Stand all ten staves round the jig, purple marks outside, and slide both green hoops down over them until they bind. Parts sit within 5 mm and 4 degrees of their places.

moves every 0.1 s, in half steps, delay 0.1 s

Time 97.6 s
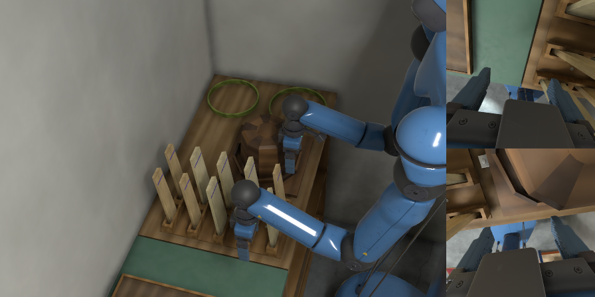C548 R531866565500600500528500596094e606832551 L494866488500600500528500596094e564830456

hold
R500494500 L500494500
R500480500e500482500 L500480500e500482500
R500466500e500464500 L500464500e500464500
R500460500e502456499 L500460500e502456499
R502468499e502466499 L502470499e502466499
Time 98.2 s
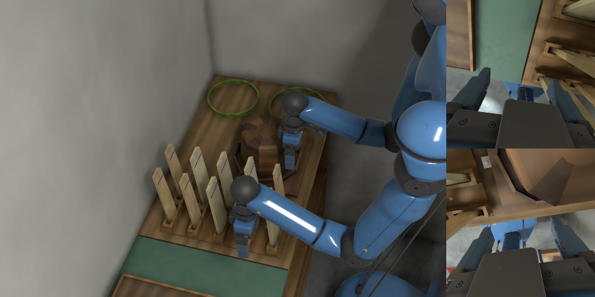C548 R531861566500600500528500596094e606829551 L494861488500600500528500596094e563826456

R502484499e502482499 L502484499e502482499
hold
hold
hold
hold
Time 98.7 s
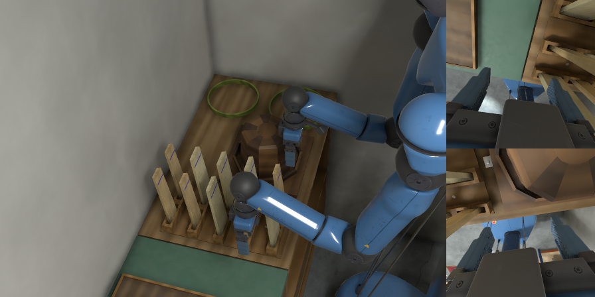C548 R531858565500600500528500596094e606824551 L494858488500600500528500596094e564821456

R498478501502500508460 L498474501505500509460
R496454500504500519460 L497448502508500518460
R496436500506500527460 L497428502512500525460
R496424500506500531460 L499414503515500531500
R494420501505502534471 L517416497514494529500
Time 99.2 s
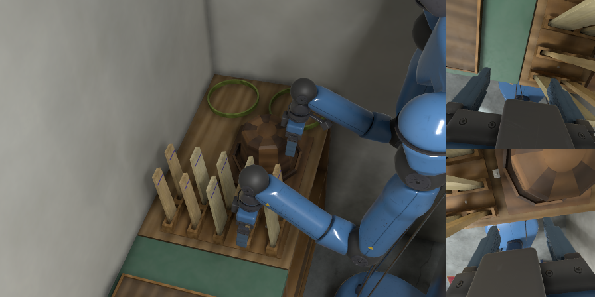C548 R530847566485599503528501596064e609824551 L493845488485599507528497596087e567822454

R492424502502506533500 L541430491516488525462
R491438500497514527500 L565448482515484519500
R495454498493520520500 L579462477514482513500
R497468499492518514500 L569474480512486509500
R498480501492512511500 L551484485510490506500
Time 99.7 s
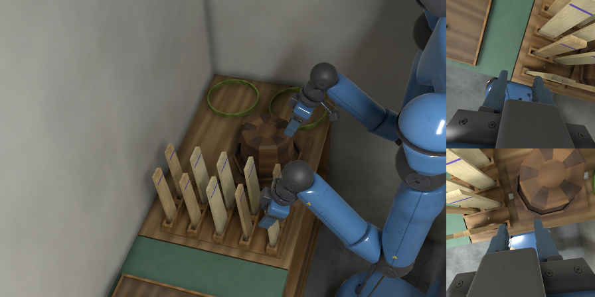C548 R528830566461592505537511592042e614824550 L508829484464592517517489598042e583824447

R498490501496506505500 L526492493505494502500
L506498499
R496500500500500500500
R498502501
hold
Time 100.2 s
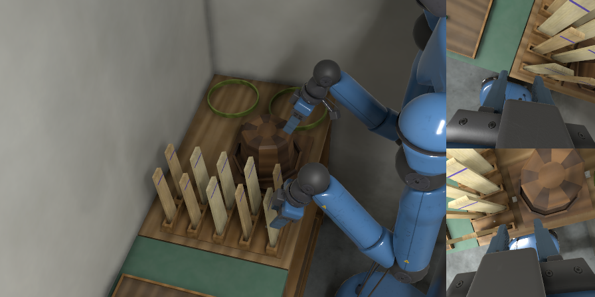C548 R528828566458591504541515590042e614824550 L513828483462591519514485598042e591824443

R501498497500502500500 L500498496
R490494487497506502500 L488496482495498503500
R476488474490512503500 L471494464490498506500
R462484461484520504500 L454488443485498511500
R454480450480526505500 L443480427481498515500
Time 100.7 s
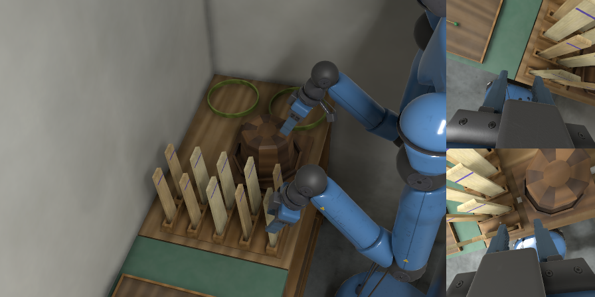C548 R525826562457590503546520586042e612824550 L509827477459590514513491599042e589824444

R450478443478528506500 L440474417480498518500
R450476443478528506500 L442472413481498520500
R451474445478530506500 L447468413480498522500
R453474444478530506500 L448464412479498523500
R454476446478528506500 L451460413479498523500
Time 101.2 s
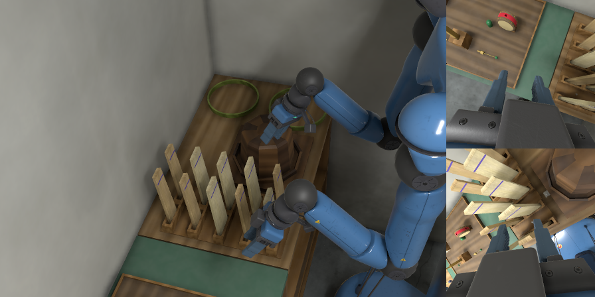C548 R511820547452588497566538564042e599823549 L493819454443582497511511599042e585824446

R457478451481526506500 L451456413480498525500
R462482461484522504500 L454452414481498527500
R473486472488516502500 L458450413481498527500
R487492485492508502500 L463448413479498528500
L464446415479498528500
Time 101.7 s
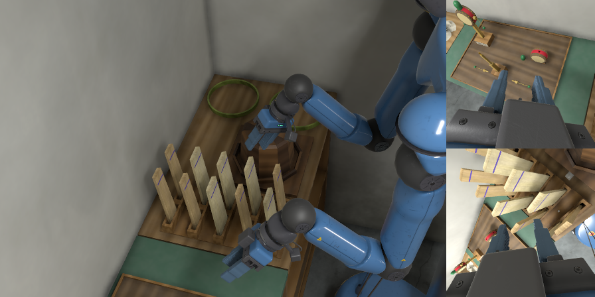C548 R501815536449586494576549543042e589820546 L480807430426565483505531595042e581824445

L465444417479498528500
L468446422480498525500
L476456438484498520500
L484470454488498516500
L491484475
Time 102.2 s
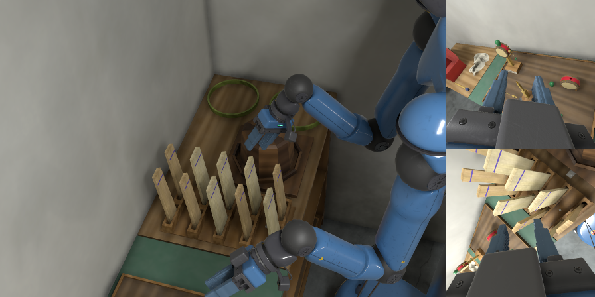C548 R501815535448585494576549543042e589820546 L472794410414544472495547588042e577824443

L498492492497500504500
L501498502
hold
B500499499
B503496489
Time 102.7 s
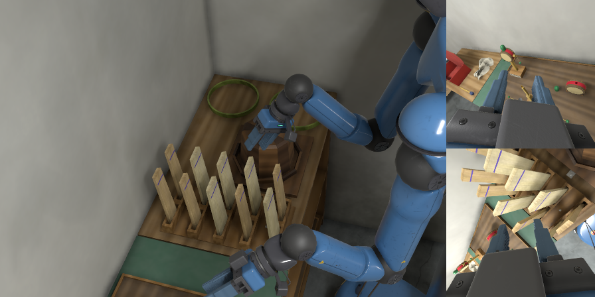C548 R501815536448585494576549543042e589820546 L472793408413541471494549587042e577824443

B508489471
B512481455
B513477448
B513478449
B510483460
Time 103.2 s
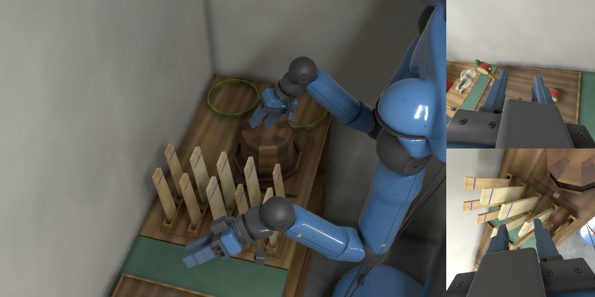C548 R506815561448585501581549532042e594820557 L458793439410541484506548587042e570824456

R504496495 B505491478
hold
hold
hold
hold
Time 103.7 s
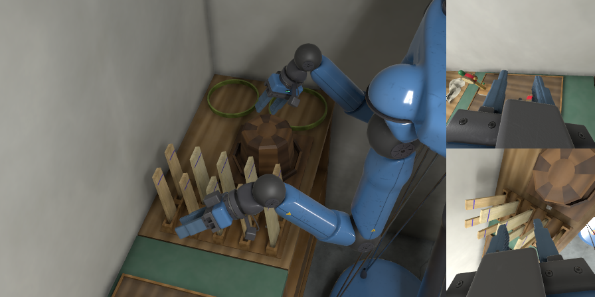C548 R510815571448585504583549527042e598820565 L456793451409541489511548587042e566824466

hold
hold
hold
hold
hold
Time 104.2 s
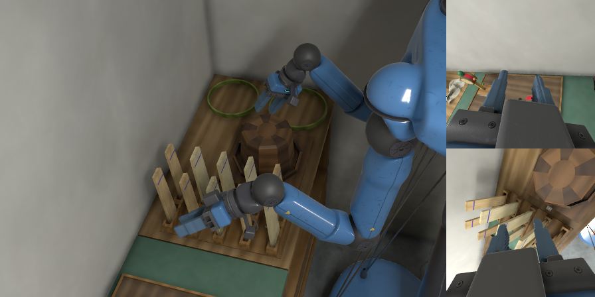C548 R509815573448585504583549527042e597820565 L455793454409541489511549586042e566824466

R499500489
R491508480497504495500
R484520468491510489500
R475530447488516484500
R470538430487518480500
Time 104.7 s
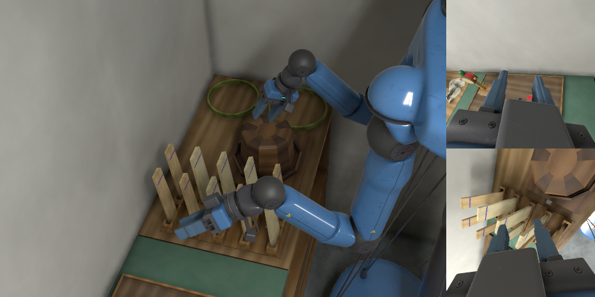C548 R507818566453588503587545521042e595820563 L455793452409541489511549587042e566824465

R467538416486520478500
R467538413487520477500
R468538415487520477500
R469536416487522477500
R472536422486522476500
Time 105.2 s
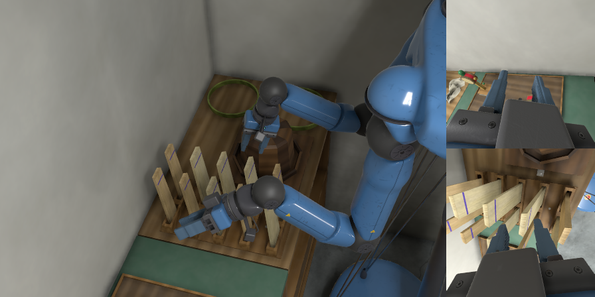C548 R498829543474596499596526498042e583814556 L455793452409541489511549587042e566824466

R476538429488520475500
R481544442493520474500
R486550455498520476500
R491558471504518475500
R494564478507516476500
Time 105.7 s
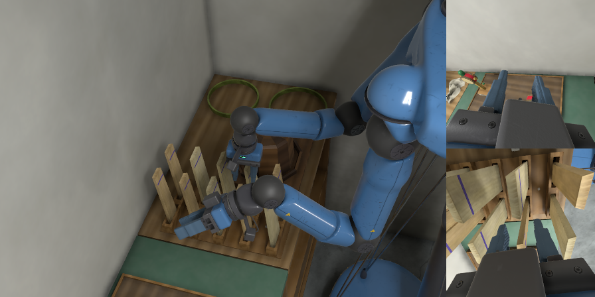C548 R493842526498600497597501477042e570805548 L455793452409541489511549587042e566824466

R492558470503510485500
R491548459501504493500
R492536457498502497500
R492526461496502500500
R495514475
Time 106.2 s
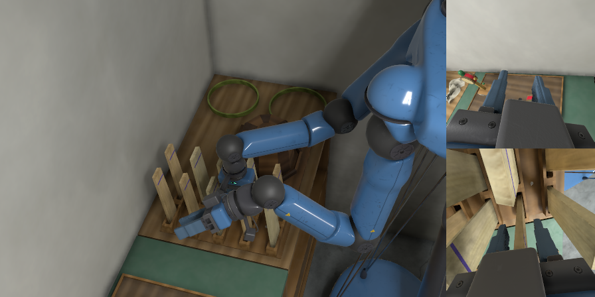C548 R490856517510600498595490470042e561796542 L455793452409541489511549587042e566824466

R498504492
hold
hold
hold
hold
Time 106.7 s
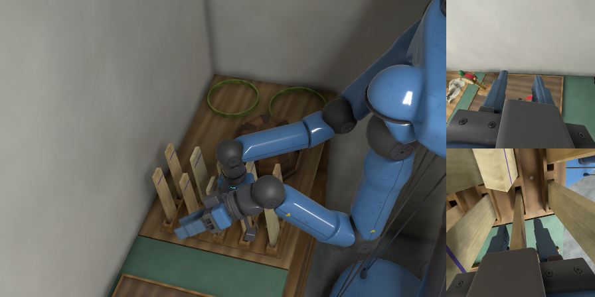C548 R490857515509600497595491470042e560795541 L455793452409541489511549587042e566824466

R501498502
R499498503
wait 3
R500500500500500500460
R502500499500500500460
R502500499500500500460
hold
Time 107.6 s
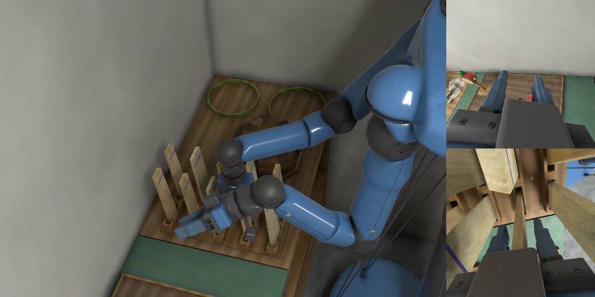C548 R490857515509600497595491470042e560795541 L455793452409541489511549587042e566824466

R500498500500500500465
hold
hold
hold
R498488501
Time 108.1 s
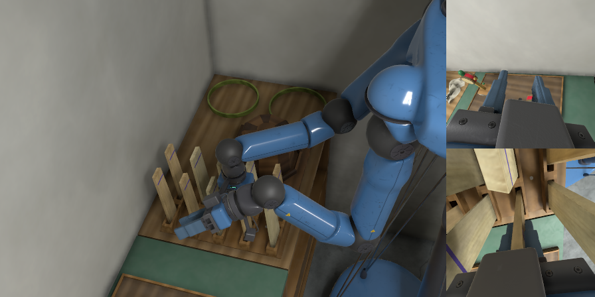C548 R490857515509600497595491470015e560795541 L455793452409541489511549587042e566824466

R498468501
R498454501500500500500
R498448501
R494448515500494500500
R484450537498486501500
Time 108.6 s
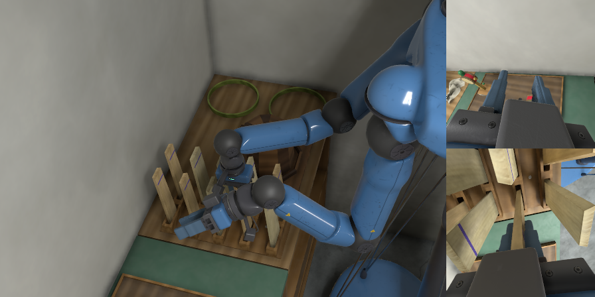C548 R489847515509600497595491471015e560794541 L455793452409541489511549587042e566824466

R477458561497478502500
R473470584497470499500
R486484593499466498500
R503496592502464499500
R515506581504464500500
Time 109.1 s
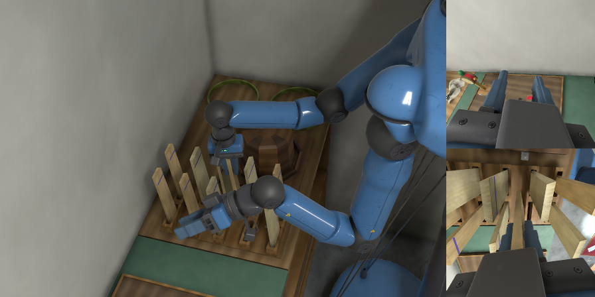C548 R484838535509600498600491496015e556792549 L455793452409541489511549587042e566824466

R520512569505464502500
R521512557507464505500
R517510548507464508500
R511508540506464506500
R504506537505464504500
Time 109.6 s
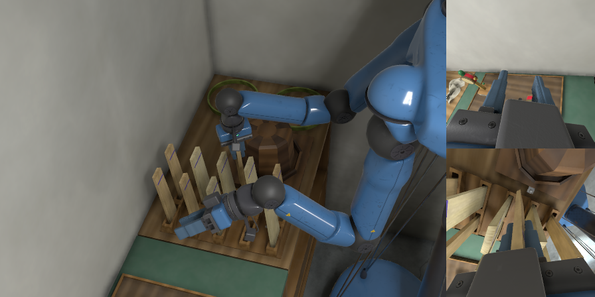C548 R489841552504600505595494530015e563800556 L455793452409541489511549587042e566824466

R501504534502462503500
R499504531501462502500
R496502530501464502500
R495502528503464501500
R494502526503464501500
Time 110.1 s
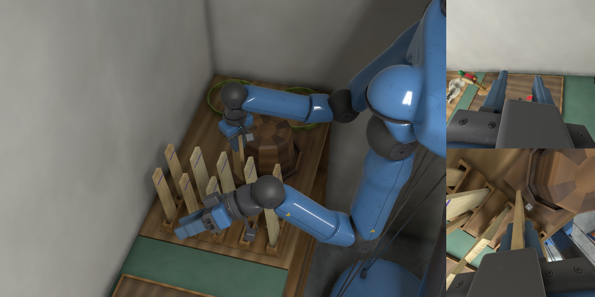C548 R488843562499600508579496562015e566803560 L455793452409541489511549587042e566824466

R494500526501462502500
R493500524501462502500
R493500524501464502500
R492500527502464499500
R491500525502462499500
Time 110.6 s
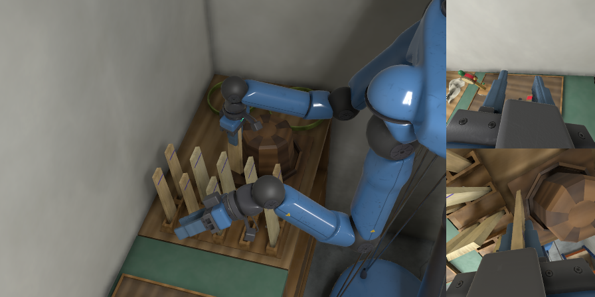C548 R486843569495600508552495585015e567804563 L455793452409541489511549587042e566824466

R490500524503462501500
R491500525501464502500
R493500524501464502500
R493500524502464499500
R494500526502464499500
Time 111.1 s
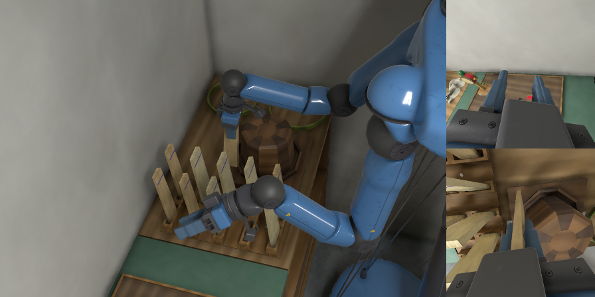C548 R484843576492599507519494598015e566803566 L455793452409541489511549587042e566824466

R491500525503462501500
R493500524503462501500
R493500524502464499500
R493500524502464499500
R494500526502464499500
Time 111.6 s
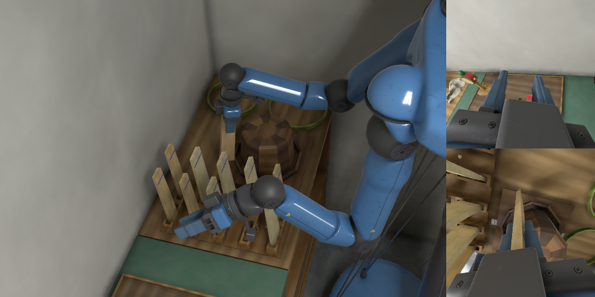C548 R481844583490599506483492598015e565802569 L455793452409541489511549587042e566824466

R497500527503464498500
R496500525503462498500
R496500525502462499500
R498500524502464499500
R498500524503464498500
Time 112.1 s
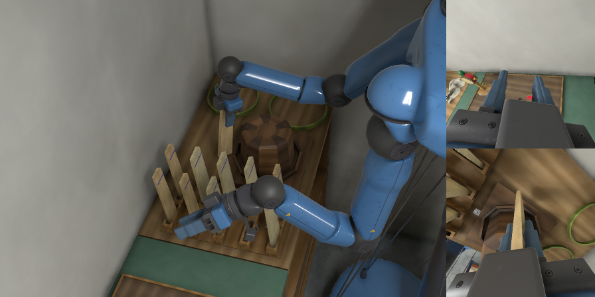C548 R480844590490599505450491586015e563800573 L455793452409541489511549587042e566824466

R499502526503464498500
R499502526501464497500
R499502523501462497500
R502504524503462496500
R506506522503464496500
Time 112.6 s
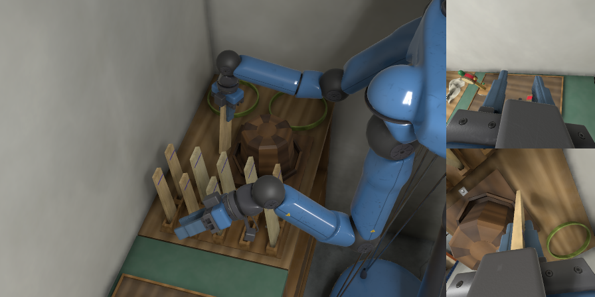C548 R480845597491600503422491563015e562798577 L455793452409541489511549587042e566824466

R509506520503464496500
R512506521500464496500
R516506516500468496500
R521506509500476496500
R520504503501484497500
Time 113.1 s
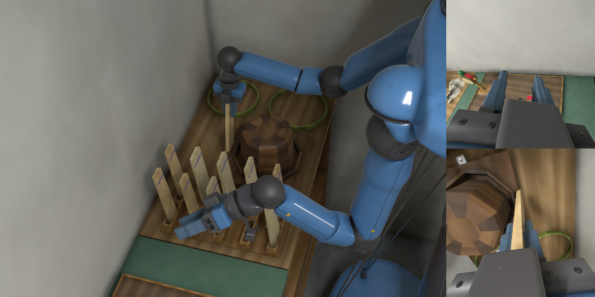C548 R483847602494600501406494534015e562797580 L455793452409541489511549587042e566824466

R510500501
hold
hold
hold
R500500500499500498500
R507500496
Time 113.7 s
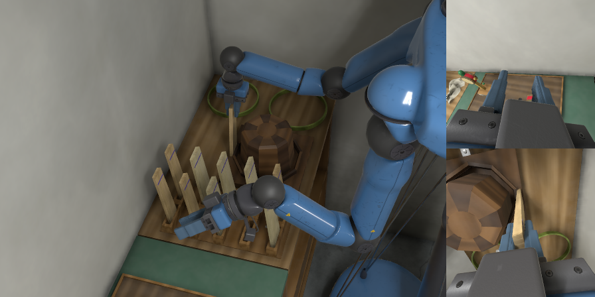C548 R484847602495600502405495530015e564799580 L455793452409541489511549587042e566824466

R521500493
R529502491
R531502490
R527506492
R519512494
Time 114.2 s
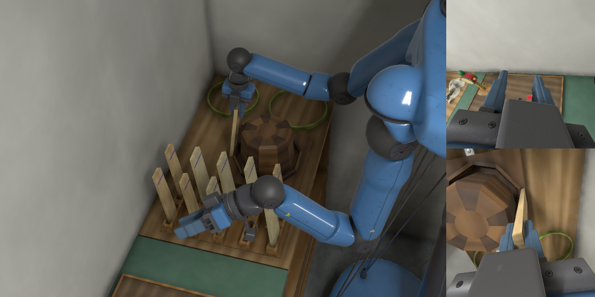C548 R489847601492600502405492530016e568803578 L455793452409541489511549587042e566824466

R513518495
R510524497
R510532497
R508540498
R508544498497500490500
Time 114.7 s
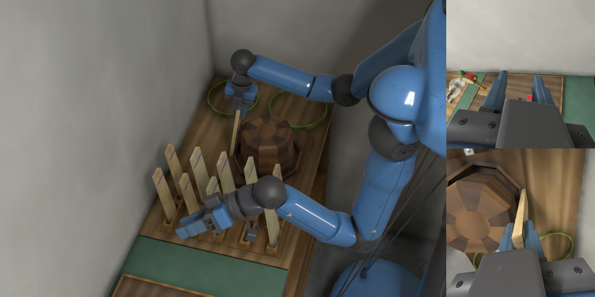C548 R490848601490599503405490530017e570805578 L456792452409540489511548587042e566824466

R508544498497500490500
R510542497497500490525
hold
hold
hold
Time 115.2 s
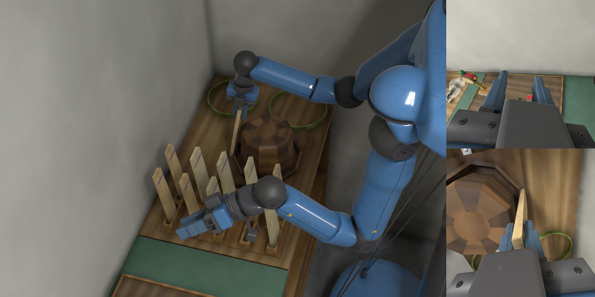C548 R490849601488599504405487530017e572806577 L456792452409540489511548587042e566824466

hold
hold
hold
hold
R503496498
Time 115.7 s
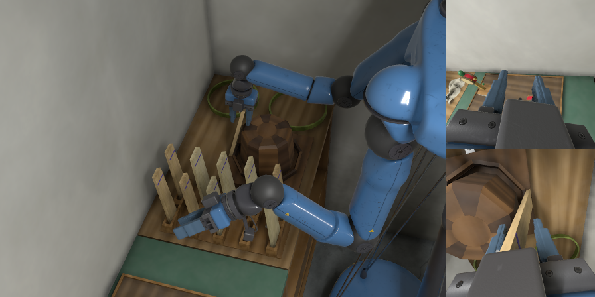C548 R491854600493600502405493530042e571806577 L455793452409541489511549587042e565824466

hold
hold
hold
hold
hold
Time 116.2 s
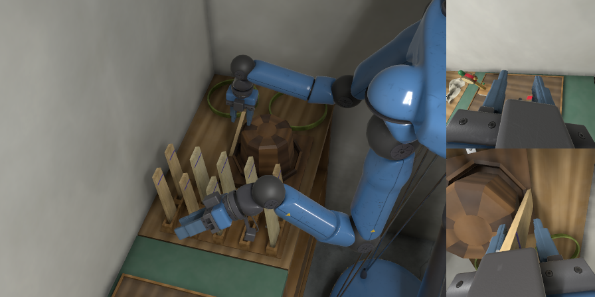C548 R491854600493600502405493530042e571806577 L455793452409541489511549587042e566824466

hold
R490498503
R481498506499500498500
R474500507
R473502508
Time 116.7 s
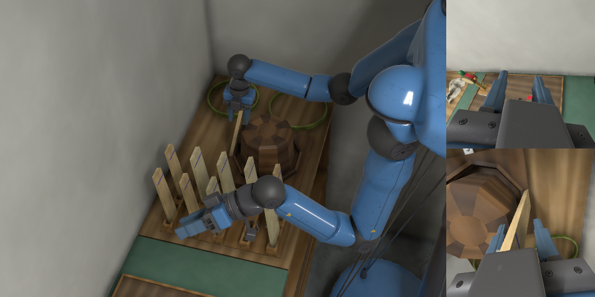C548 R488854601494600501405494530042e569804578 L455793452409541489511549587042e566824466

R474500507499500498500
R478498506
R488498502
hold
R500498500
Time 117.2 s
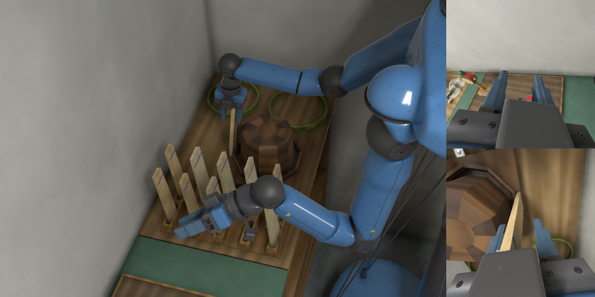C548 R483854602495600501405495530042e562798580 L455793452409541489511549587042e566824466

R500498500502500499460
R500500500502500499460
R500500500500500500460
hold
R500500500500500500470
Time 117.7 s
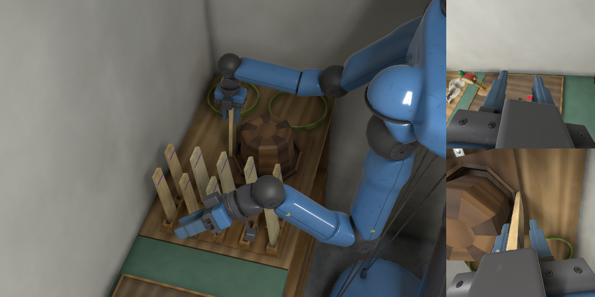C548 R483854602495600501405495530022e562798580 L455793452409541489511549587042e566824466

hold
R500498500
R500484500
R502470499
R508470498
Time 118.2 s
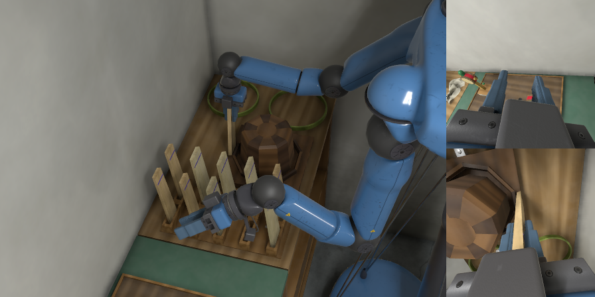C548 R483852602495600501405495530015e562798580 L455793452409541489511549587042e566824466

R513478495
R510486497
hold
hold
hold
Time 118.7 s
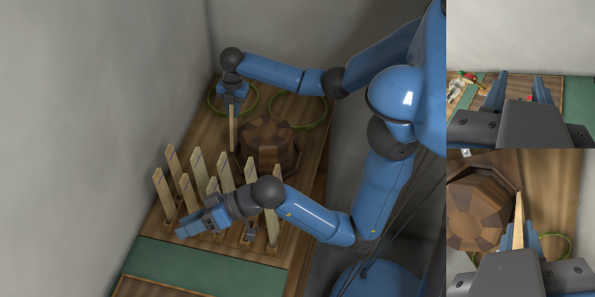C548 R484848602495600501405495530015e563799579 L455793452409541489511549587042e566824466

R511500496
R526500493
R529502491
R523502492
R515506494
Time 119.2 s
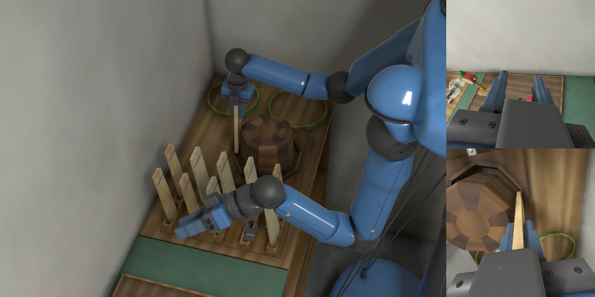C548 R489848600495600502405495530015e567802578 L455793452409541489511549587042e566824466

R510512497
R502518499
R500522500
R500520500
R500516500
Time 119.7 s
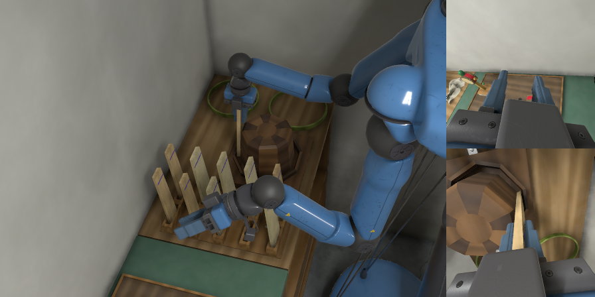C548 R490852600495600502405495530015e570804578 L455793452409541489511549587042e566824466

R502510499501500502500
R505502497500500504527
hold
hold
R500502500
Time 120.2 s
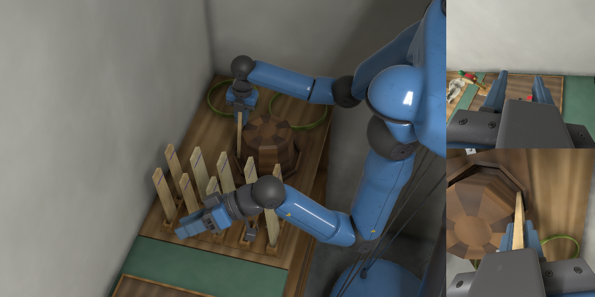C548 R491854600493600502405493530015e571806577 L455793452409541489511549587042e566824466

hold
hold
hold
hold
hold
hold
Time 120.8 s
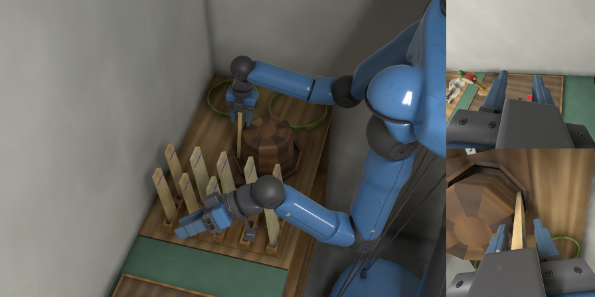C548 R491854600493600502405493530042e571806577 L455793452409541489511549587042e566824466

hold
hold
hold
R502498499
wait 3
R494494478499500498506
R488490454500500496500
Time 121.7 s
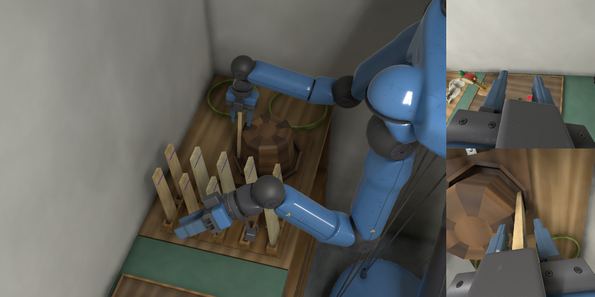C548 R491854600493600502405493530042e571806577 L455793452409541489511549587042e566824466

R481486433498500492500
R479488418495500491500
R477492405492500491500
R476496399492500491500
R476498399492500491500
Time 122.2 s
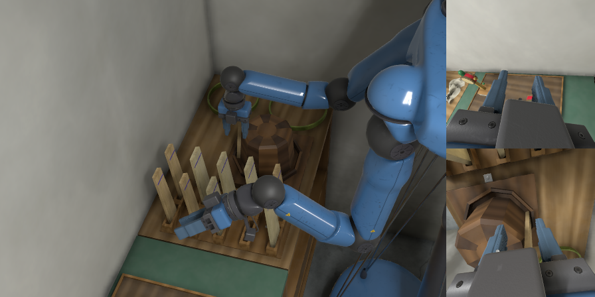C548 R486852580500600498405501530048e565802571 L455793452409541489511549587042e566824466

R476500399492500491500
R474498405492500493500
R473498410490500499500
R473500414489500501500
R474500416489500504500
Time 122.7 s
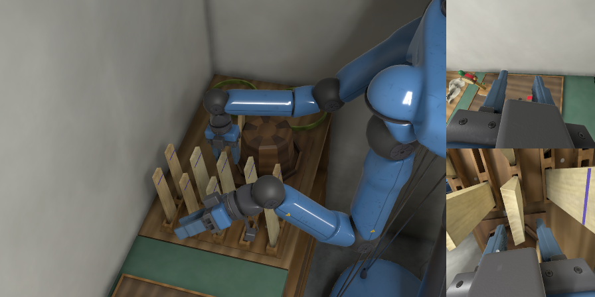C548 R479851553507599491405509530048e555792561 L455793452409541489511549587042e566824466

R475500418491500508500
R475504418491500509500
R472510422495500516500
R472514429498502524500
R479514443499502523500
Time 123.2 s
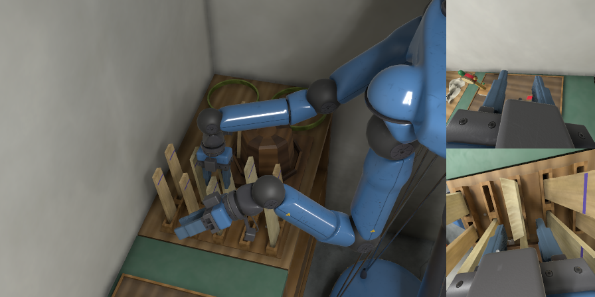C548 R472853530499599483404504529048e551786552 L455793452409541489511549587042e566824466

R484510459499500519500
R490504478500500512500
hold
R500500500
hold
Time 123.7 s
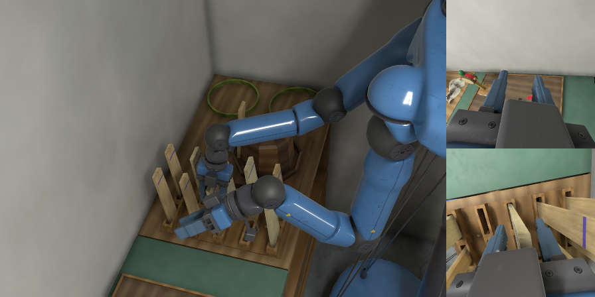C548 R468855521485597483405491530048e554790547 L455793452409541489511549587042e566824466

hold
hold
R510500497497500495500
R520500495497500490500
R522500494496500489500
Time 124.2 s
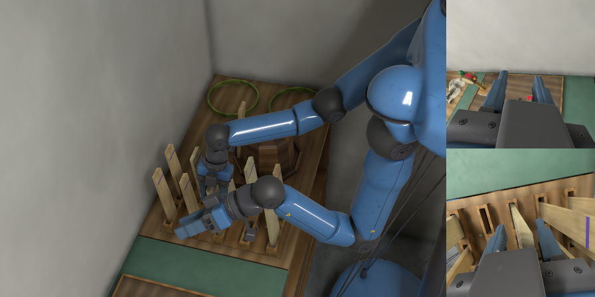C548 R469855520488598482405494530048e554790547 L455793452409541489511549587042e566824466

R521502493496500489500
R511500496
R506500499
hold
R500500500500500500460
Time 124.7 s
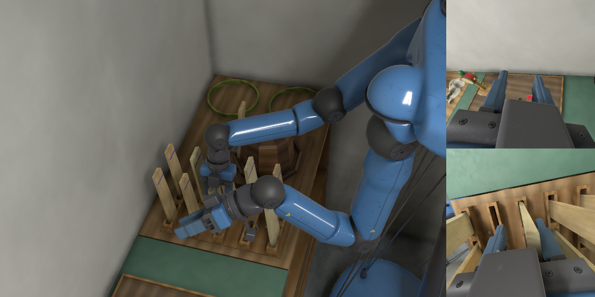C548 R473856519494598480405500530048e554790547 L455793452409541489511549587042e566824466

R500498500500500500460
R500498500500500500460
hold
R500500500500500500460
R500500500500500500470
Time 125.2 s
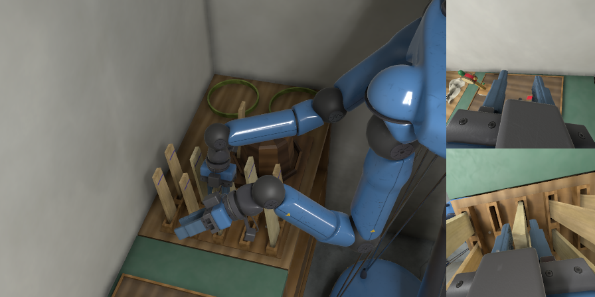C548 R473855519494598480405500530023e554790547 L455793452409541489511549587042e566824466

hold
hold
R500496500
R500480500
R498460501
R498450501
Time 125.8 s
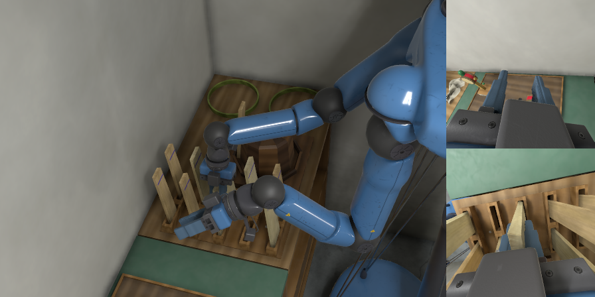C548 R473853519494598480405500530015e554790547 L455793452409541489511549587042e566824466

R501446502
R506438506496508500500
R511432512490518503500
R518430520488524507500
R524430526487530510500
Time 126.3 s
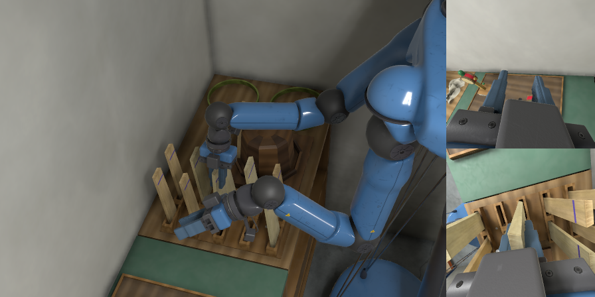C548 R474836521490597476408499539015e557793549 L455793452409541489511549587042e566824466

R528430526486532508500
R528432526486532508500
R525434528485532511500
R525438528488532511500
R525438528488532511500
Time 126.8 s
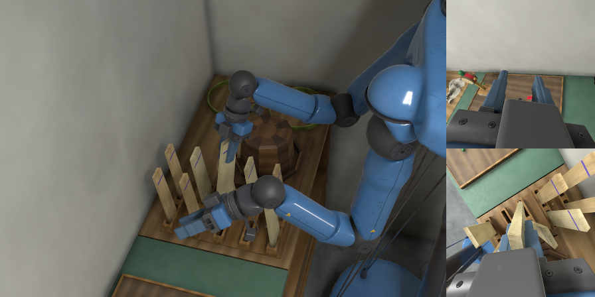C548 R481817529472591470424498565015e565802555 L455793452409541489511549587042e566824466

R526438529488532511500
R526440529490534510500
R525442532491534512500
R521448534492534511500
R520454535494534510500
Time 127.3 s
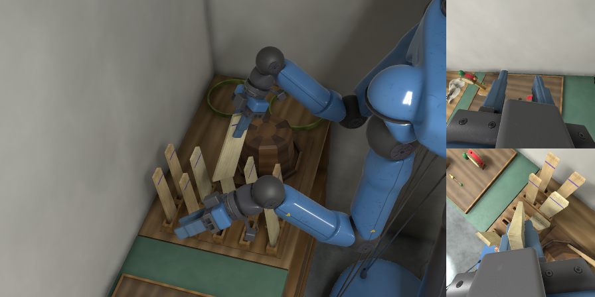C548 R488801537453584473448498586015e572807558 L455793452409541489511549587042e566824466

R516462537499534510500
R510474538502534508500
R506484540504534507500
R505492541505536504500
R501502543505536502500
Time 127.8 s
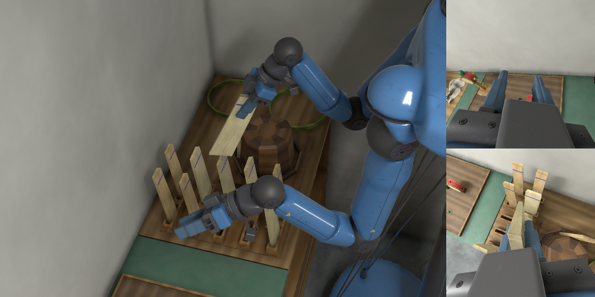C548 R491793548440580491479495598015e574809558 L455793452409541489511549587042e566824466

R498512545503536498500
R496522541502536495500
R492532539499536494500
R489538534496536493500
R488542532493534492500
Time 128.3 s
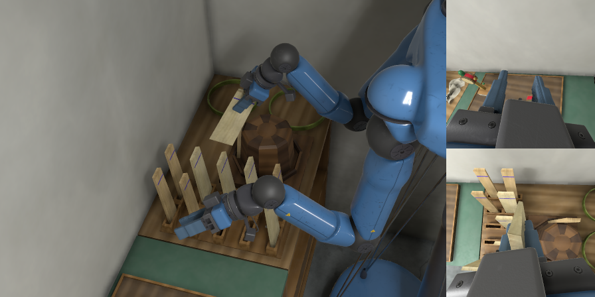C548 R490799559444582513514494599015e576810557 L455793452409541489511549587042e566824466

R488544532492534493500
R490548531492534493500
R489550529491534491500
R488550527489534492500
R488548527489534492500
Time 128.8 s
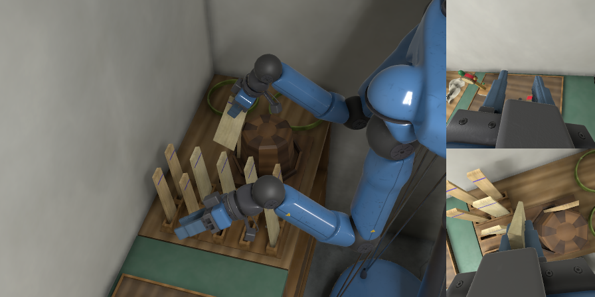C548 R486812568457587522545500589015e575810559 L455793452409541489511549587042e566824466

R490550526489532492500
R490550526489532492500
R492550527489534492500
R492550527490534494500
R492552527488532495500
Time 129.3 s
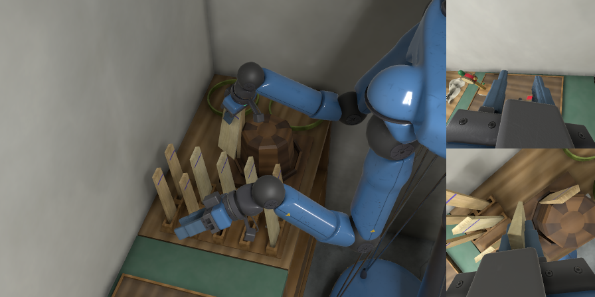C548 R483827576472593524572504569015e572808562 L455793452409541489511549587042e566824466

R494550526487532493500
R497550527489534492500
R501550527490534494500
R506548527490530494500
R515538523491524496500
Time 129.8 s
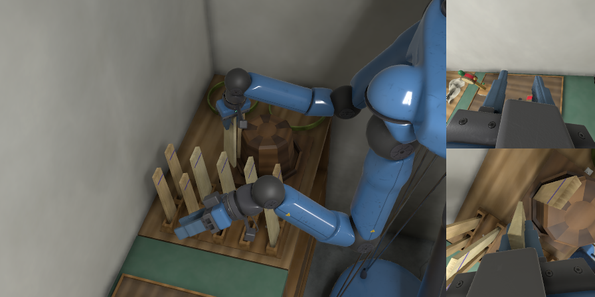C548 R482841583485597521590505543015e568805565 L455793452409541489511549587042e566824466

R521524521494518497500
R516512512497510499500
hold
R500498500500500500500
hold
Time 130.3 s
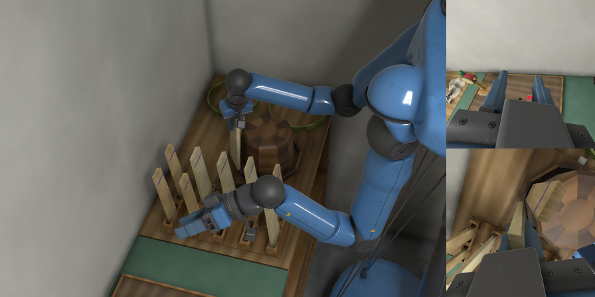C548 R485846587489598519595505532015e570806568 L455793452409541489511549587042e566824466

R502498499
R513498502
R523498503
R526498506
R524502505
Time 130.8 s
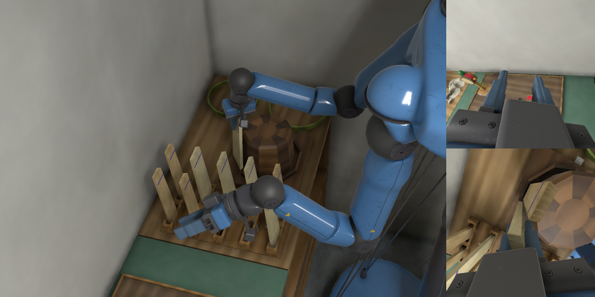C548 R488846587489598519595505532015e571807568 L455793452409541489511549587042e566824466

R514508504
R508514502
R501516502
R498520501
R497518499
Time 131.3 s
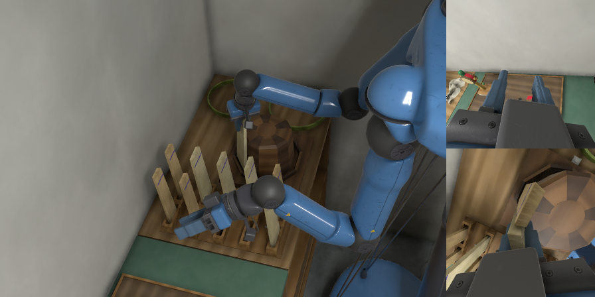C548 R491850588489598518595505532015e575810568 L455793452409541489511549587042e566824466

R499516498
R504508500499500503500
R507502501498500505526
hold
hold
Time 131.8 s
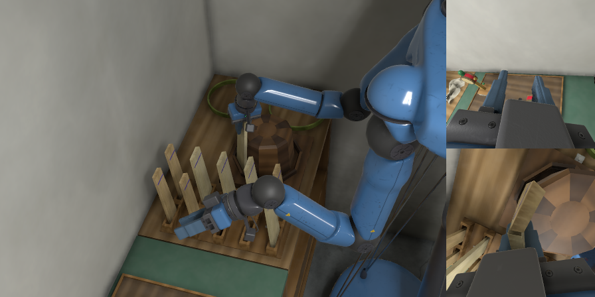C548 R491852588487597518595507532015e577811568 L455793452409541489511549587042e566824466

hold
R500500500
hold
hold
hold
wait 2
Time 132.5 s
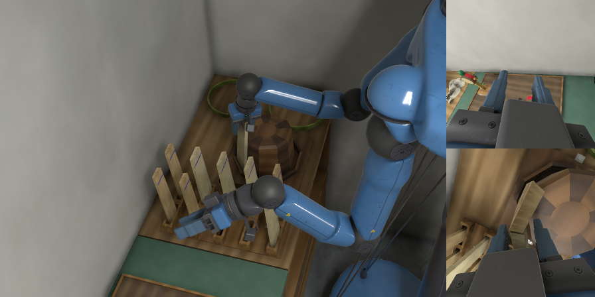C548 R491853588487597518595507532041e577811568 L455793452409541489511549587042e566824466

R509500479495504498500
R515500457490508494500
R518500442486512492500
R515500437486516492500
R504502441488522491500
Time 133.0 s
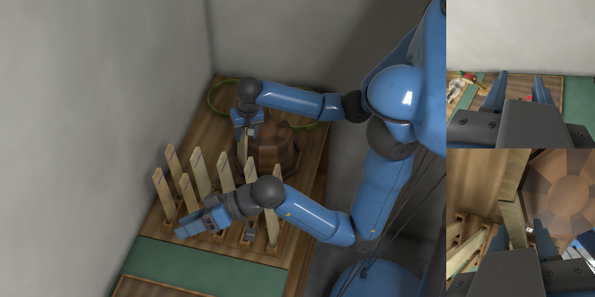C548 R494853578492599511597505524041e577811566 L455793452409541489511549587042e566824466

R487502448491526489500
R473502460496530489500
R467502470499532489500
R463502475500534491500
R464504472501534493500
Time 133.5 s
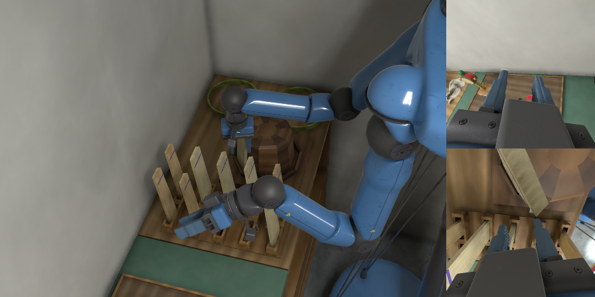C548 R489854567504600506600496497041e567804563 L455793452409541489511549587042e566824466

R463506463499530494500
R464506452497528495500
R470508441495520498500
R476510438491512500500
R482508444492506502500
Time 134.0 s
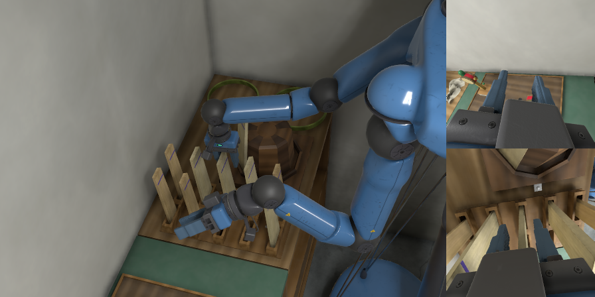C548 R480856554511599502596490473041e553790558 L455793452409541489511549587042e566824466

R486504455493504504500
R494502473
hold
hold
hold
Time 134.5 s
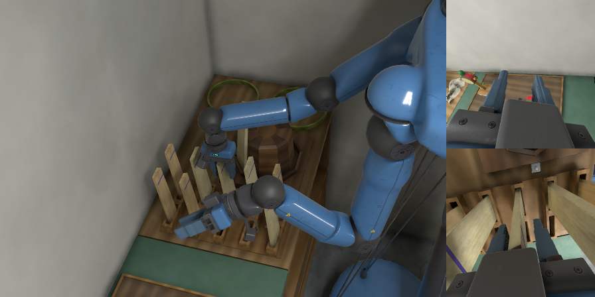C548 R477857546509600498595491470041e550786555 L455793452409541489511549587042e566824466

hold
R500500500
R498502501
hold
hold
hold
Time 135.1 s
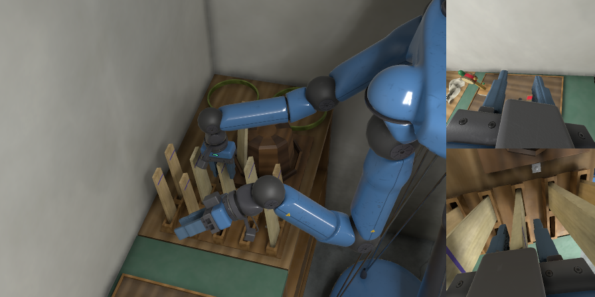C548 R477857546509600497595491470041e550786555 L455793452409541489511549587042e566824466

R500498500500500500460
R500498500500500500460
R500498500500500500460
hold
R500500500500500500461
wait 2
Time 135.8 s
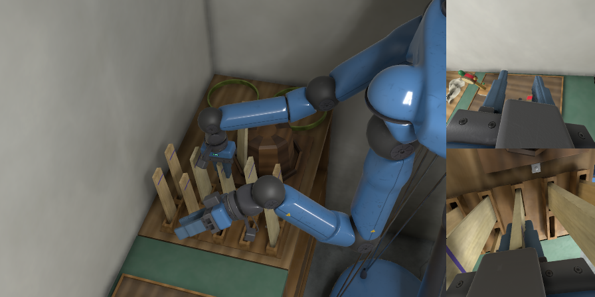C548 R477857546509600498595490470016e550786555 L455793452409541489511549587042e566824466

R500500500
R500488500
R498468501
R498452501
R500446500
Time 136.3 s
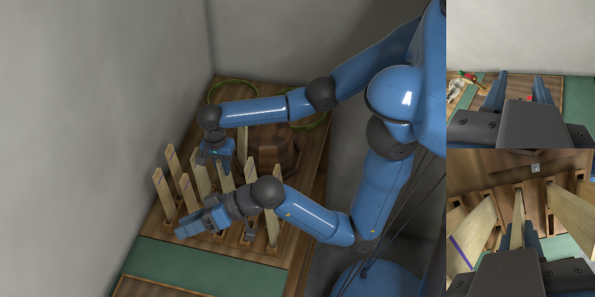C548 R477853546509600497595490470015e550786555 L455793452409541489511549587042e566824466

R502450508500494500500
R500462521501482502500
R498476533502470503500
R498486538502464503500
R499492539501462502500
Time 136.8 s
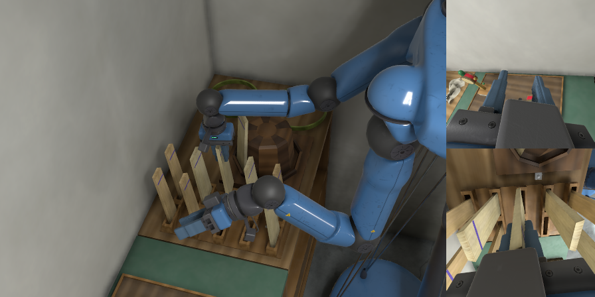C548 R476842551507600500599493486015e552788557 L455793452409541489511549587042e566824466

R498496542502462503500
R498500542502462503500
R500500541502464503500
R498500542502464503500
R497500540502462503500
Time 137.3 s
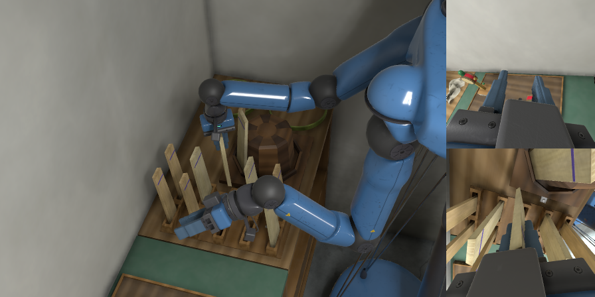C548 R476842563504600503597496522015e553790561 L455793452409541489511549587042e566824466

R497500540502462503500
R500500541504462503500
R500500541504462503500
R497500540502462503500
R497500540502462503500
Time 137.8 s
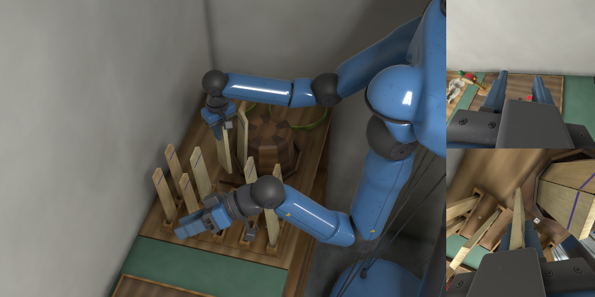C548 R475842574499600506583497556015e555792566 L455793452409541489511549587042e566824466

R500500541502464503500
R499500539504464503500
R499502539504462503500
R499502539504462503500
R500500541504462503500
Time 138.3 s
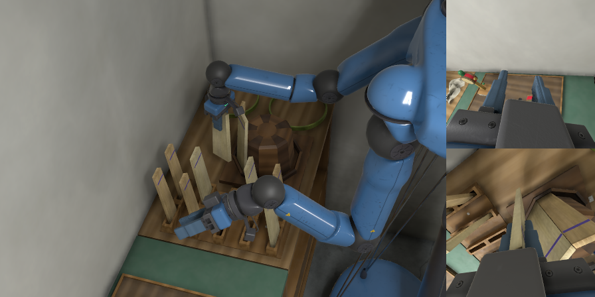C548 R475843585494600507558498581015e557794571 L455793452409541489511549587042e566824466

R502498540504462503500
R504500539504462503500
R506502540503462501500
R508502539503464498500
R510502538503464498500
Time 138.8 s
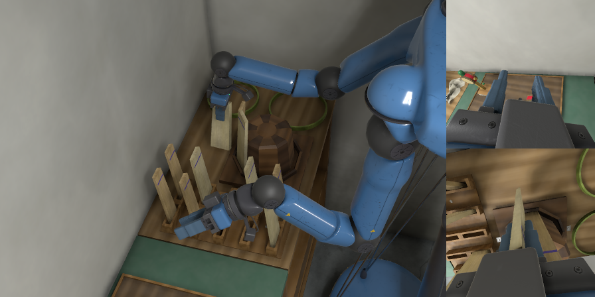C548 R475843597490599507525496597015e559795576 L455793452409541489511549587042e566824466

R511502540503462498500
R515502540504462495500
R519502538504462495500
R522502536503462496500
R526502534502464495500
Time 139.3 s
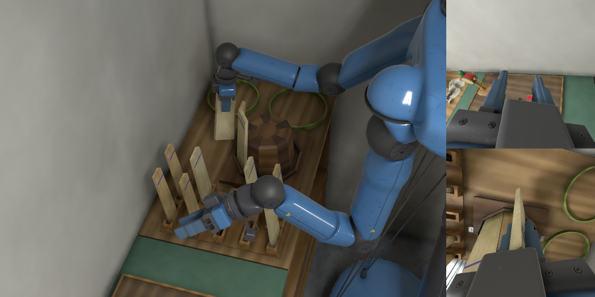C548 R479844607491599507489492599015e561796581 L455793452409541489511549587042e566824466

R527504531503464494500
R531506531503462494500
R537508525501462493500
R540508519499464494500
R542508509499468494500
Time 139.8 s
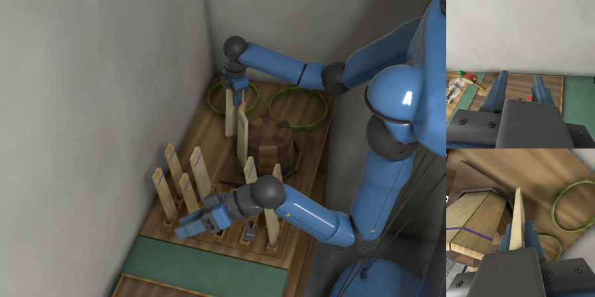C548 R488846616494600505454493589015e565799584 L455793452409541489511549587042e566824466

R539508496499476494500
R530506492500486496500
R513502495499494498500
hold
hold
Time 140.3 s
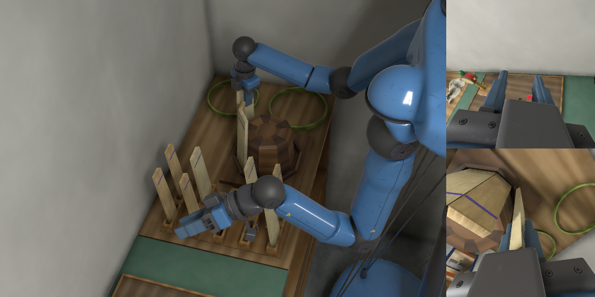C548 R495848615497600504440495580015e570803584 L455793452409541489511549587042e566824466

hold
R508498489
R516498480
R517500477
R514500481
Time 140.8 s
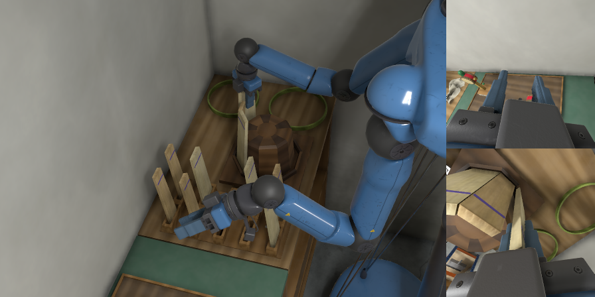C548 R497848613497600504441495580015e572805583 L455793452409541489511549587042e566824466

R511506487
R506514494
R502520499
R500520500
R500518500
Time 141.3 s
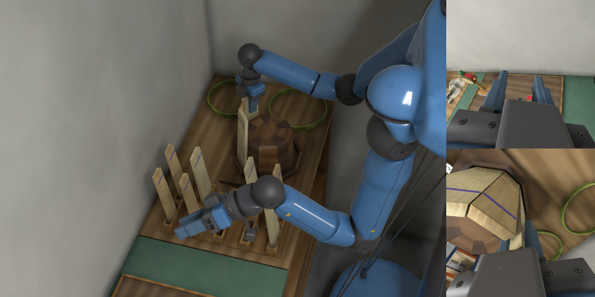C548 R499851610497600504441495580015e574807581 L455793452409541489511549587042e566824466

R499516498
R501508497501500502500
R503502494504500503526
hold
hold
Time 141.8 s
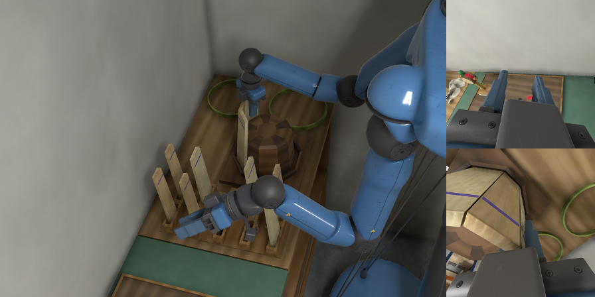C548 R499854610496600506441493580015e576808580 L455793452409541489511549587042e566824466

hold
hold
hold
hold
hold
R501476497502498503500
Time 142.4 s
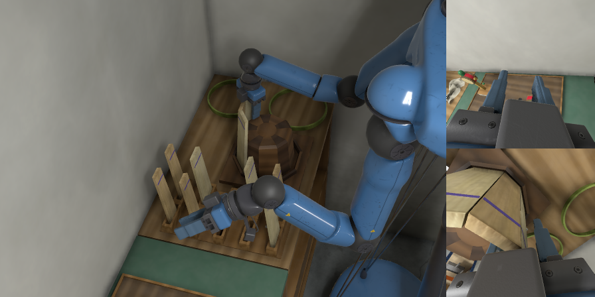C548 R499854610496600506441493580041e576808580 L455793452409541489511549587042e566824466

R497452495502498508500
R496442493504498511500
R497438490504496511500
R498434488505494513500
R498436480504492516500
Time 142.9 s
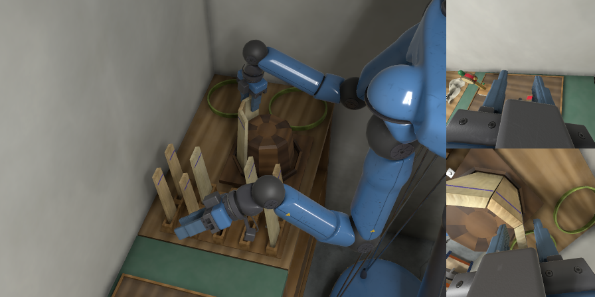C548 R498842608488599508440486579041e577809579 L455793452409541489511549587042e566824466

R511456455498488513500
R525480431490482510500
R536506418486478508500
R540522411483478503500
R538530412482478501500
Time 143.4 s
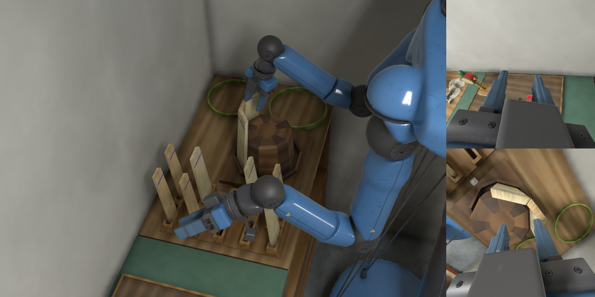C548 R503833594476597501431482570041e585814574 L455793452409541489511549587042e566824466

R536532413481478499500
R533532408479476496500
R531530405478474494500
R532530402478474494500
R532528402477474492500
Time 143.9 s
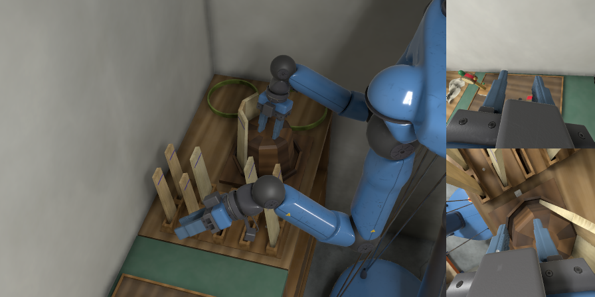C548 R513842569480596479417495555041e596820568 L455793452409541489511549587042e566824466

R528526402477474492500
R522524405478476494500
R510522416480482497500
R498518430482488501500
R488516442486492503500
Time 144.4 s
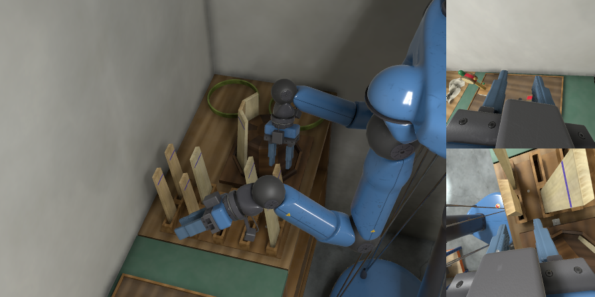C548 R520849543493590457407509535041e600821564 L455793452409541489511549587042e566824466

R486512455490494503500
R491506475495496503500
R496500493
hold
hold
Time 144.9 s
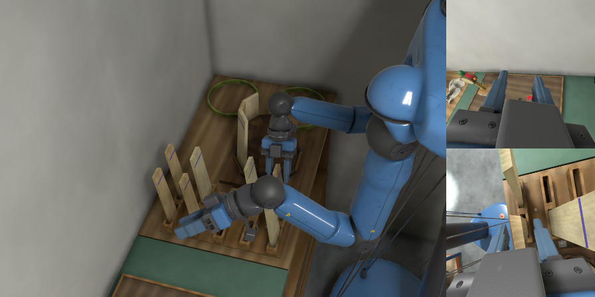C548 R517852533493586450405509529041e599821562 L455793452409541489511549587042e566824466

R500500500500502500460
R500500500500500500460
R500500500500500500460
hold
R502500499500500500461
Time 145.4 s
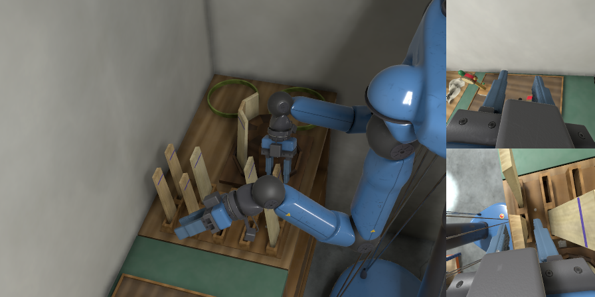C548 R517852533493586450405509530039e599821562 L455793452409541489511549587042e566824466

hold
hold
hold
R500496500
R504480500500500504500
R510462497502500508500
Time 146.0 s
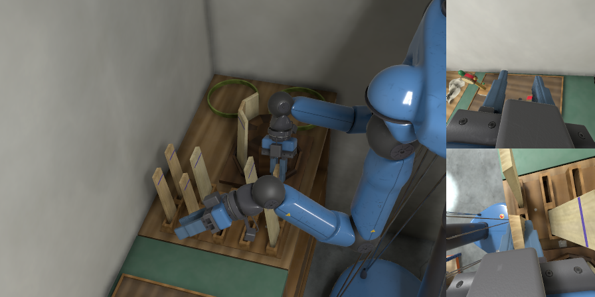C548 R517851533493586450405509530015e599821562 L455793452409541489511549587042e566824466

R514454497503500510500
R517450497503500510500
R519452505503506510500
R521458518502512508500
R521474541500522504500
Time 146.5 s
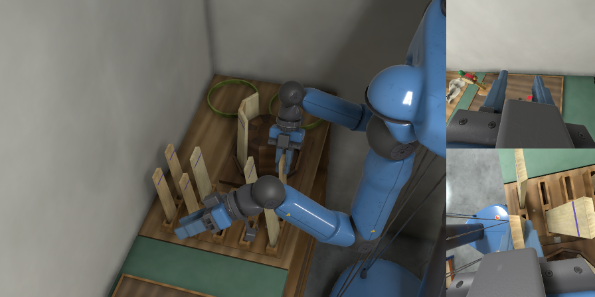C548 R521839533484587452405500532015e603822562 L455793452409541489511549587042e566824466

R519492563497532499500
R518502570496536497500
R518508570496536497500
R518514570498536497500
R518516570499536494500
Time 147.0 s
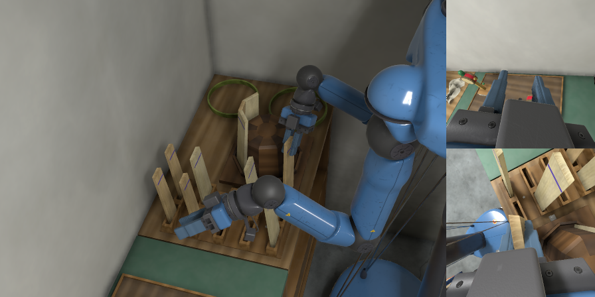C548 R526837549471586457418501557015e614824564 L455793452409541489511549587042e566824466

R514518570499534494500
R507520570498532497500
R497516561499522498500
R488508548502512499500
R490502526
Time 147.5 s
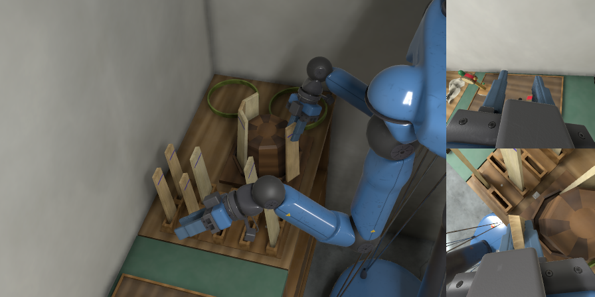C548 R529842568463586465439505579015e620824564 L455793452409541489511549587042e566824466

hold
R499500498500500500500
hold
R500498500
R493498508
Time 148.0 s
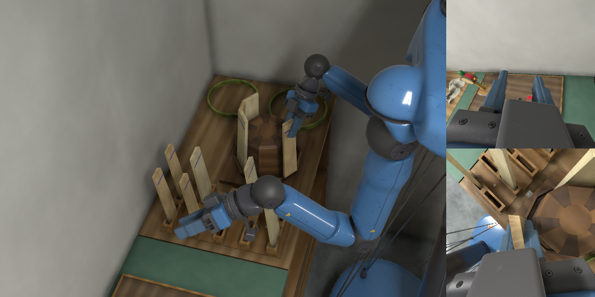C548 R527842571462586467440505580015e618824565 L455793452409541489511549587042e566824466

R486500517
R484502520
R487504518
R492508511
R496512505
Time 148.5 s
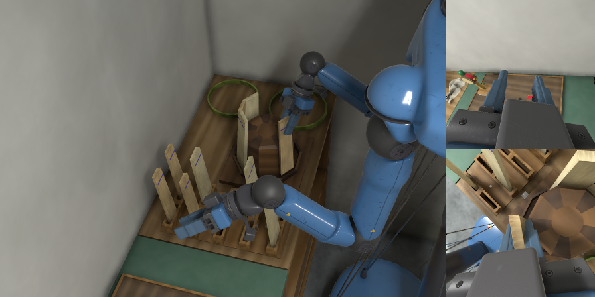C548 R524843575462586467440505580015e614824566 L455793452409541489511549587042e566824466

R500516500
R503518498
R503518498
R502516499
R497510504496500497500
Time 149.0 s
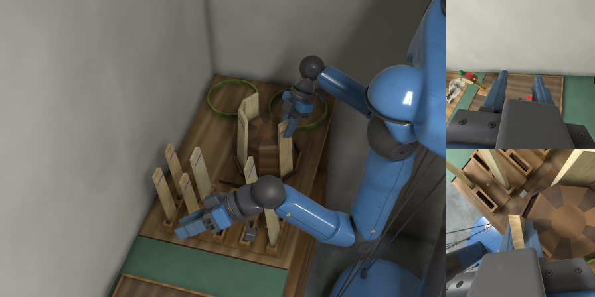C548 R524847575462586467440505580015e616824566 L455793452409541489511549587042e566824466

R494504506495500496527
R496502505496500497500
hold
hold
hold
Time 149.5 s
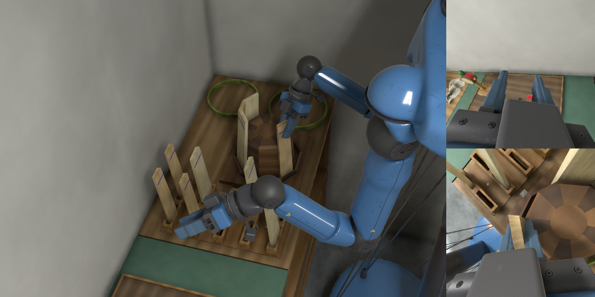C548 R523849576464586464440508580016e614824567 L455793452409541489511549587042e566824466

hold
hold
hold
R483494486500496500500
R465488474502492499500
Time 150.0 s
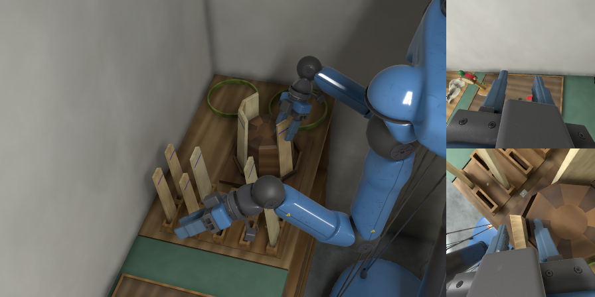C548 R523849576464586464440508580042e614824567 L455793452409541489511549587042e566824466

R454486466504488500500
R452488460504486500500
R460492445507480496500
R473498428509476492500
R493506417511474487500
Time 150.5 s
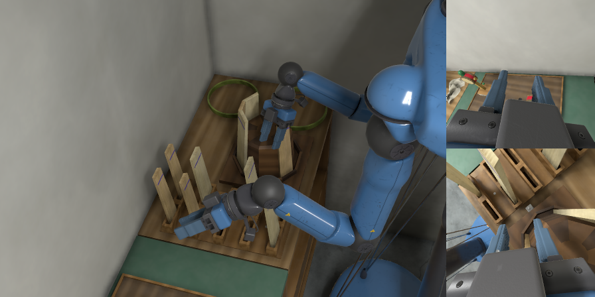C548 R512846563472589464429506570042e603822568 L455793452409541489511549587042e566824466

R508514413515472485500
R515518412515472485500
R516520411515472485500
R512520411514472488500
R508520408514472488500
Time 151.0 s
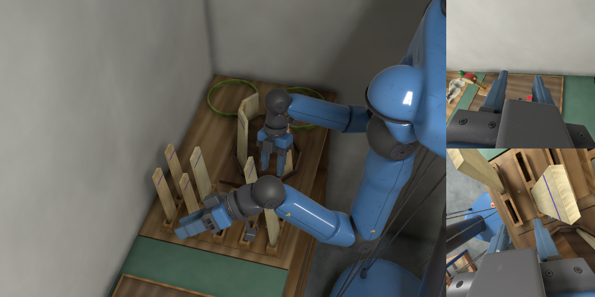C548 R514851539493596472414508550042e595819561 L455793452409541489511549587042e566824466

R500516410511476491500
R492514415507480496500
R485510424502486499500
R482506435498490501500
R482504444497492502500
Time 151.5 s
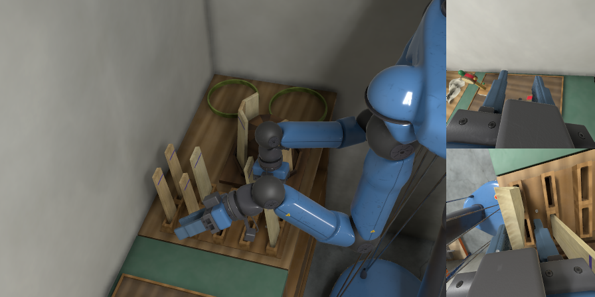C548 R512855516503598479406510533042e586815551 L455793452409541489511549587042e566824466

R484502454497494502500
R491500475
R498500492
R502500499498500501500
hold
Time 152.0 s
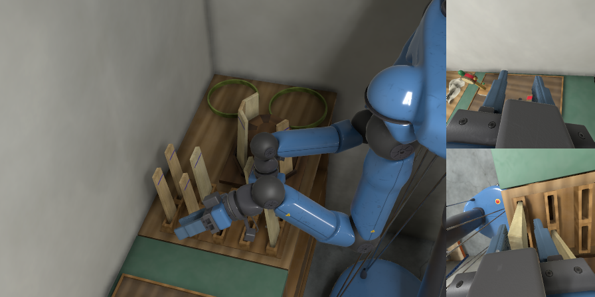C548 R510856507503597478405509530042e582813547 L455793452409541489511549587042e566824466

R501498502500500500460
R500500500500500500460
R500500500500500500460
hold
hold
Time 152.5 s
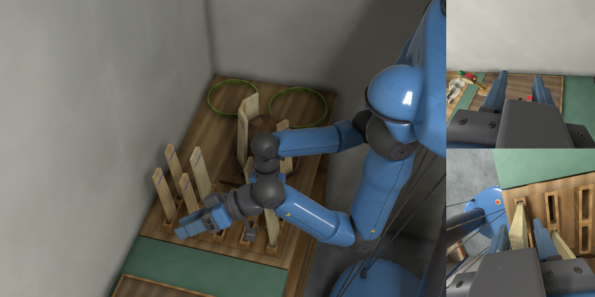C548 R510856508503597477405509530034e582813547 L455793452409541489511549587042e566824466

R500500500500500500473
hold
hold
R500496500
R504480500500500504500
R510460497502500508500
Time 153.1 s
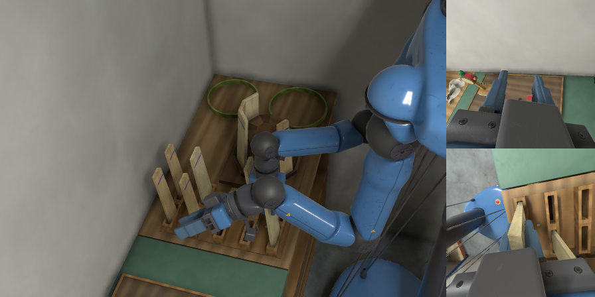C548 R510855508502597477405509530015e582813547 L455793452409541489511549587042e566824466

R514452497503500510500
R515450498503502510500
R513452511499508507500
R510458526497516502500
R505474545495526498500
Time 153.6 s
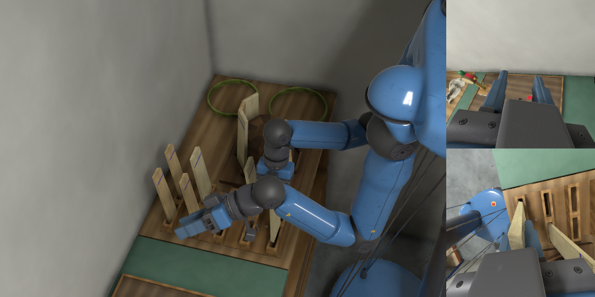C548 R513842509493597479406501534015e586815547 L455793452409541489511549587042e566824466

R502490556495534498500
R503498558497536499500
R504500557500536500500
R507502558502538499500
R508502555502538499500
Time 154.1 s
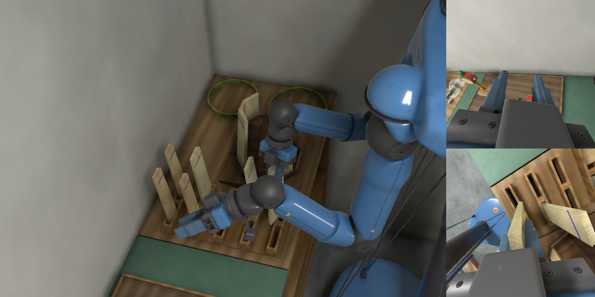C548 R514840524487597479422503562015e591818554 L455793452409541489511549587042e566824466

R508502555503538501500
R507502558504538500500
R509502557503536498500
R509502557502536499500
R507502558503538501500
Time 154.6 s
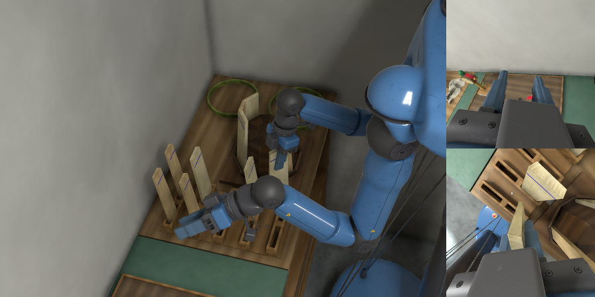C548 R516841540481597487449502586015e597820558 L455793452409541489511549587042e566824466

R503502558503538501500
R493504557502538499500
R485508554499536498500
R475516553496534497500
R471522555496532497500
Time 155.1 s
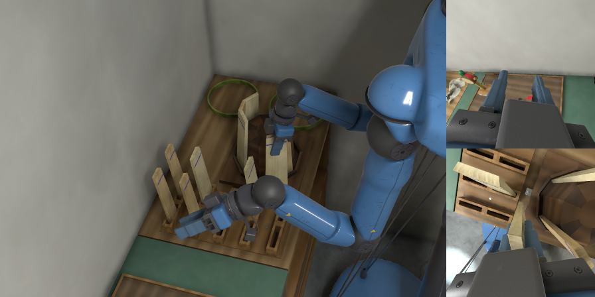C548 R514843556479598494483502598015e599821561 L455793452409541489511549587042e566824466

R476518552497524499500
R486510545497514499500
R496504525498508501500
hold
R502500499500500500500
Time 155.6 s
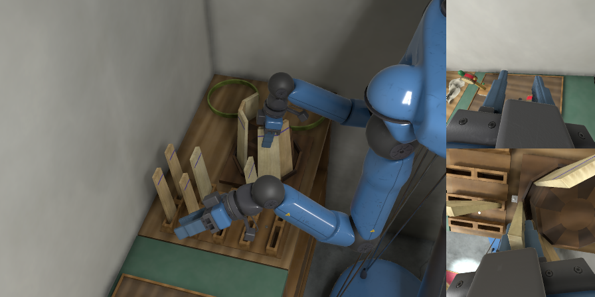C548 R510846566479598495499505600015e596820564 L455793452409541489511549587042e566824466

hold
R499498503
R501498513
R503500521
R502502524
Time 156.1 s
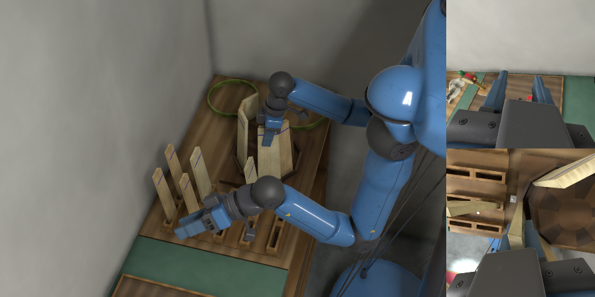C548 R510846568479598495499505600015e596820565 L455793452409541489511549587042e566824466

R501502522
R502506515
R500512509
R499518503
R500520500
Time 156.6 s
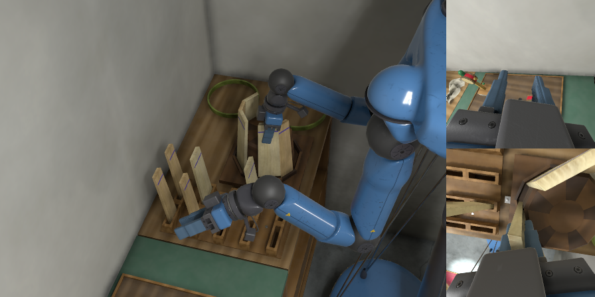C548 R510849572479598495499505600015e596820566 L455793452409541489511549587042e566824466

R501518497
R501516497
R501508502498500501500
R501502506496500500526
R500502504496500500500
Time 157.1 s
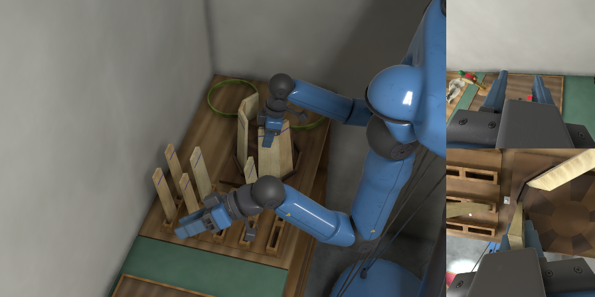C548 R510853572479598494499506600015e598820566 L455793452409541489511549587042e566824466

hold
hold
hold
hold
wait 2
R504476503497502504500 L494508522498508497510
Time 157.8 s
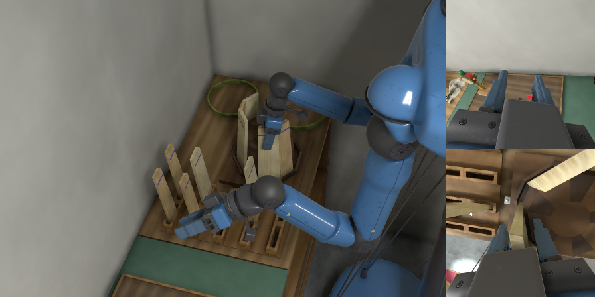C548 R510853573479597493499507600041e598820566 L455793452409541489511549587042e566824466

R506454503494504510500 L486518545496516493500
R509442504492504514500 L482528565495524491500
R513440507492506514500 L479534581492530491500
R517438509492508514500 L476538589491532489500
R523438517493512516500 L476538589490532487500
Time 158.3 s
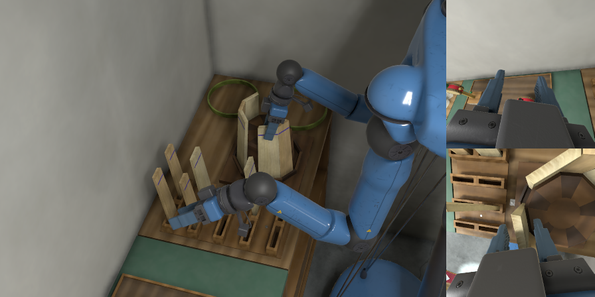C548 R512841574470595488502513599041e600821567 L451799466411546502529551581052e564824466

R541450532493518513500 L476540589490532487500
R561466548496526509500 L478540588492532486500
R575482561500530504500 L481540589492534486500
R582496564503532498500 L483538588491534489500
R585506565504532495500 L483538585491532489500
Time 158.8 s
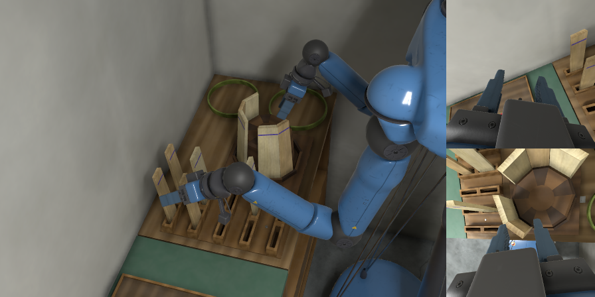C548 R525829584458590492520518596041e611823567 L444810490422558524558552563052e555822469

R585508565504530495500 L483538585490532487500
R586510564503532494500 L482540586490532487500
R586512564505532493500 L482540583490532487500
R586512564505532493500 L485540584490532487500
R588510563504532491500 L484538582490530487500
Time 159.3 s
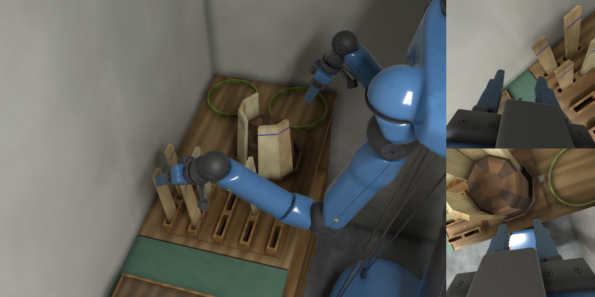C548 R549831602461592507548513587041e625824562 L439821514440569539580548537052e543818474

R590510562504532491500 L484538582488530486500
R588512563507532492500 L486538581488532486500
R588512563507532492500 L488540580490532487500
R591510561504534491500 L487542579489530488500
R589510560504532491500 L488544573488528486500
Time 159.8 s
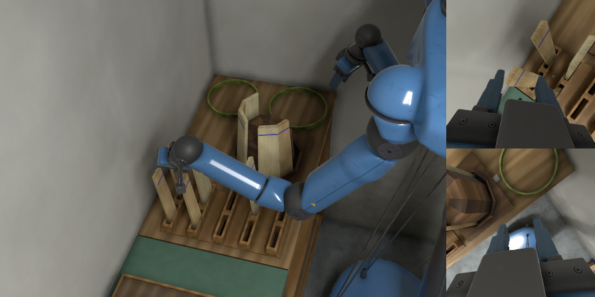C548 R573834619472594521572506569041e630824555 L435833537463580546592539506052e528810484

R584510556504530491500 L493546566487526485500
R579508552504528491500 L499546560487524485500
R574508546505526493500 L503542555488524486500
R563506538505522493500 L504536544489520488500
R549506530504518495500 L506528531492514491500
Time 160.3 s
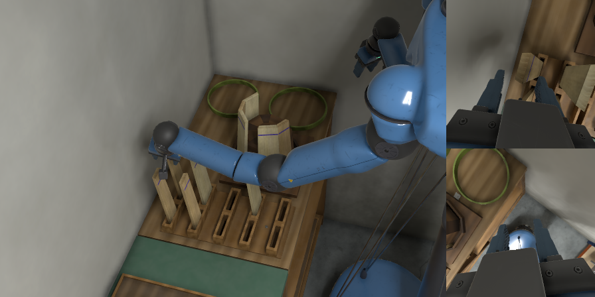C548 R595836634485594530589499546041e628824553 L433845556486589543594525478052e513794496

R529504518 L506514515495508496500
R510500506 L502504503
hold
hold
hold
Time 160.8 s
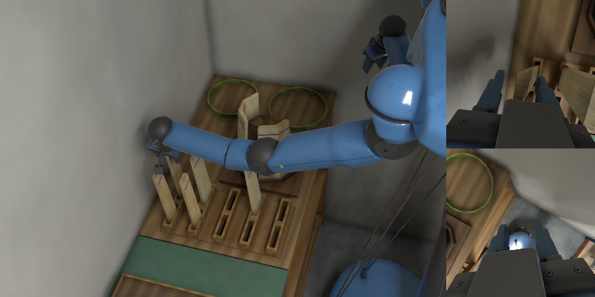C548 R602837638489594533592497539041e627824553 L434849560493592540593520470052e509786500

hold
L501500502
hold
hold
hold
L510500497499500494500
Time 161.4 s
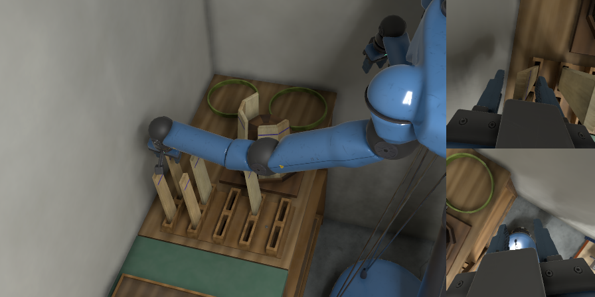C548 R602837638489594533592497539041e627824553 L434849560493592540593520471052e509786500

L519502494497500490500
L527502492497500486500
L532504491496500484500
L527502492495500487500
L524502494496500489500
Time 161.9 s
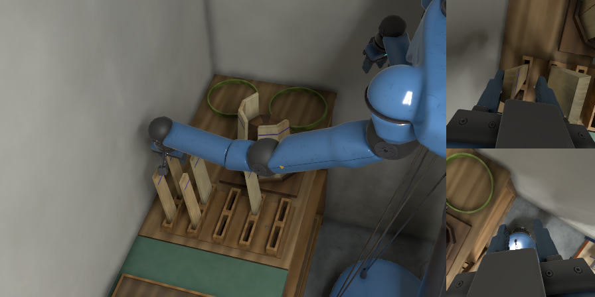C548 R602837638489594533592497539041e627824553 L439850559502593537595510470052e509787500

hold
L503500498
L502500499499500498460
L500500500499500498460
L500498500500500500460
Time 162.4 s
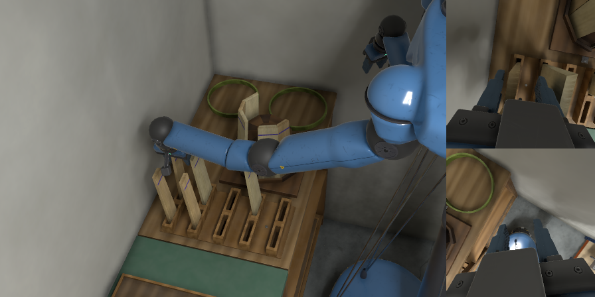C548 R602837638489594533592497539041e627824553 L443850558507593535595504470052e509787500

hold
L500500500500500500460
L500500500500500500470
hold
hold
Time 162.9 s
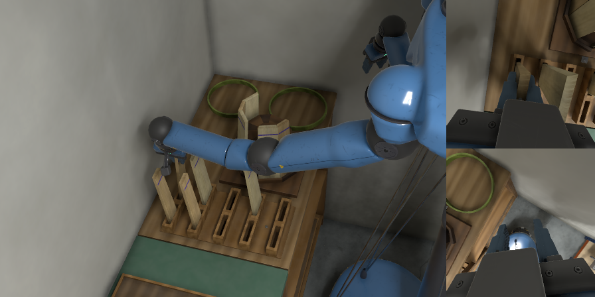C548 R602837638489594533592497539041e627824553 L442850558507593535595504470016e509786501

L500496500
L498478501
L496458500
L497450499
L502448503501498497500
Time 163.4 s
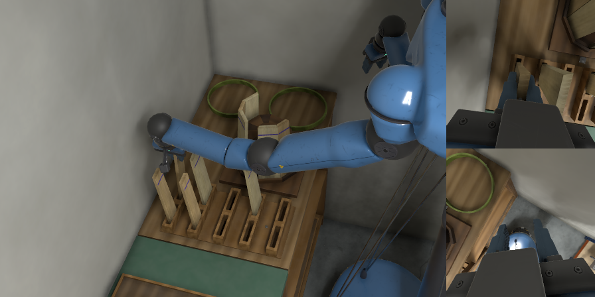C548 R602837638490594533592497539041e627824553 L442846558507593535595504470016e509786501

L511454519501490497500
L522464536499480498500
L533480550501470497500
L538490559502464499500
L540496560502462499500
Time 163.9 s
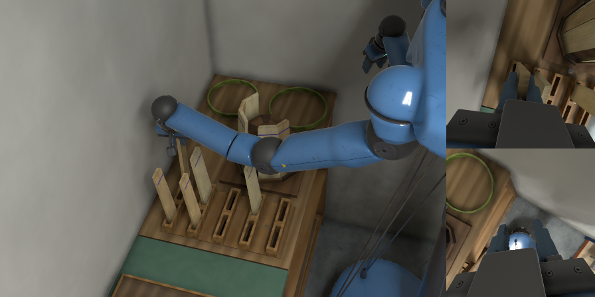C548 R602837638490594533592496539041e627824553 L446835565504593536599502485016e512789503

L542498559502464499500
L541500557502464499500
L541500557504462500500
L541500557504462500500
L543500556503464501500
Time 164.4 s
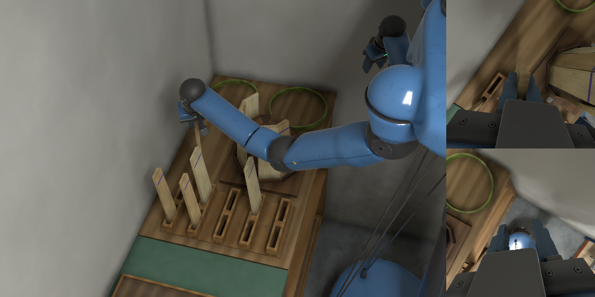C548 R602837638490594533592497539041e627824553 L457835582491592537598502521016e523795509

L543500556503464501500
L542500554504462500500
L544500553504462500500
L544500553504464500500
L545500552504464500500
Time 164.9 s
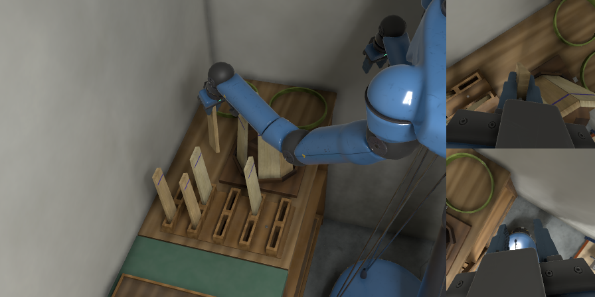C548 R602837638490594533592497539041e627824553 L469835597477591534584501554016e532797517

L545498552504462500500
L546498550504462500500
L548500549503464498500
L551502547503464498500
L552500544503462496500
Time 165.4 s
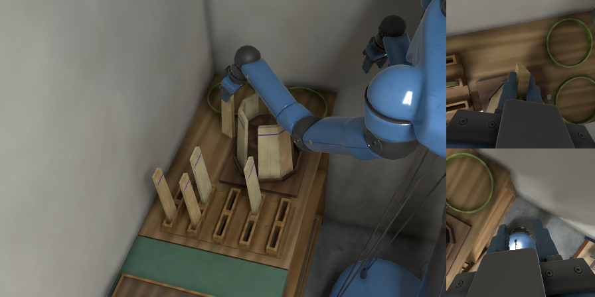C548 R602837638490594533592497539041e627824553 L481835611467590528561498580016e540793526

L556500542502462495500
L558502538502464495500
L560506533502464495500
L559508527502462495500
L559510515502464495500
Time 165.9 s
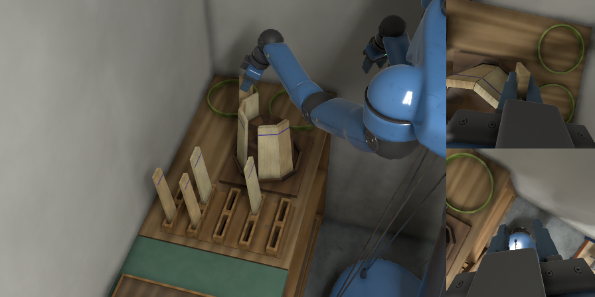C548 R602837638490594533592497539041e627824553 L497837623463591516529495596016e547782538

L557514503501466493500
L545516486499472494500
L530512476498480497500
L517508481499490498500
hold
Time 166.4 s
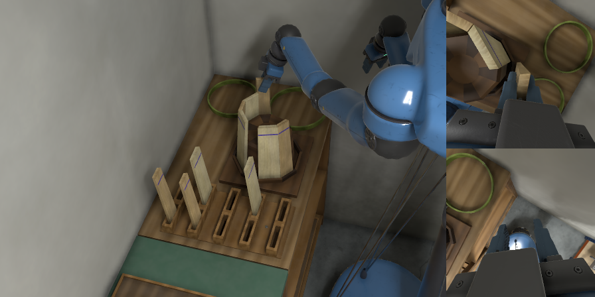C548 R602837638489594533592497539041e627824553 L510840622464593505500495600016e553779543

L499500498
hold
L499500498
L499498487
L499498473
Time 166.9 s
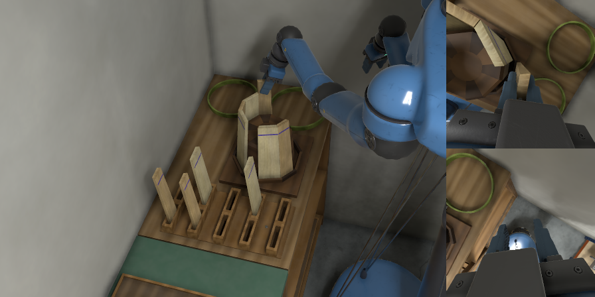C548 R602837638489594533592497539041e627824553 L511841621464593505499495600016e553780542

L499502469
L500502472
L501506481
L500512488
L501518497
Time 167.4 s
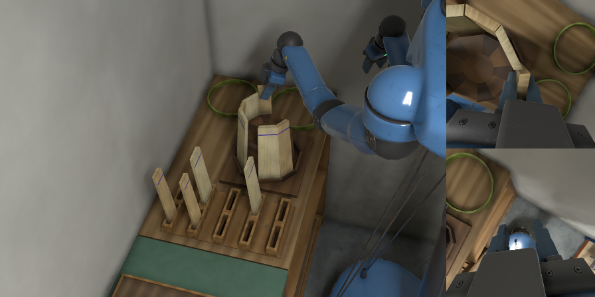C548 R602836638489594533592497539041e627824553 L510841615464593505499495600016e554789535

L500522500
L501520502497500499500
L500516500
L501508497500500500500
L502504495503500501527
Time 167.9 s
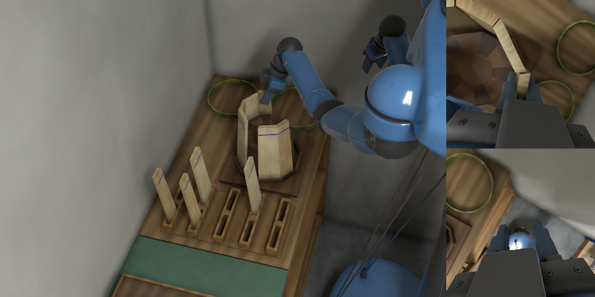C548 R602837638489594533592497539041e627824553 L510847615464593505499495600016e554789535

hold
hold
L499500498
hold
hold
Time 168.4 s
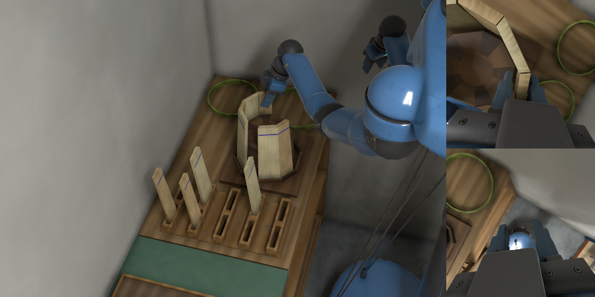C548 R602837638489594533592497539041e627824553 L511847614464593506499493600034e555791534

hold
hold
hold
L485482494501490502509
L471466489502482503500
L464460486502480503500
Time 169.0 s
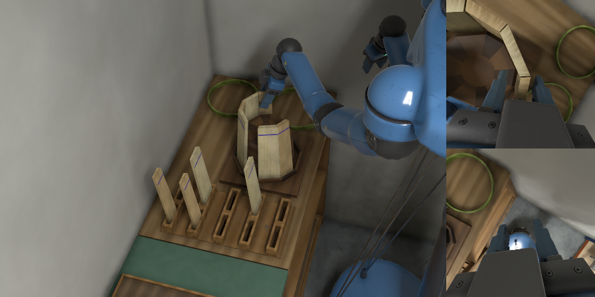C548 R602837638489594533592497539041e627824553 L508844613463593505494493600043e554791534

L462460482499480503500
L460456477499478503500
L453454469501474502500
L444460458500472500500
L435468449501472497500
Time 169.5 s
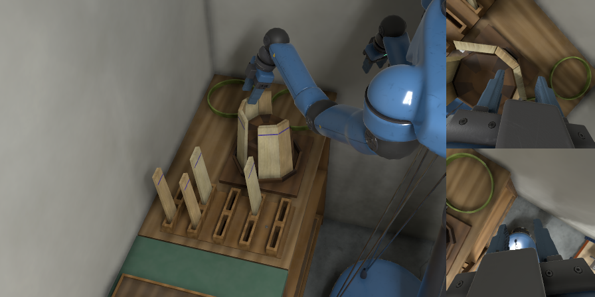C548 R602837638489594533592497539041e627824553 L497833607461592497473492596052e549788535

L427480447504472495500
L424492446507474496500
L420504444510476497500
L417514441511476496500
L417516441511476496500
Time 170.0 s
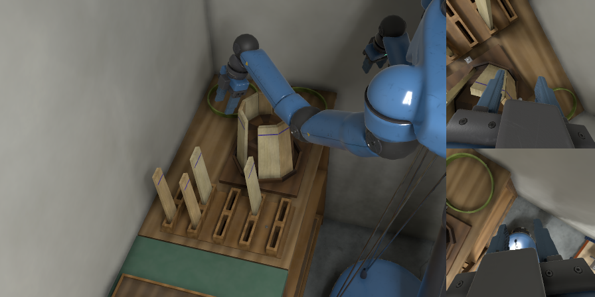C548 R602837638489594533592497539041e627824553 L476830591466594493449488585052e538789529

L417516441511476496500
L417518441512476498500
L418520440512476498500
L423520440514478497500
L428520442511480496500
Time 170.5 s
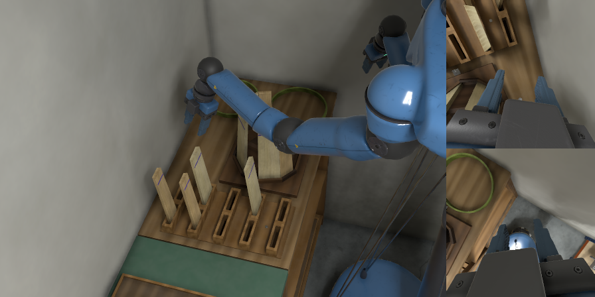C548 R602837638489594533592497539041e627824553 L453836575470596497431481569052e526789520

L435524438510478494500
L442528434510478494500
L451536429509478492500
L456540426509476492500
L460542424509476492500
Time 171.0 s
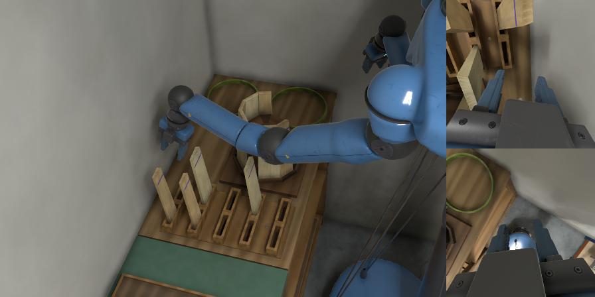C548 R602837638489594533592497539041e627824553 L437844556477597501416480551052e516788510

L466542427509478492500
L472534438508482493500
L479528450504484495500
L485524460505488497500
L489520467503490498500
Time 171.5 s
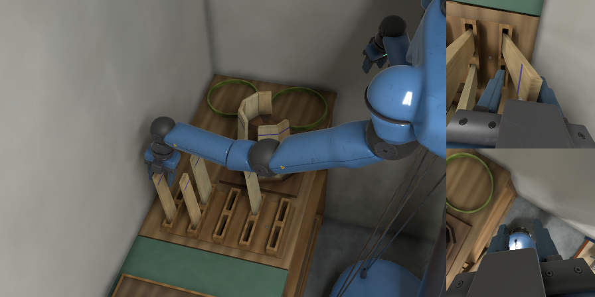C548 R602837638489594533592497539041e627824553 L429854539483598505407482533052e510787501

L495510480
hold
L502500499500500500500
hold
L503500501
L514500497498500492500
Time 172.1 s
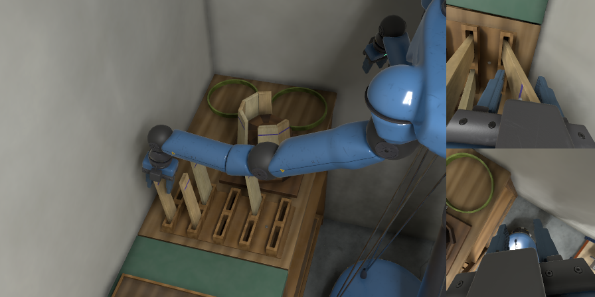C548 R602837638489594533592497539041e627824553 L428856536483598505406482530052e509788498

L527502492497500486500
L533502489496500484500
L531504490494500485500
L519502494497500490500
hold
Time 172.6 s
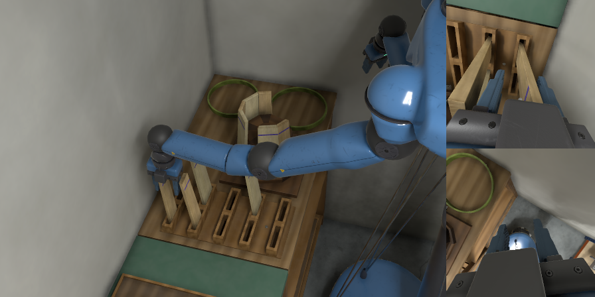C548 R602837638489594533592497539041e627824553 L434857534495600502405495530052e509788498

hold
L500498500500500500460
L500498500500500500460
L500500500500500500460
hold
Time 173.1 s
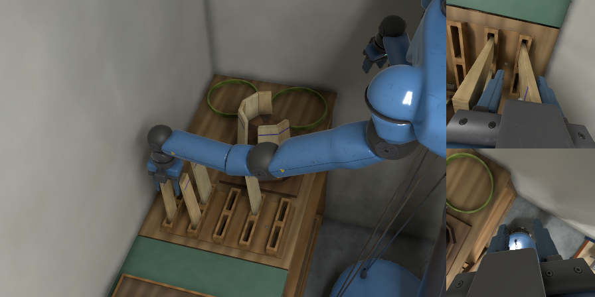C548 R602837638489594533592497539041e627824553 L435857533496600502405495530052e509788498

hold
L500498500500500500464
hold
hold
hold
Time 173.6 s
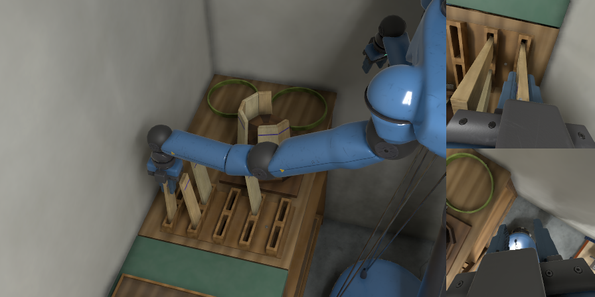C548 R602837638490594533592497539041e627824553 L435857533496600502405495530016e509788498

hold
L502496499
L500478500
L498458501
L497448499499500498500
L499446503
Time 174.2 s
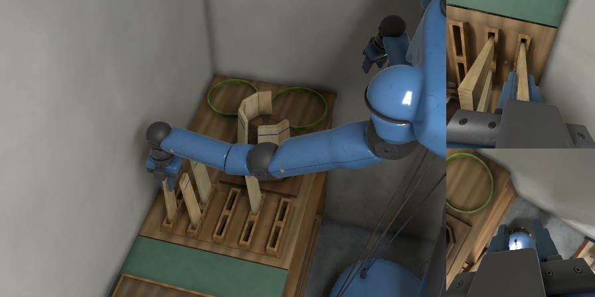C548 R602837638490594533592497539041e627824553 L434853534496600502405495530016e509788498

L507450517500510500500
L514456533501522502500
L519466547503530505500
L524474555503536505500
L527482556503538505500
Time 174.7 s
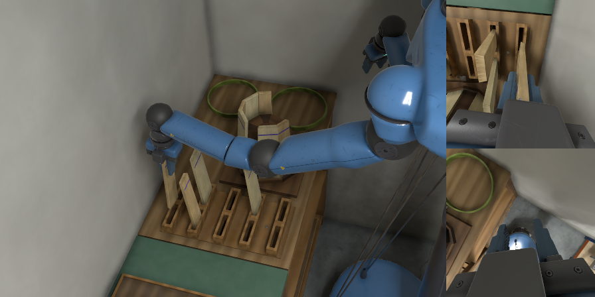C548 R602837638490594533592497539041e627824553 L437840540494600503410494543016e510788501

L527484556504538507500
L528486553504536507500
L529486552503536505500
L530486550503536505500
L533488546503538505500
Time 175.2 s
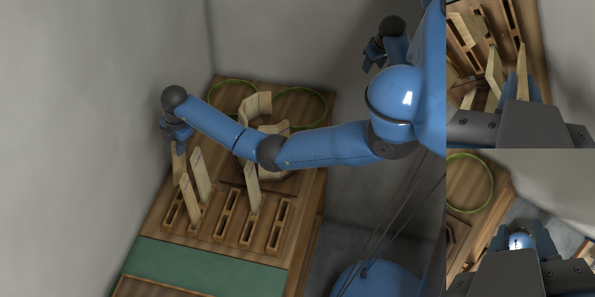C548 R602837638490594533592497539041e627824553 L444836556491599509432487572016e515790506

L537492541502538503500
L542494534499536503500
L546498525497536502500
L547502519496538500500
L548506512493538499500
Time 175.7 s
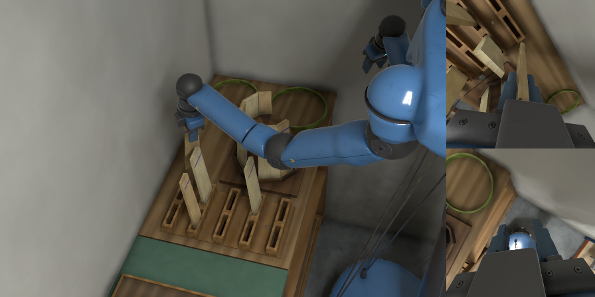C548 R602837638490594533592497539041e627824553 L455834566491599512462486591016e521793510

L550510507493536499500
L548514503493536499500
L548518500493536499500
L547518499493536499500
L548520496493538499500
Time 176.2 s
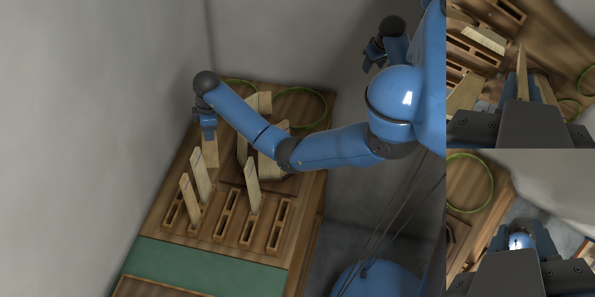C548 R602837638490594533592497539041e627824553 L468837568495600508496492600016e528798510

L548520496493538499500
L548520496491536500500
L551520497491536500500
L550520499492536498500
L551520501492536498500
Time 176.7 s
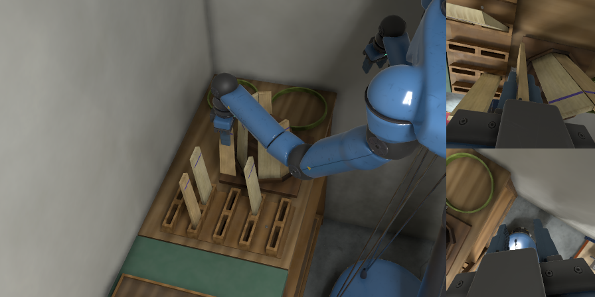C548 R602837638490594533592497539041e627824553 L482843567496600502532500595016e536804509

L551518506493534499500
L547514515495526498500
L540508521497518499500
L524504514497510499500
hold
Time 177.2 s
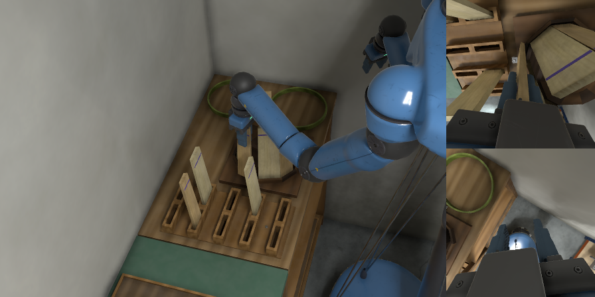C548 R602837638489594533592497539041e627824553 L495847570497600497557504582016e543807510

hold
hold
hold
L508498509
L513498520
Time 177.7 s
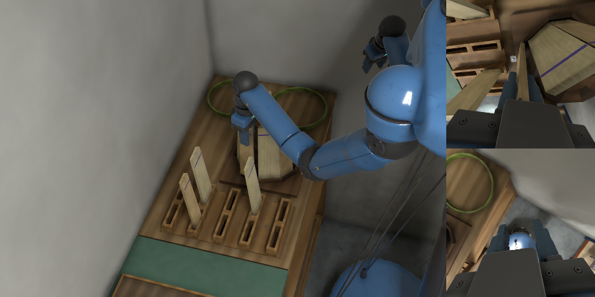C548 R602837638489594533592497539041e627824553 L495848571498600496558505581016e543807510

L514500522
L512502518
L509506511
L505512504
L502518499
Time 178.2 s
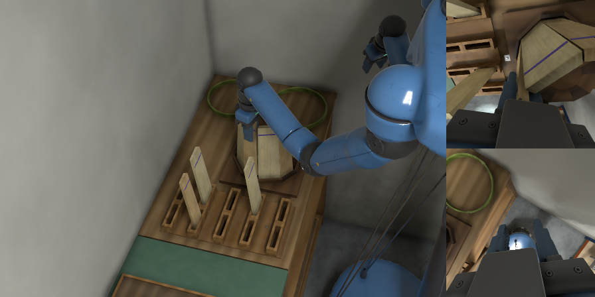C548 R602837638489594533592497539041e627824553 L499849575498600496558505582016e544805513

L499520498
L499518498
L499516498
L501508502499500503500
L503502505496500505527
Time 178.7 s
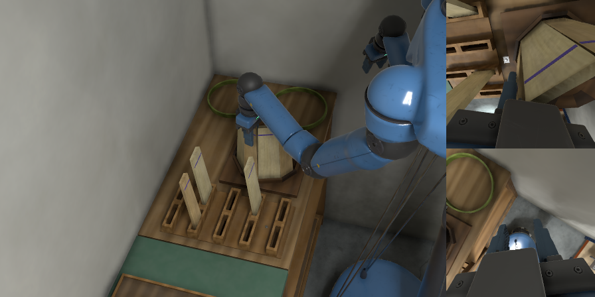C548 R602837638489594533592497539041e627824553 L499854575498600496558505582016e544806512

hold
hold
hold
hold
L502500499
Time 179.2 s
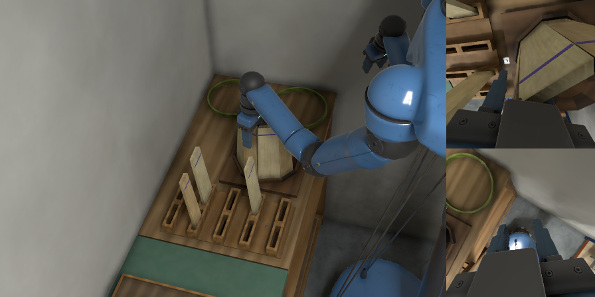C548 R602837638489594533592497539041e627824553 L499854576496600494558507581043e545806513

hold
hold
hold
hold
L499476503504502500500
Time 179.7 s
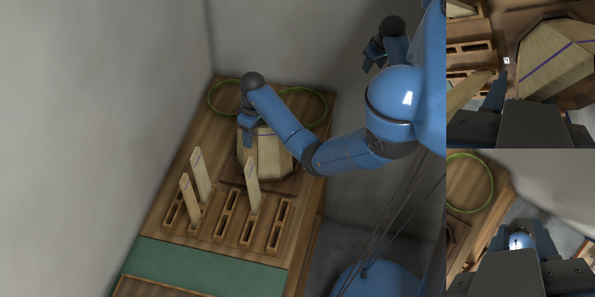C548 R602837638489594533592497539041e627824553 L499854576496600494558507581043e545806513

L500452504510504501500
L500440504513506502500
L500438504513506502500
L494436506515508503500
L486438508518514504500
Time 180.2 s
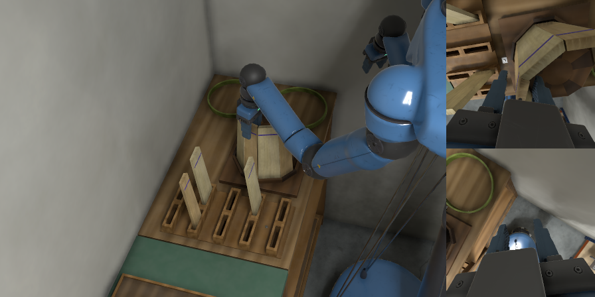C548 R602837638489594533592497539041e627824553 L499842577494600503561501579043e545807512

L473450506517522502500
L462464501515528503500
L454482496513532502500
L452498492507534501500
L451510491504534500500
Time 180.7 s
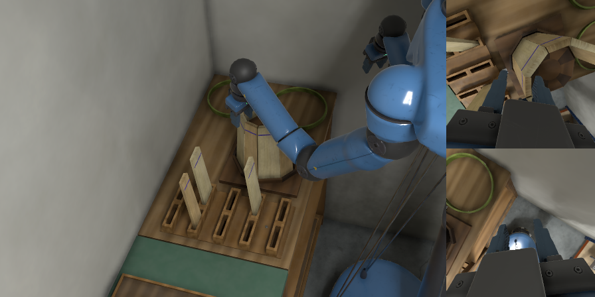C548 R602837638489594533592497539041e627824553 L491830578494598519577492563043e540806510

L454516491504534500500
L457522492504534500500
L457524492503534501500
L458528491503536501500
L458528491504536503500
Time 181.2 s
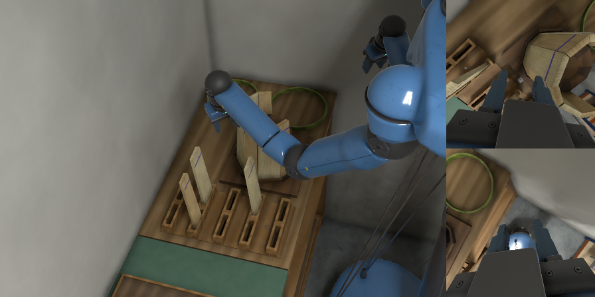C548 R602837638489594533592497539041e627824553 L478835575502597524593490535043e532802508

L458530491504534503500
L457530489504534503500
L460530486504534503500
L459532480504534503500
L464534468501534502500
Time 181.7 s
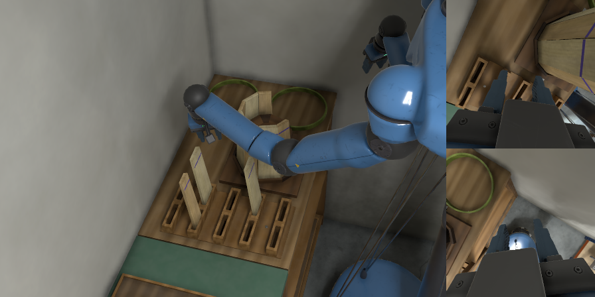C548 R602837638489594533592497539041e627824553 L467844572509596525600490501043e523796508

L469536458499530503500
L476532449497524502500
L484528443494518501500
L489522447494514501500
L492518454496512500500
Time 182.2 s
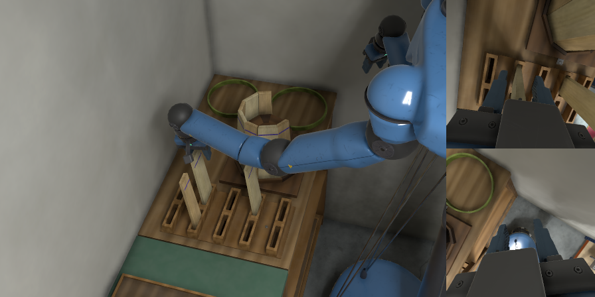C548 R602837638489594533592497539041e627824553 L459853560514597520597491476043e517793504

L496510472
hold
hold
hold
hold
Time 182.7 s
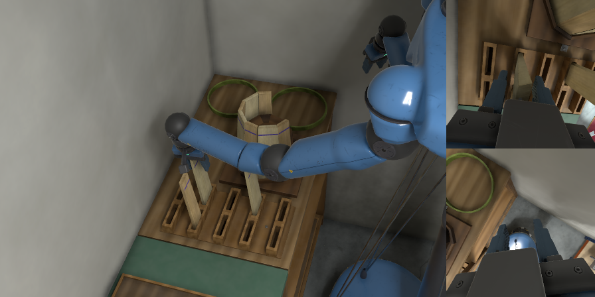C548 R602837638489594533592497539041e627824553 L458856554515597518595491471043e517794502

L500500500500500500460
L500500500500500500460
L500498500500500500460
hold
L500500500500500500466
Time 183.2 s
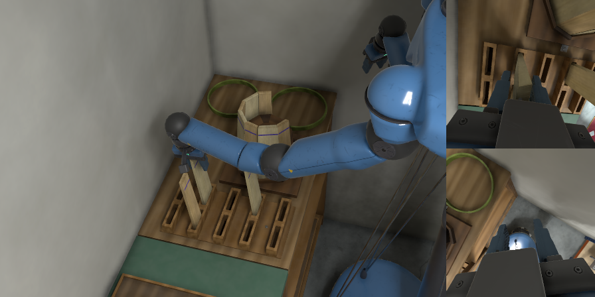C548 R602837638489594533592497539041e627824553 L458856554515597517595491471027e517794502

L500500500
L500496500
L498480501
L497460499
L497448499
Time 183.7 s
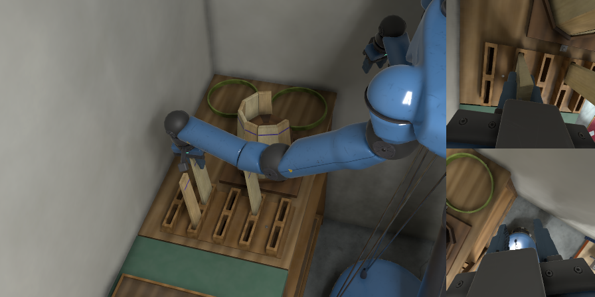C548 R602837638490594533592497539041e627824553 L457853554515597517595490471016e517794502

L504448500500502500500
L524454502498510505500
L547466506499518510500
L567482509499526514500
L579492511500530516500
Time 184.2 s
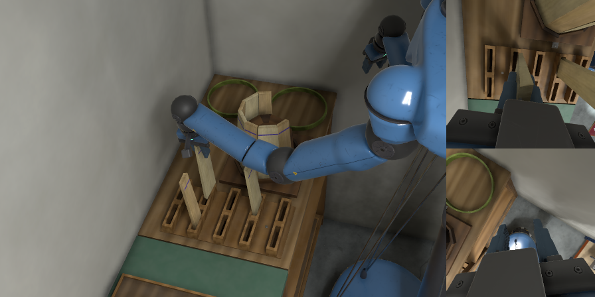C548 R602837638490594533592496539041e627824553 L464841555511598516592496462016e521798502

L584498510500532516500
L581502510498532517500
L583504509498532517500
L583506509498532517500
L586508507498532517500
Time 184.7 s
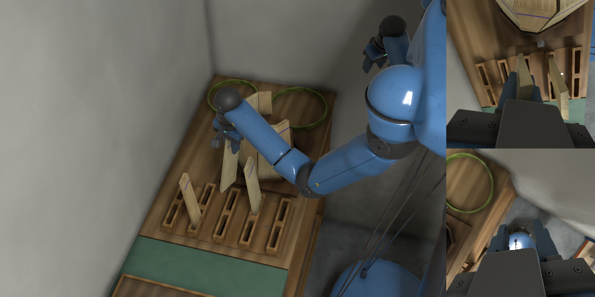C548 R602837638490594533592497539041e627824553 L487841558498599513576510436016e539811499

L592508506497532515500
L595508502498530513500
L596506495500524509500
L597504489505512504500
L594502488508500498500
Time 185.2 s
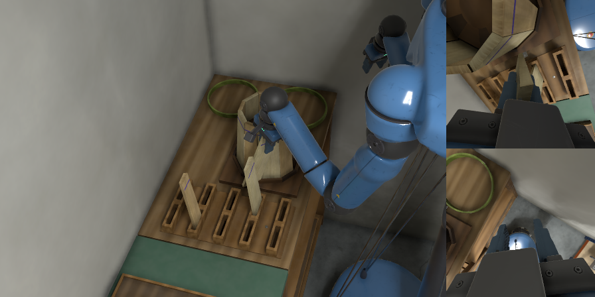C548 R602837638489594533592497539041e627824553 L512843558489598514555518418016e557819491

L585502496509486488500
L576502505509476483500
R500500500 L560500521507470480500
L547500538506468478500
L537500550503468480500
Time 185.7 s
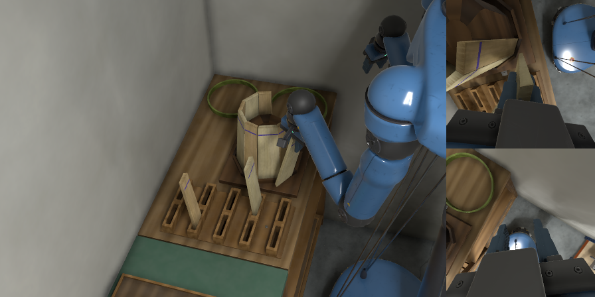C548 R602837638489594533592497539041e627824553 L533844560497598521571516431016e566822484

L533500555498470480500
L527498561498470480500
L521500562496468481500
L510504563494468485500
L500508562494470490500
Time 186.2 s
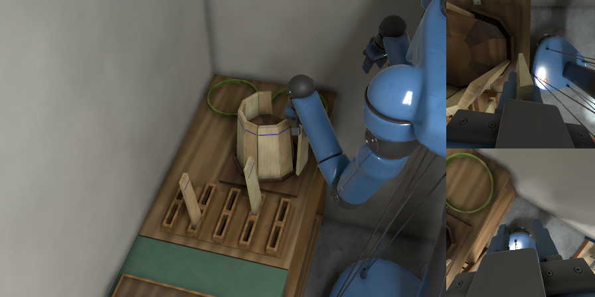C548 R602837638489594533592497539041e627824553 L541844576509598519590500456016e563819495

L488508552496478493500
L480508539498486497500
L486504519500492500500
hold
hold
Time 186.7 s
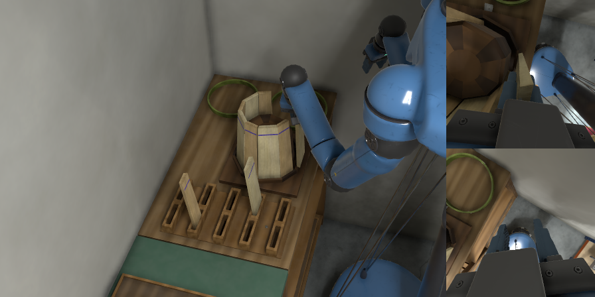C548 R602837638490594533592497539041e627824553 L538846587510598518595495470016e559814506

hold
L500498500
hold
L493500504
L482498508
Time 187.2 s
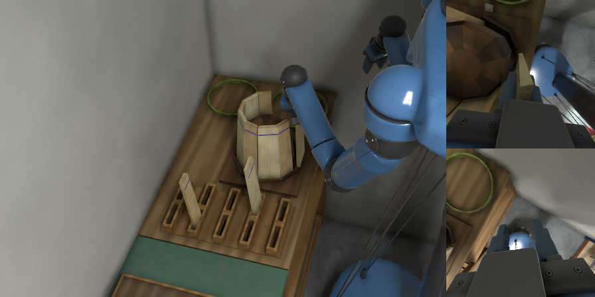C548 R602837638489594533592497539041e627824553 L538846587510598518595496470016e559814506

L475498509
L475500509
L482504508
L489508504
L496514500
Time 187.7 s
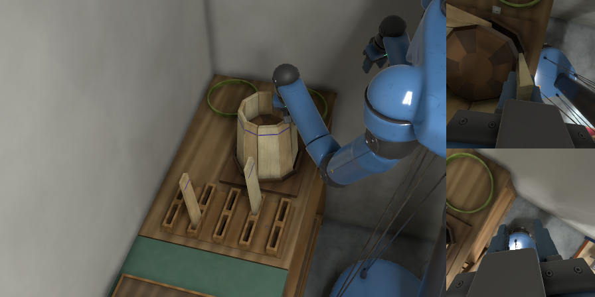C548 R602837638489594533592497539041e627824553 L532847589511598518595495470016e557812508

L500518500
L502520499
L502520499
L498514501500500500500
L494506501501500497500
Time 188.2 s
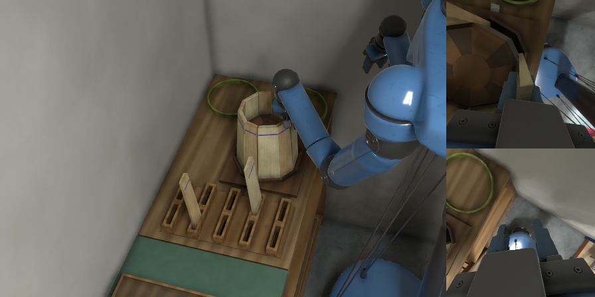C548 R602837638489594533592497539041e627824553 L532852589511598518595495470016e557813507

L494500501500500496526
L497500502
hold
hold
hold
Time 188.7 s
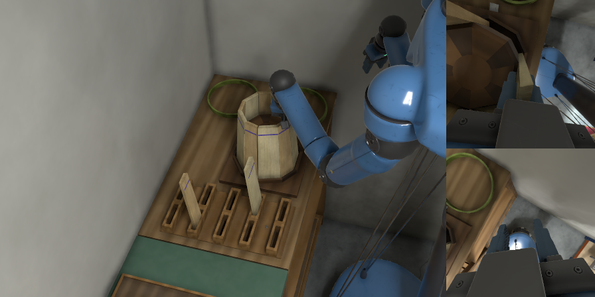C548 R602837638489594533592497539041e627824553 L532852590513598518595492470024e556812508

hold
hold
hold
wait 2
L497476495503500498500
L495450491509500495500
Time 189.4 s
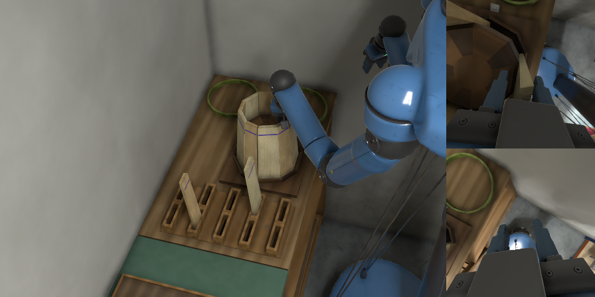C548 R602837638489594533592497539041e627824553 L531853590513598518595493470042e556812508

L491436489512500493500
L489432485514500492500
L485430477515500494500
L477434467517500493500
L458452450519500494500
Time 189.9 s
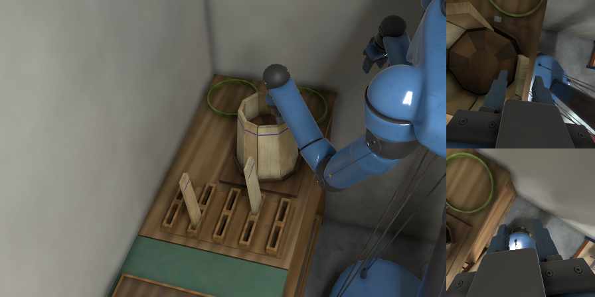C548 R602837638489594533592497539041e627824553 L529836586518594529595491469042e553813505

L441476432520500498500
L436500426515500498500
L438518429512500498500
L439538436510500497500
L442550441507500496500
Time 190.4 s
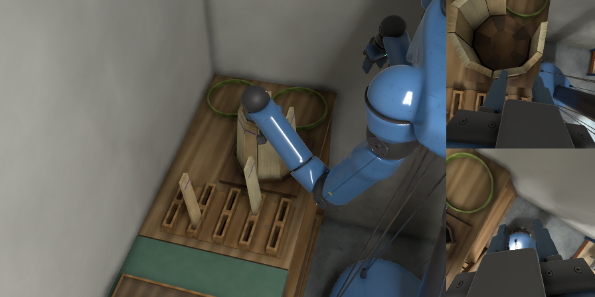C548 R602837638489594533592497539041e627824553 L514831568521587544595493468042e550817492

L447558442505500497500
L453558441503498498500
L466552439499498498500
L477542439495498498500
L485534444493498499500
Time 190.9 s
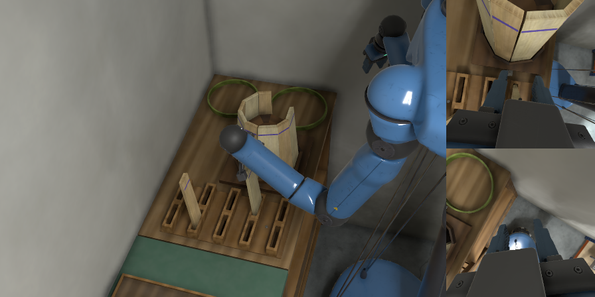C548 R602837638489594533592497539041e627824553 L500845552523585548594492468042e551820482

L488528454496498500500
L495516475
L501504493498498501500
L500500500
hold
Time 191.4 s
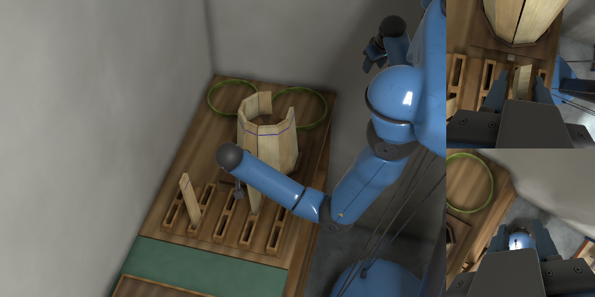C548 R602837638489594533592497539041e627824553 L498852542523586546595490470042e553821479

L500498500500500500460
L500498500500500500460
L500498500500500500460
L500500500
L500500500500500500461
hold
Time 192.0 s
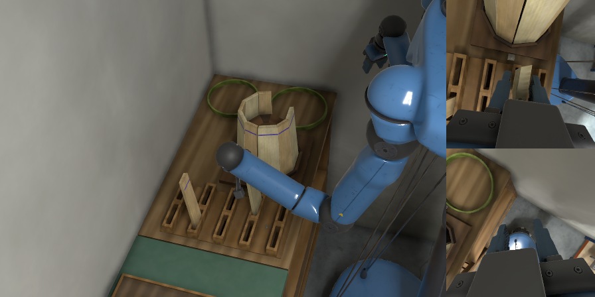C548 R602837638489594533592497539041e627824553 L498852542523586545595490471025e552821479

hold
hold
L502496499
L510482497501500506500
L518468495503500514500
L523460492504500516500
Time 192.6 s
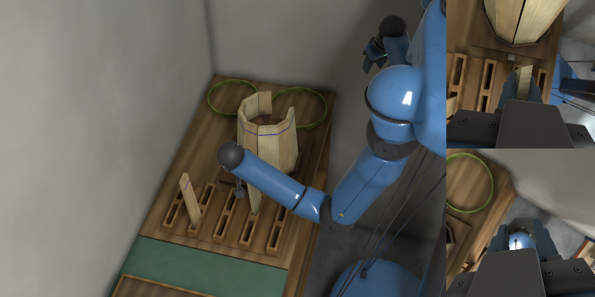C548 R602837638490594533592497539041e627824553 L499850542521586546595492471016e554821478

L526456493506500515500
L531456499505500513500
L536458507504496511500
L550466532500490504500
L565474555497484495500
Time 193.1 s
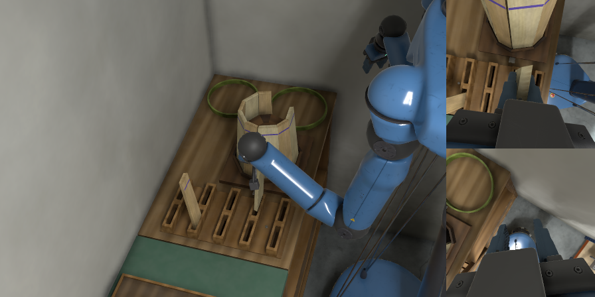C548 R602837638489594533592497539041e627824553 L506838541508587549596507472016e562823474

L571480570496480489500
L571486577496480484500
L570490580496478484500
L568492581496476484500
L561492585496476484500
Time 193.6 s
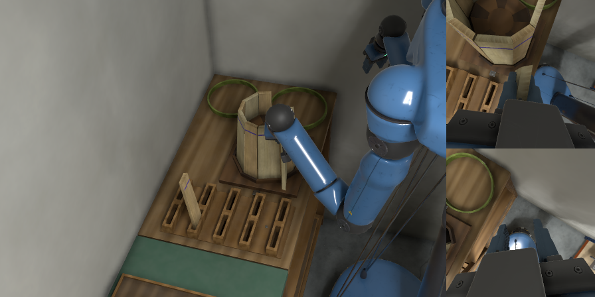C548 R602837638490594533592497539041e627824553 L525834560507588547599497490016e564823479

L554492589497474486500
L546492594498470488500
L536494597497466490500
L524496596499464494500
L511500590500464496500
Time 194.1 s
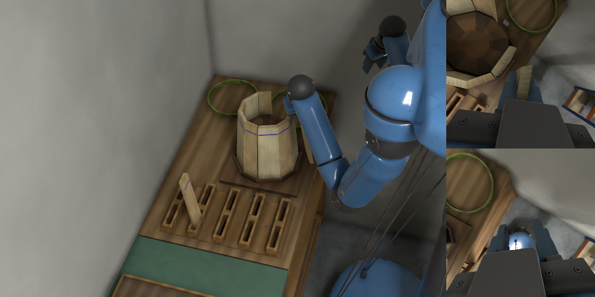C548 R602837638490594533592496539041e627824553 L539832585505589546597485518016e563819495

L497508577499464498500
L484514566497462502500
L473516559498462505500
L470518553499464507500
L468520545499464510500
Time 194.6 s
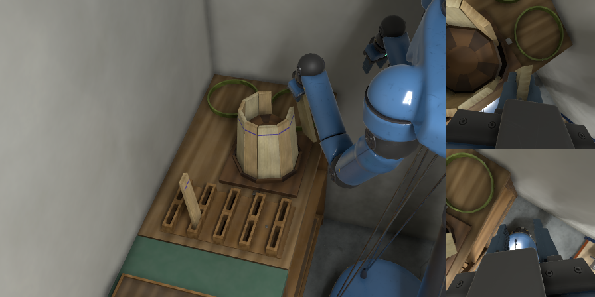C548 R602837638489594533592497539041e627824553 L538835606489590543585486551016e563813510

L468520541500464512500
L465520536501466511500
L463518528501468511500
L463516512499472510500
L467514498499480507500
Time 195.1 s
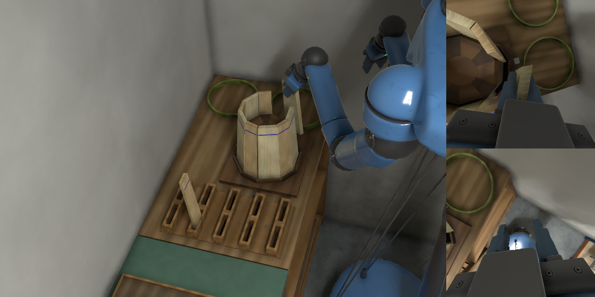C548 R602837638489594533592497539041e627824553 L530840617468587536565493576016e564807519

L478508494499490503500
hold
hold
hold
L492500491
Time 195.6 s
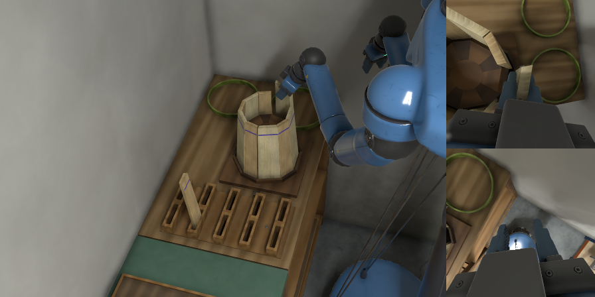C548 R602837638489594533592497539041e627824553 L525842617462587532558495581016e563806521

L484500479
L482500476
L486502478
L490506487
L496514493
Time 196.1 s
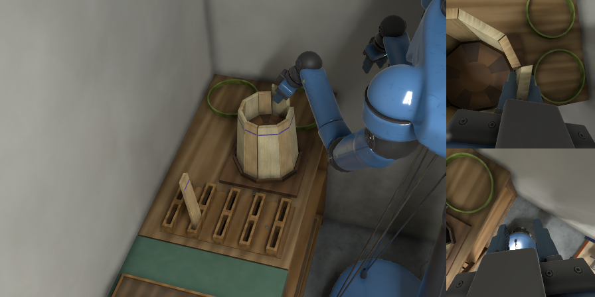C548 R602837638489594533592497539041e627824553 L521843612462587532558495581016e562808517

L498520497
L499522498
L502518499
L502516499
L499508498500500500500
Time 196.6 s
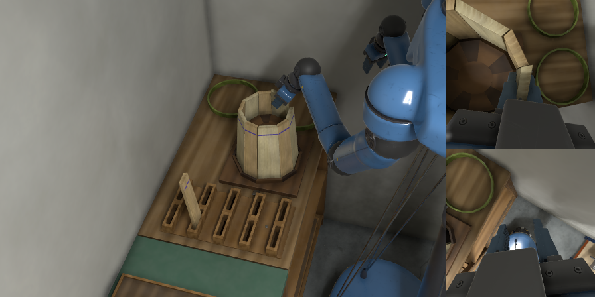C548 R602837638489594533592497539041e627824553 L521848612462587533558494581016e562809516

L497502495503500498526
hold
hold
hold
hold
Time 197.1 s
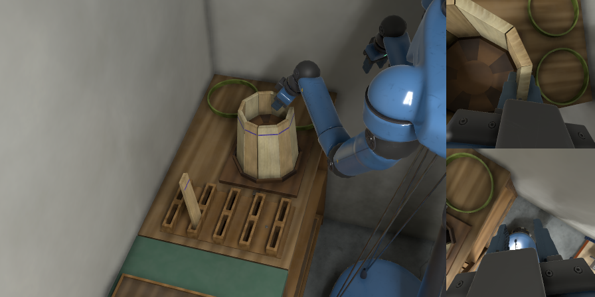C548 R602837638489594533592497539041e627824553 L521849611463586534558492581016e562810515

hold
hold
hold
hold
L500478500505506497500
L497456499509510492500
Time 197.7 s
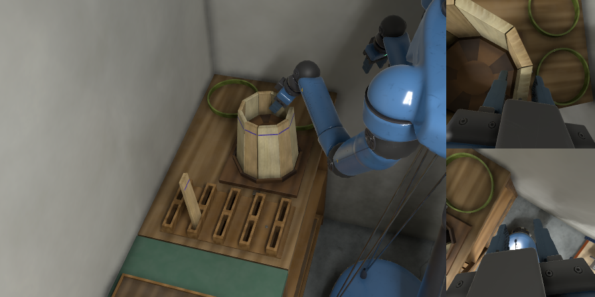C548 R602837638489594533592497539041e627824553 L521848611463586535558492581042e562810515

L494444497511514491500
L491438496511518491500
L483440486509520492500
L472448474507524492500
L454462455499528494500
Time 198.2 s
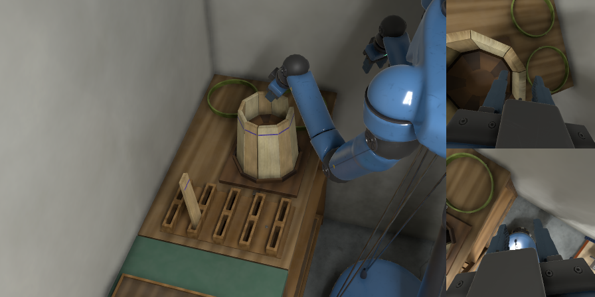C548 R602837638489594533592497539041e627824553 L518833609477585548570480569042e559811511

L437476441492532498500
L430488432488532500500
L429498430487532501500
L431504431487530501500
L434508431487528501500
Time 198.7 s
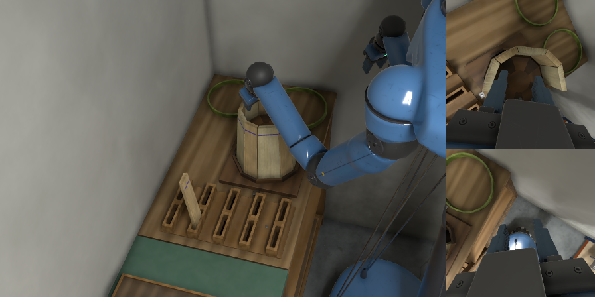C548 R602837638489594533592497539041e627824553 L500828592493589545587483547042e548810507

L435514433485528502500
L436518435485528502500
L436524435485528502500
L437532432483528503500
L436536430484528504500
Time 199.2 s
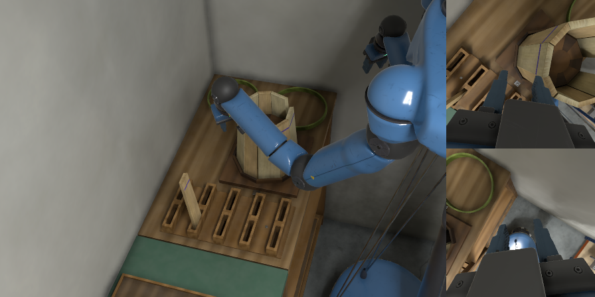C548 R602837638489594533592497539041e627824553 L483834573503594533597489524042e536807503

L434538431484530504500
L434542431483530503500
L436542430483530503500
L437542428485530502500
L438540427486528503500
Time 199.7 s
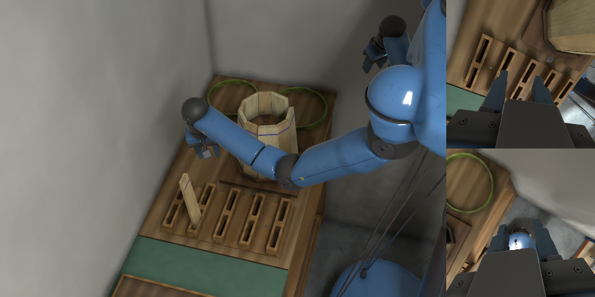C548 R602837638489594533592497539041e627824553 L465845554508598517600492496042e526803500

L447536429486524503500
L457532435486522503500
L466526443488518502500
L473520448489514501500
L481516453491512500500
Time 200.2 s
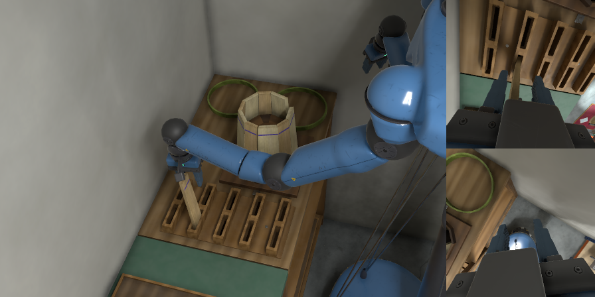C548 R602837638489594533592497539041e627824553 L452854536509600503597492476042e518798497

L487516457491510500500
L493510472495506498500
hold
hold
L501500502
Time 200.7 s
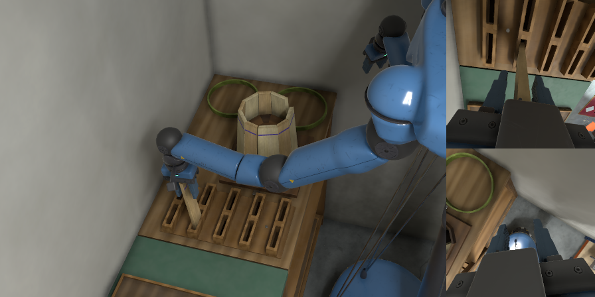C548 R602837638489594533592497539041e627824553 L449857528510599497595490471042e516797495

L501500502498500501460
L500500500498500501460
L500498500500500500460
hold
L500500500501500502473
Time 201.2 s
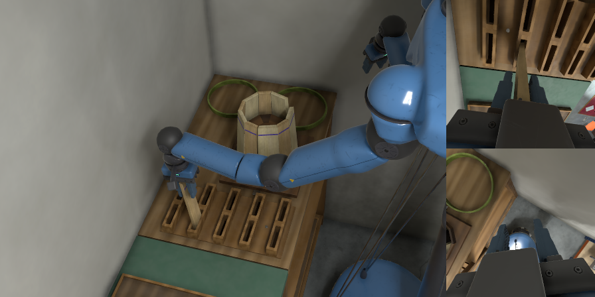C548 R602837638489594533592497539041e627824553 L450857528510599497595490471020e516797495

hold
L500496500500500500500
L498480501
L497460499
L497448499
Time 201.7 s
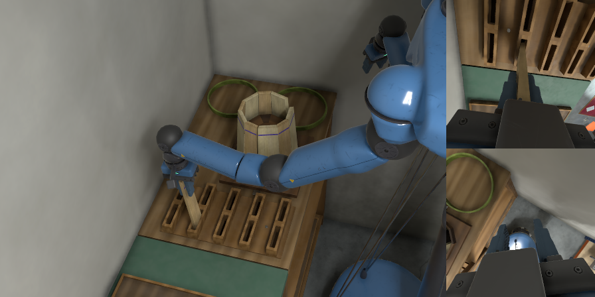C548 R602837638489594533592497539041e627824553 L449854528509600497595490471016e516797495

L505446502
L530454513507496505500
L559468524516492512500
L585484528519490514500
L600492531518488513500
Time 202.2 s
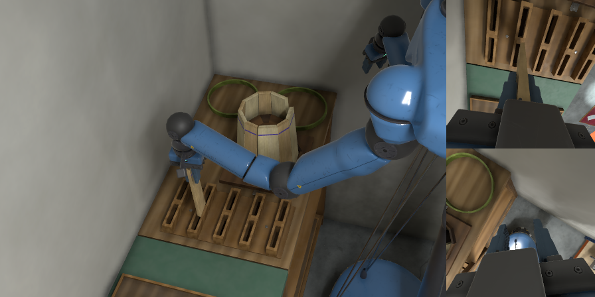C548 R602837638490594533592496539041e627824553 L457843532502600505597499474016e522803494

L604498531517488509500
L605502528516488505500
L607502527514488501500
L608502525512488500500
L608502525510490497500
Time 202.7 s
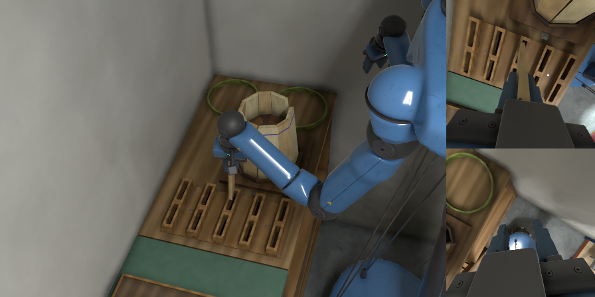C548 R602837638490594533592497539041e627824553 L486842540494598519599509486016e546817487

L609502524509490495500
L609504524506490494500
L608508525502492492500
L602514530499492489500
L594518537498492488500
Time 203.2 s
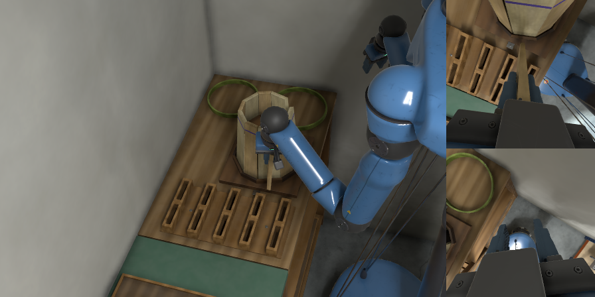C548 R602837638489594533592497539041e627824553 L516843547496597523600505496016e563823479

L584518552497492483500
L578514566496492481500
L567508582494490485500
L555502591491488489500
L545498596491486491500
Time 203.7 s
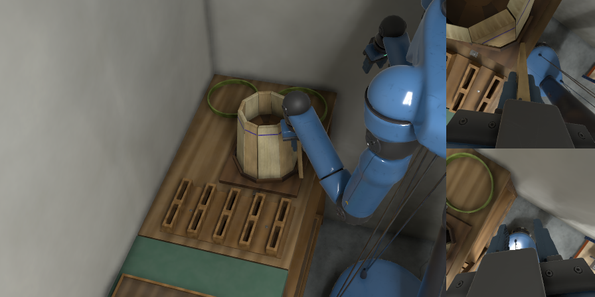C548 R602837638490594533592496539041e627824553 L536847564507598519600492505016e565822485

L538498600488484495500
L530500602487482501500
L520500601486482503500
L503502595488480502500
L484502582488480502500
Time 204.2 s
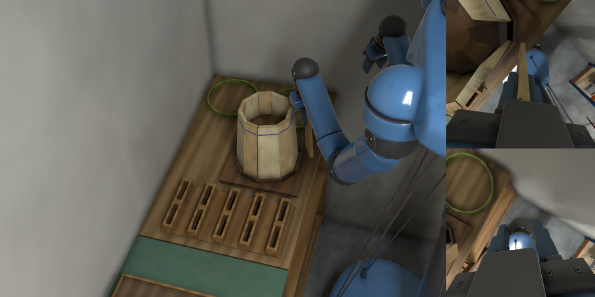C548 R602837638490594533592497539041e627824553 L545847591507600507597492522016e562812510

L470502558490486503500
L464500534495492503500
L473500513
L489498501500498500500
hold
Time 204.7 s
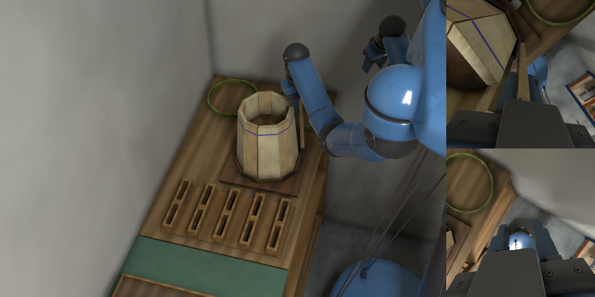C548 R602837638490594533592497539041e627824553 L538848602505600501595495532016e558801525

hold
hold
hold
L487498498
L474498494
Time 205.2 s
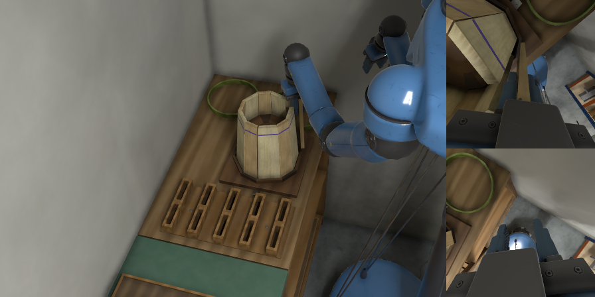C548 R602837638489594533592497539041e627824553 L538848602505600501595495532016e557801525

L473500492
L478502494
L486506496
L492512498
L499518498
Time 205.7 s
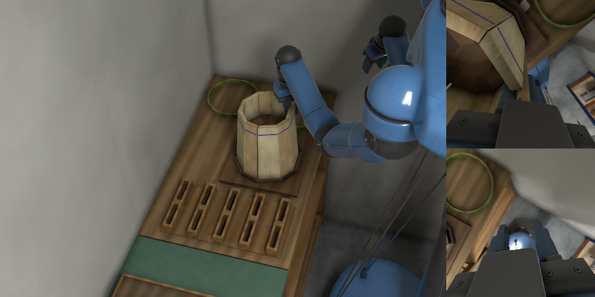C548 R602837638489594533592497539041e627824553 L532849601505600501595495532016e555800525

L502520499
L502518499
L500516500
L499510498502500499500
L496504497503500496527
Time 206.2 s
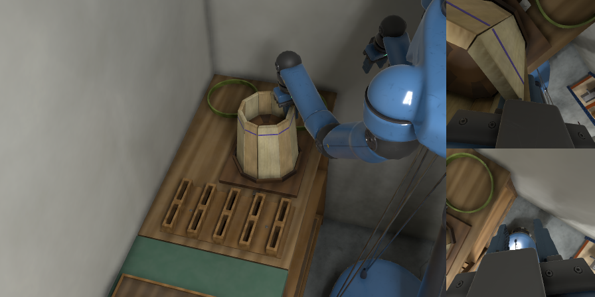C548 R602837638489594533592497539041e627824553 L532854601505600501595495532016e555801524

hold
hold
hold
hold
hold
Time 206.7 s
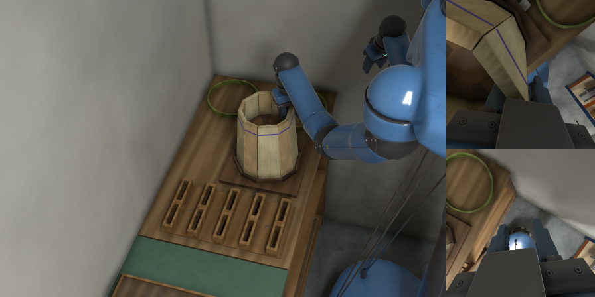C548 R602837638489594533592497539041e627824553 L532854600507600502595493532043e554801524

L500498500
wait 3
R489512497496506500500 L498476501506498494500
R477528492491512500500 L497452502511498491500
R463542487488520502500 L495442498515496489500
R453554481485526506500 L494438497516496488500
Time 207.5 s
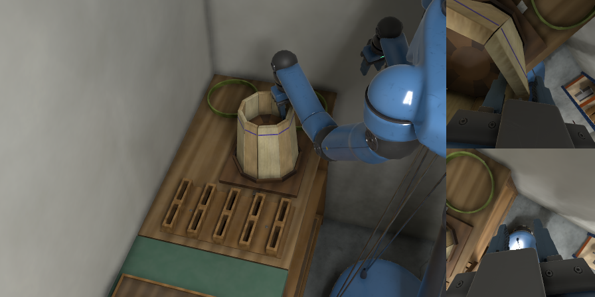C548 R599840637491595530594498535041e627824554 L532849601510599507594489532043e554802523

R446562477486528508500 L492436493519496485500
R445566476489528509500 L490438490520492482500
R445568476490528510500 L488448482522490481500
R444568474490530510500 L485460474522488478500
R444566474490530510500 L485472465522486474500
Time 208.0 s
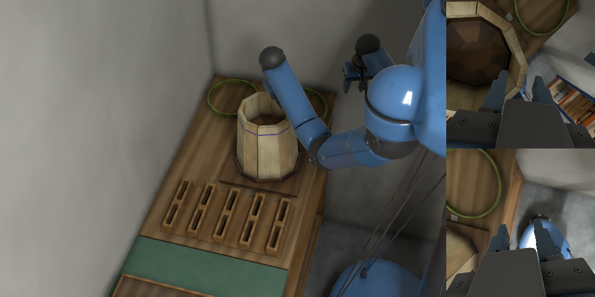C548 R585857631491597521599507509041e630824554 L529832598523594526589469534043e549805516

R446560477490528510500 L486480459519486473500
R456548483491522509500 L485486458519484473500
R470534487495514507500 L485488458520484475500
R484518493497508504500 L485490456520484475500
L485490456518484474500
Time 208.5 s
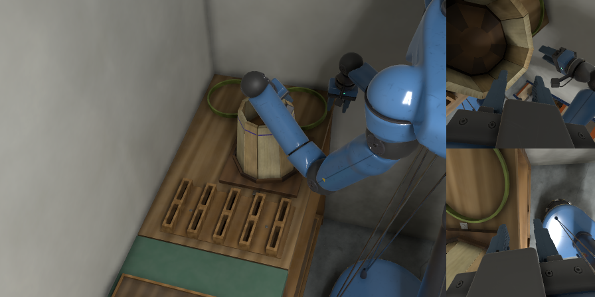C548 R572872626488598515598514485041e630824556 L525827587538579548572442537043e547813501

L485492453518484474500
L484494454519482476500
L481500453519482476500
L478504453519482476500
L476506449519480476500
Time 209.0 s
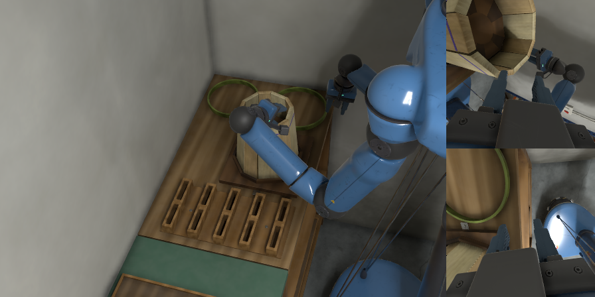C548 R572873626488598515598515484041e630824556 L520825574545558568550421535043e551819487

L476508449516480475500
L476510449516480475500
L473510448517480477500
L473510448516480480500
L475510452516480480500
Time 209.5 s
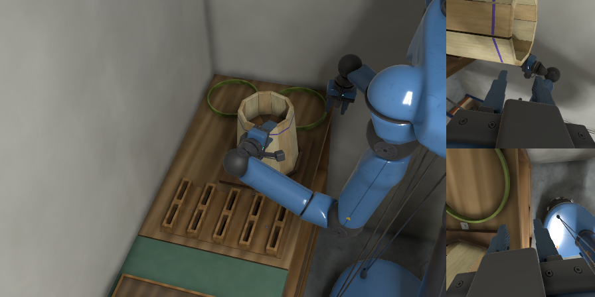C548 R572873626488598515598515484041e630824556 L513827560541535584523407527043e559823475

L480508461513482482500
L484504472508486486500
L492502486
L498502497
hold
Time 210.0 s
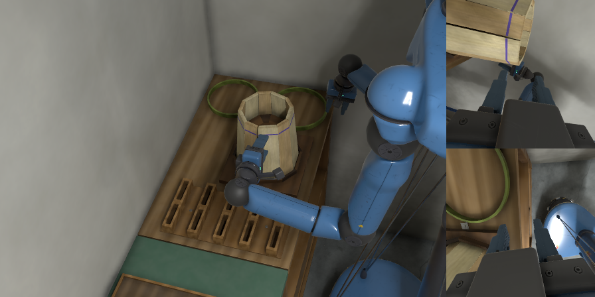C548 R572873625488598515598515484041e630824556 L508829551532521592506402520043e564824470

hold
B500499500
B501493505
B502484515
B502473525
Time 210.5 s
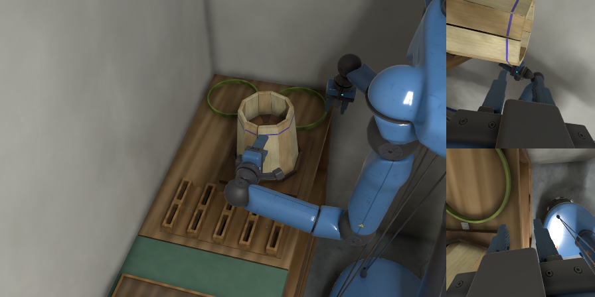C548 R571872626488598515598515485041e630824557 L508829551532521593506402520043e565824471

B503463534
B504454541
B505449546
B506447549
B506447550
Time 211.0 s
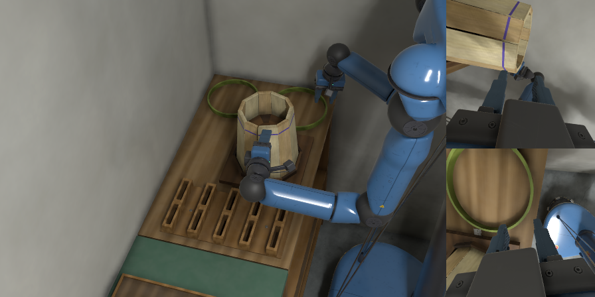C548 R562873641485598513599515500041e630824578 L511829557518521596504402521043e577824484

B506450547
B505456542
B504463536
B502471528
B501481518
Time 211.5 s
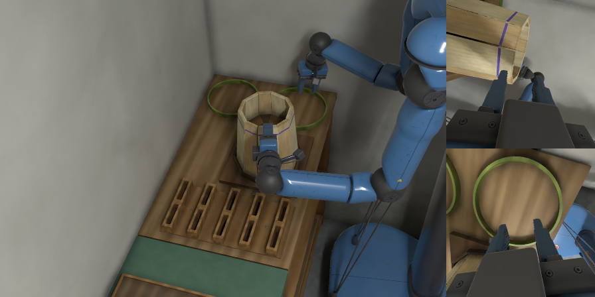C548 R548873654484598510598515516041e626824604 L512829563502521598500402521043e590824503

B500492508
hold
hold
hold
hold
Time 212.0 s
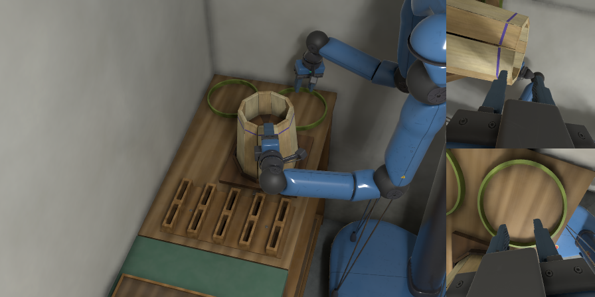C548 R547873654483598510597515518041e625824609 L512829562499521598500402521043e592824506

hold
hold
hold
hold
hold
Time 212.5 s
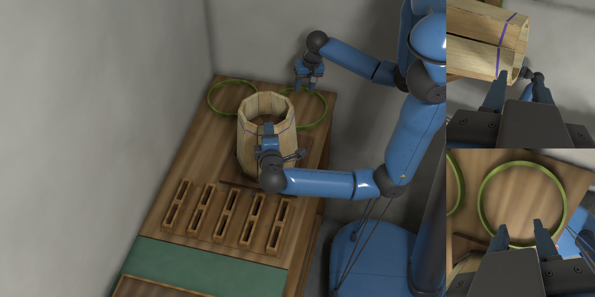C548 R547873655483598510597515518041e625824609 L512829564500521598500402521043e592824506

R506504494505506497540 L498500488
R516510491510512494540 L496502484
R525516488517518493540 L497502490
R531520485522524490540 L501500497
R534520483524526489537
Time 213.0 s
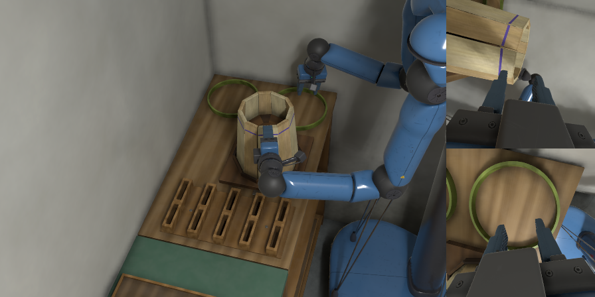C548 R551875653489597521599509508054e629824608 L512829561499521598500402521043e591824506

R536520482525526491500
R536520482525526491500
R537520479525526491500
R537520479526526493500
R536522482526526493500
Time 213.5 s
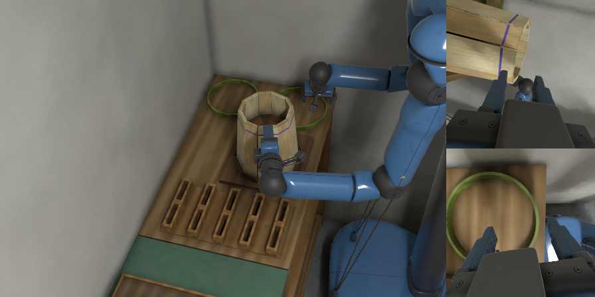C548 R561881648506589544599501484084e636823610 L512829561499521598500402521043e592824506

R533530489519522494500
R525538495513514495500
R515540503507508496500
R505536509
R503534510
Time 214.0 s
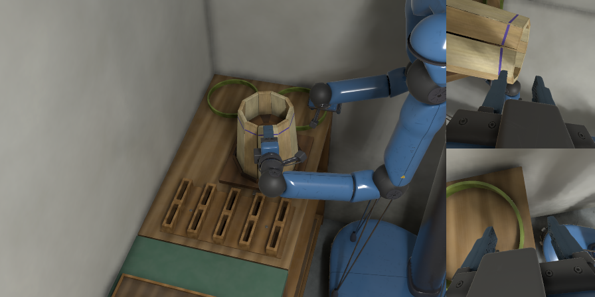C548 R567891646518582555595500470084e635823613 L512829561499521598500402521043e592824506

R503532510
R503520505
R501506502
hold
hold
hold
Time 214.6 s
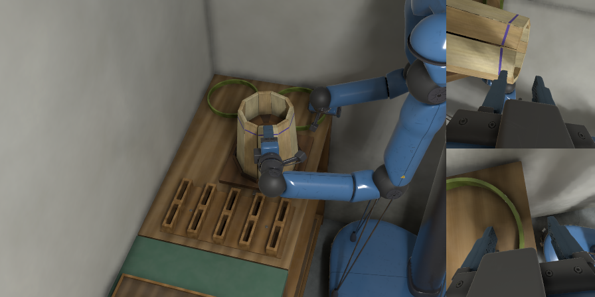C548 R568896648518582555595500470084e633823613 L512829561499521598500402521043e592824506

hold
R502498499
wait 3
R501500502
R502502503500500500460
R502500503500500500460
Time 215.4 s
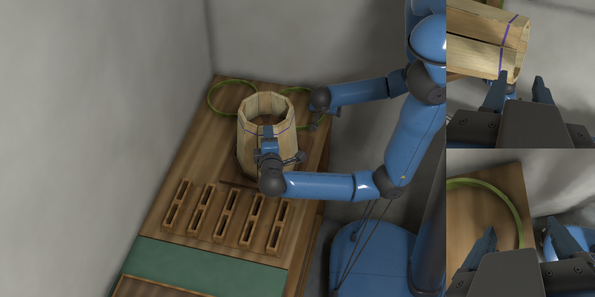C548 R568896648518582555595500470084e634823613 L512829561499521598500402521043e592824506

R501500502500500500460
hold
hold
R500498500500500500460
R500498500500500500460
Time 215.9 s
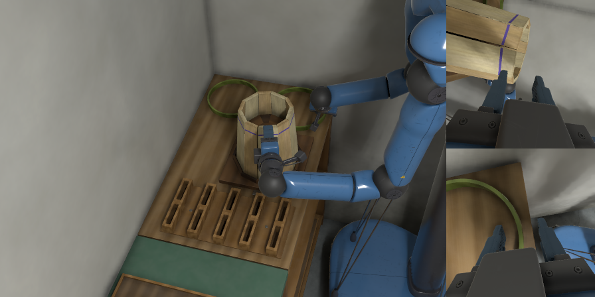C548 R568896648518582555595500470047e634823613 L512829561499521598500402521043e592824506

R500500500500500500460
R502500499500500500460
R500500500500500500469
R500500500
hold
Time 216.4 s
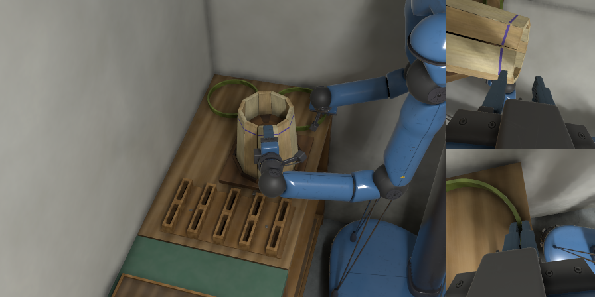C548 R568896648518582555595500470006e634823613 L512829561499521598500402521043e592824506

R500496500
R500478500
R500456500499500503500
R496442497498496505500
R490436494496492509500
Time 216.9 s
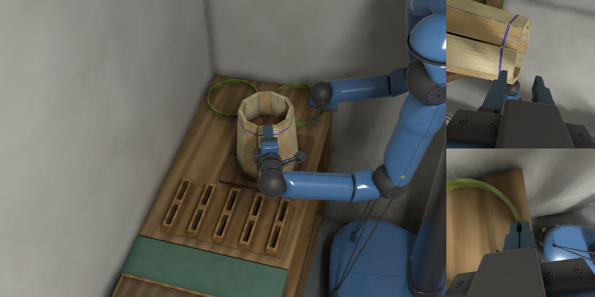C548 R568889648516582554596500470006e635823612 L512829561499521598500402521043e592824506

R483426491491488517500
R476414490487486526500
R474410490486484528500
R474412490486484528500
R471412489487482530500
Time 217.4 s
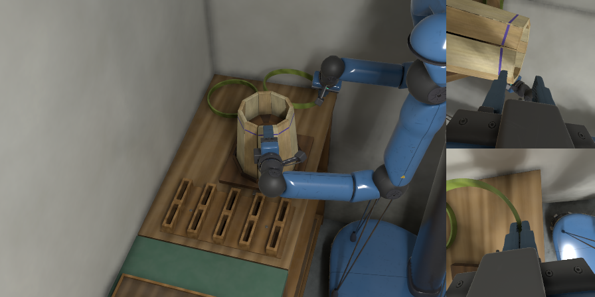C548 R562867645492589545597517482006e645820611 L512829561500521598500402521043e592824506

R468412484488480527500
R466420476491474521500
R462430469497468515500
R460446465502466508500
R462458464506466499500
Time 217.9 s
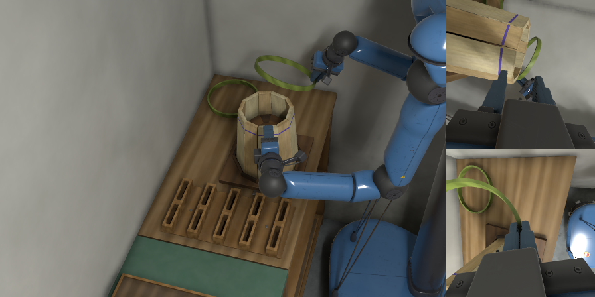C548 R553845639465588533593536504006e649819608 L512829561499521598500402521043e592824506

R463468463510466494500
R463474463512466493500
R463476463514466492500
R466476464514466492500
R466478464515468494500
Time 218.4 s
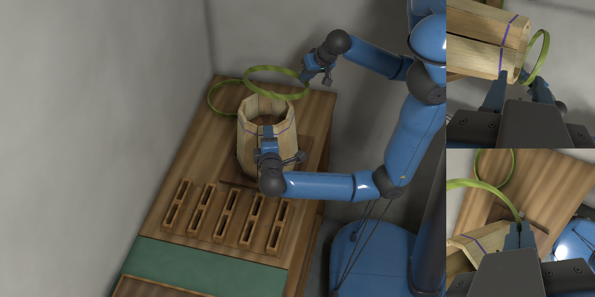C548 R543837629460587530588528538006e639822614 L512829561499521598500402521043e592824506

R464480465517470493500
R463480466518470492500
R463482466518470492500
R464484468518472492500
R465486469521474493500
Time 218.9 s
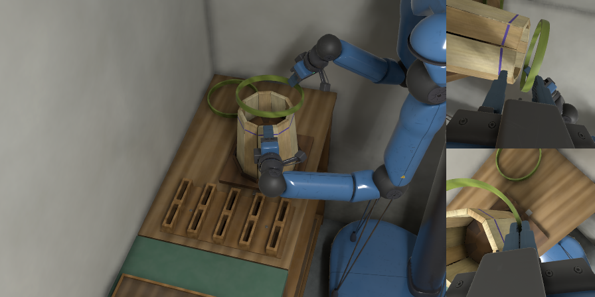C548 R533832619458584533574512566006e626824615 L512829561499521598500402521043e592824506

R470488475518478495500
R479490482511484496500
R490496490506490499500
R496498497
R501500502500500500500
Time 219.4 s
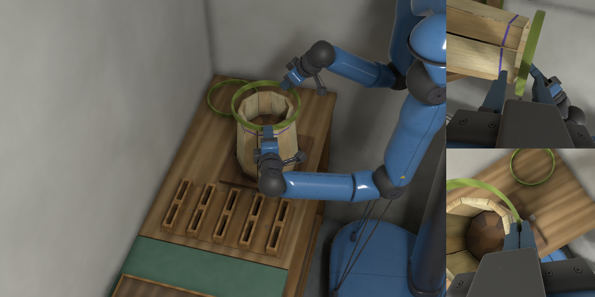C548 R527830614455582536563500578006e617824613 L512829561499521598500402521043e592824506

hold
L499500503
L501500513
L502500524498500501500
L502500529
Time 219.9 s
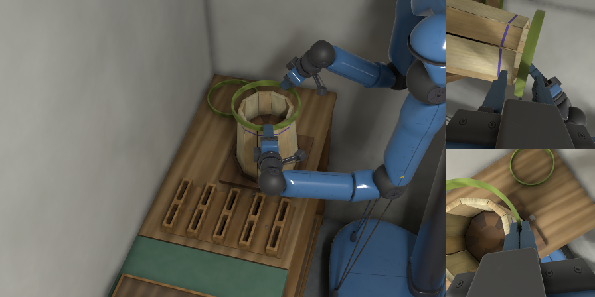C548 R527830614456582536563500577006e617824613 L512829563499521598500402521043e592824506

L504500528498500501500
L503500517
hold
hold
L500500500500498500460
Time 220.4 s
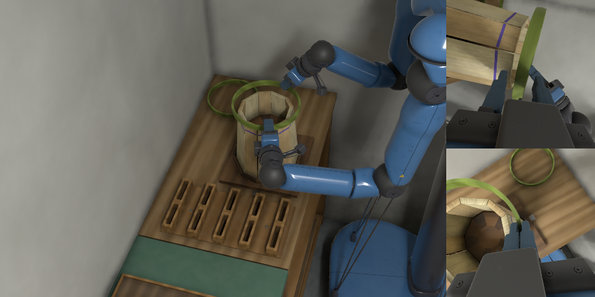C548 R527830614456582536563500577006e617824613 L512830567499522597500403522043e592824507

L500500500500500500460
L500498500500500500460
L500498500
hold
L502500499501500502472
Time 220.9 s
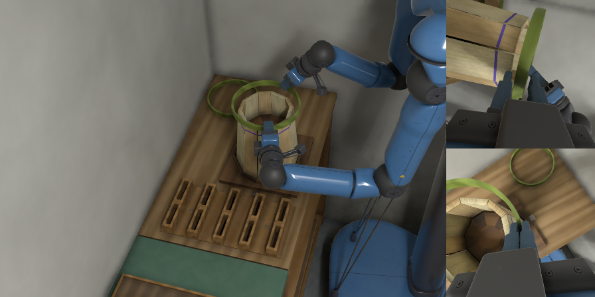C548 R527830614456582536563500577006e618824613 L512830567499522597500403522021e592824507

hold
hold
R500498500500500500516
hold
hold
hold
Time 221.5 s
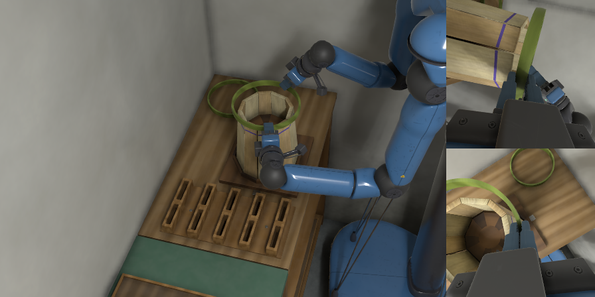C548 R527830614455582537563500577007e618824613 L512830567498522598501402522018e593824507

L500498500
hold
R502498499500500500514 L500500500
R504488503496498497500 L497510504502500499500
R507482508493494495500 L497520506503500498500
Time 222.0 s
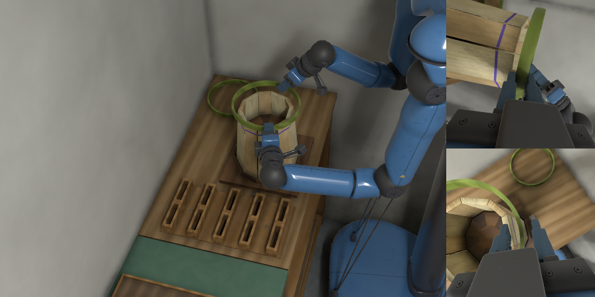C548 R527829614456582536563500578036e617824613 L512830567499522598501402522018e593824507

R503502521484486493500 L498528505
R498528533477482488500 L501534502
R494540535473480488500 L501538502
R492542530472478491500 L501540502
R489544522470478492500 L500536500
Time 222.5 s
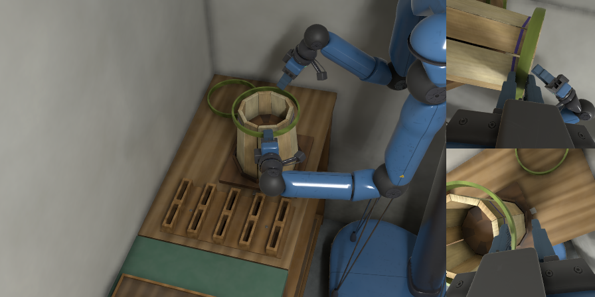C548 R527834621460591513551511585036e617824613 L512839568499521598500402521018e592824507

R485544515471478493500 L500532500
R484544512469478494500 L500530500
R483542510469478494500 L500530500
R484540509470478496500 L501532502
R486538508470480496500 L501534502
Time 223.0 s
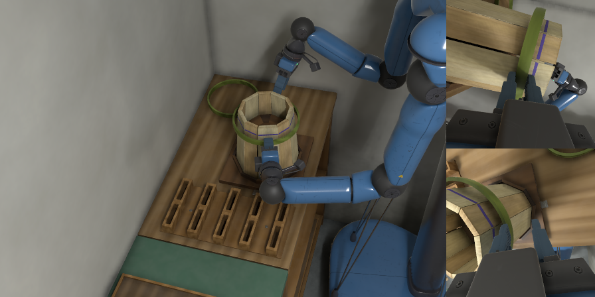C548 R522847625467592478534533588036e613824615 L512848568499521598500402521018e591824507

R485536506469480497500 L501534502
R484534504469480499500 L500534500
R486532503469480499500 L500534500
R487530501469480497500 L500534500
R487530501469480497500 L500534500
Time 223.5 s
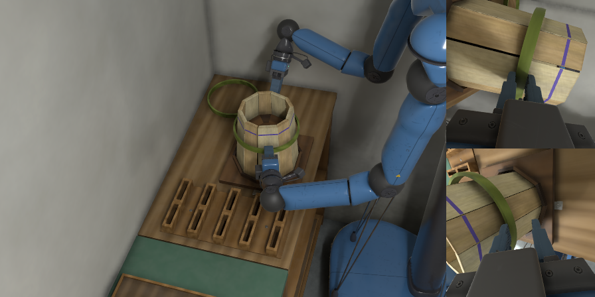C548 R518856626477581446518558579036e603823621 L512858569499521598500402521018e589823507

R486530499469480499500 L500536500
R486530496468482500500 L502536499
R488532491469482499500 L502534499
R490534487474486499500 L500532500
R491536484479490500500 L500532500
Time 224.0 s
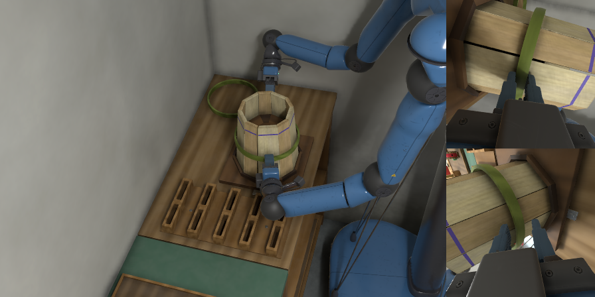C548 R514865625490561421506580560036e589818630 L512868569499521598500402521018e586823507

R496538484488494500500 L500528500
R498538488 L501530502
R499538494 L501530502
R502538499 L502526503
R503532501 L500522504
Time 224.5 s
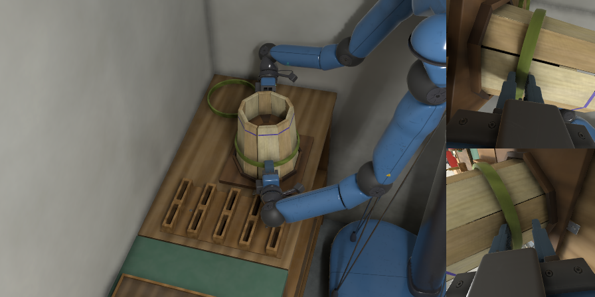C548 R513875622493554416504584554037e582815634 L512874568499520598500402520018e581822507

R502524499 L502520503
R500520500 L502520503
R500518500 L502520503
R500514500 L502518503
hold
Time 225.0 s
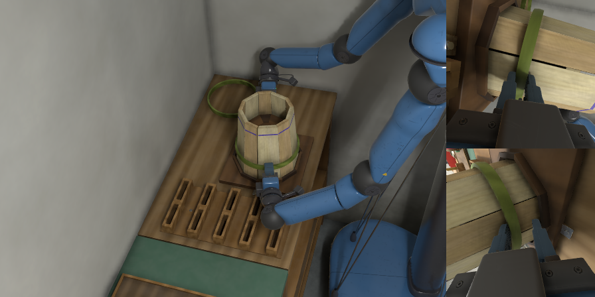C548 R514879622493553416504585553037e580813635 L512877568499519598500402519018e578821508

hold
hold
R500504500 L502508503
R500496500 L502504503495500498518
R500496500 L502502503
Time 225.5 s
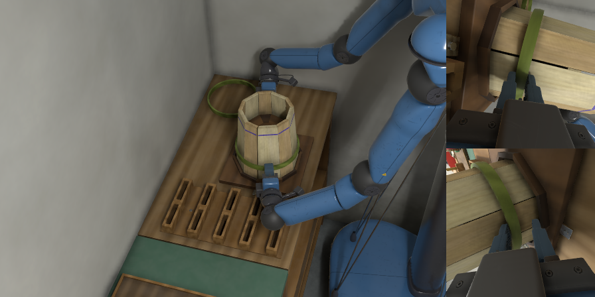C548 R514879622493554416504584554036e580813635 L512877568499519598500402519018e578821508

hold
R500498500
hold
hold
R501498502500500500506 L500498496500500500506
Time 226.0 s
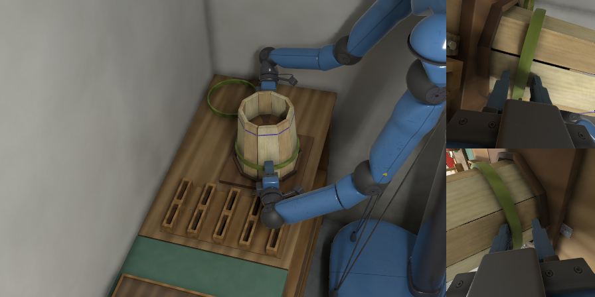C548 R514879622493555416504584554036e581814635 L512878569499521598500402521036e579821508

R502488515 L502496478
R501480531500500500540 L501490461
R498486545506506499540 L501466461
R494496547514512497538 L500438472500502500500
R489506543521518497500 L500414488
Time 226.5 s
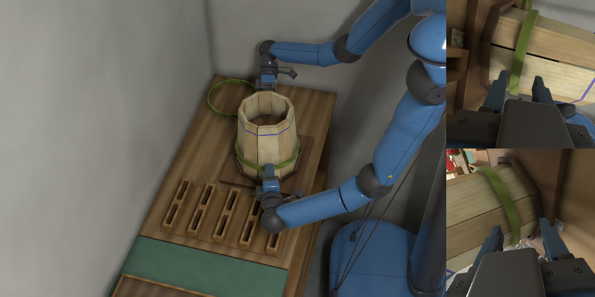C548 R513876629491557419507582557067e581813637 L512872561499521598500402521042e582822506

R487512537526522497500 L502400503
R486514536528526496500 L503394510
R486514536526528497500 L501394511
R487514535526528497500 L500398512
R487512535526528497500 L501404511
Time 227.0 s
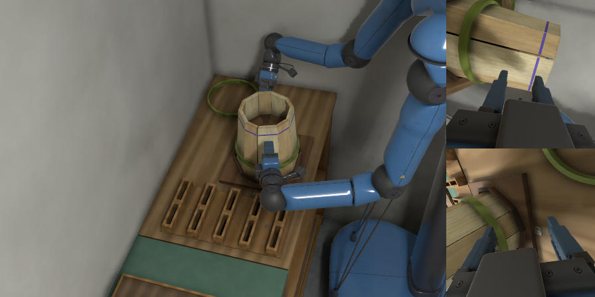C548 R509879640477575438524566571084e587817633 L512845562499521598500402521042e591824506

R486512536526526497500 L500422509
R488512536526526497500 L499444507
R491510537526528497500 L499470503
R492508539524528498500 L500490500
R492508539526528497500 L500498500
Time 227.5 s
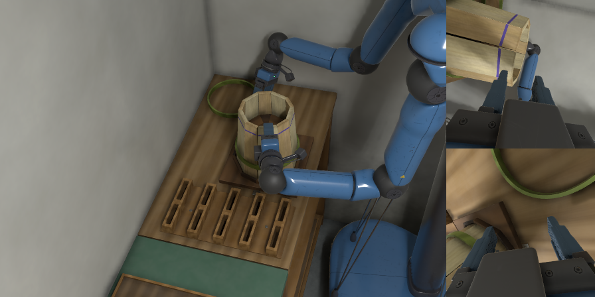C548 R506882650467588466546547576084e593820629 L512829564499521598500402521042e592824506

R494508538526526497500
R495506540526526497500
R497504540526528497500
R496504539527528499500
R498504538527526499500
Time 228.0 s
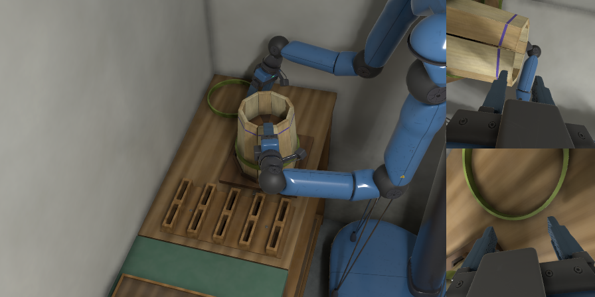C548 R505884661464593498566527570084e596821625 L512829564500521598500402521042e592824506

R499502539527526499500
R500502541525526500500
R501502538525526500500
R502500540527528499500
R502502540527528499500
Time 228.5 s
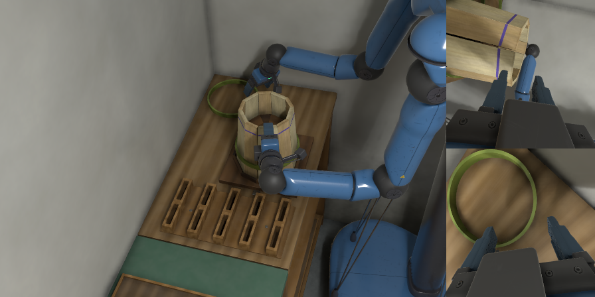C548 R504885672469590530582510556084e596821623 L512829564500521598500402521042e592824506

R501506538525526500500
R502512536522522499500
R501520531518516499500
R498528522509508500500
R498534513
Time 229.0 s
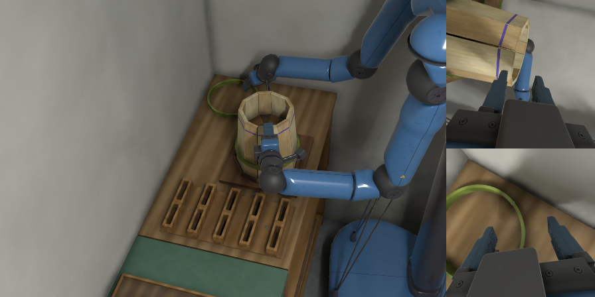C548 R504888682477582553592500539084e591820624 L512829564500521598500402521042e592824506

R497534511
R499532510
R498520505
hold
hold
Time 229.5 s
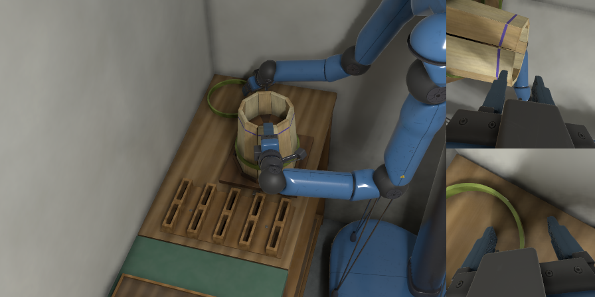C548 R504896684478582553592500539084e586818626 L512829564500521598500402521042e592824506

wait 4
L502498499
hold
hold
L500500500
R502500499500502500460
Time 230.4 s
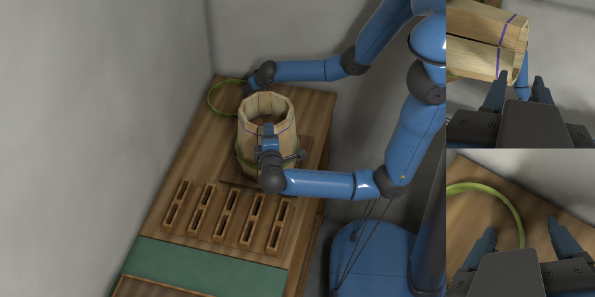C548 R504896684478582553592500539084e586818626 L512829563500521598500402521042e592824506

R502500499500502500460
R500498500500500500460
hold
hold
R500500500500500500460
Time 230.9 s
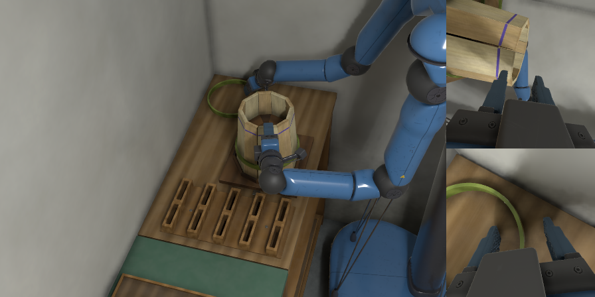C548 R504896684478582553592500538064e586818626 L512829563500521598500402521042e592824506

R500500500500500500460
R500500500500500500460
R500500500500500500462
hold
hold
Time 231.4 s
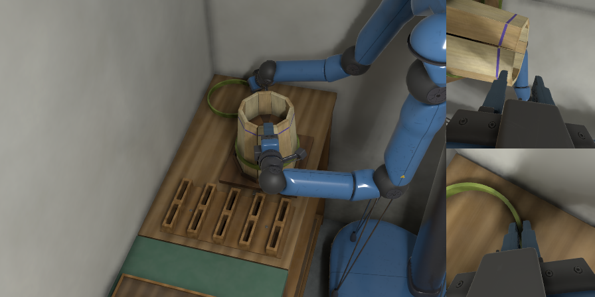C548 R504896684478582553592500538007e586818626 L512829563500521598500402521042e592824506

hold
R500496500
R500478500
R502462499
R503462498
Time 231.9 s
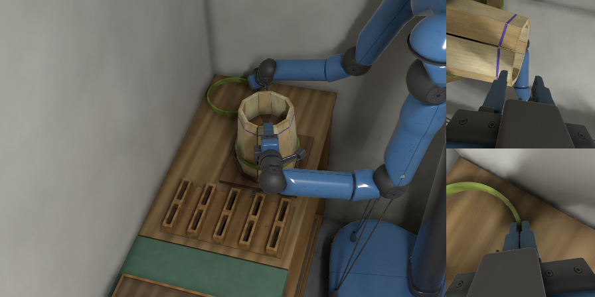C548 R504893684478582553592500538006e586818626 L512829564500521598500402521042e592824506

R507468496499498498500
R516474491497496495500
R522472486494492494500
R519454473489488497500
R517434461484484500500
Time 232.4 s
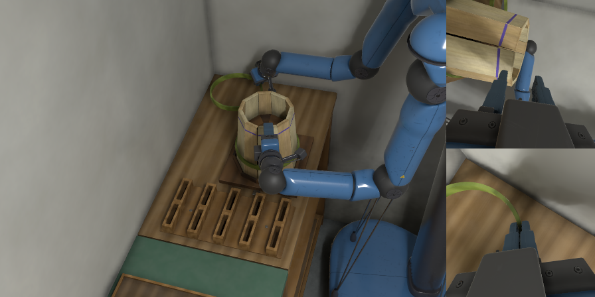C548 R507884681478585549590498543006e592820624 L512829564500521598500402521042e592824506

R509420454477480504500
R498414451473478508500
R491414450474478510500
R490416449475478512500
R490416449475476512500
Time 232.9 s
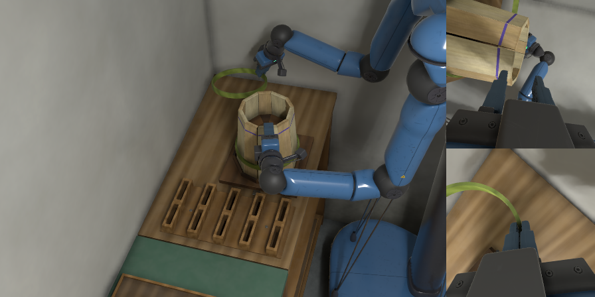C548 R508862668466591524580515558006e600822621 L512829563500520598500402520042e592824506

R491418448476474511500
R496424443485470511500
R500436438493468508500
R503450436501466506500
R504462438507466505500
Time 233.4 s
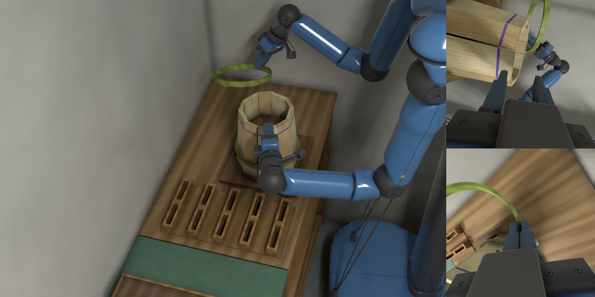C548 R507842653455589500559530575006e600822622 L512829564500521598500402521042e592824506

R505470440512466505500
R506472442515468506500
R508476441516468505500
R505478440516468505500
R504480441517470506500
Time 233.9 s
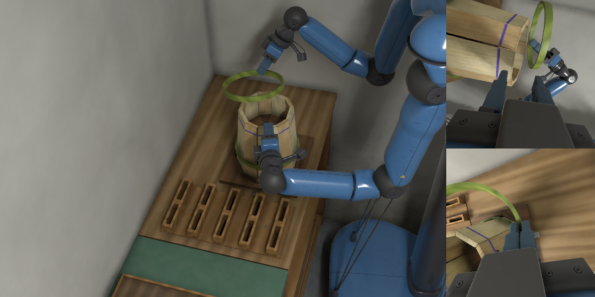C548 R509834636451587497531520593006e603823618 L512829564500521598500402521042e592824506

R504484442518472508500
R504488445519472510500
R502492446519474510500
R501492456515480510500
R501496469510484506500
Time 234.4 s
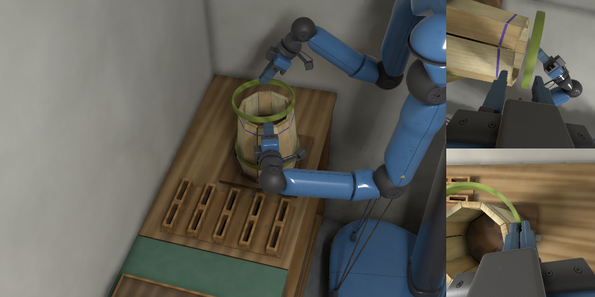C548 R510830620445583500505503600006e609824614 L512829563500521598500402521042e592824506

R500498484506490503500
hold
hold
hold
L501500513
L503500526498498501500
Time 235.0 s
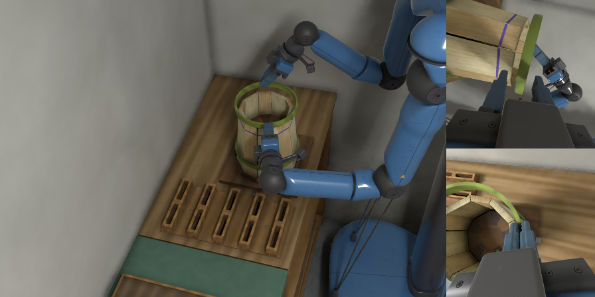C548 R510830617443582500499500600006e611824614 L512829564500521598500402521042e592824506

L503502530496498500500
L502502529497500499500
L501500518
hold
hold
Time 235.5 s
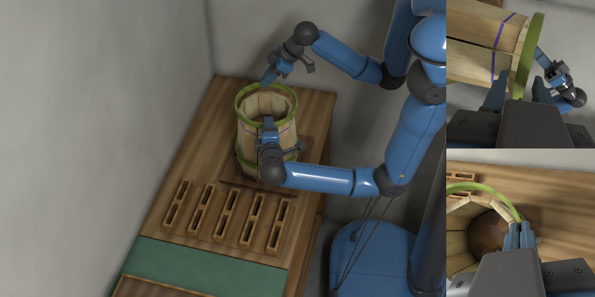C548 R510830618443582500499500600006e611824614 L513830570499522597500403522042e592824507

L499498498500500500460
L500498500500500500460
L500500500500500500460
hold
hold
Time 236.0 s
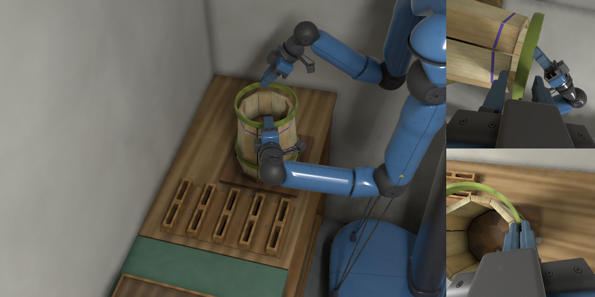C548 R510830617443582500499500600006e611824614 L512830570499522597500403522042e592824507

L502498499500500500471
hold
hold
R500500500500502500516 L500500500
hold
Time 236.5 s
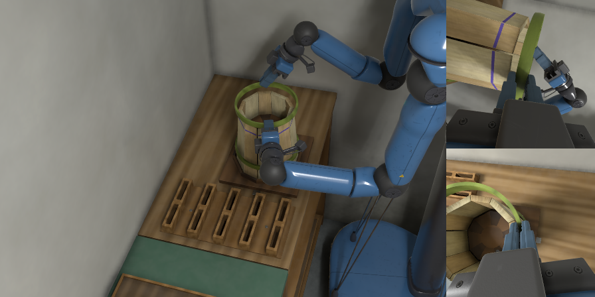C548 R510830617443582500499500600006e611824614 L513830570499522597499403522018e592824507

hold
hold
R502496499498500501514 L500500500
R507484501495500498500 L498508501503500501500
R513476502491502496500 L498516501
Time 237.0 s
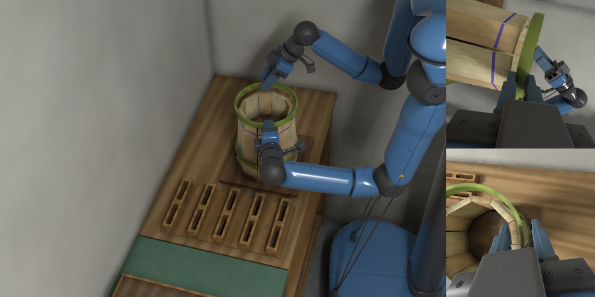C548 R510829617443582499499501600036e611824614 L512830570499522597500403522018e592824507

R512486505480504493500 L498522501503500501500
R508502507469504490500 L500524500
R505512509466504489500 L500518500
R505516509466504489500 L501514502
R506516506465506490500 L501512502
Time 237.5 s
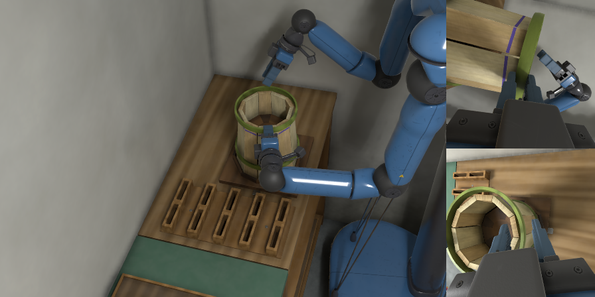C548 R513829619449584481504524597036e607824615 L512836570499521598500402521018e592824507

R506514506465506490500 L500512500
R504514507465504490500 L500512500
R504512507465504490500 L500512500
R505512509465506490500 L500514500
R503512510465506490500 L500514500
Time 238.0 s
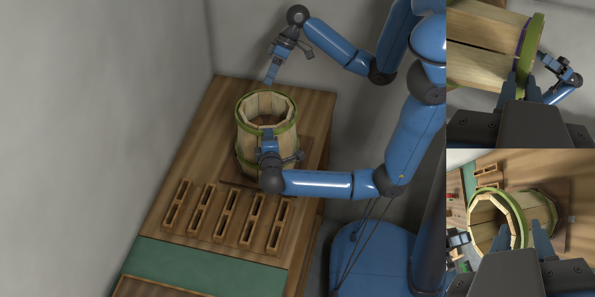C548 R514833621456578455512555583036e605823618 L512839571499521598500402521018e592824507

R502512508466506492500 L500514500
R503512505466506492500 L501516502
R503516505466504492500 L501518502
R504520503466504492500 L500518500
R500528496470504492500 L501522502
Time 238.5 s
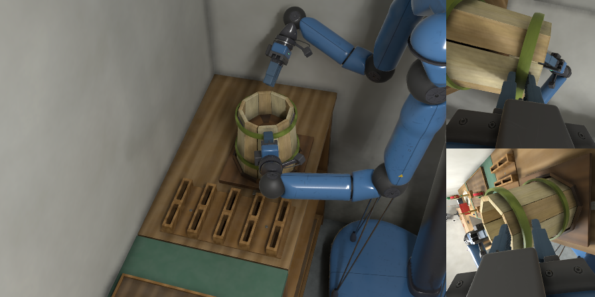C548 R515837623459562433521578559036e604823622 L512843570499519598500402519018e592824507

R499534489478504494500 L499520503
R498538488489502497500 L500518504
R499538489 L500518504
R499538494 L500516504
R500538500 L500514504
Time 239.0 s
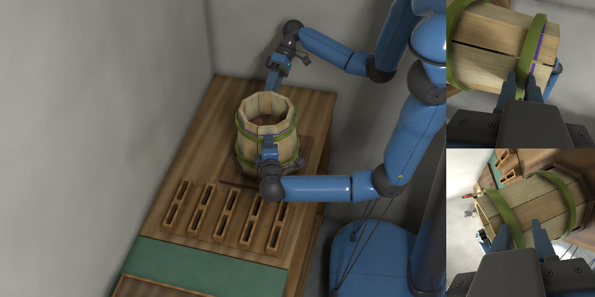C548 R514845620460554426525584547037e605823621 L512847570499520598500402520018e591824507

R500530500 L499516503
R499522498 L499518503
R499520498 L501518502
R499518498 L501518502
R499514498
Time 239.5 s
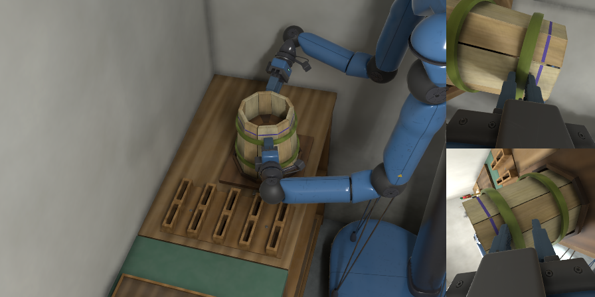C548 R515851620459553426525585547037e606823621 L512850570499520598500402520018e591823507

L499512503
hold
hold
R499500498 L501502502
R499498498 L501500502497500499518
hold
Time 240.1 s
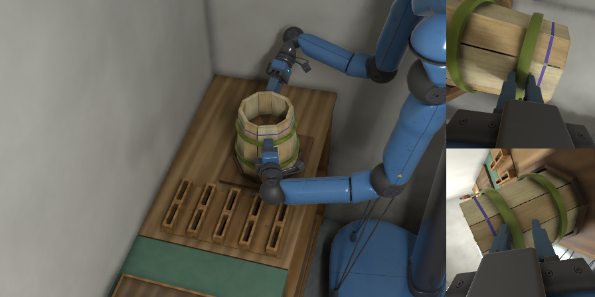C548 R515852620460554426526584547036e606823621 L512850570499520598500402520018e591823507

hold
R501498497 L500500500
R500496500502500499506 L500498496500500500506
R502488512 L501496477
R503478526500500500540 L502490458500500500540
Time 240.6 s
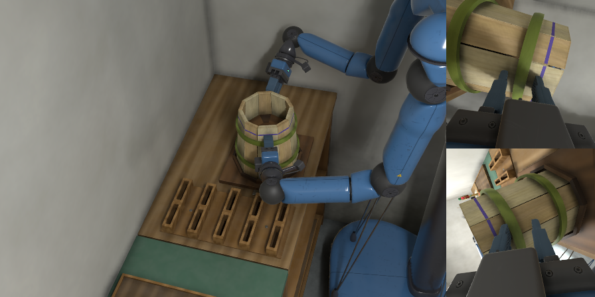C548 R514852620460555426526584548036e606823621 L512850571499520598500402520042e591824507

R504466537500500500540 L510476448500500500540
R504454539500500500537 L520460445500500500538
R503452535 L525452442
R503458526 L527450441
R501474513 L524454448
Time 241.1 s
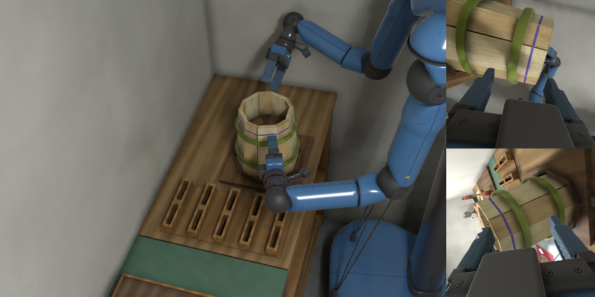C548 R515842629460555427526584548093e602822625 L515842556499520598500402520082e596824506

R499490503 L518462458
L510478476
L502492492
hold
hold
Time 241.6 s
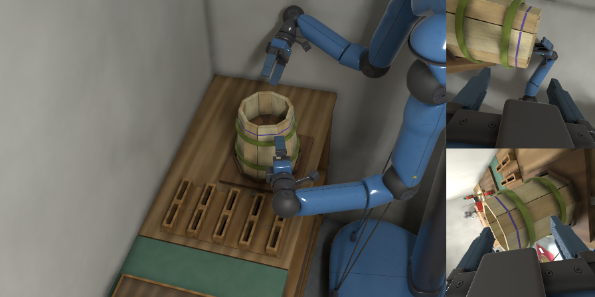C548 R515839631460555426526584548093e601822626 L519835547499520598500402520094e598824505

hold
hold
hold
hold
hold
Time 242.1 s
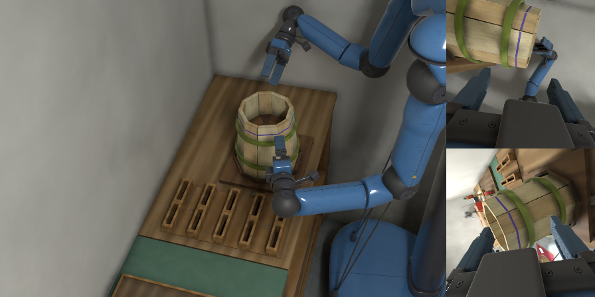C548 R515839631460555426526584548093e601822626 L519835547499520598500402520094e598824505

hold
hold
hold
hold
hold
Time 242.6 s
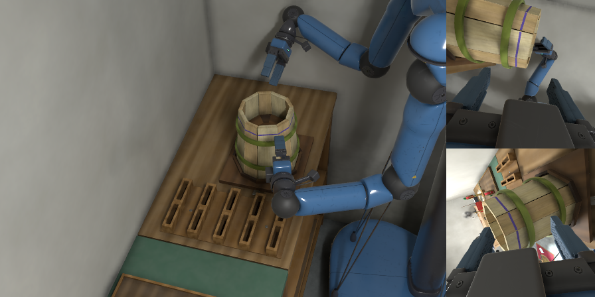C548 R515839631460555426526584548093e601822626 L519835547499520598500402520094e598824505

done
